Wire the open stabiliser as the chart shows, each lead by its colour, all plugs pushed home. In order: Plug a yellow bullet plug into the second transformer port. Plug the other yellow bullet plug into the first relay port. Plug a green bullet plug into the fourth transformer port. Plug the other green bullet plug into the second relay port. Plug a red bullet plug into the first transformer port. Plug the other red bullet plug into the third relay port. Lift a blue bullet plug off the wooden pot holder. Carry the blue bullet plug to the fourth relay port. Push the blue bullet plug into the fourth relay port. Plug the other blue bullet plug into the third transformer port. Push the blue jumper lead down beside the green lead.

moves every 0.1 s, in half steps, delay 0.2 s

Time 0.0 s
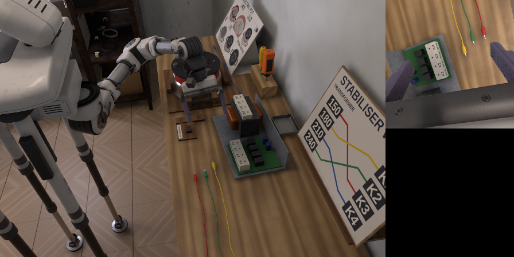C544 R498692461519589459402518493110e432677546

hold
B500502500
B498508500
B496517500
B494525500
B493532500
B492537500
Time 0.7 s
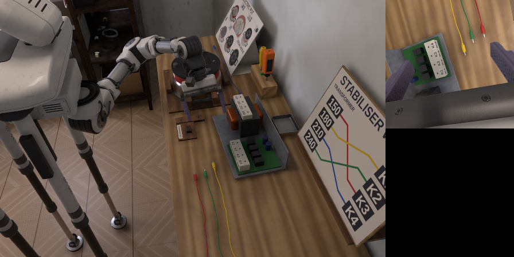C544 R497692463519589459402518493110e431677549

B492541499
B491542499
B491541500
B491537500
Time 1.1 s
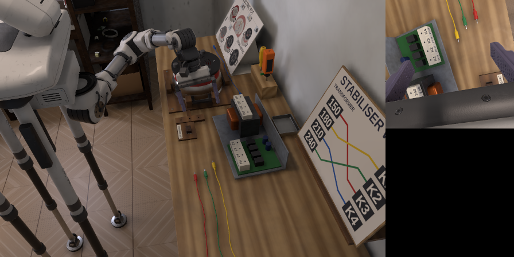C544 R492692477519589459402518493110e426677563

B493533500
B494526500
B496519500
B498510500
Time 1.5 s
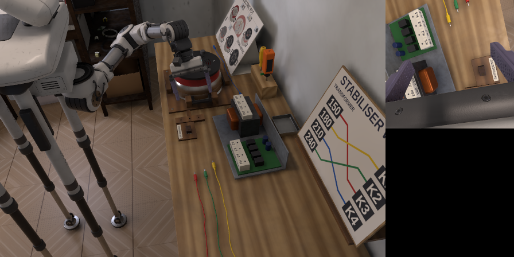C544 R487692492519589459402518493110e421677577

hold
hold
hold
hold
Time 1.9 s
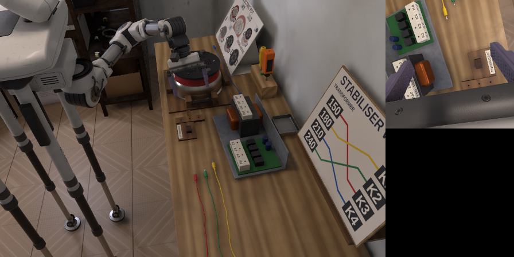C544 R485692497519589459402518493110e419677582

hold
hold
hold
R500496500
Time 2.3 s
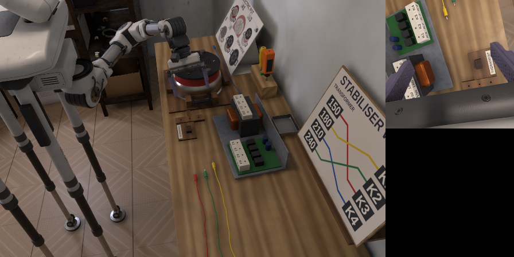C544 R485692497519589459402518493110e419677582

R500482500e500482500
R500464500e500464500
R500450500e500450500
R500446500e500450500
R500448500e502452498
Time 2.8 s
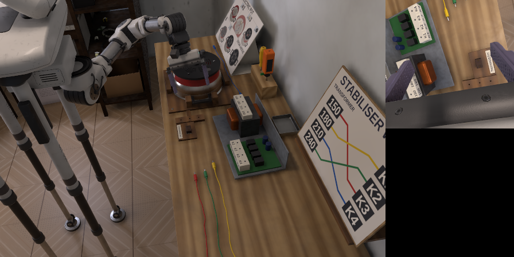C544 R485687497519589459402518493110e419673582

R500458500e500458500
R500474500e498468502
hold
R500500500
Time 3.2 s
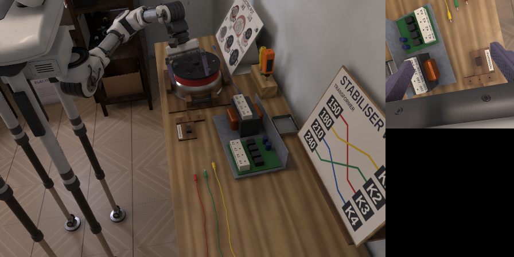C544 R485678497519589459402518493110e419664582

hold
hold
hold
R502504494504500500487
R504514486512498502475
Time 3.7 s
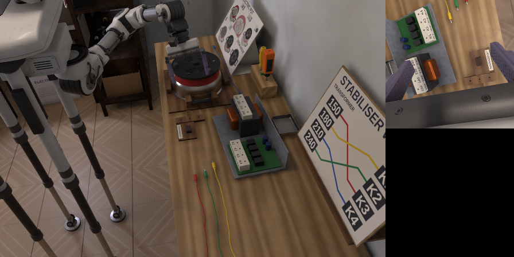C544 R485677497519589459402518493110e419662582

R509528470520498504500
R513540456526498507469
R517554440530498507500
R522566428532496507485
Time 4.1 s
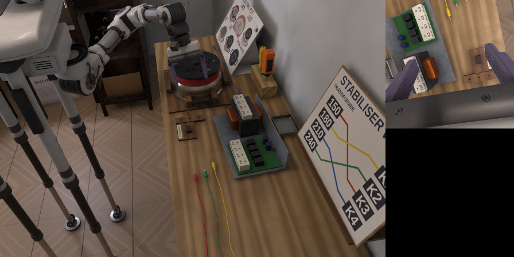C544 R486680494518592466402517494089e423658580

R524574423532496507500
R526576421532496507488e592460406
R524578421532494507500
R524578423532494507487
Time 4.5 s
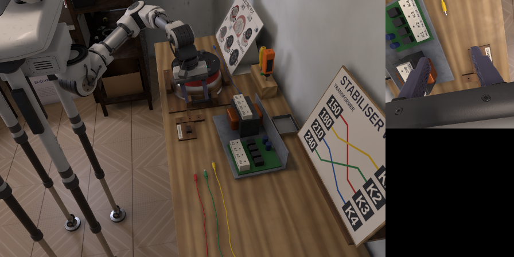C544 R490692481513598487401513495059e439649567

R524580425532494507500
R524582427530494507488
R522584428530494509500e567524369
R521584434530494509500e555526367
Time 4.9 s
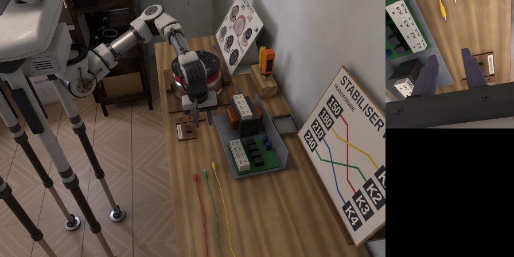C544 R495708465508599509401509493034e458645544

R519578444532494509500e541518367
R515572456530494509500e529518377
R511560470530494509500
R506550484526494507500
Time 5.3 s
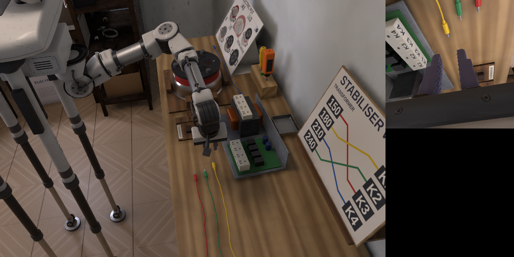C544 R500725452501595530401504490023e469650517

R502536496520494504500
R500522502514496504500
R500508502
hold
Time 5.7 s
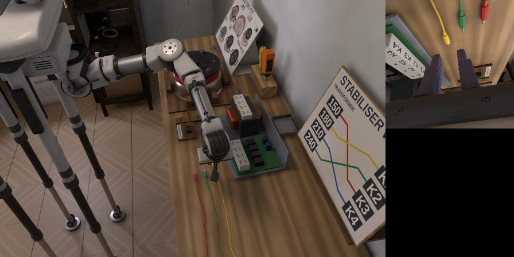C544 R501735448494588547401501486023e472656500

hold
R502520512
R503542524500502500500
R505570540e503526524
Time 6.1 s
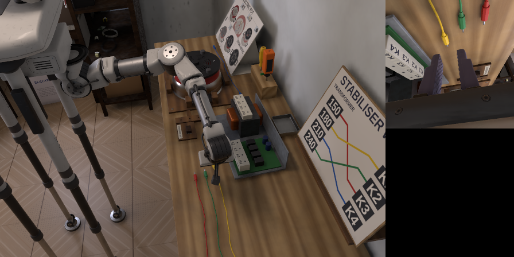C544 R501736448493587549401500485023e473658498

R505582548500502500500e503530526
R503574542500502500500
R501548528
R500522512
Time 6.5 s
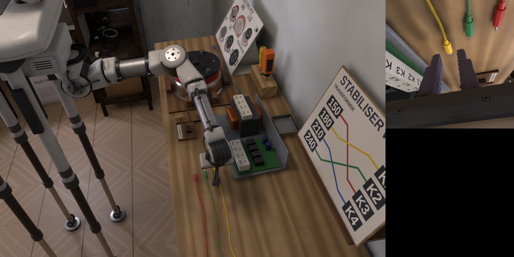C544 R502748455493586550401500486023e473662502

hold
hold
hold
R500494496
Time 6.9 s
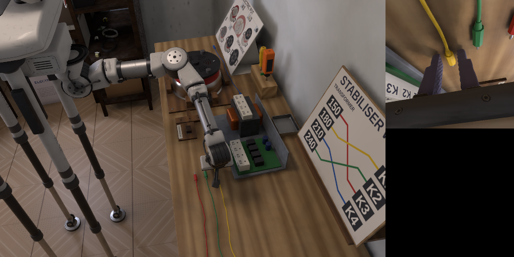C544 R502755459493587550401500487023e474666504

R500488490
R504476480494502496500
R509468468488506494500
R515458452480512492500
R519456438474516489500e496472508
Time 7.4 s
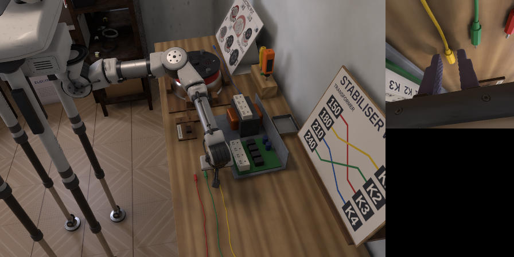C544 R502753457494587549401501487023e474665504

R524456429468516485500e496472510
R524458427466516485500e496476510
R524462425466516487500e496484512
R528462425466516487500
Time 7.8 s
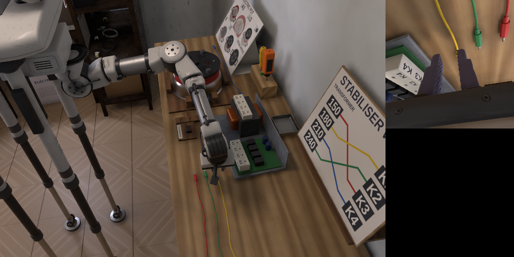C544 R506744445505594534400507496023e473659505

R530464423466514487500
R528466423466514487500
R528466425464514489500e500502508
R526466427464512489500
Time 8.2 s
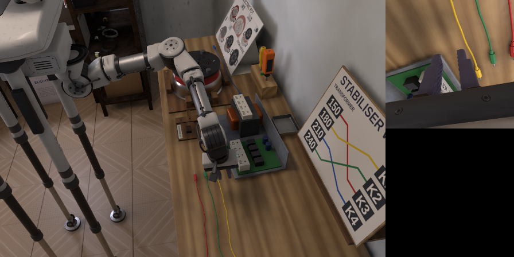C544 R511736430516598510401516504023e472658507

R523468435464512489500
R519474442464512491500
R517476456466510493500
R513478466468508493500
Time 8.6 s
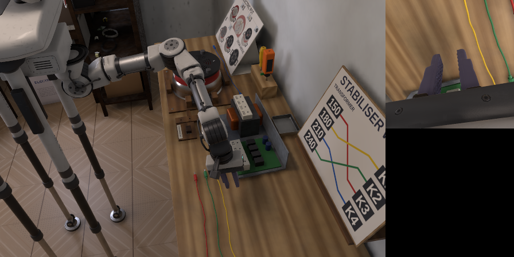C544 R516729416524596485403525508023e473659508

R508482480474506495500
R504488490482504498500
R502492496
hold
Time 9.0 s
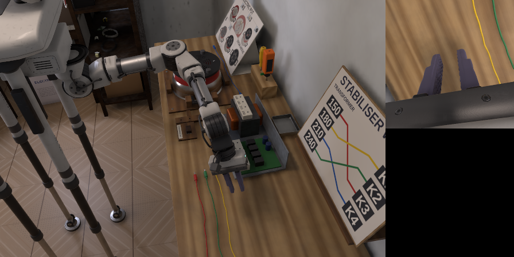C544 R519725409526589464405531508023e472664514

hold
hold
hold
R502498494498504496500e500494498
R506492484496508490500
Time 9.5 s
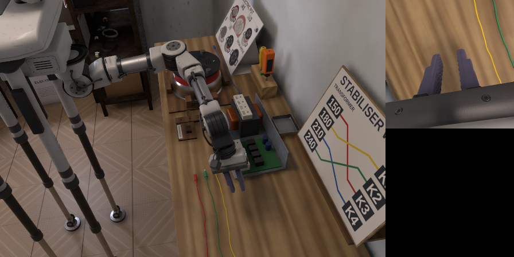C544 R519724408526588460405531507023e472665516

R511486472496514482500
R513478460495520474500
R515470448493526466500
R513460436491532460500e502494480
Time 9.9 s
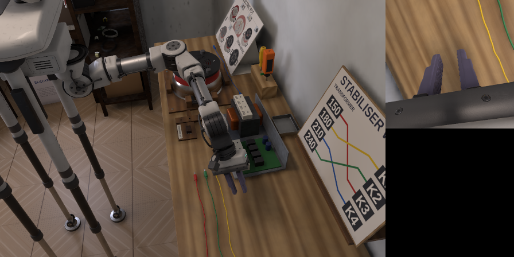C544 R521722404531585456409540513023e472664515

R508450422491538452500e503492474
R500440410489546444500e503494472
R486430400487552438500e503496470
R468422391488558432500e503496466
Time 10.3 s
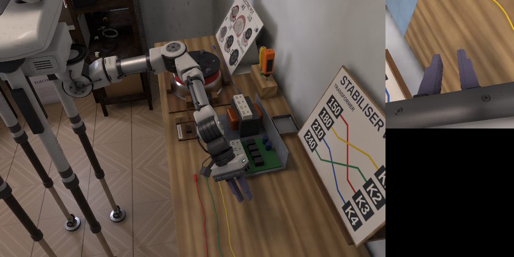C544 R523713391542571443430565529023e473663511

R454424397492562424500e501494472
R462456431506562414500e500502488
R479490472518560404500e502516504
R488486488520558394500e502516514
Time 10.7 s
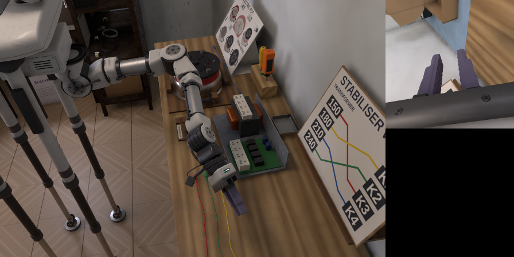C544 R517699370543545422484589543023e473662504

R480464486517560386500
R468450481517562380500
R458456487519562378500
R450468491519562374500
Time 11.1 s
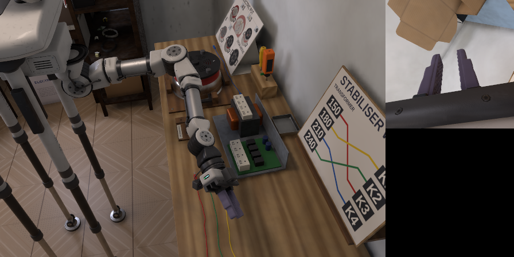C544 R513694366535527410564563544023e473664506

R442484499519562372500
R440500505521564370500
R444516515521564372500
R449532525523564374500
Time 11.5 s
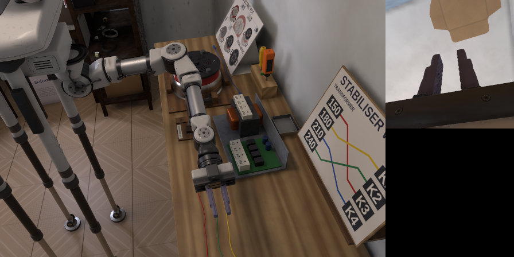C544 R503689365513518402598481509023e473663508

R459548533523562378500
R471560541525562383500e498496512
R485568548526562389500e498498512
R501570556528562395500e498496510
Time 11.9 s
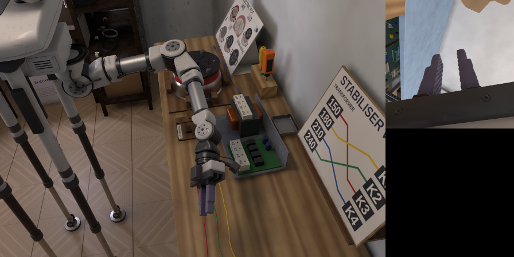C544 R493696370491533406544416467023e473662510

R515570560530560401500e498494508
R527568565532558411500e498496508
R535562565534554419500e498496508
R541552565534550427500e500498504
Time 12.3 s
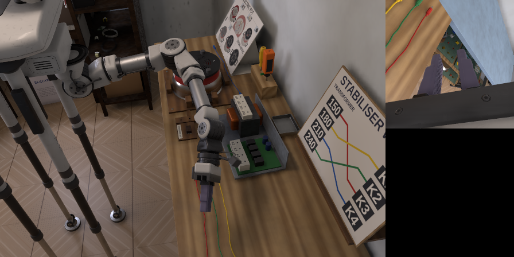C544 R493710381488559420462423448023e472661513

R543544563533546435500e498496508
R545536561531542445500e498494506
R545530555529536453500e498492504
R541522547527530461500e500498500
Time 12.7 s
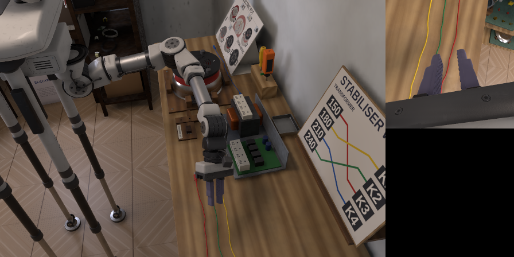C544 R502720394499579439417466457023e472661514

R535516541523524468500e500500502
R527510533519520476500e500498500
R521506524512514482500e500496500
R512502512508508490500e500498498
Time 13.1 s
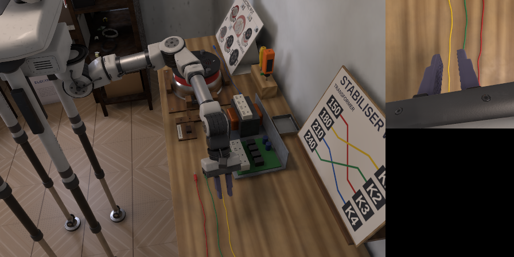C544 R509724404510588453404495472023e472661515

R504502506504502496500
hold
hold
hold
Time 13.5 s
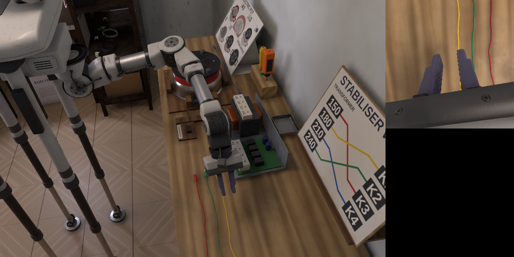C544 R511725406513589457403503477023e472660515

R500500506504500502500
R498502514512502502500
R495504528522502504500
R491508540532504507500
R489510558536504509500
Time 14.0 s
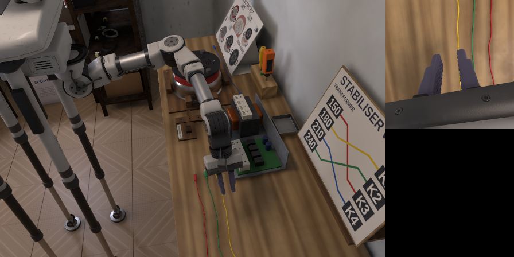C544 R511725408512591461403503478023e472659514

R486512568536504509500
R486514578536502509500
R484518580538502509500
R486520578538504509500
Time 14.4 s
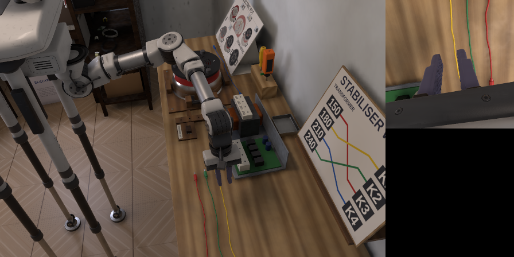C544 R509727420506598484402503481023e471655511

R486524576538504509500
R486526576538502507500
R486528572538502507500
R487528564538504507500
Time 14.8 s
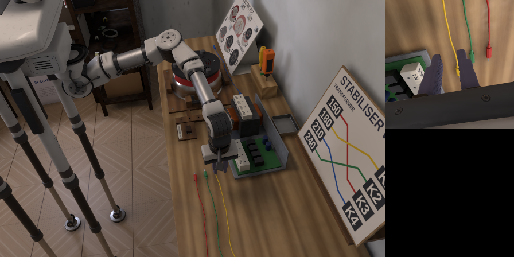C544 R506732435500600509401501483023e471652510

R491528554538504507500
R493526542536502507500
R495524530534502507500
R496518518526502505500
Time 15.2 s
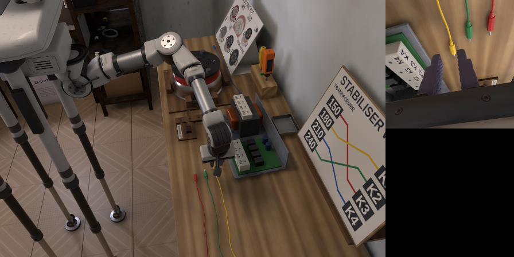C544 R504738448496594534401501486023e471652506

R498512510518502502500
R500506504
hold
hold
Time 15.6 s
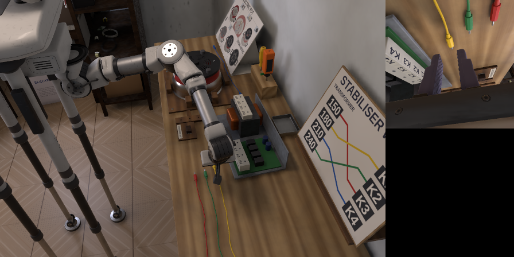C544 R503741451494587549401500487023e472655498

hold
R500514508
R498532516
R495556528
R495564534
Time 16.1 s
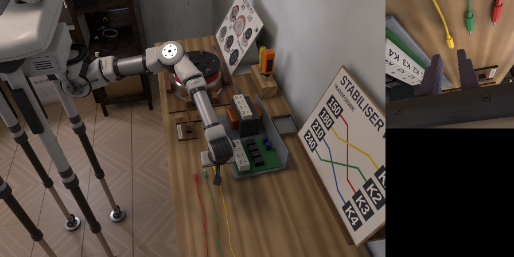C544 R503743452494587549401500487023e472656498

R495556530502500500500
R498536520
R500518510500500500500
hold
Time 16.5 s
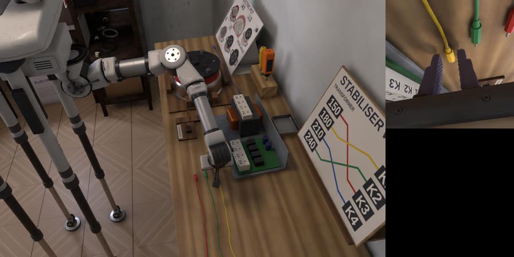C544 R502754458493586550401500487023e473661501

R500500500
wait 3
R500502502
R500504504500500500478
hold
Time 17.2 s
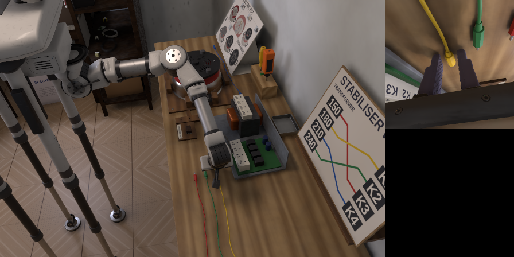C544 R502755458493587549401500487023e473662502

hold
R500500502
hold
hold
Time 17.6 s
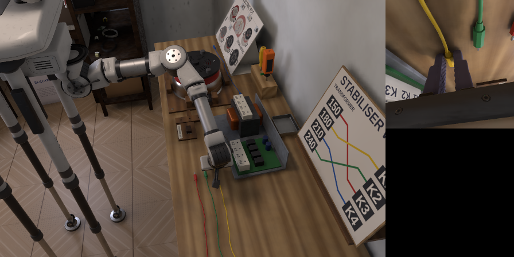C544 R502756459493587549401500487012e473662502

hold
R500496500
R498488502
R496478506496496500500
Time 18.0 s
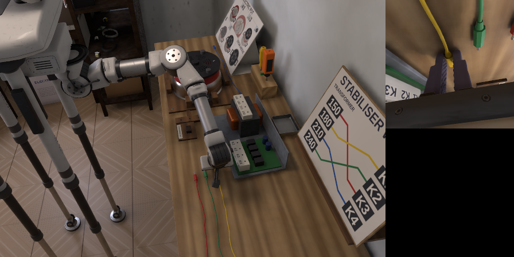C544 R502756459493587549401500487011e473662502

R492470512490490498500
R483464526484480498500
R477460536478474496500
R471464545474470493500
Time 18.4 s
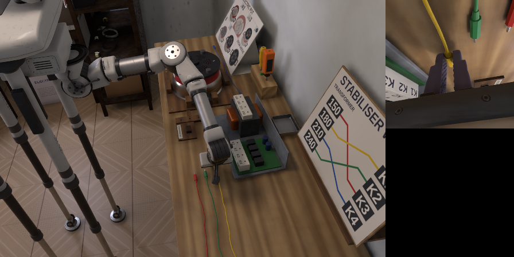C544 R501752460493588547401500484011e473659506

R469468549474470491500
R467474551474468491500
R467476551474468491500
R467478553476470489500
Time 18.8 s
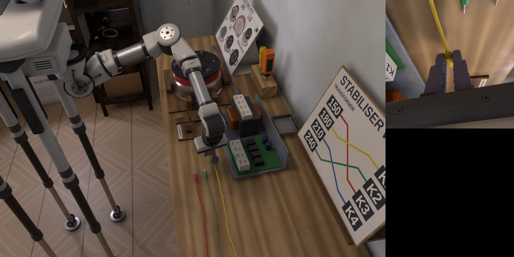C544 R496745469490595530406501465011e468651525

R469478555476470487500e436494611
R469480555478470486500e428502610
R469482555478468486500e420502606
R469482555478470484500e412510600
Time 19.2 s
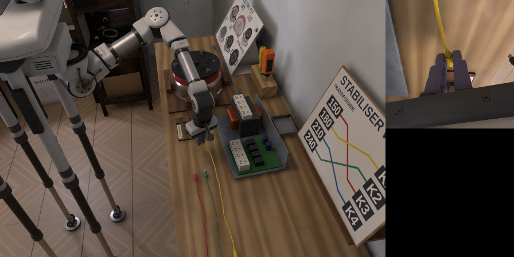C544 R489740479493599512416500446011e456646546

R471480557480470482500e404518598
R473480557480470480500
R475478557482470480500
R477478557484470480500
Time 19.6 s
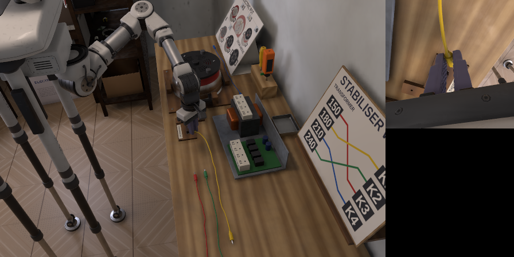C544 R483736490504600496429500429011e439648567

R481476558484470480500
R487474560484470478500
R493468558487470476500
R503464554489468476500
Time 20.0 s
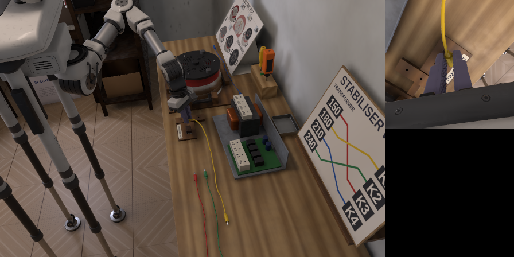C544 R478732502520597487446500416011e417647580

R515460546489468476500
R529460537491470476500
R541458527493470474500
R550460513495470472500
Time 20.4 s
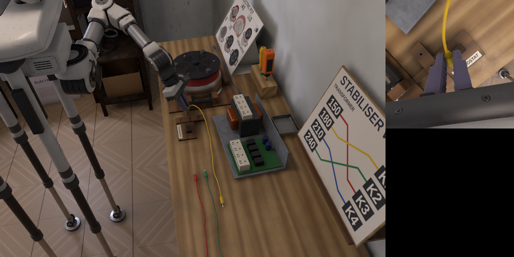C544 R479725513539591485465500406011e397648586

R554462503495470472500
R556466495497470472500
R558468493499468472500
R558470487501468472500
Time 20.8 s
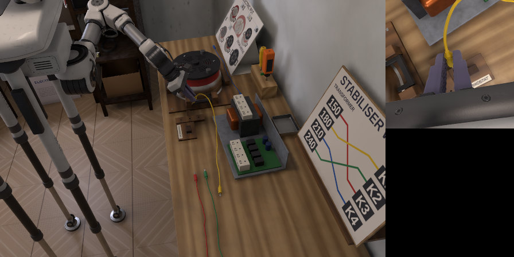C544 R488717516557581491485500401011e394650587

R558472485501468472500
R558474483503470472500e589510476
R556478485505470474500e593498466
R552480485507470474500e595498460
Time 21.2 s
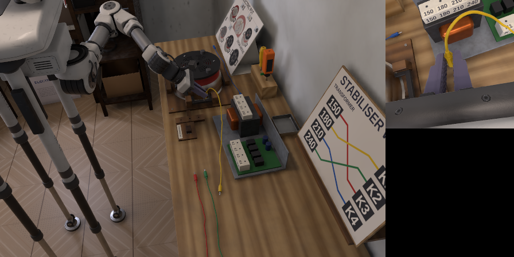C544 R499710514572569505507500400011e407655585

R546486487507472476500e587508460
R538490489504478480500e569510466
R530494493504486488500
R520498496502492494500
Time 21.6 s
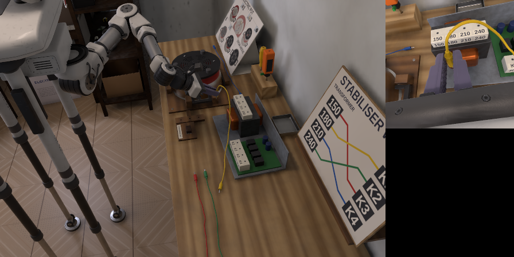C544 R510706511580555523527500404011e425656578

R512500498
hold
hold
hold
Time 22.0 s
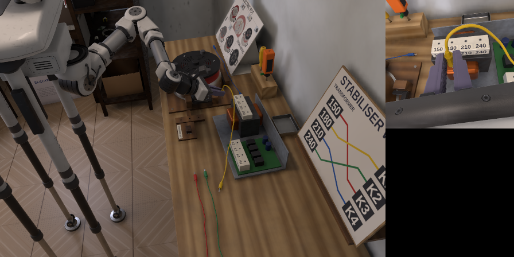C544 R515706510582550529534500406011e432657574

hold
hold
hold
hold
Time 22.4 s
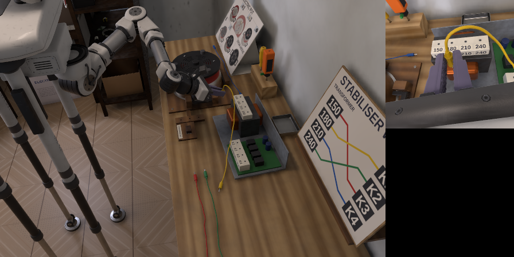C544 R515706510582550529534500406011e432657574

hold
R514502506
R530506513500502500500
R554516521
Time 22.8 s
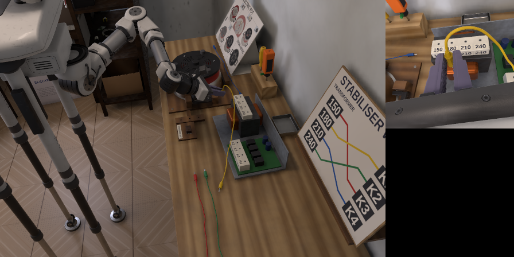C544 R515706510582550529533500406011e432657574

R571526528e510518498
R575534528e516522494
R566536521500502500500e518520490
R544530515
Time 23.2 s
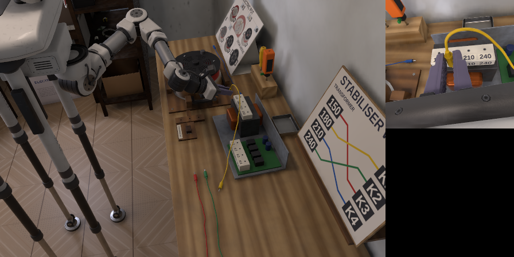C544 R524709514582550528533500406011e433660574

R526520507
R512510502
hold
hold
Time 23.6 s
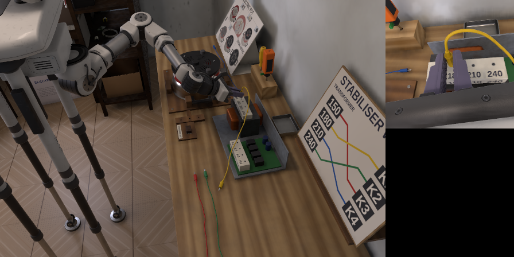C544 R534714517582550528532500405011e436663573

hold
R502502502500500498500
R506506502
R506510502
R502512500502500500500
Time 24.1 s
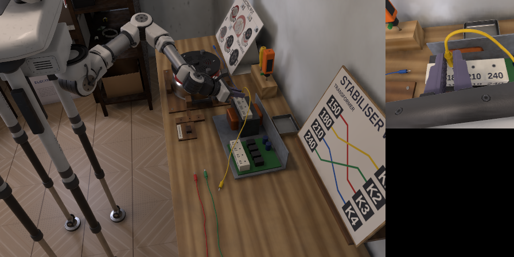C544 R535715518582550528532500405011e436664573

R500514502
R500516500
R500520500
R500526500
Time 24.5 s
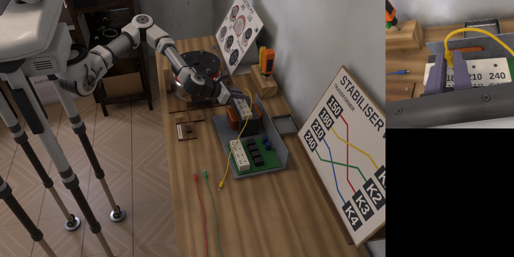C544 R536717518582549528532500405011e437665572

R502534502
R504536502
R504534502
hold
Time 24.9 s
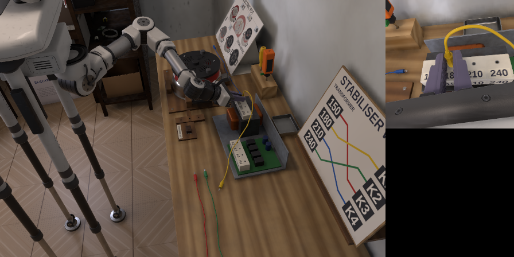C544 R536720518583548528532500405011e437668572

R502516500
R500508500e498488502
R500506500
hold
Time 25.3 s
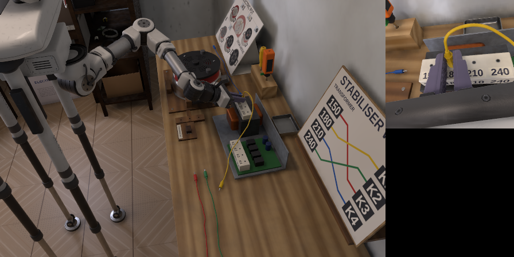C544 R536721518584547528532500405011e438669572

hold
R500500500500500500500
R500496500500500500511
hold
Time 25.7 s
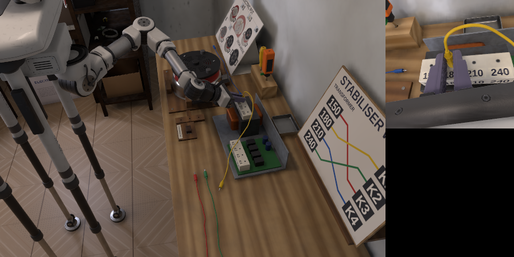C544 R536721518583548528532500405011e438668572

R500496500500500500500
hold
hold
R500500500
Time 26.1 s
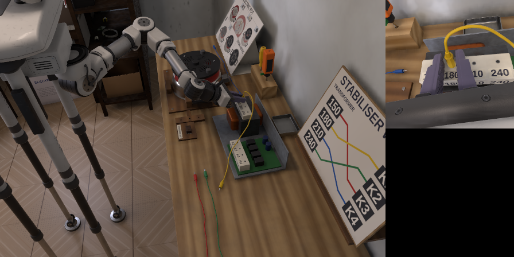C544 R536720518583548528532500405022e437668572

hold
hold
R494498498
R488496496
R476492489
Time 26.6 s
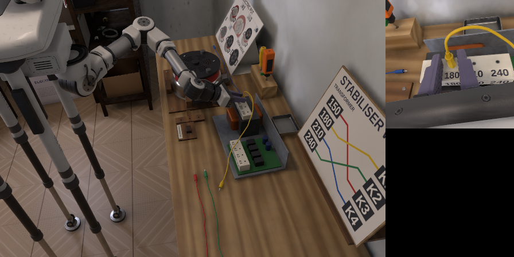C544 R536720518583548528532500405022e437668572

R468488481498498504500
R459488469496492512500e512482490
R453488457494488520500e524480481
R453492445489484526500e539484467
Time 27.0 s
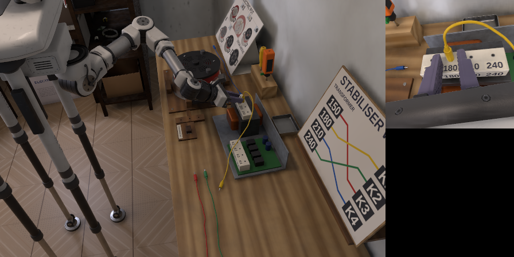C544 R532719516583549528532500405022e437667573

R457498439487480530500
R463502435485478532500
R468506431485480532500
R472508431483480532500
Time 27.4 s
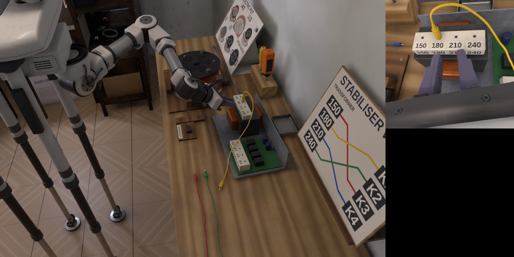C544 R523717506571563532542500409022e443664567

R476512429481480532500
R478514429481480530500e545510443
R482516430481480528500e539494447
R484518430479480528500e535494447
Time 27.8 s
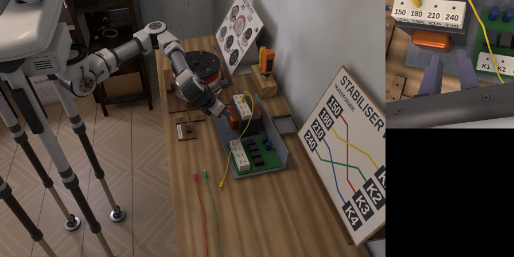C544 R517719492550580532554500416022e454667557

R486520430477478528500e533516449
R486522428477480526500
R490522428475480523500
R490526430475480523500
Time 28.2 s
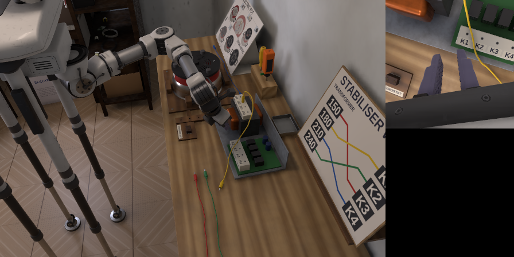C544 R513722478529592526566500425022e461668546

R492528430473480523500
R492530432474480521500
R494530432474480521500
R493532434472480519500
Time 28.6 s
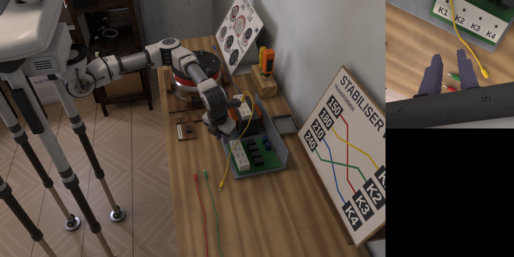C544 R511727464510599512576500434022e466676537

R493534436472480519500
R495534446470480517500
R495532454470480517500
R497530466470480515500
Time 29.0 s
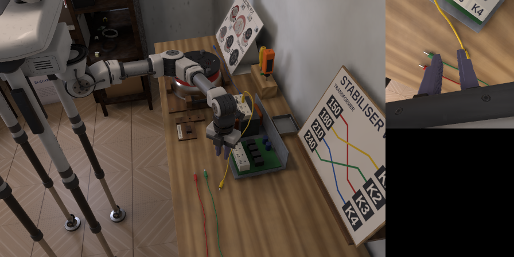C544 R510733450496600494584500446022e468685532

R497526474472482513500
R496518484478486510500
R498512492486490506500
hold
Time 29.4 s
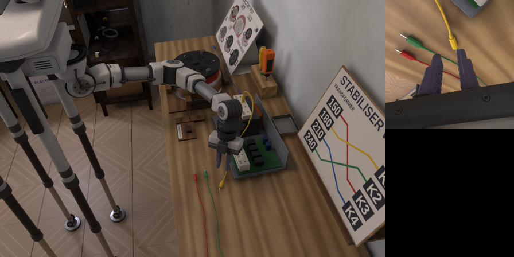C544 R509739443487595472590500457022e465695532

hold
R500500500500500500500
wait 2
R500516498492498504500
R500532496484496506500
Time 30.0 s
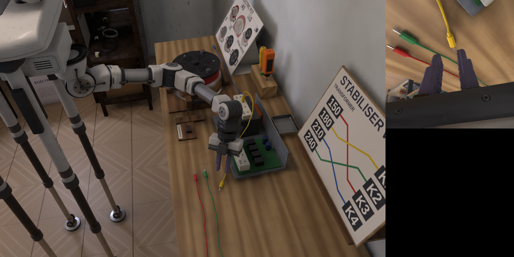C544 R509741442486593466592500462022e464698533

R498554490480496508500
R496562482482496508500
R494556480
R494536484
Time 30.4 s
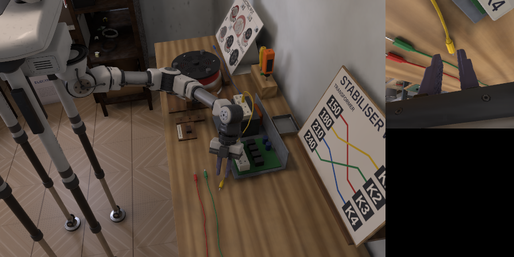C544 R509748440483588456593500464022e461704535

R496516492
hold
hold
hold
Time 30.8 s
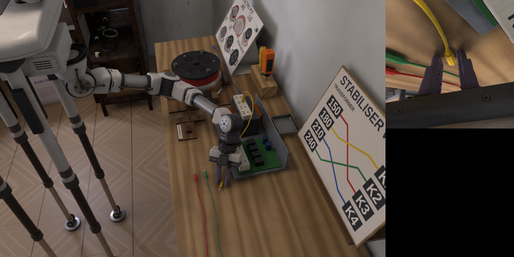C544 R508755438482587454593500464022e460710533

R500502500
R500504498498500500478
hold
R500502500500500500500
hold
R500500500
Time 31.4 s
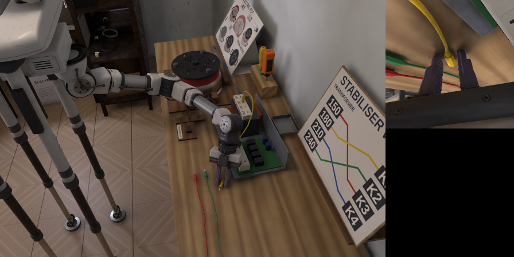C544 R508755437482586453593500464015e459710533

R500498500
R500494500
R500486500504502498500
R500478502510506494500
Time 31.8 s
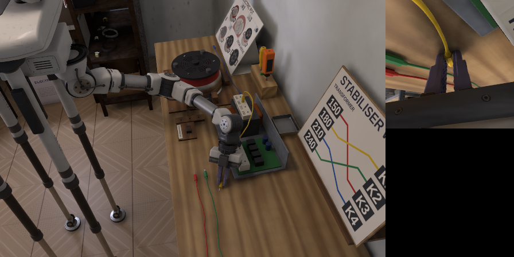C544 R508755438482587453593500464011e459710533

R500470504520512490500
R500464506528518489500e529450477
R500460508532520485500
R498462510532520483500
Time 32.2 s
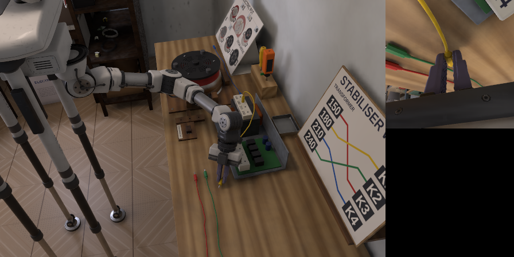C544 R508750438484591462591499459011e462705532

R498462514530520483500
R498462516530520483500
R498464520530520481500
R496466522530520479500
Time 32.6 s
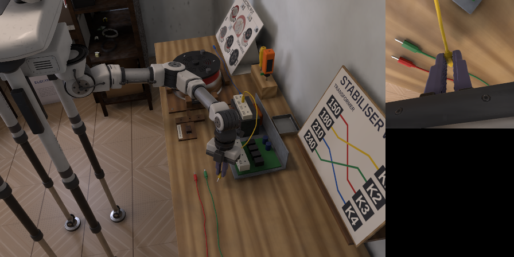C544 R508743440491598485585499447011e467694527

R495468524528520479500
R497468526527520477500
R497472528527520477500
R495472530527520477500
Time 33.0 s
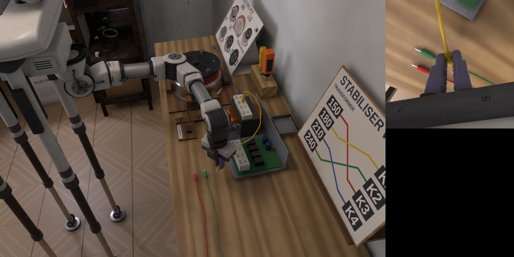C544 R507736445505600506576500435011e470683525

R495474532527520475500
R495476532525520473500
R495478534523520472500
R495480534521518472500e492432512
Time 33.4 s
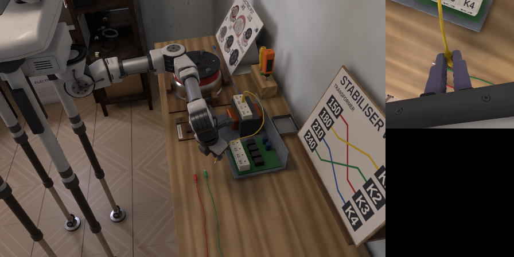C544 R506731451525594521566500425011e470674526

R497482536521518472500e490428512
R497484538521520470500e490446510
R497488538519520470500
R497490538519520470500
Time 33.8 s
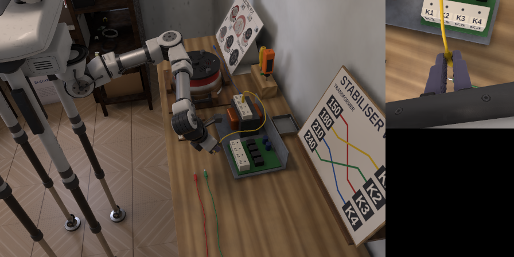C544 R505727458546584530556499417011e469662528

R499490538517520468500
R501494538517520468500
R503498534515518468500
R505502530513516470500
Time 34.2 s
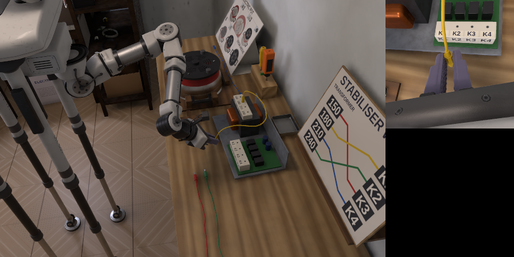C544 R505725465567567531543499410011e467656531

R506504522509514476500
R506506516506510486500
R506506508502504492500
R504506504
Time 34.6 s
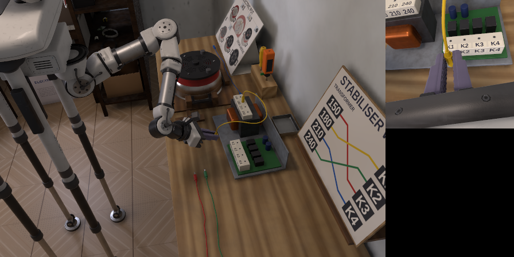C544 R506725471581551528533500406011e465653534

hold
hold
hold
R522502508
R548508517
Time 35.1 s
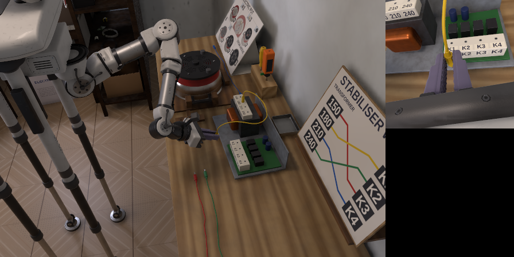C544 R506726472582549528532499405011e465653534

R575524528e494502516
R587536532500500502500
R575536526
R550530515
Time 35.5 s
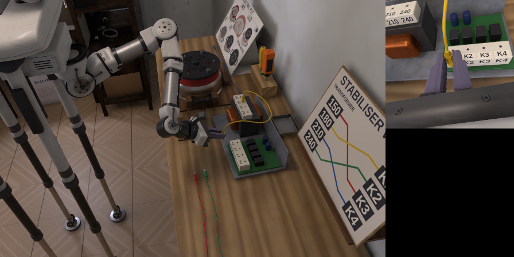C544 R514728475582550528533500405011e464654536

R522516504
hold
R500500500
hold
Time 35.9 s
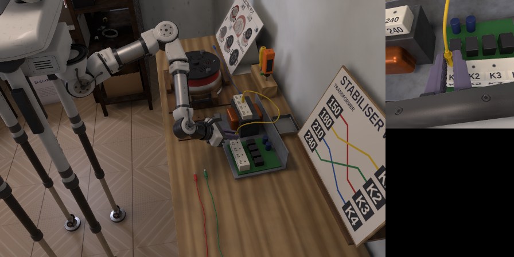C544 R526734478582550528533500405011e464657537

hold
hold
R502504500502500498500
R504508502
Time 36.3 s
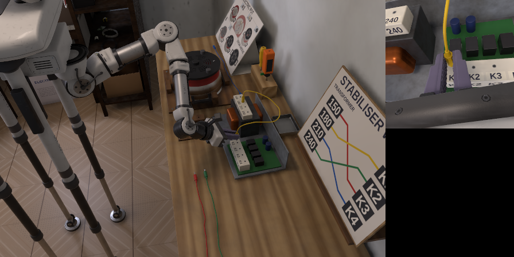C544 R526734479582550528532500405011e464657537

R504512502
R502512500
R500514500
R500516500
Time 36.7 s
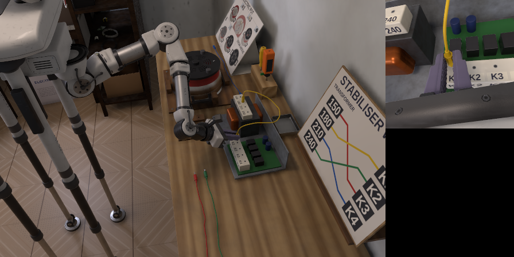C544 R526735479582549528532500405011e465658537

R500520502
R500526500
R502532502
R504536502
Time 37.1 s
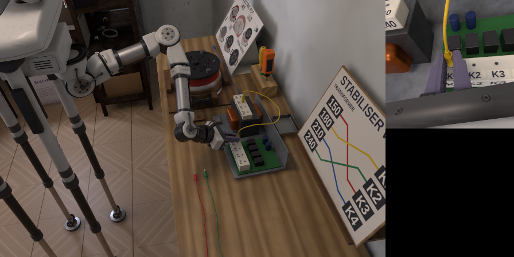C544 R527738479582549528532500405011e465660536

R502534502e504510492
R502524502e502502494
R500516502e498498504
R500508500
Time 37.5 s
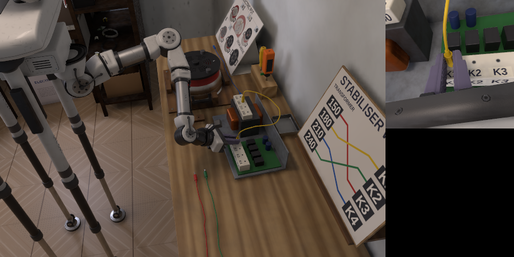C544 R527741479584546529533500405011e466663535

R500506500
hold
hold
R500500500
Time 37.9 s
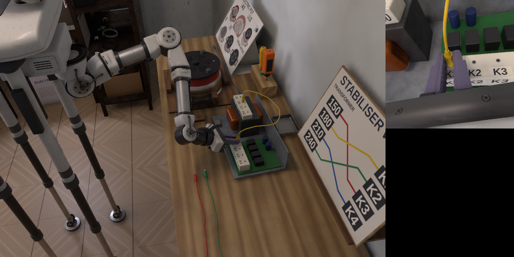C544 R527741479583548529533500405011e466662536

R500496500500500500511
hold
hold
hold
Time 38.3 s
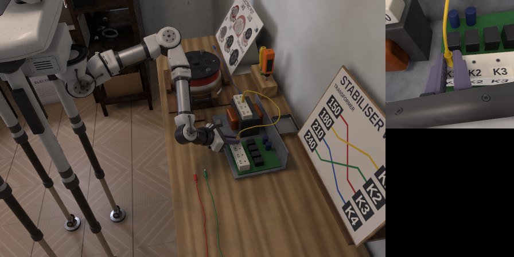C544 R527741479583549529533500405011e466662536

hold
hold
hold
hold
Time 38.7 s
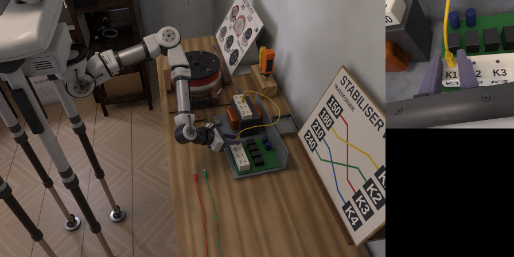C544 R527740479583548529533500405022e466661536

hold
R496500500
R494498498
R488494496500502500500
R484492494500504502500
R478490490498512510500
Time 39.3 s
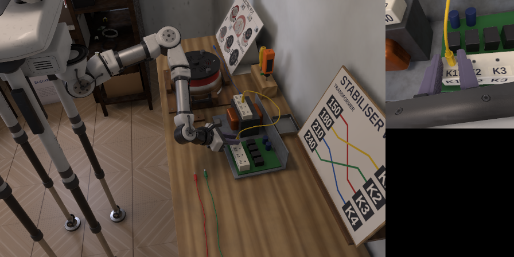C544 R526740479583548529533500405022e466661536

R474490487496520518500
R472488485495526524500
R470488483495528526500e469452537
R472488481495530528500e467448533
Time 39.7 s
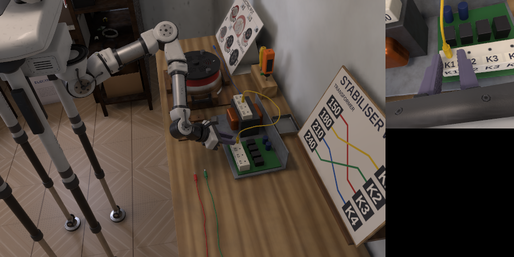C544 R521738476581555519523501403022e464658539

R472490479497532530500e467468539
R472490477497532530500e469486541
R472492477499532528500e475490529
R475492475501530528500e481494526
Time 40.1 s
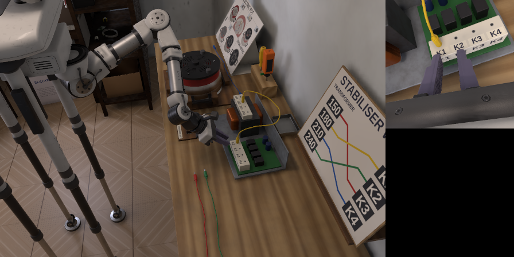C544 R516736472571570502502501400022e457649546

R475492475503530528500e488496514
R477494473505532530500e492494510
R477494473507532528500e500506502
R477494471507532528500e506508494
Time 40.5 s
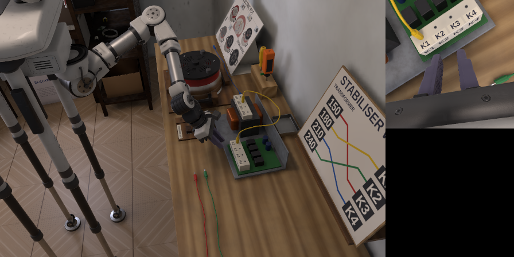C544 R510734468555583490480501402022e453648552

R477496471509532528500
R481496470511532526500
R481498470513532526500
R479500468513532526500
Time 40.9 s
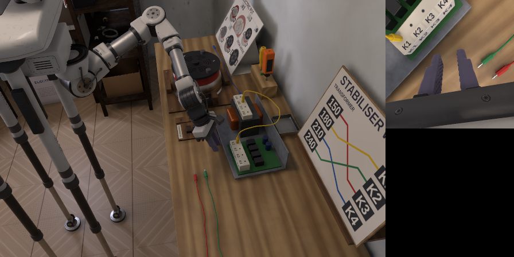C544 R506733462535592485459501409022e454648551

R481500470515530524500
R481500468518530522500
R483500468518532522500
R483502468520532522500
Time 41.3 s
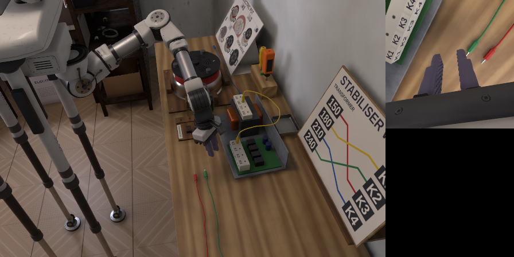C544 R502733456516598489440501420022e459648543

R485504470520530520500
R485506468522530518500
R485506468522532516500
R485508466524532517500
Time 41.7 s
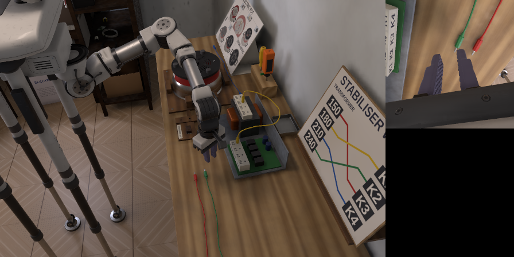C544 R499733449500600501424500435022e465650531

R487512470526530515500
R489516470526530515500
R489520474526532513500
R490522482526532511500
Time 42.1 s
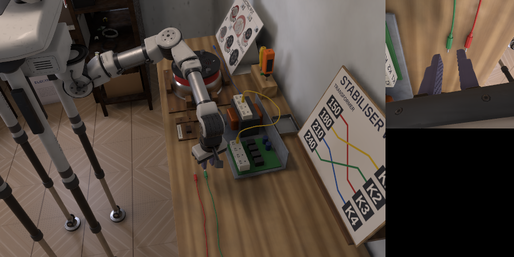C544 R496735443491598518412501453022e470653515

R492522492526530509500e504506426
R496518498526530507500
R498514502526528505500
R500510502520522504500
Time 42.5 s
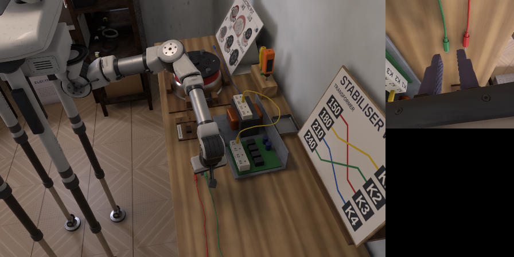C544 R494739440490592537404500473022e472656500

R500508504512514502500
R500504502506506500500
hold
hold
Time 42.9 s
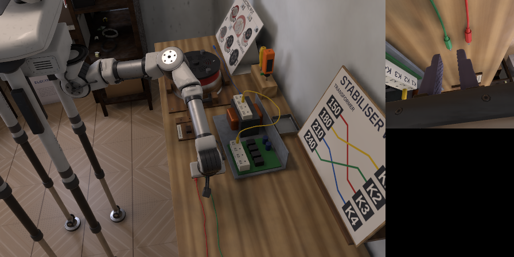C544 R494741440493587549401500487022e472657491

hold
R500514510
R502532520
R501554534
R499566540498500502500
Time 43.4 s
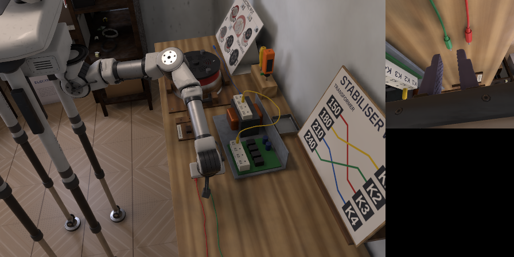C544 R494742441494586550401501487022e472658491

R497558536
R497538524
R500518510
hold
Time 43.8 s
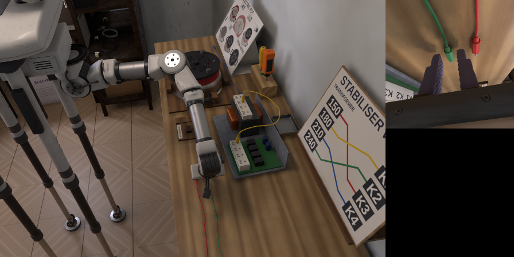C544 R494754448493587550401500487022e473663495

hold
R500500500500500500478
hold
hold
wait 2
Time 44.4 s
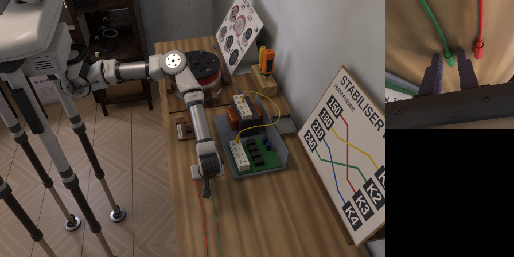C544 R494756449493587550401500486022e473664496

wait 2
R500496500
R500490500
R502480502496496500500
R502472504490490498500
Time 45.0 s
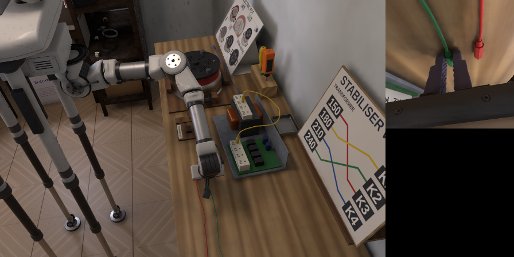C544 R494756449493587549401500486011e473664496

R506462508482482496500
R510454512476474495500
R514452518474470493500
R516452522472470491500
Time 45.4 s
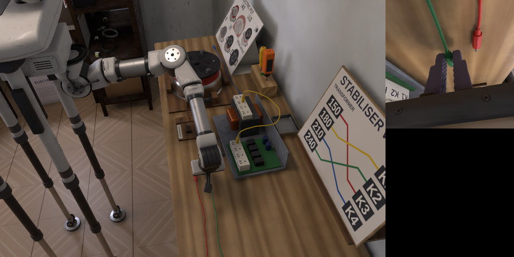C544 R494750450492590543402500480011e473660502

R517454524472470489500
R519456528472470489500
R521460530474470487500
R523462533476470485500
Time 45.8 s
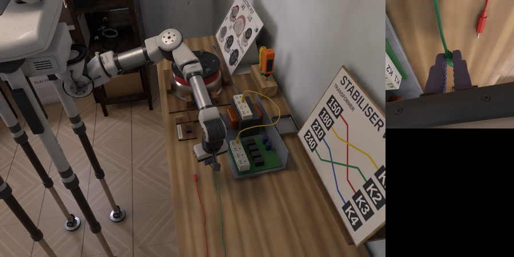C544 R497741454490597524408500461011e470653518

R525464533476470485500
R525464533476470483500
R525466535476472481500
R525468537478472482500
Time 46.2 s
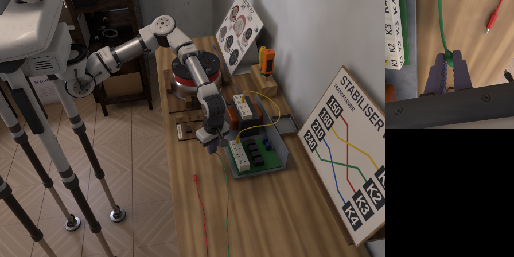C544 R502733460497600505418500442011e464649534

R527470537478470480500
R529472537480470480500e458510567
R529472539482470478500e461518563
R529474541482470478500e459508555
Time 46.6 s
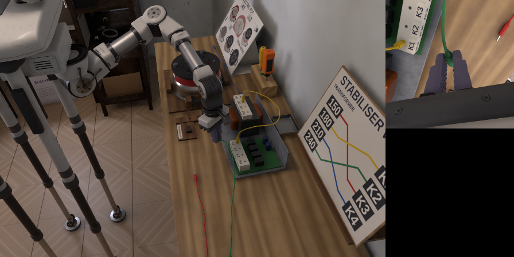C544 R507726467510599491432500427011e455645547

R531474539485470476500e457490545
R531476539487472474500
R531478539487472474500
R531480541487470474500
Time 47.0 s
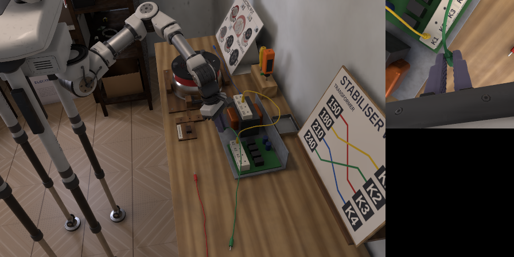C544 R513721475528594483448500414011e447646558

R533480539489470474500e473520533
R533482539491470472500e479534532
R535484541493470472500e483532526
R535486541495470472500e486522520
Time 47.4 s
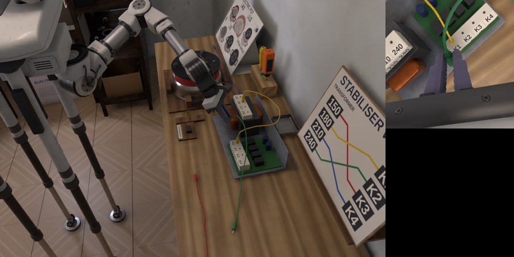C544 R519716483548586483467500406011e440646565

R535486541497470472500
R535490541497470470500
R537492539499470470500
R537496535501470470500e514524496
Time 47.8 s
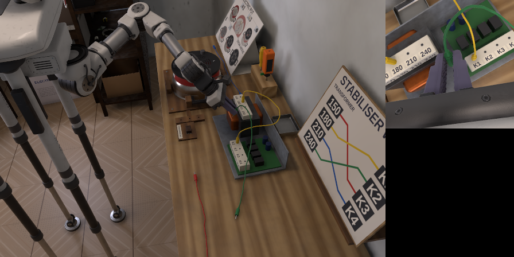C544 R526713491567574491487500401011e437652569

R535500531503470472500e524518485
R531506527503474474500e526526483
R528508519502480480500e524526485
R522510512502486486500
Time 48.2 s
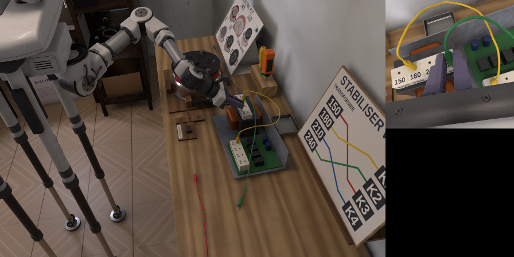C544 R533712498580559506508500400011e439657569

R514508506502492492500
R508506502
hold
R500502500
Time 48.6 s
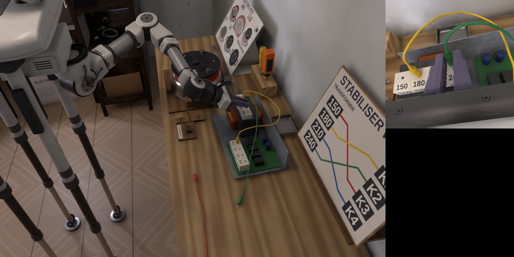C544 R538714501585550516518500402011e443661567

hold
hold
hold
hold
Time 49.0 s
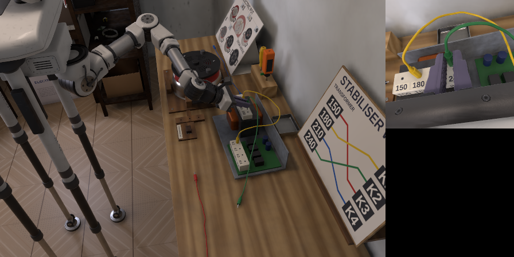C544 R538714501585550516519500402011e444662567

hold
hold
hold
R504504500
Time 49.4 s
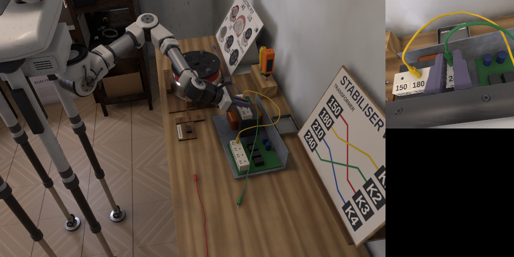C544 R538714501585550516519500402011e444662567

R506508502
R506514500
R502516500
R500516500
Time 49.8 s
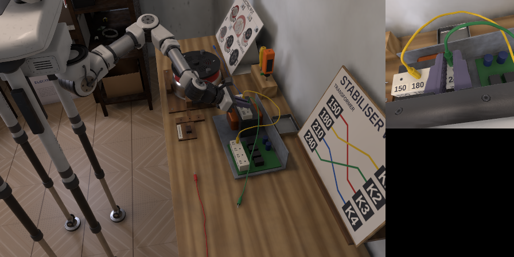C544 R539715502585550516519500402011e444662566

R500516500
R500522500
R500528500
R504534500
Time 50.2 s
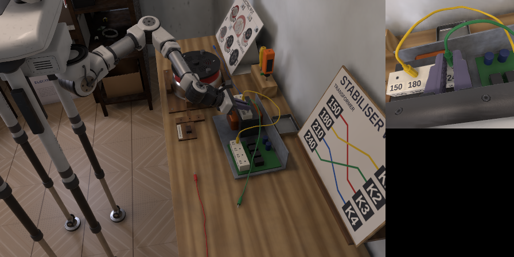C544 R539718502585550516519500402011e444665566

R504536500
R506536500
R504526500
R504518500e502494498
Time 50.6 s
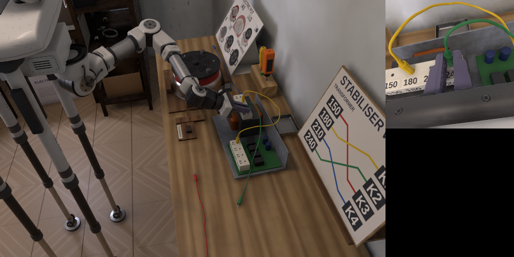C544 R539721502586548517519500402011e445668566

R502510500
R502508500
hold
hold
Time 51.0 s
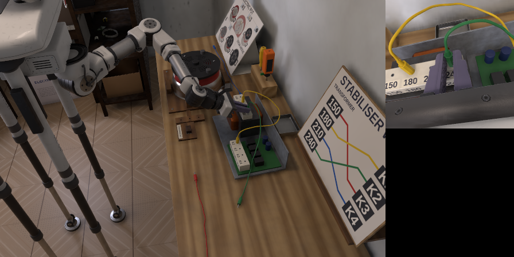C544 R539721502586549517519500402011e445667566

R502502500500500500500
R500498500500500500511
R500496500
hold
hold
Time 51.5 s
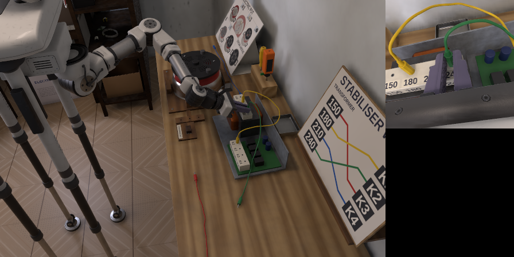C544 R539721502586549517519500402011e445667566

hold
hold
R496498498
R490494496
R478490492
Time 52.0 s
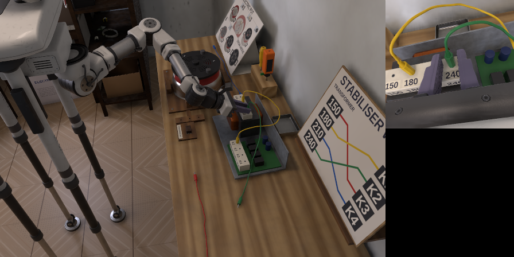C544 R539721502586549516519500402022e445666566

R468488485500498504500
R459488475498492512500e512482484
R457490461496484520500e529482471
R459492449493478526500e543486455
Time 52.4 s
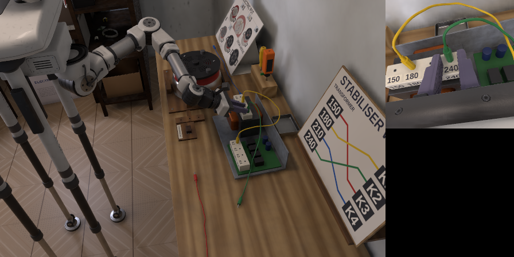C544 R535719500585549517519500402022e444666567

R465496441491476528500e551494443
R471502435489476530500
R475506433489476530500
R482508432487476530500
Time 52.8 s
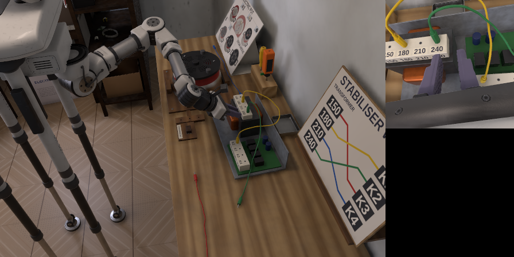C544 R527717491574563524532500405022e451663559

R486510432487476530500
R492512432485476528500
R494516432483476528500
R495516434481474526500
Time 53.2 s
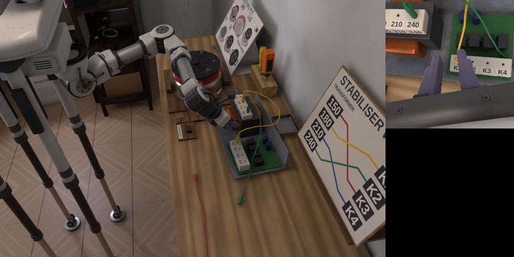C544 R523719477555579529547500412022e462666545

R496516432481476526500
R498518432481476524500
R500520432479476524500
R501522434478476522500
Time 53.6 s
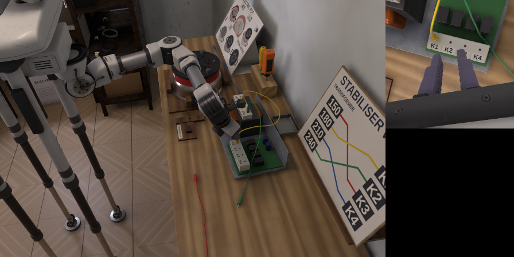C544 R522722464534590526562500421022e468671532

R503522434478476522500
R503524434478476520500
R503524434476476519500
R505526436474476517500
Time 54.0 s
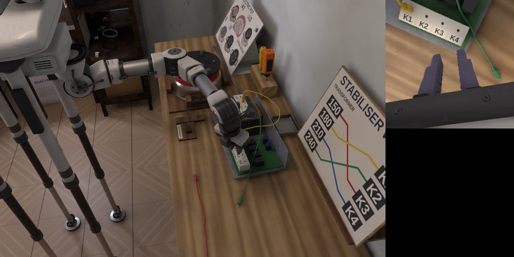C544 R522726450515597516574500433022e472676520

R505528438474476517500
R505530438474476515500
R505532440472476515500
R505532448472476513500
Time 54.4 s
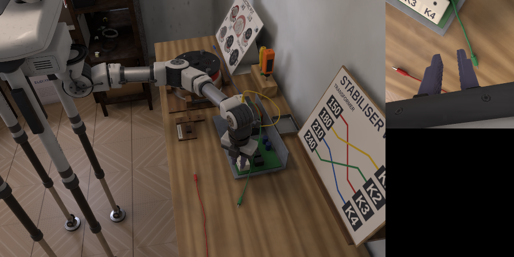C544 R523731437500600501584500446022e473682511

R505530458472476513500
R501526466472476511500
R501522476472478509500
R500516486478484506500
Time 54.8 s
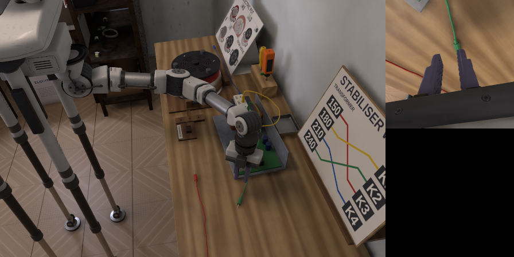C544 R525737427491598481592500461022e472690507

R500510492486488504500
R498506496
hold
hold
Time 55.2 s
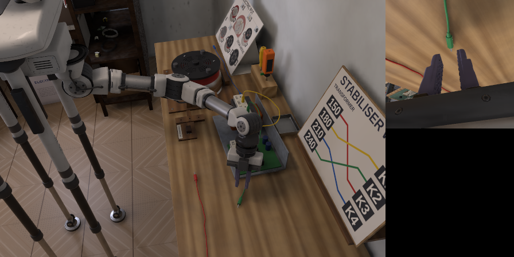C544 R525740423490593465596500472022e470696510

hold
R500516496498508500500
R500532490498514500500
R496556484500516500500
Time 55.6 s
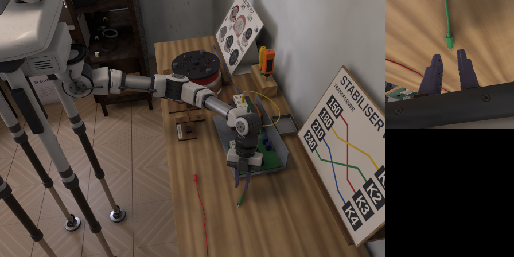C544 R524741423490593464596500473022e470697511

R494564480500514500500
R494558484500510500500
R496538488
R498518494
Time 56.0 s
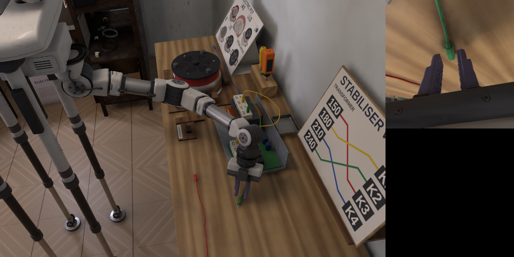C544 R524752420486593465593500463022e470700506

R498506498
hold
hold
R500500500500500500478
hold
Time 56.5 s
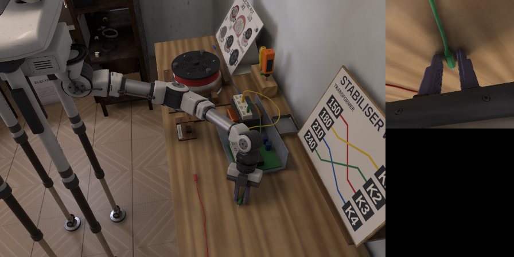C544 R524755419486593465593500462022e469702504

hold
hold
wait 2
R500498500
R500494500
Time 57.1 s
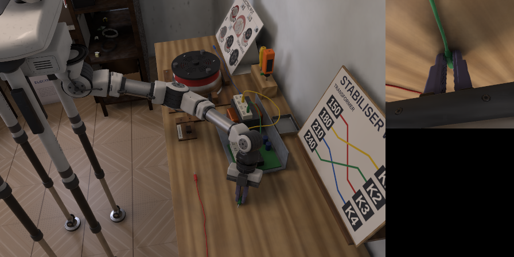C544 R524755419486593465593500462011e469702504

R500486502502500498500
R500476502508504496500
R500466506516508492500
R500458510524514489500
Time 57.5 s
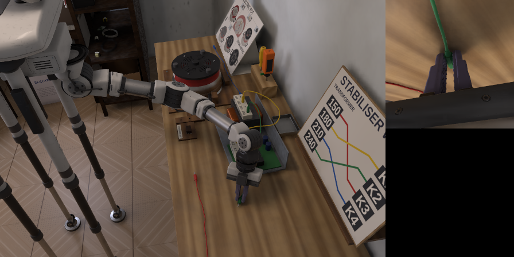C544 R523754419487593466593499462011e469701505

R500454516530516487500
R500454522532518485500
R499456528530518483500
R497460534530518483500
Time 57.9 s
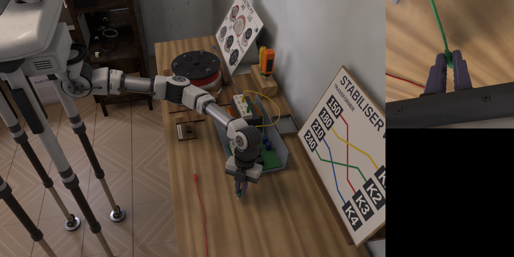C544 R523745421492598483589500454011e472693502

R497464536530518481500
R497466540530518481500
R499470542528518479500e504472512
R499474546528518479500
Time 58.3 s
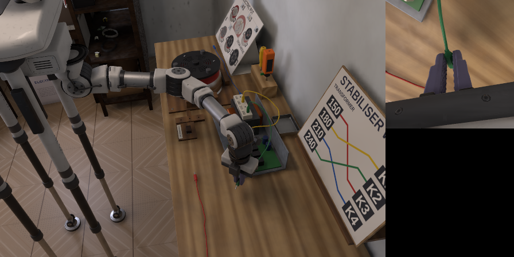C544 R523738428504600505582499443011e473684502

R499478546528518479500
R499480548527518477500
R499482548527516477500
R499484550525516475500
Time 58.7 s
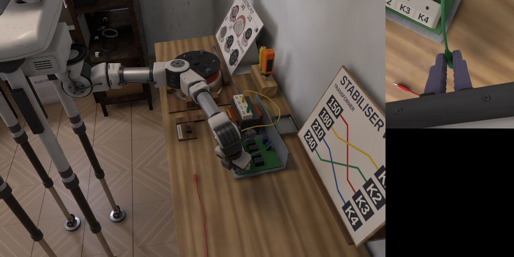C544 R522733437521595522574500433011e474678506

R501486550525518475500
R501490550523518474500
R503492550523518472500
R503496552523518472500
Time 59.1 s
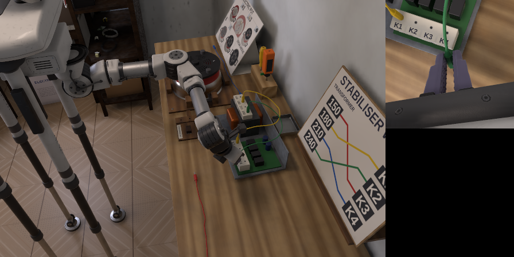C544 R522730447541585534565499424011e473673512

R505498552523518470500
R505502552521516470500
R509504550519516470500e491476528
R511508548517518470500e492464518
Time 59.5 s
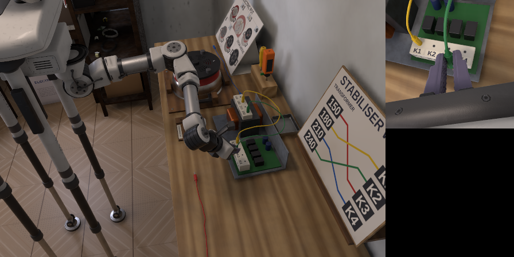C544 R523729457561569540555500416011e472668519

R513510544517518468500e492462514
R513512536515516470500e496480506
R513516526513514474500e500498502
R514514518508510482500
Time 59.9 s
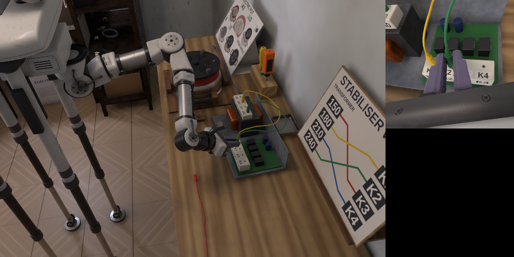C544 R525731467578549539544499410011e470662524

R510514510506506490500
R508508506502502496500
R504504502
R502502502
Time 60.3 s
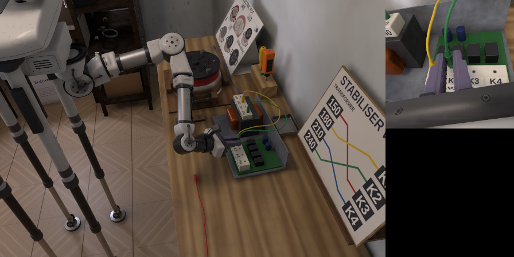C544 R527734470585538536539500408011e470662524

hold
hold
R502504502502500498500
R504508502
R504512502
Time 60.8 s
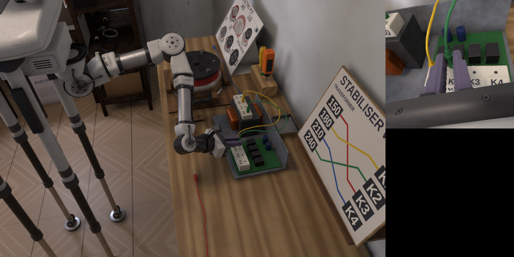C544 R528734470585538536539500408011e470662524

R502514500
R500518500
R500518500
R500522500
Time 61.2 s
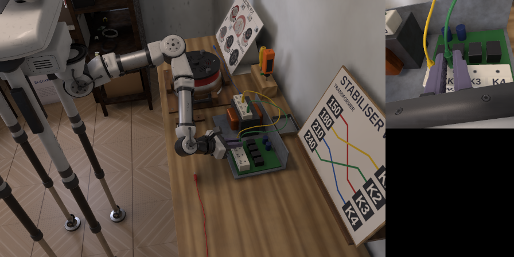C544 R529736471586537536539500408011e470664524

R500526500
R502534502
R504536502
R506534502
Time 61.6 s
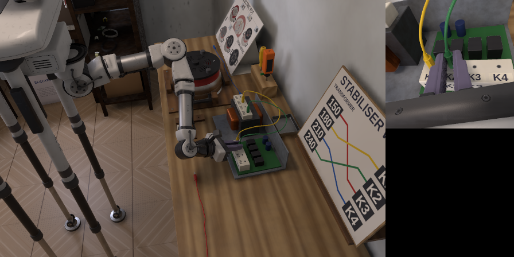C544 R528739471586536537539500408011e471667523

R504526502
R504518502
R502510500
R502508500
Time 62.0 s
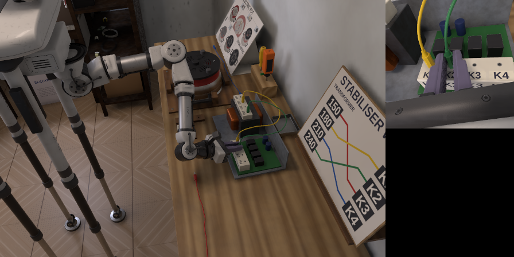C544 R529741471587534537539500408011e471669522

hold
hold
R502508500500502502500
R502504500
R502500500500500500500
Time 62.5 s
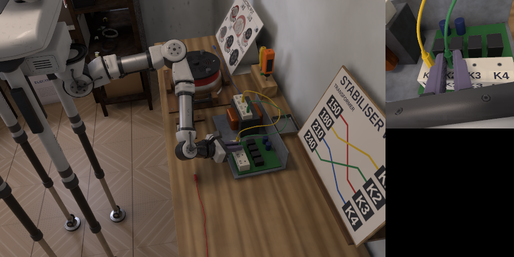C544 R529741471586536537539500408011e471668523

R500496500500500500511
hold
hold
hold
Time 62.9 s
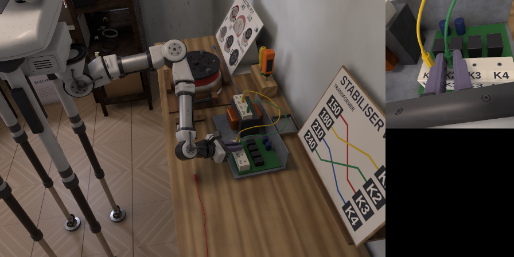C544 R529741471586536536539500408011e471668523

hold
hold
hold
hold
R498500500
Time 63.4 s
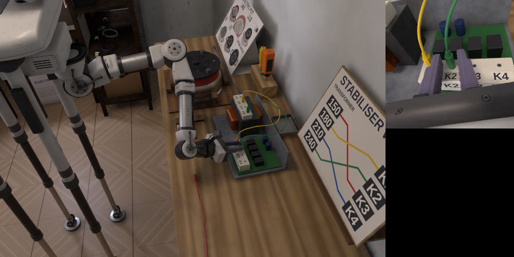C544 R529740471586535536539500408022e471667523

R496498498
R490496496
R484492492498502502500
R478490490496510510500
R474490487494520518500e485462534
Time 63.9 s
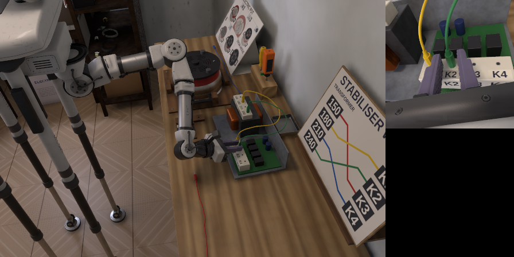C544 R527740470586536536538500408022e471667523

R470488487493526524500e479452546
R470490483493530526500e475450551
R470488481493530528500e473450551
R470492481495530530500e473454545
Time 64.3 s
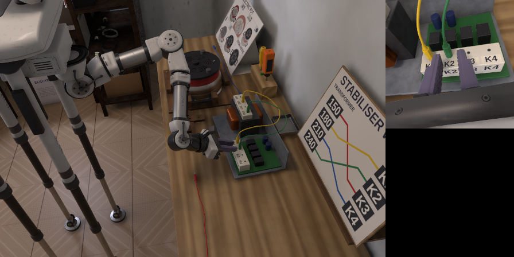C544 R522737468585548522525501403022e469661528

R472490481495530530500e471454541
R472492481497530530500
R470492479499532530500e471468535
R472492477501532530500e475488537
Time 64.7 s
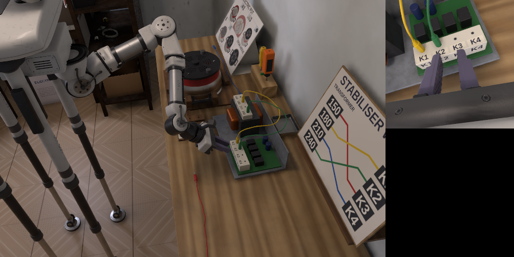C544 R516735464577564503504500400022e463652537

R472494477503530528500e481500534
R472494477503530528500e487512526
R472494477505530528500e490498516
R474496477507532530500e494488502
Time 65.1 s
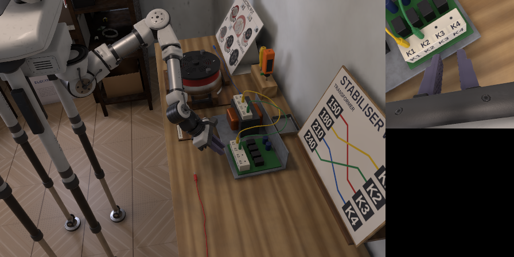C544 R510734459562578490483501401022e458648544

R475496475509532528500e502502498
R475496475511530528500e508516498
R473498475511530526500
R473500475513532526500
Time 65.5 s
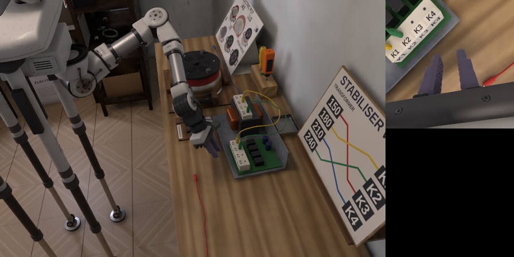C544 R505733455542589483462500407022e457648546

R473498473515532526500
R475500475517530524500
R475502473518530522500
R475502473518530522500
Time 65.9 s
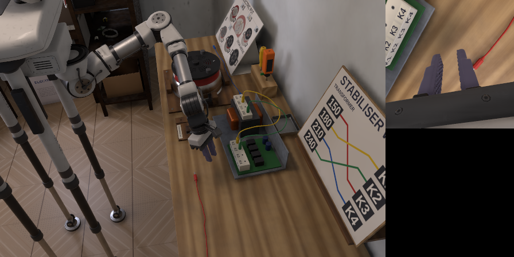C544 R499732450522596485443500418022e460649541

R475502473520530522500
R475504475522530520500
R475506475524532519500
R475508475524532519500
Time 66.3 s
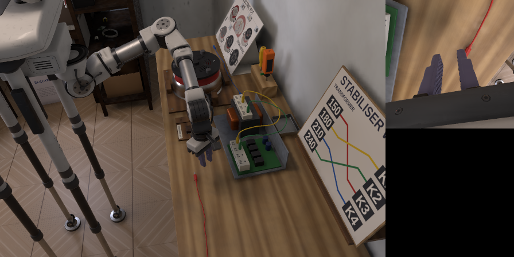C544 R494733444505600495427500431022e465650532

R477510473524530517500
R477512475524530515500
R476514477526530513500
R478518482528530513500
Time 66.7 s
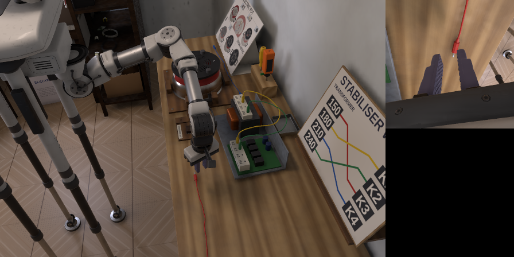C544 R490734439493599512414500449022e470652518

R482522488528530511500
R488522496528530511500e504508426
R492518502526530509500e499500434
R496514504526528505500
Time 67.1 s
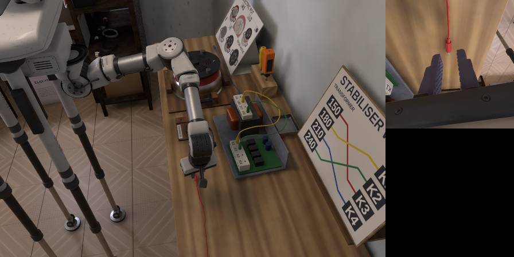C544 R485738436490594532405500468022e472655503

R498510504520520502500
R500506502514514502500
hold
hold
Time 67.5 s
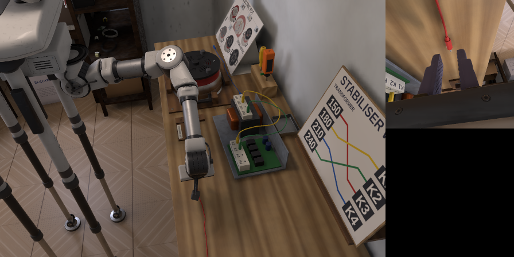C544 R485741437493588548401500485022e472656491

hold
R498516510
R498534522
R497556536
R497566542
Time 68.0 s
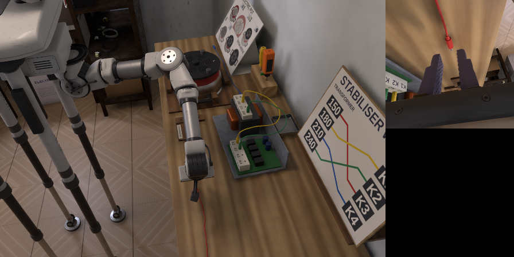C544 R485742437494587549401500487022e472657490

R497558534
R498538522
R498518510
hold
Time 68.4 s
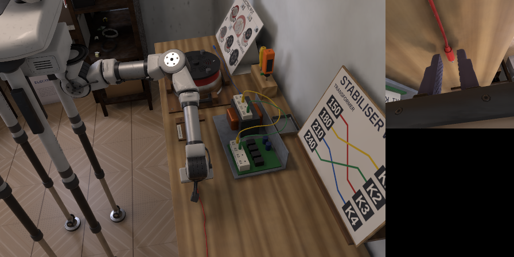C544 R484754445493587549401500486022e473662494

hold
R502500502500500500478
hold
hold
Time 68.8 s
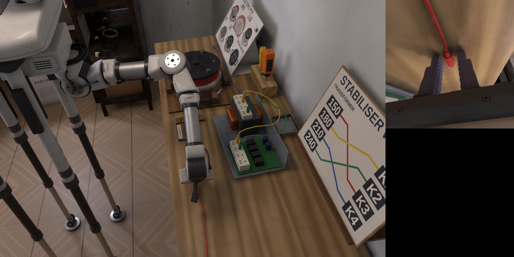C544 R484756446493587549401500487022e473663495

hold
hold
hold
hold
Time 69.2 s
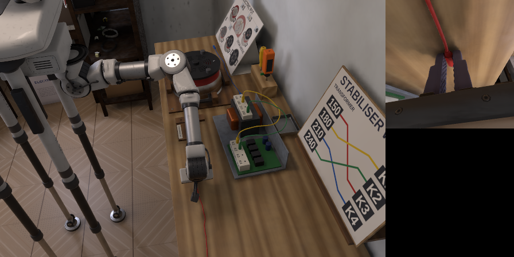C544 R484756446493587549401500487011e473663495

R498494500
R498484504
R494472516496496498500
R489464532490488498500
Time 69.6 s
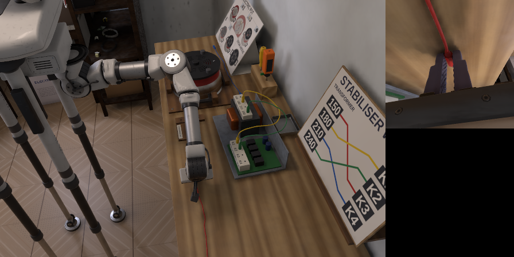C544 R484755446493587549401500487011e473663495

R483460554484480498500
R478460572478474496500
R474464581474470493500
R472470585474468493500
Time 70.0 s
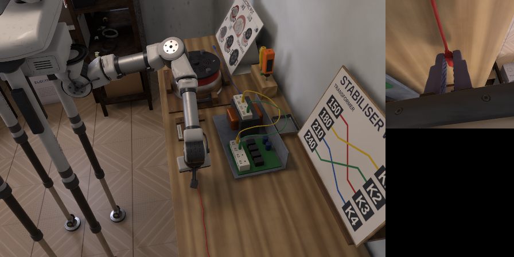C544 R481748454491590542403501477011e472656506

R472474589474468491500
R474476589476468491500e431484642
R474478589476468489500e417504648
R476480591476468487500e403504638
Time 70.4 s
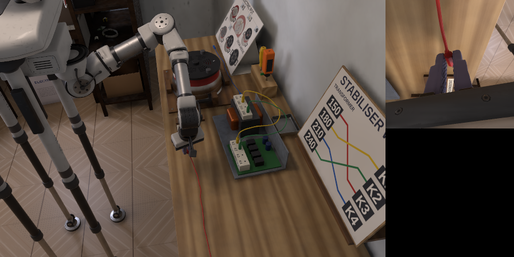C544 R476742471490597522410501457011e464648534

R478480592478468484500e387492628
R480480594478468484500e373486613
R480480592478468484500e364490601
R484480594480468482500
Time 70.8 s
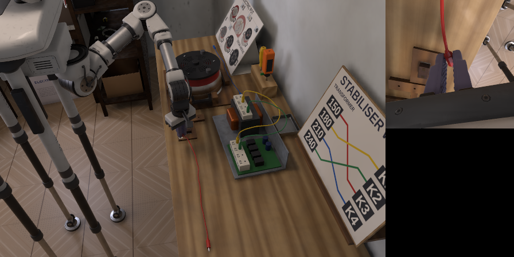C544 R471738489497600505422501438011e444647561

R486480594482468480500
R490482596482468480500
R496480594484470480500
R502478594484470478500
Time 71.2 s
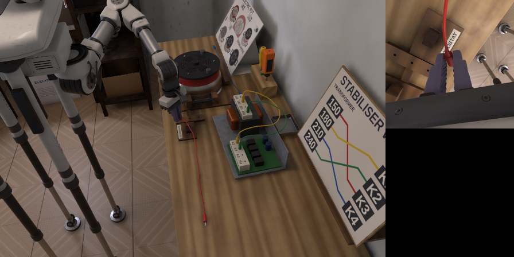C544 R468734508511599492437500422011e416645580

R512474592486468478500
R522472589489468476500
R540470577491468476500
R557468565491468474500
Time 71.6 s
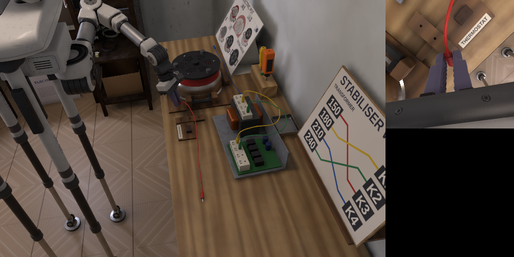C544 R469729527528595486456500410011e386647587

R573468546491468474500
R583468528493468474500
R590470506495468474500
R592472492497468472500
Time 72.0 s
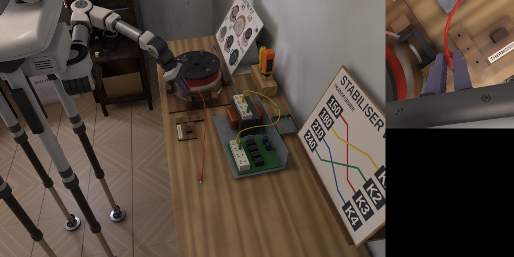C544 R481722538547587488476499403011e375651587

R592476482499468472500
R593478476501468472500
R593482470503468472500
R591484466503468472500
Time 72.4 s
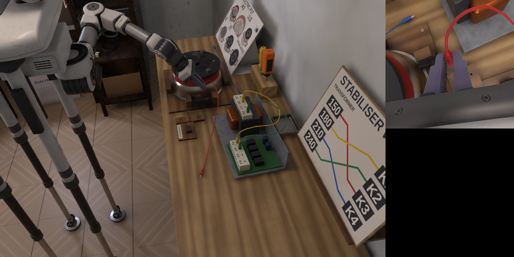C544 R499717537563577498498499400011e386656589

R589486466505468472500e615540479
R585488466507468472500e619524467
R579492468509468472500e615524461
R569496470509470474500e605530456
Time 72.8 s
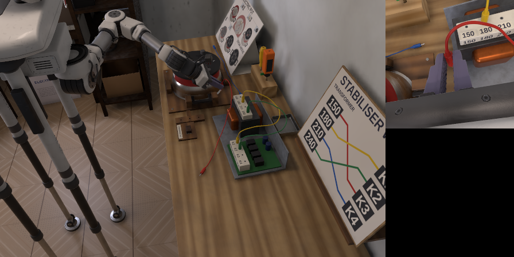C544 R517714531575564515520500402011e407665587

R555502477506478480500
R542504485504486488500
R528506495502492494500
R518508498
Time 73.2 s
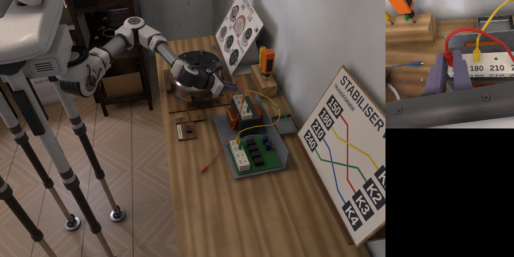C544 R530713526580551531537499407011e427670579

hold
hold
hold
hold
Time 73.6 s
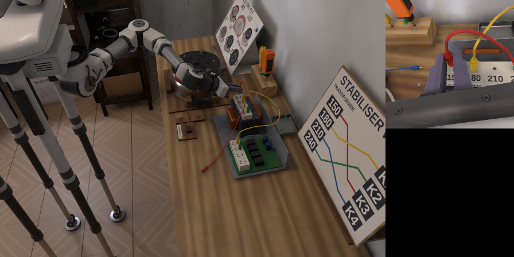C544 R533714526580550534539499408011e432672576

hold
R504504502
R506508502502500498500
R506512502
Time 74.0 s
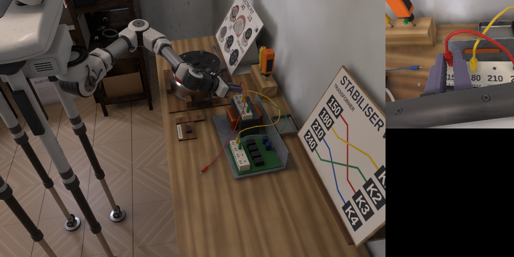C544 R533714526580550534539499408011e432672577

R502514500
R500516500
R500518500
R500522500e504504498
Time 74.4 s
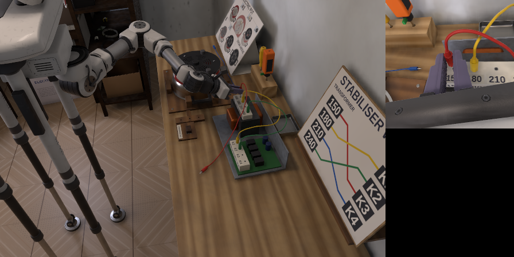C544 R534717526580549534539500408011e432673576

R500524500
R502532502
R504536502
R504532502
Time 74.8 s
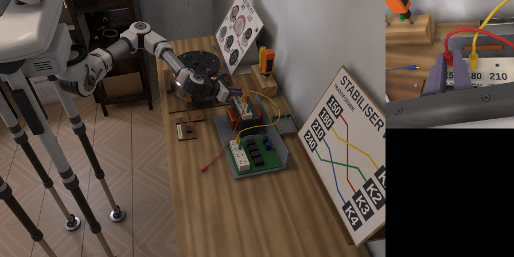C544 R534720526581548534539500408011e433674576

R502522502
R502514502
R500506500
R500504500
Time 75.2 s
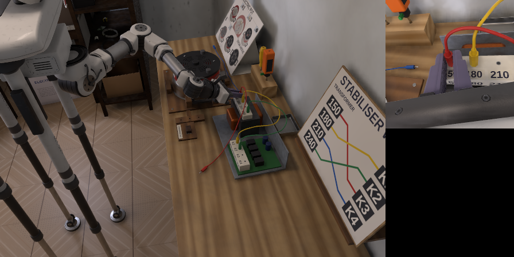C544 R534721526582546534539500408011e433676576

hold
hold
R500500500
R500496500500500500511
hold
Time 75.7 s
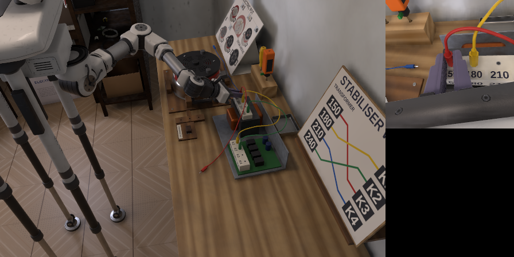C544 R534721526581548534539500408011e433676576

hold
hold
hold
hold
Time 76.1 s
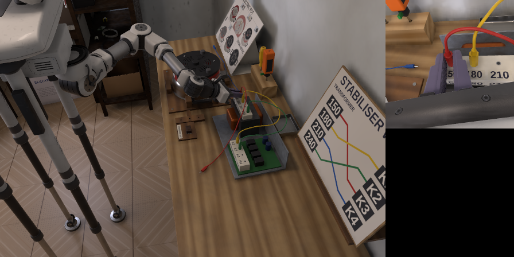C544 R534721526581548534539500408015e433676576

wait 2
R494498498
R488496496
R478490490
R468488481498498504500
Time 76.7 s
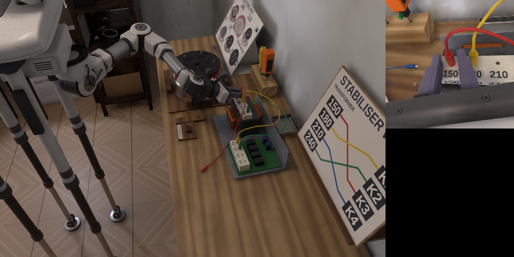C544 R534721526581548534539500408022e433676576

R457488469494494512500e510484496
R449490459492492522500
R447492449487490528500
R449498443485488534500
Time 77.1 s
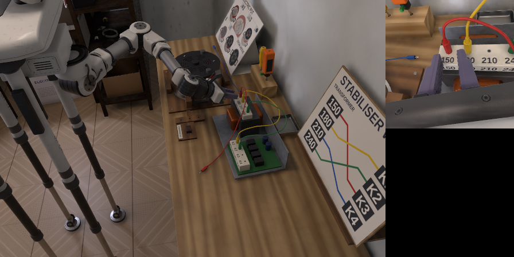C544 R527718521578553535541499409022e432674576

R453502439483486534500
R455506437481486534503
R459510435481484534500
R463512435479486534500e545496461
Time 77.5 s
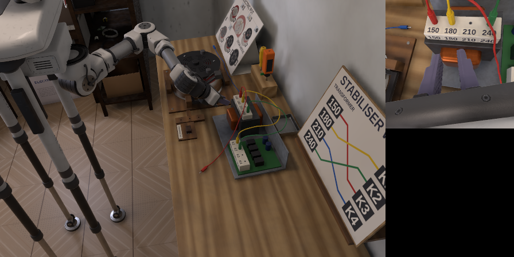C544 R517718510561571534549500413022e439673571

R465516433479486532500
R467518435479486532500
R467524433477486532500
R471524433477486530500
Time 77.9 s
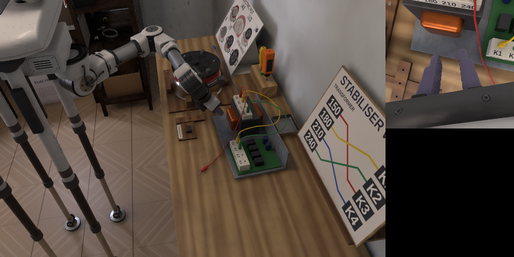C544 R509720497540587528557499418025e448673564

R473526433477486530500
R473528433477486530500e525460473
R475530435475486527500
R477530437473486527500
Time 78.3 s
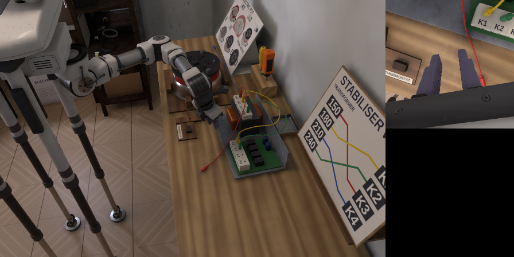C544 R504725484518597516565500424025e454680556

R477536435471486527500
R481538440473486525500
R483538448473486525500
R485536458471488525500
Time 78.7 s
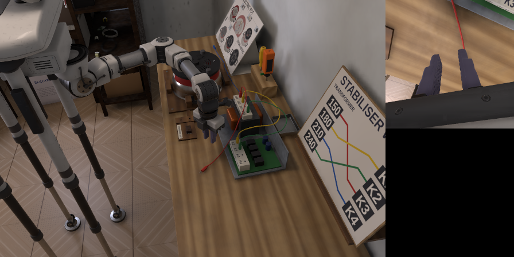C544 R499732471499600499572500431025e458680552

R489532470471488523500
R490526478474488521500
R494520486480490516500
R496514492486494510500
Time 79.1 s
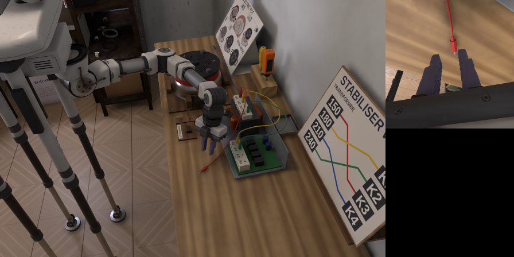C544 R496739463483596479578500437025e457691550

hold
R500502500498498502500
hold
R500500500
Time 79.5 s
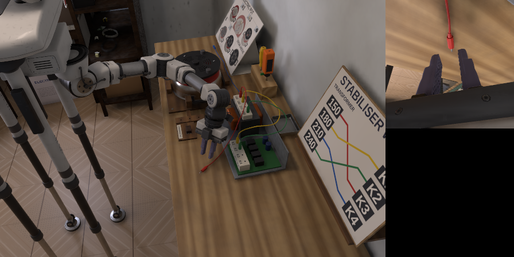C544 R496741461478593470580500440025e455697550

hold
R498508498
R496522494500498500500
R492542490
R488562484498496500500
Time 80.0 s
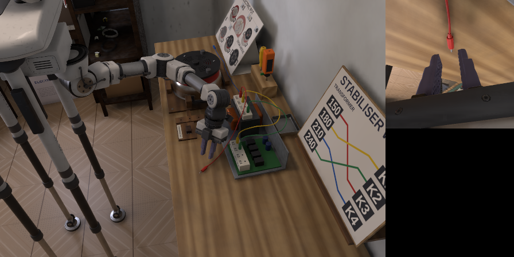C544 R496742461478593470581500441025e455697550

R486564482
R490548486
R496526492
hold
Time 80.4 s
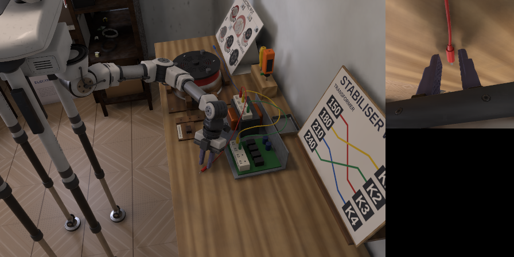C544 R493753458478593469582500442025e453702549

hold
R498500500
hold
R500500500500500500475
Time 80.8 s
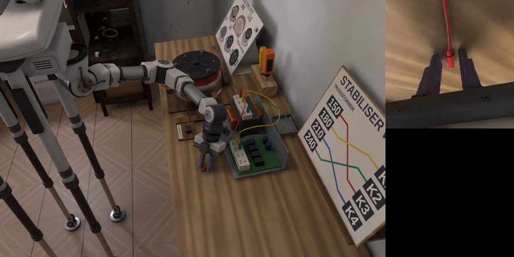C544 R493755457479593469582500443025e453704549

hold
hold
hold
hold
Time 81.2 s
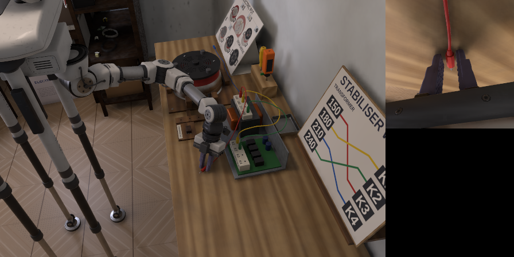C544 R493755457479593469582500443013e453704549

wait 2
R500496500
R500492500502500500500
R500484500506502496500
R502476500510504492500
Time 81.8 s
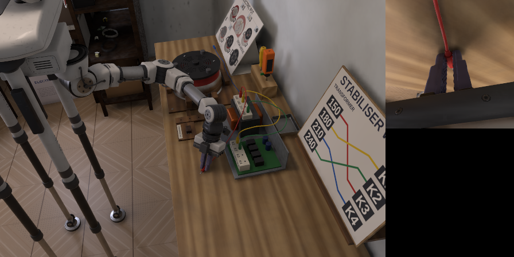C544 R493755457479593469582500443011e453704549

R504466500518508484500
R506460500524512481500e530450479
R510458500531514477500
R514458500531514477500
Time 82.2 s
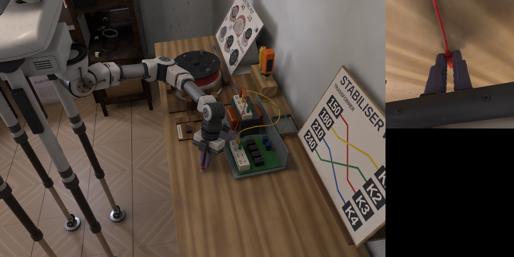C544 R493751457483596476580499440011e456699548

R518458502531514475500
R520458502529514473500
R522462502527514473500
R526464501527514473500
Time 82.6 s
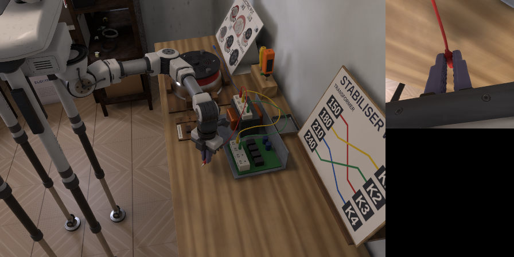C544 R496742457498600497574500433011e463686542

R530468503527514473500
R534468503527512471500
R536474505525512471500
R540476503525514469500
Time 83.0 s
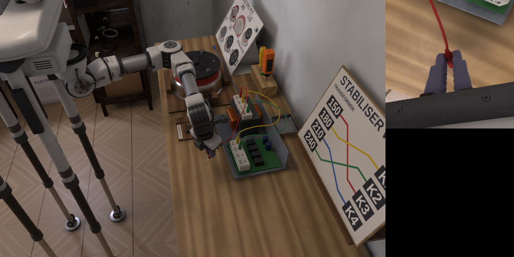C544 R501735458517597515567500426011e467675536

R542482505525514469500
R542484503523514468500
R542490505523514468500
R544494505521514468500
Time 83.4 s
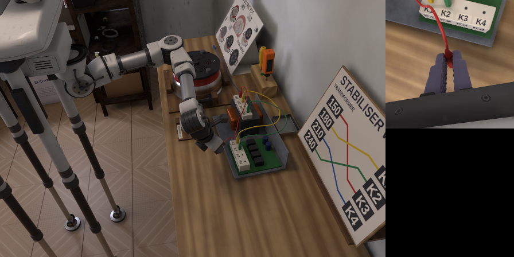C544 R509730459539587529560500420011e469667529

R544498507521514466500
R544502507519514466500
R542506507519514466500
R540510507519514466500
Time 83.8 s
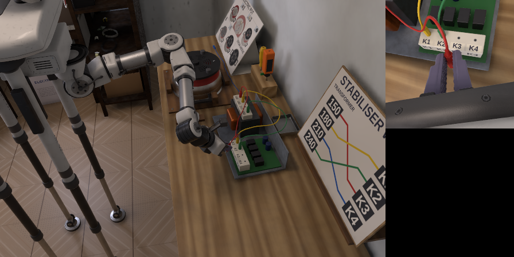C544 R517729460560572536552500415011e470663524

R536514509517514466500
R528516507515514468500
R522514506511510474500
R514512504508506482500
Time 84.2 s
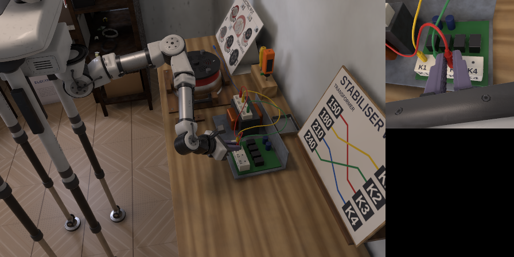C544 R525731461578551538544500410011e471662520

R510508504
R506506502
R504504502
hold
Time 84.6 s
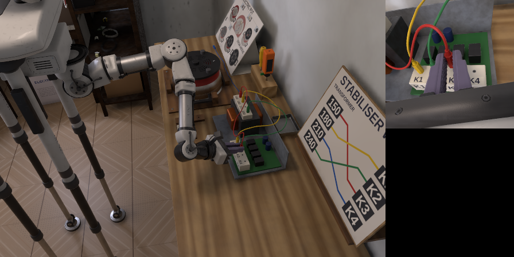C544 R529733462585537536539500408011e472664517

hold
hold
R502502502
R506508502
R504514502
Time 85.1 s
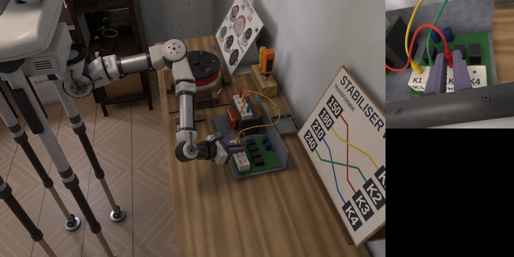C544 R529734462585538536539500408011e472665517

R502516500
R500516500
R500518500
R500522500
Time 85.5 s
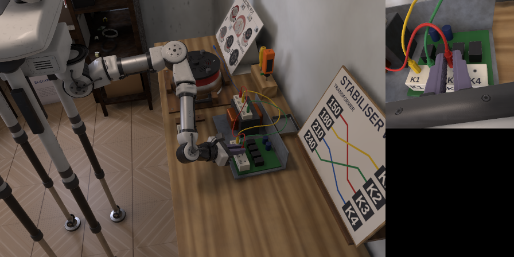C544 R530737463585538536539500408011e472666517

R502528500
R502534502
R504536502
R504536502
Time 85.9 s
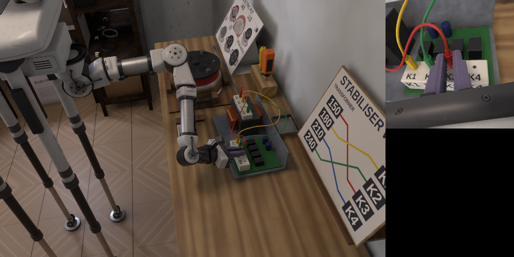C544 R530739463586536537540500408011e472669516

R504528502498502506500
R502520500
R502510500
hold
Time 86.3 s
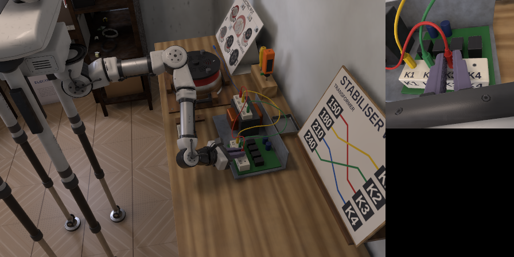C544 R530740463587534537539499408011e473671515

hold
R500508500
hold
hold
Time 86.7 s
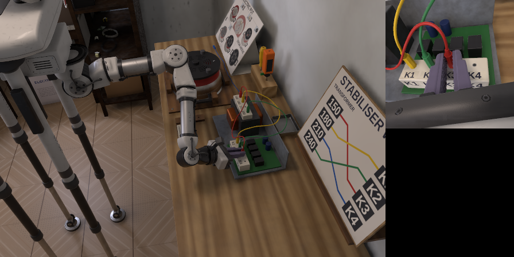C544 R530740463586536536539500408011e473670516

hold
R500502500500500502500
R500496500500500500511
hold
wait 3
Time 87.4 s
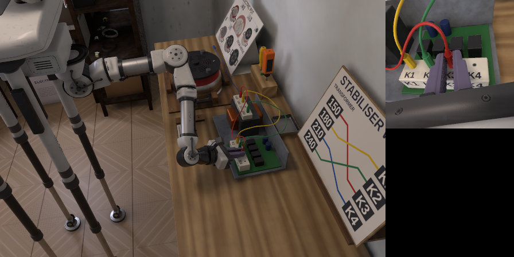C544 R530740463586536536539500408011e472670516

hold
R500500500
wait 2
R492496498
R482492498e500486496
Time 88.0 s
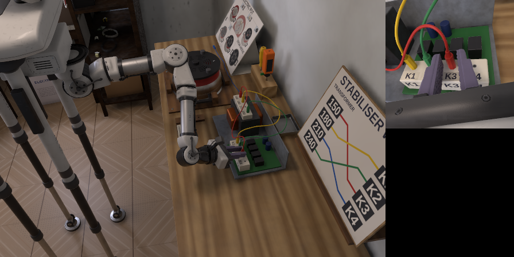C544 R530740463586536536539500408022e472669517

R468480503e498458494
R456468513498498502500e494444500
R443454533496490508500
R437444551492482516500
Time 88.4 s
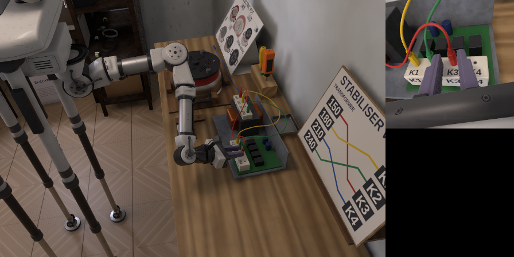C544 R527738463586536536539500408022e472666516

R439440565490476522500
R440440573487474524500
R444440579485472524500
R448440585485472524500
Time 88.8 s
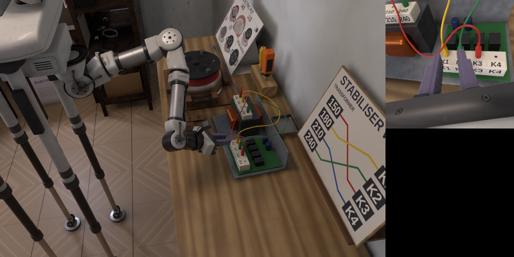C544 R515728471579546542547499412022e469656525

R452444589483472524500
R456446591482472522500
R460448593482472520500
R466450597482472520500
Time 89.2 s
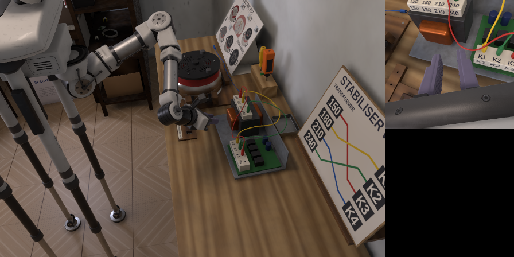C544 R504716487562562549563499422022e459648543

R470456601480472520500
R476460605478472520500
R484468608478472518500
R492474610478472516500
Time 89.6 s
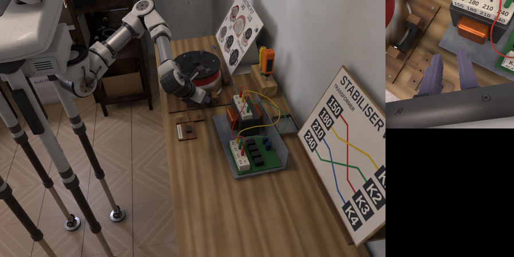C544 R497706506543575549576499435022e443644561

R504486610478472514500
R516496610478472514500
R530512607476474513500
R542524601476474511500
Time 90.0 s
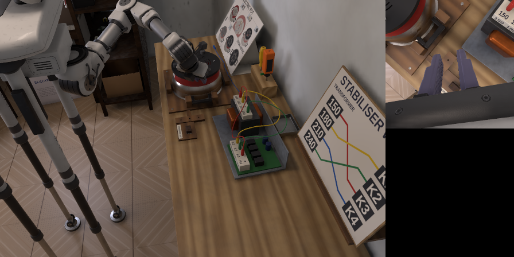C544 R495701528525587543587499451022e426646575

R554538591476474509500
R562546579476474507500
R569554568474474505500
R573562562474474505500
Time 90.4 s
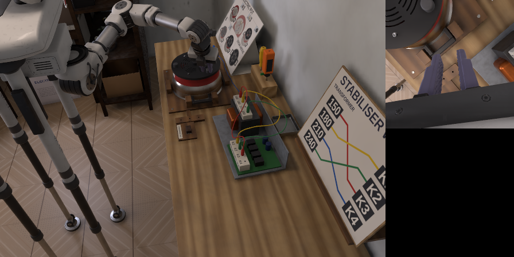C544 R502705548511595530595500468022e421653580

R575568552474474503500
R577570546476474503500
R577572538476474501500
R575572532474474499500
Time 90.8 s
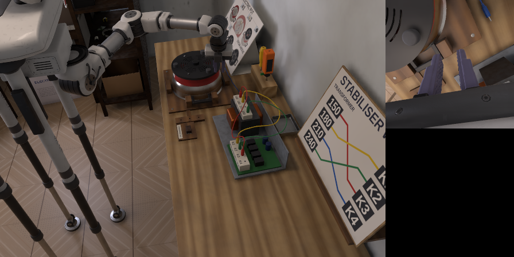C544 R516716562502599513599500486022e428664578

R567568526474474499500
R558560519474474497500
R546550513476474495500
R534542507478476496500
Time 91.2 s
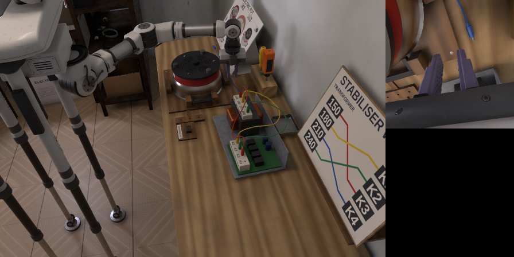C544 R531730569500600494600500504022e441674570

R522530502482482496500
R512522498488488498500
hold
hold
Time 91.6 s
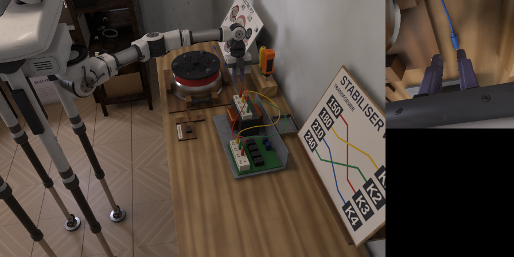C544 R538739571504598479598500520022e447681564

R500500500500498498500
hold
hold
hold
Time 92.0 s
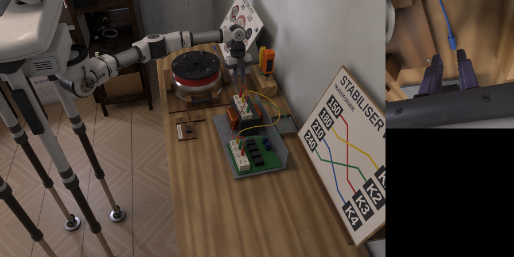C544 R539740571506597476597500523022e447682564

hold
hold
R500500498
hold
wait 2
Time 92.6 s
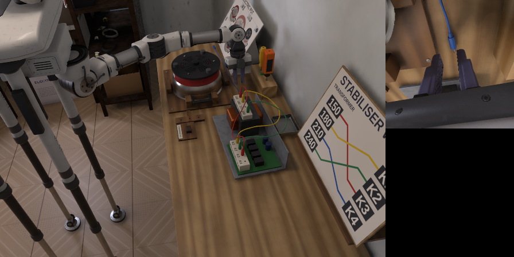C544 R539740571506597476597499524022e447682564

R504516498500502500500
R506534494
R508558488500502502500
R508568486
R508560486
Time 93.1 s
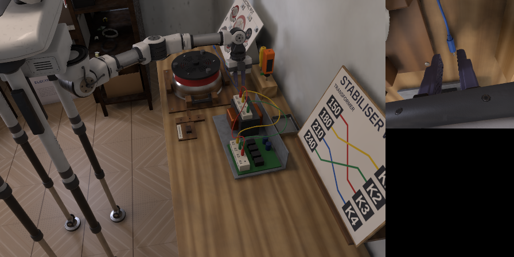C544 R539745570506597476597500523022e448683563

R504540492
R502518496
hold
hold
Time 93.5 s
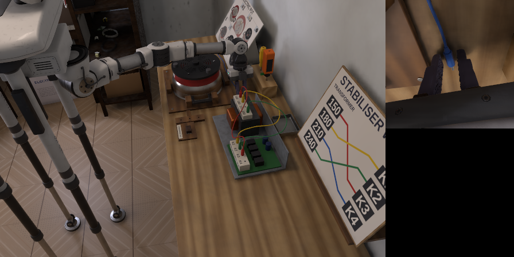C544 R541755568505597476597500522022e451688559

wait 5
R500500502500500500478
hold
R500500500
hold
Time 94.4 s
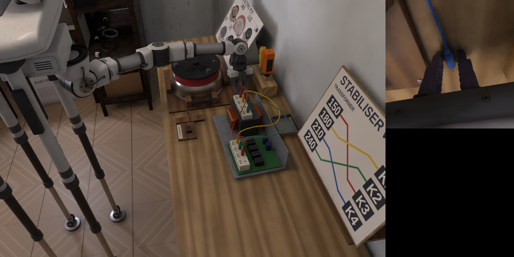C544 R541755568505597476597500522022e451689559

hold
hold
R500496500
R500488500502500500500
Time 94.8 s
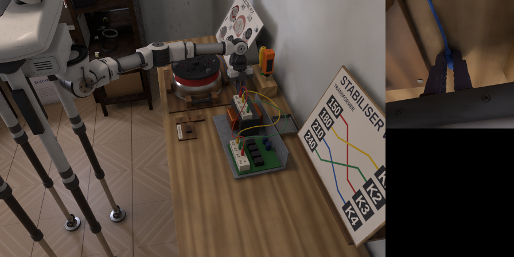C544 R541755568505597476597500522011e451689559

R498472500506502500500
R498456498508502502500
R498438494510504502500
R500418490514504502500
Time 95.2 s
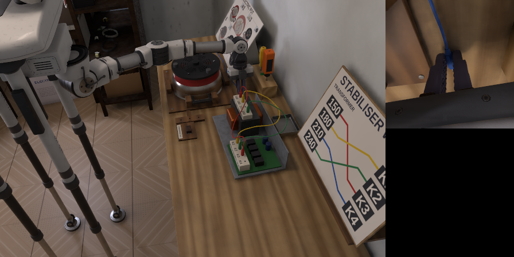C544 R540752568505598479598500522011e450688560

R498402488516506504500
R496390486518508504500
R496386482520512504500
R496384480522514504500
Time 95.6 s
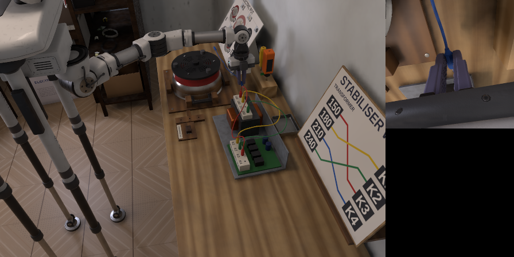C544 R540735566502599488598500519011e449679562

R497384476524514505500
R497384472524516503500
R495386468524518501500
R495388464522522500500
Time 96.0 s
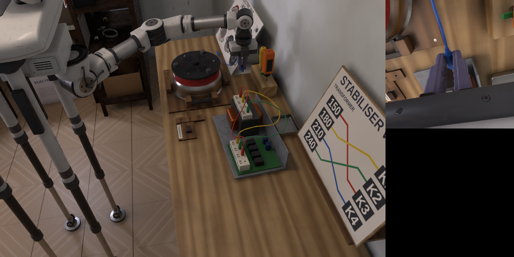C544 R539712562500600504600500509011e450665561

R495390458518522500500
R495392452512520500500
R493396446506518500500
R491400438502518500500
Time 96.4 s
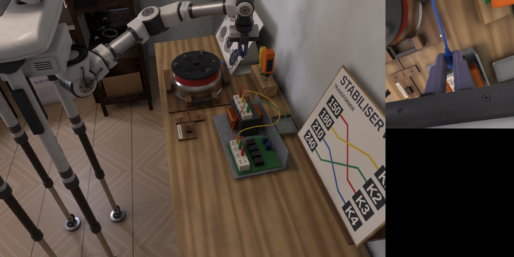C544 R538689554501598518600500495011e450651557

R490408430502518500500
R488414420502518500500e509462468
R476430411500520502500
R460452405500522502500
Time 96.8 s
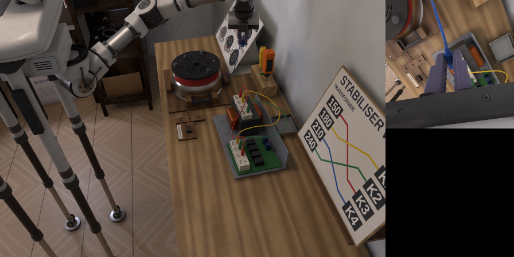C544 R536670541504598520598500482011e450640551

R442472407500522500500
R428482412498520500500
R418488418498518500500
R412492420498518502500
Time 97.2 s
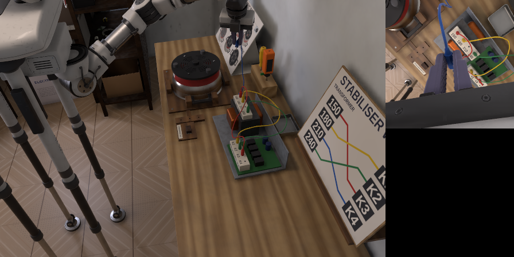C544 R527661522507598520595500468011e449635549

R414494418500518502500
R418496414498518502500
R424498408498516502500
R430502402498516502500
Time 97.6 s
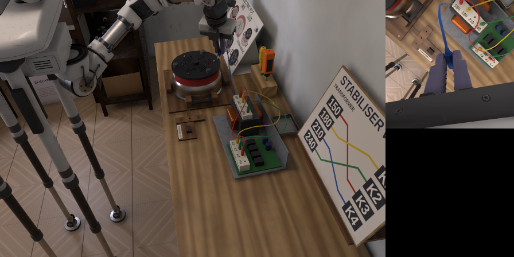C544 R510659506510598519590500456011e444632553

R438504397500516502500e521492468
R442506395500514500500e527494461
R448508399500512500500e527492455
R456510407498512500500
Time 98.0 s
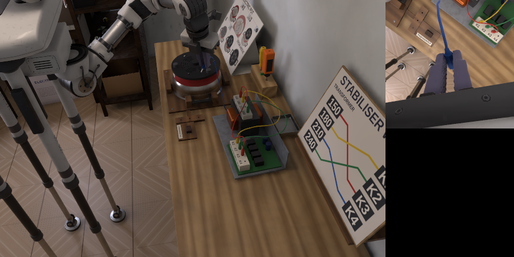C544 R497659486511598518584500446011e445629550

R468508425498510502500
R479506450
R489504474500502500500
R496502490
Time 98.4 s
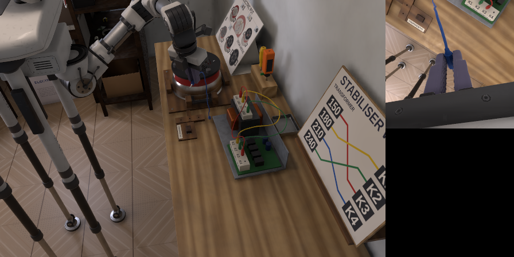C544 R489661469512598517580500440011e450627541

hold
hold
hold
hold
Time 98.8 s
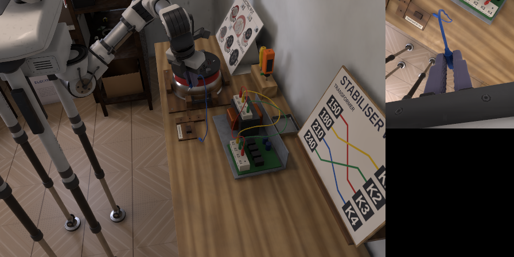C544 R488661467513598517580500439011e450627539

hold
hold
hold
hold
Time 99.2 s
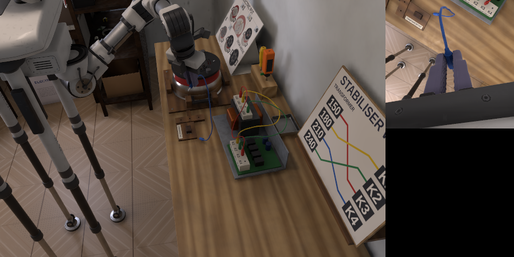C544 R488661467513598517580500439011e450627539

hold
hold
hold
hold
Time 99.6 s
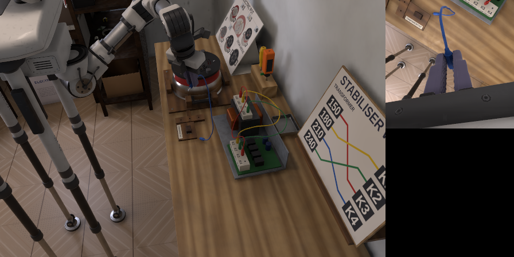C544 R488661467513598517580500439011e450627539

hold
hold
R500500494500504500500
R502500484502506500500
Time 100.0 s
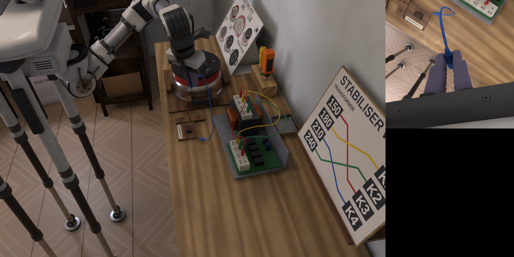C544 R488661467513598517580500439011e450627539

R505502470502510498500
R507504456504516496500
R509508438506522492500
R512512424508526490500
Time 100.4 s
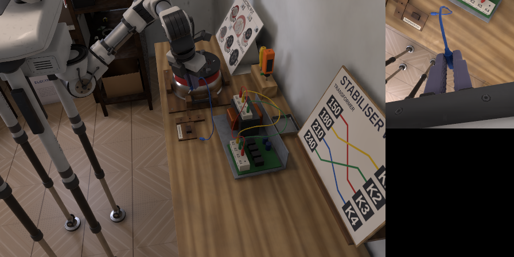C544 R488661463514598517576500436011e452627537

R514518416510530486500
R518526414512532484500
R520534414514530480500e526508423
R522542418515526476500e536532423
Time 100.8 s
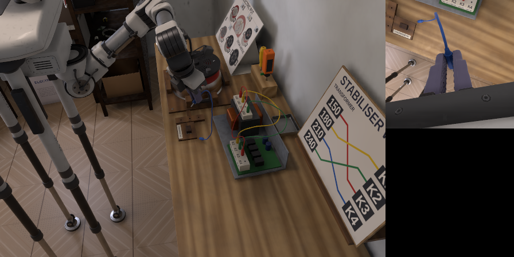C544 R491664448525595520563500422011e456625525

R526558425515524472500e536540431
R530574433515522470500e525534435
R533586443515518470500
R537592453515514468500
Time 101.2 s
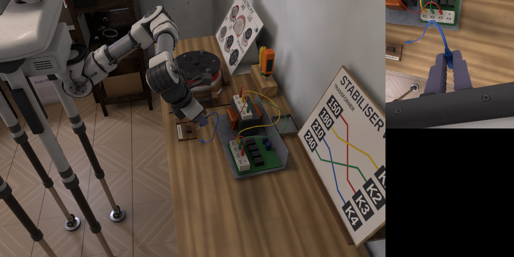C544 R496674432543587524548500412011e462630509

R541596469515510466500
R542596485515508466500
R544592513513506466500
R545584541513502464500
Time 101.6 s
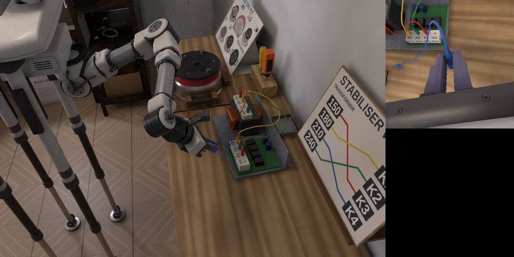C544 R503692423563572528540500408011e466635497

R545576565513500466500
R542570577513500468500
R544564583513500470500
R544564583513500472500
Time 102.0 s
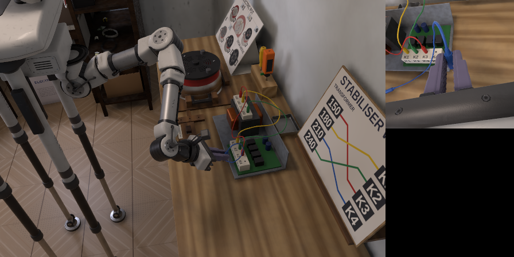C544 R512709432578553533539500408011e468642495

R548566577511500476500
R551570567511500476500
R551568549508500480500
R547564531506500484500
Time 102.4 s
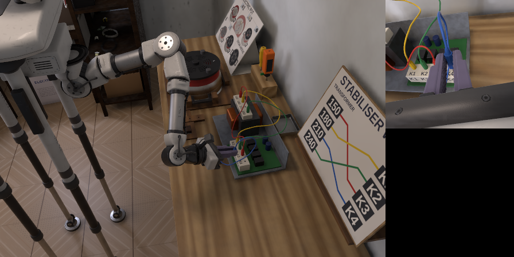C544 R522722448586535536539500408011e470648500

R536548517504500490500
R522530508
R510512504
hold
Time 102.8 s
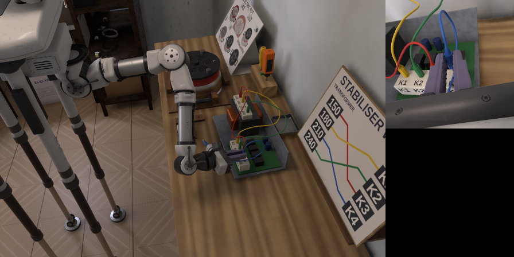C544 R530733454589525538539500408011e473658499

hold
hold
hold
hold
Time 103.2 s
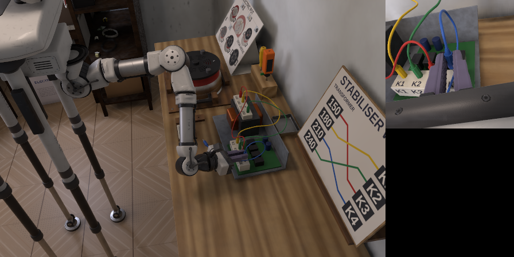C544 R531734454589525538539500408011e473660499

R492502504
R484502508
R478502510
R478502510
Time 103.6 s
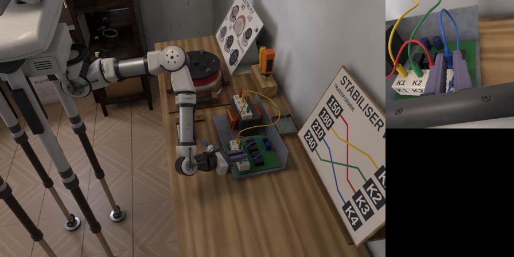C544 R530735455589525538539500408011e473660499

R486508506e500498498
R494514504
R500514500
R500510496
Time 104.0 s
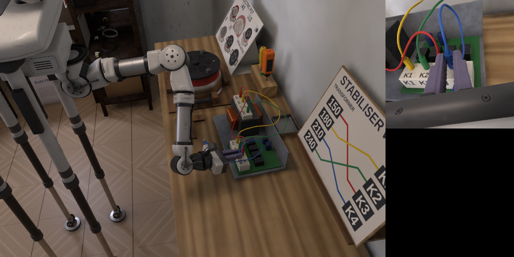C544 R527735456589525538539500408011e473659500

R504504488
R508502480500500498500
R513502474
R513502472
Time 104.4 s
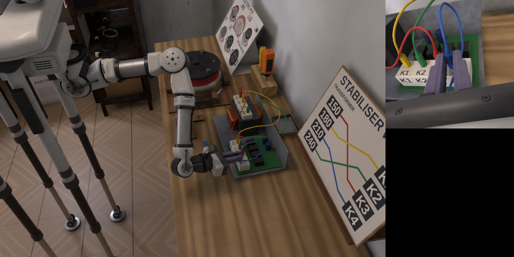C544 R527737455589524538539500408011e473661498

R513500472
R511500474500502498500
R508498480
R506496490
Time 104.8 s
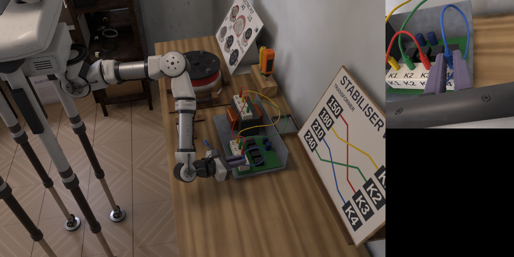C544 R530737450589524538539500408011e473663495

R502492500
R500492510
R502492520
R503494528
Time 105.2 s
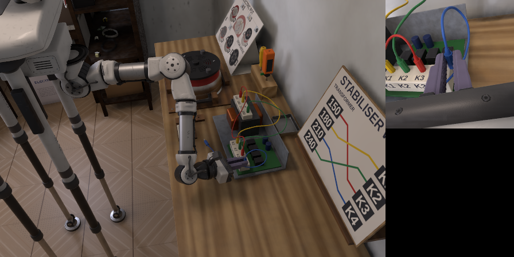C544 R531736448590523537538500408011e473663493

R503496528
R501496524
R502496514
R500498506
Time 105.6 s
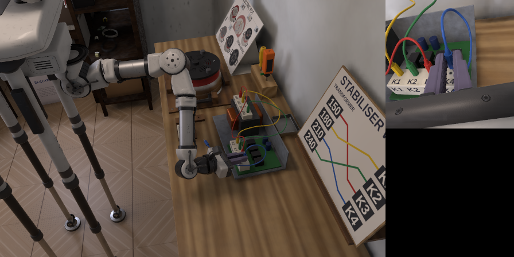C544 R531735453590523537538499408011e473661497

hold
hold
hold
hold
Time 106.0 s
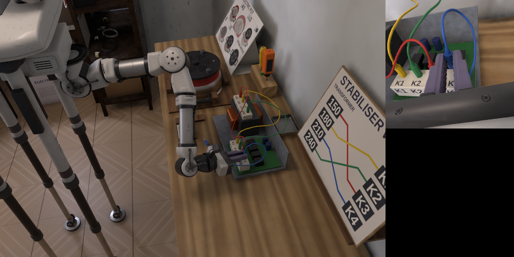C544 R531735454590523537538499408011e473660498

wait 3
R504504500502500502500
R506508500502500504500
R504510500
R502512500500500502500
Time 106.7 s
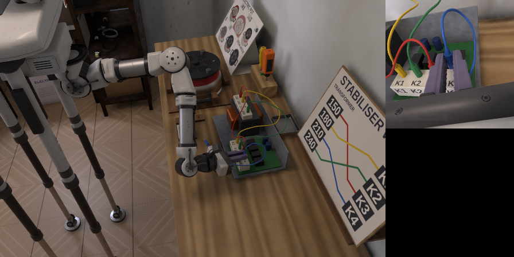C544 R531735454590523537539500408011e473660498

R500514500
R500516500
R500522500e500510488
R502532500e502520490
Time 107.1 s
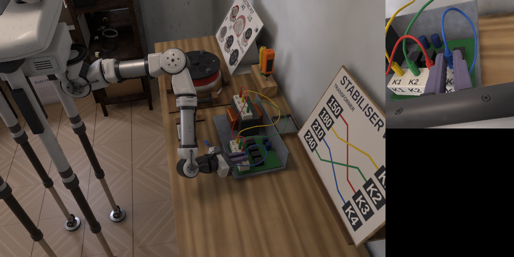C544 R532737455589524538539501408011e473662498

R504544502e502524492
R506540502
R506532502
hold
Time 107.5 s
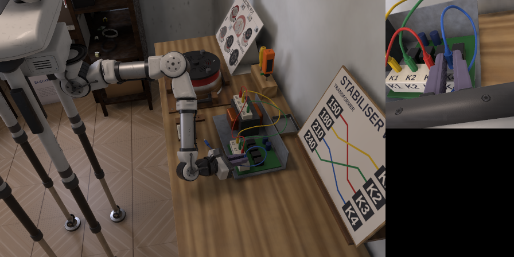C544 R532740454590523538539501408011e474664496

R504522502
R504514500
R504512500
hold
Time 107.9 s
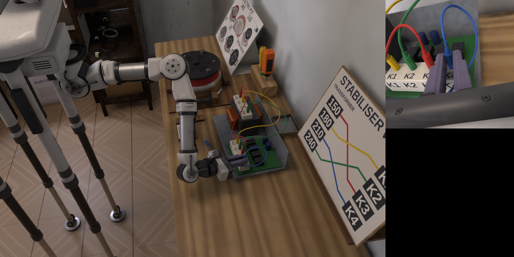C544 R532741455590521538539501408011e474665495

hold
R502504500500500502500
R500498498500500500511
hold
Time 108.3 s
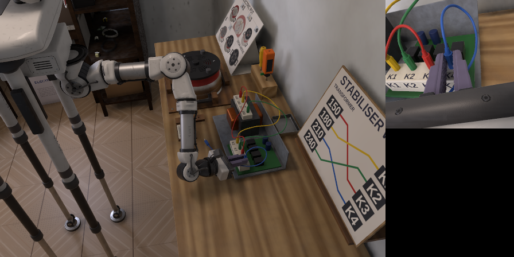C544 R532741455590522538539501408011e474665496

R500496498500500500500
hold
hold
hold
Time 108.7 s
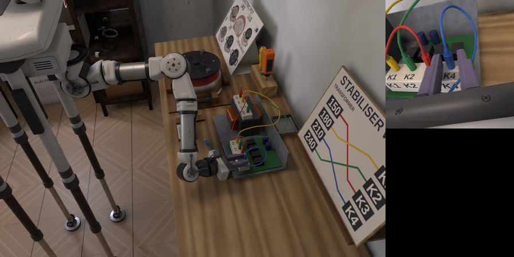C544 R532740454590522538539501408022e474664496

R498500500
R496498500
R490496498500500502500
R486494496498502504500
R480492494496510512500
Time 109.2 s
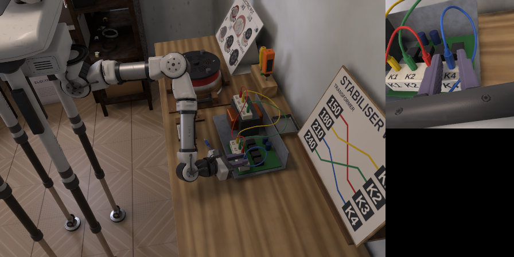C544 R531740454590522538539501408022e473664496

R476490495494516520500
R472488495493522526500
R470488495493524530500
R470488497493526534500e484458580
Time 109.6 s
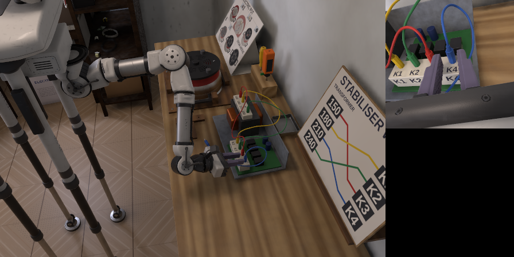C544 R527738453590532531532502405022e473659500

R470486499493526534500e482468588
R472486501495526534500e478472588
R472488503497526534500e474478585
R472488505499526534500e472488585
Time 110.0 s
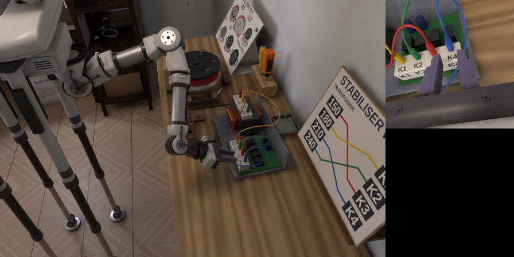C544 R521735452584552513514503401022e470651514

R472488507499526534500e470496587
R472488509501526534500e470498575
R474490513501526534500e470506569
R474488513503526534500e471494555
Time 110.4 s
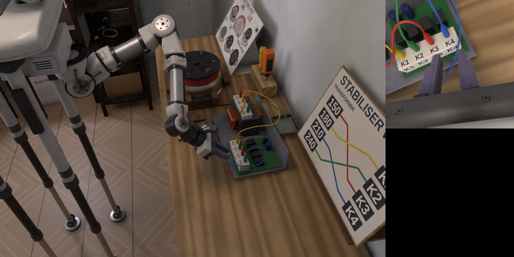C544 R515733454571571499495503400022e465648531

R476490515505526534500e475500549
R476490517507526532500e479508542
R478492522509526532500e483506532
R477494524511526532500
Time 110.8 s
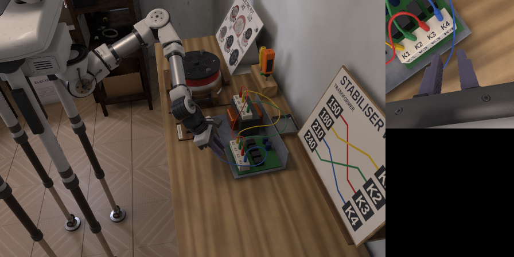C544 R509730456552585490476503403022e459647543

R479494524511526532500
R479496526513526532500
R481498528513526530500
R481500528515526530500
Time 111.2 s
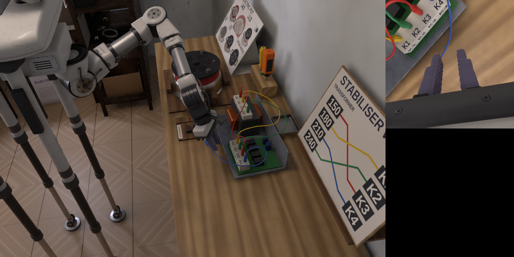C544 R505729461530595489459503409022e456647547

R481502528517526530500
R483502528519526528500
R485504530519526526500
R487506530521524526500
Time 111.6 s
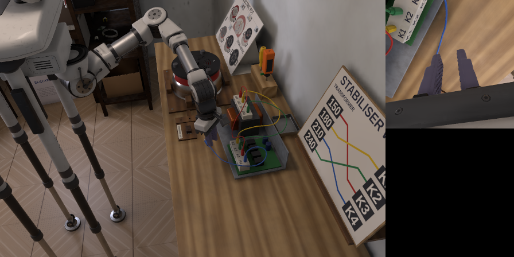C544 R501729467508600496442502418022e457648547

R487508530521524526500
R487510528523526525500
R489514526523526525500
R492514522526526523500
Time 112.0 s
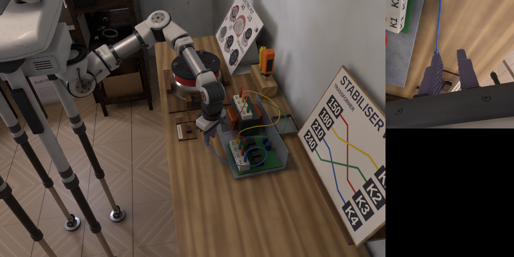C544 R499730473491599511429501430022e460649542

R494514518528524521500
R494514512528524519500
R496512508526522517500e521500442
R498508506520518512500e515496452
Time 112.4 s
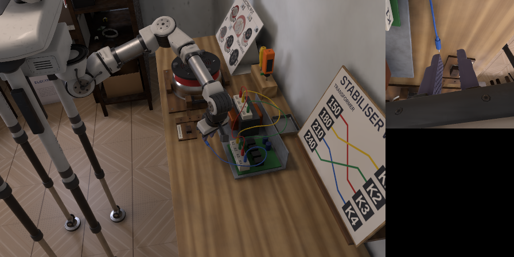C544 R497733477480593531417500444022e464651534

R498504504514512506500
hold
hold
R500500500500500500500
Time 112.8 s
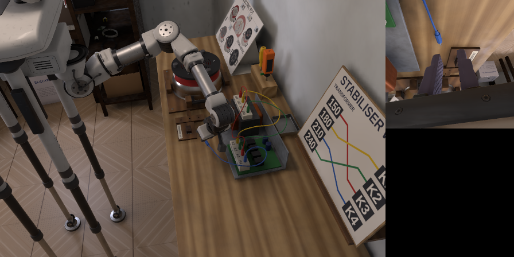C544 R496735478477587544412500453022e468651525

hold
R500500500
R502506504
R502518512500502500500
R503540526500506502500
R505566540500508502500
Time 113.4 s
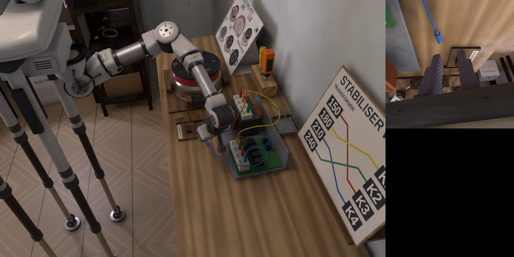C544 R497735478477587544412500453022e468651524

R505578548500508500500
R501576546500506500500
R497560534500504500500
R496542522
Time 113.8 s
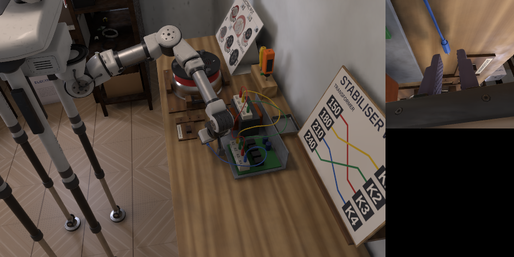C544 R497748486478586546409500458022e468657528

R496522512
hold
hold
hold
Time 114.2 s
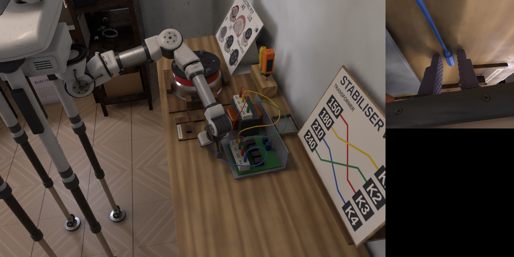C544 R497756490479586546409499459022e468661530

R500500500500500500478
hold
hold
hold
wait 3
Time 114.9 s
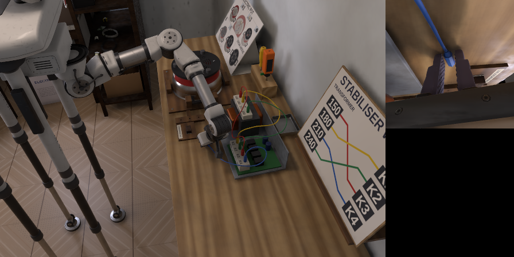C544 R497756490479586546409500459012e468661530

hold
R502498500
R502494500
R502488500496498498500
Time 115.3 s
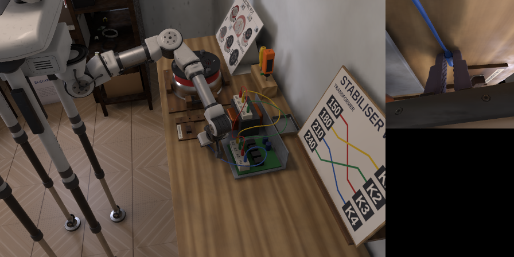C544 R497756490479586546409500459011e468661530

R500480500492494496500
R502470502486488494500
R504462504480482490500
R508458504476476485500
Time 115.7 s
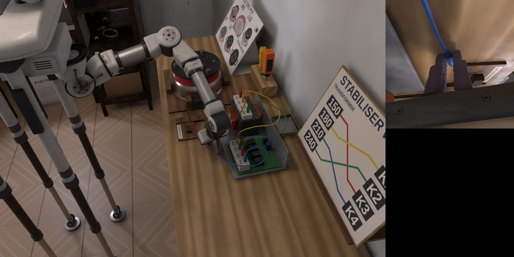C544 R497753490479588542410500457011e467660532

R510458506474474485500
R512458506474472483500
R514458508476472481500
R516458508476474481500
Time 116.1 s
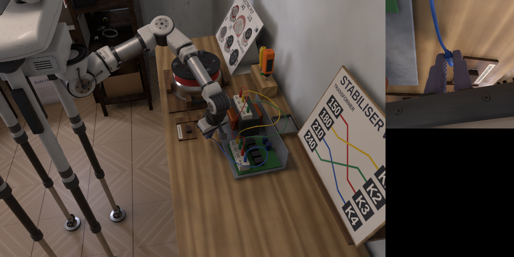C544 R498744491483595524418500443011e461654543

R518458510476474479500
R520460512478474480500
R522462512480474478500
R524462513481474476500
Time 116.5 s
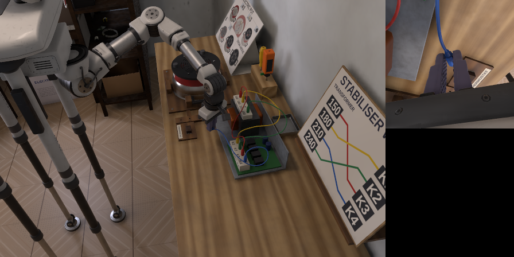C544 R502736493494600506430500428011e452650554

R524464513481474476500
R526466515483474476500
R528466515483474474500
R530468515485474472500
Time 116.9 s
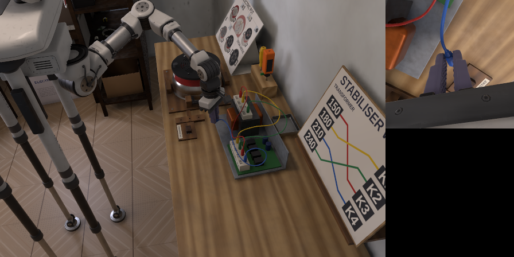C544 R506728496510599493444500417011e443647563

R528468515487474472500e461510533
R530470517489474472500e467524533
R532472517489474472500
R534474517489474472500
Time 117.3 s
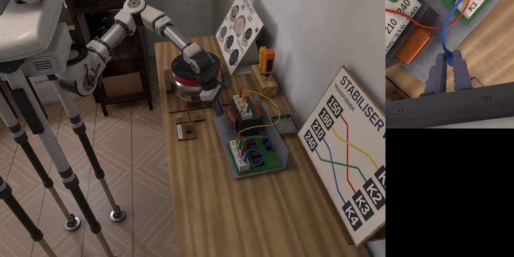C544 R512722499531594487460500408011e435646569

R536474517491474470500
R536476519493474470500
R538478519495474470500
R538482519497474468500
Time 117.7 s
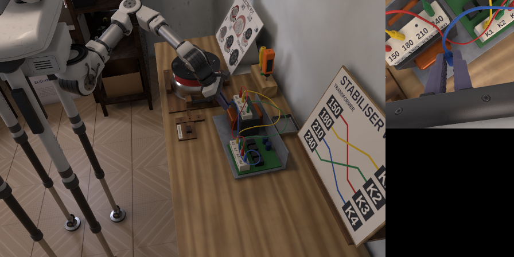C544 R519716502551585488478500403011e429648574

R540484519499474468500
R540488517499474468500
R540492517499474470500
R538498515501474470500e526536493
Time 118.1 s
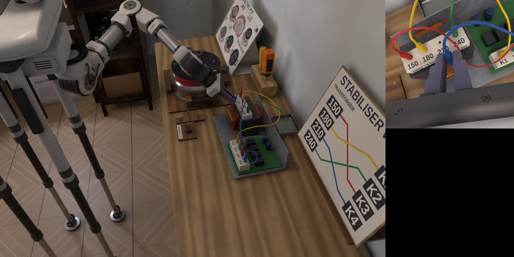C544 R526713506569572497495500400011e429650575

R534504513503474470500e532530485
R528508509505478474500e532530485
R522510506504484482500e528530485
R516508504502490488500e516524494
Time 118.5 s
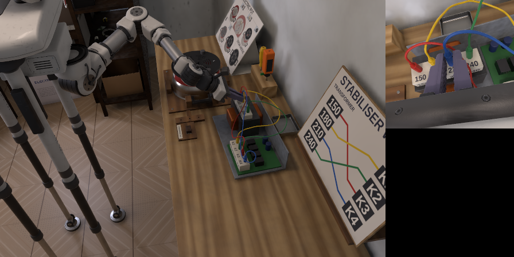C544 R534713509582557511513500401011e433657574

R510508504e508512496
hold
hold
hold
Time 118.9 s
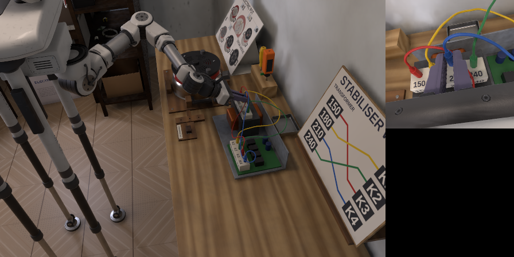C544 R537714510585550517519500402011e437662572

hold
R502504498502500500500
R504508498504500500500
R504514498
R502516500
R500518502
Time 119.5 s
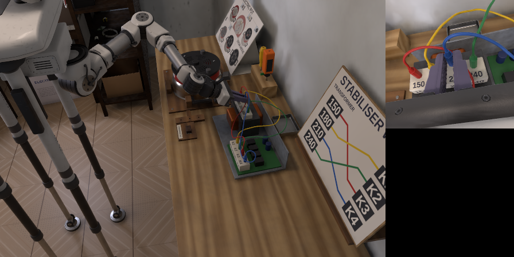C544 R537715510585550517519501402011e438662571

R500518502
R500520500
R500526500
R502534500
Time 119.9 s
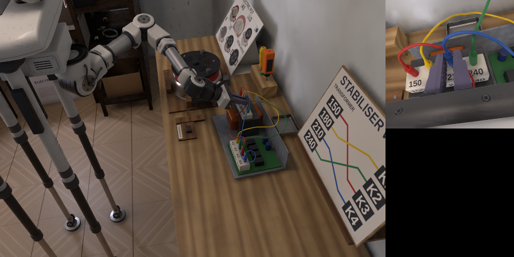C544 R537718510585550517519502402011e439664571

R504536500
R504536500
R504526500500502506500
R502518500e500492500
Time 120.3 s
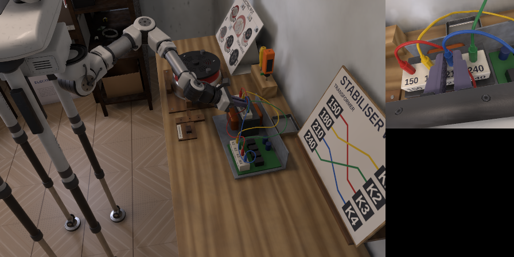C544 R537721510586548518519502402011e439668571

R500510500e502486496
R500508500
hold
hold
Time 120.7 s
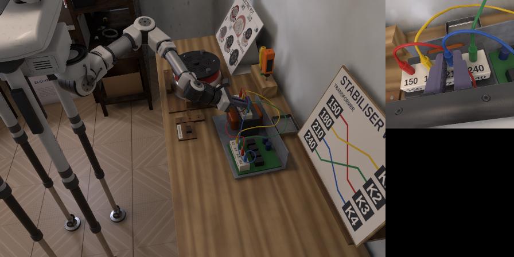C544 R537721510586549517519502402011e439667571

hold
hold
hold
hold
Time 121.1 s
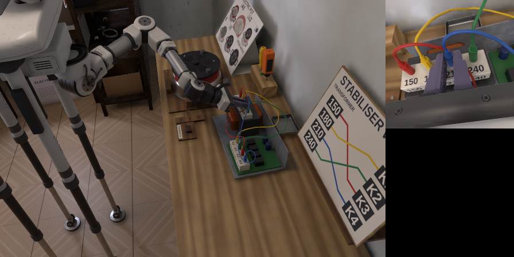C544 R537721510585549517518502402011e439666571

R500502500500500502500
R500498500500500502511
R500496500
hold
hold
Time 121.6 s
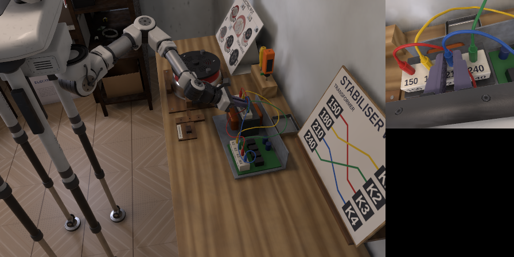C544 R537721510585550517518502402011e439666571

hold
hold
hold
hold
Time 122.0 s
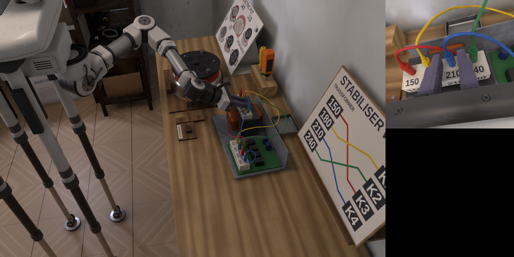C544 R537721510585550517518502402022e439666571

R492500498
R480498496
R462492491
R444486487e482488514
R427480474e484482512
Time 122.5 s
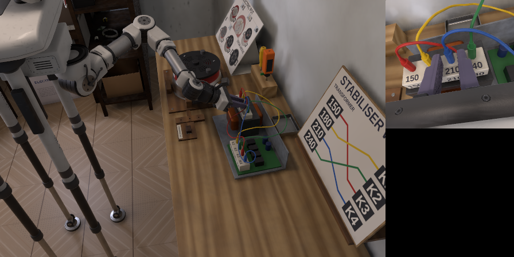C544 R535720509585550517518502402022e438666571

R415474466498500502500e486478508
R411470454498500504500e498478498
R413464446498500506500e510476486
R419458438e525474475
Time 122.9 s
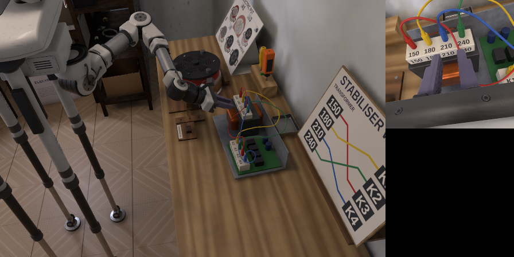C544 R520716504585551516518501402022e435663573

R429452434498500504500
R443448439498500506500
R457450447
R473454461498498506500
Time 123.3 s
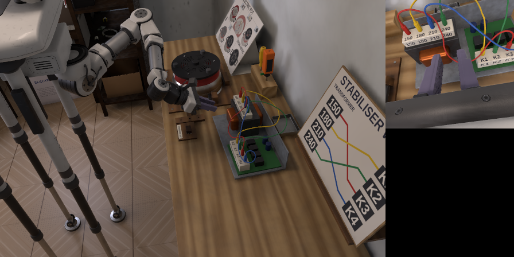C544 R504707492583553515518501402022e438658570

R483458474
R492468486498500504500
R496480494
R500490498
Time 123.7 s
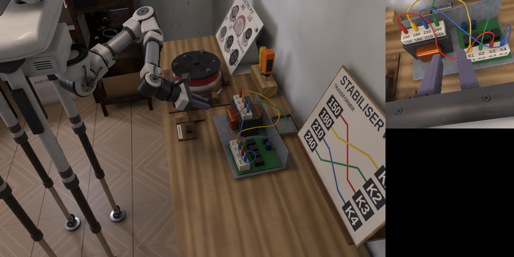C544 R499698485581556516519500402022e443654565

hold
hold
hold
hold
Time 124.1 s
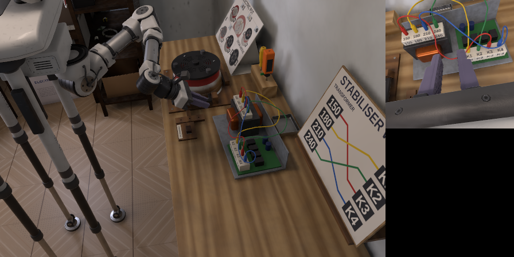C544 R499696484581557515518500402022e443653565

hold
hold
hold
hold
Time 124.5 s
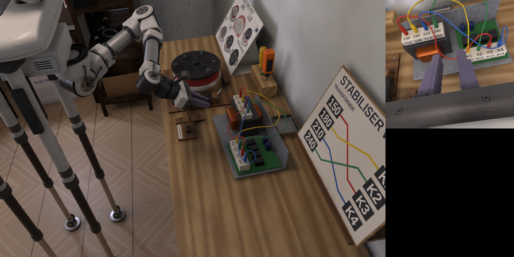C544 R499696484581557515518500402022e443653565

hold
hold
hold
hold
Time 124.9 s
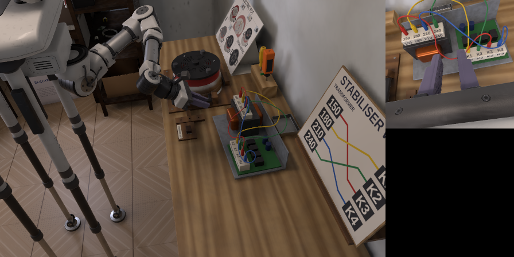C544 R499696484581557515518500402022e443653565

done
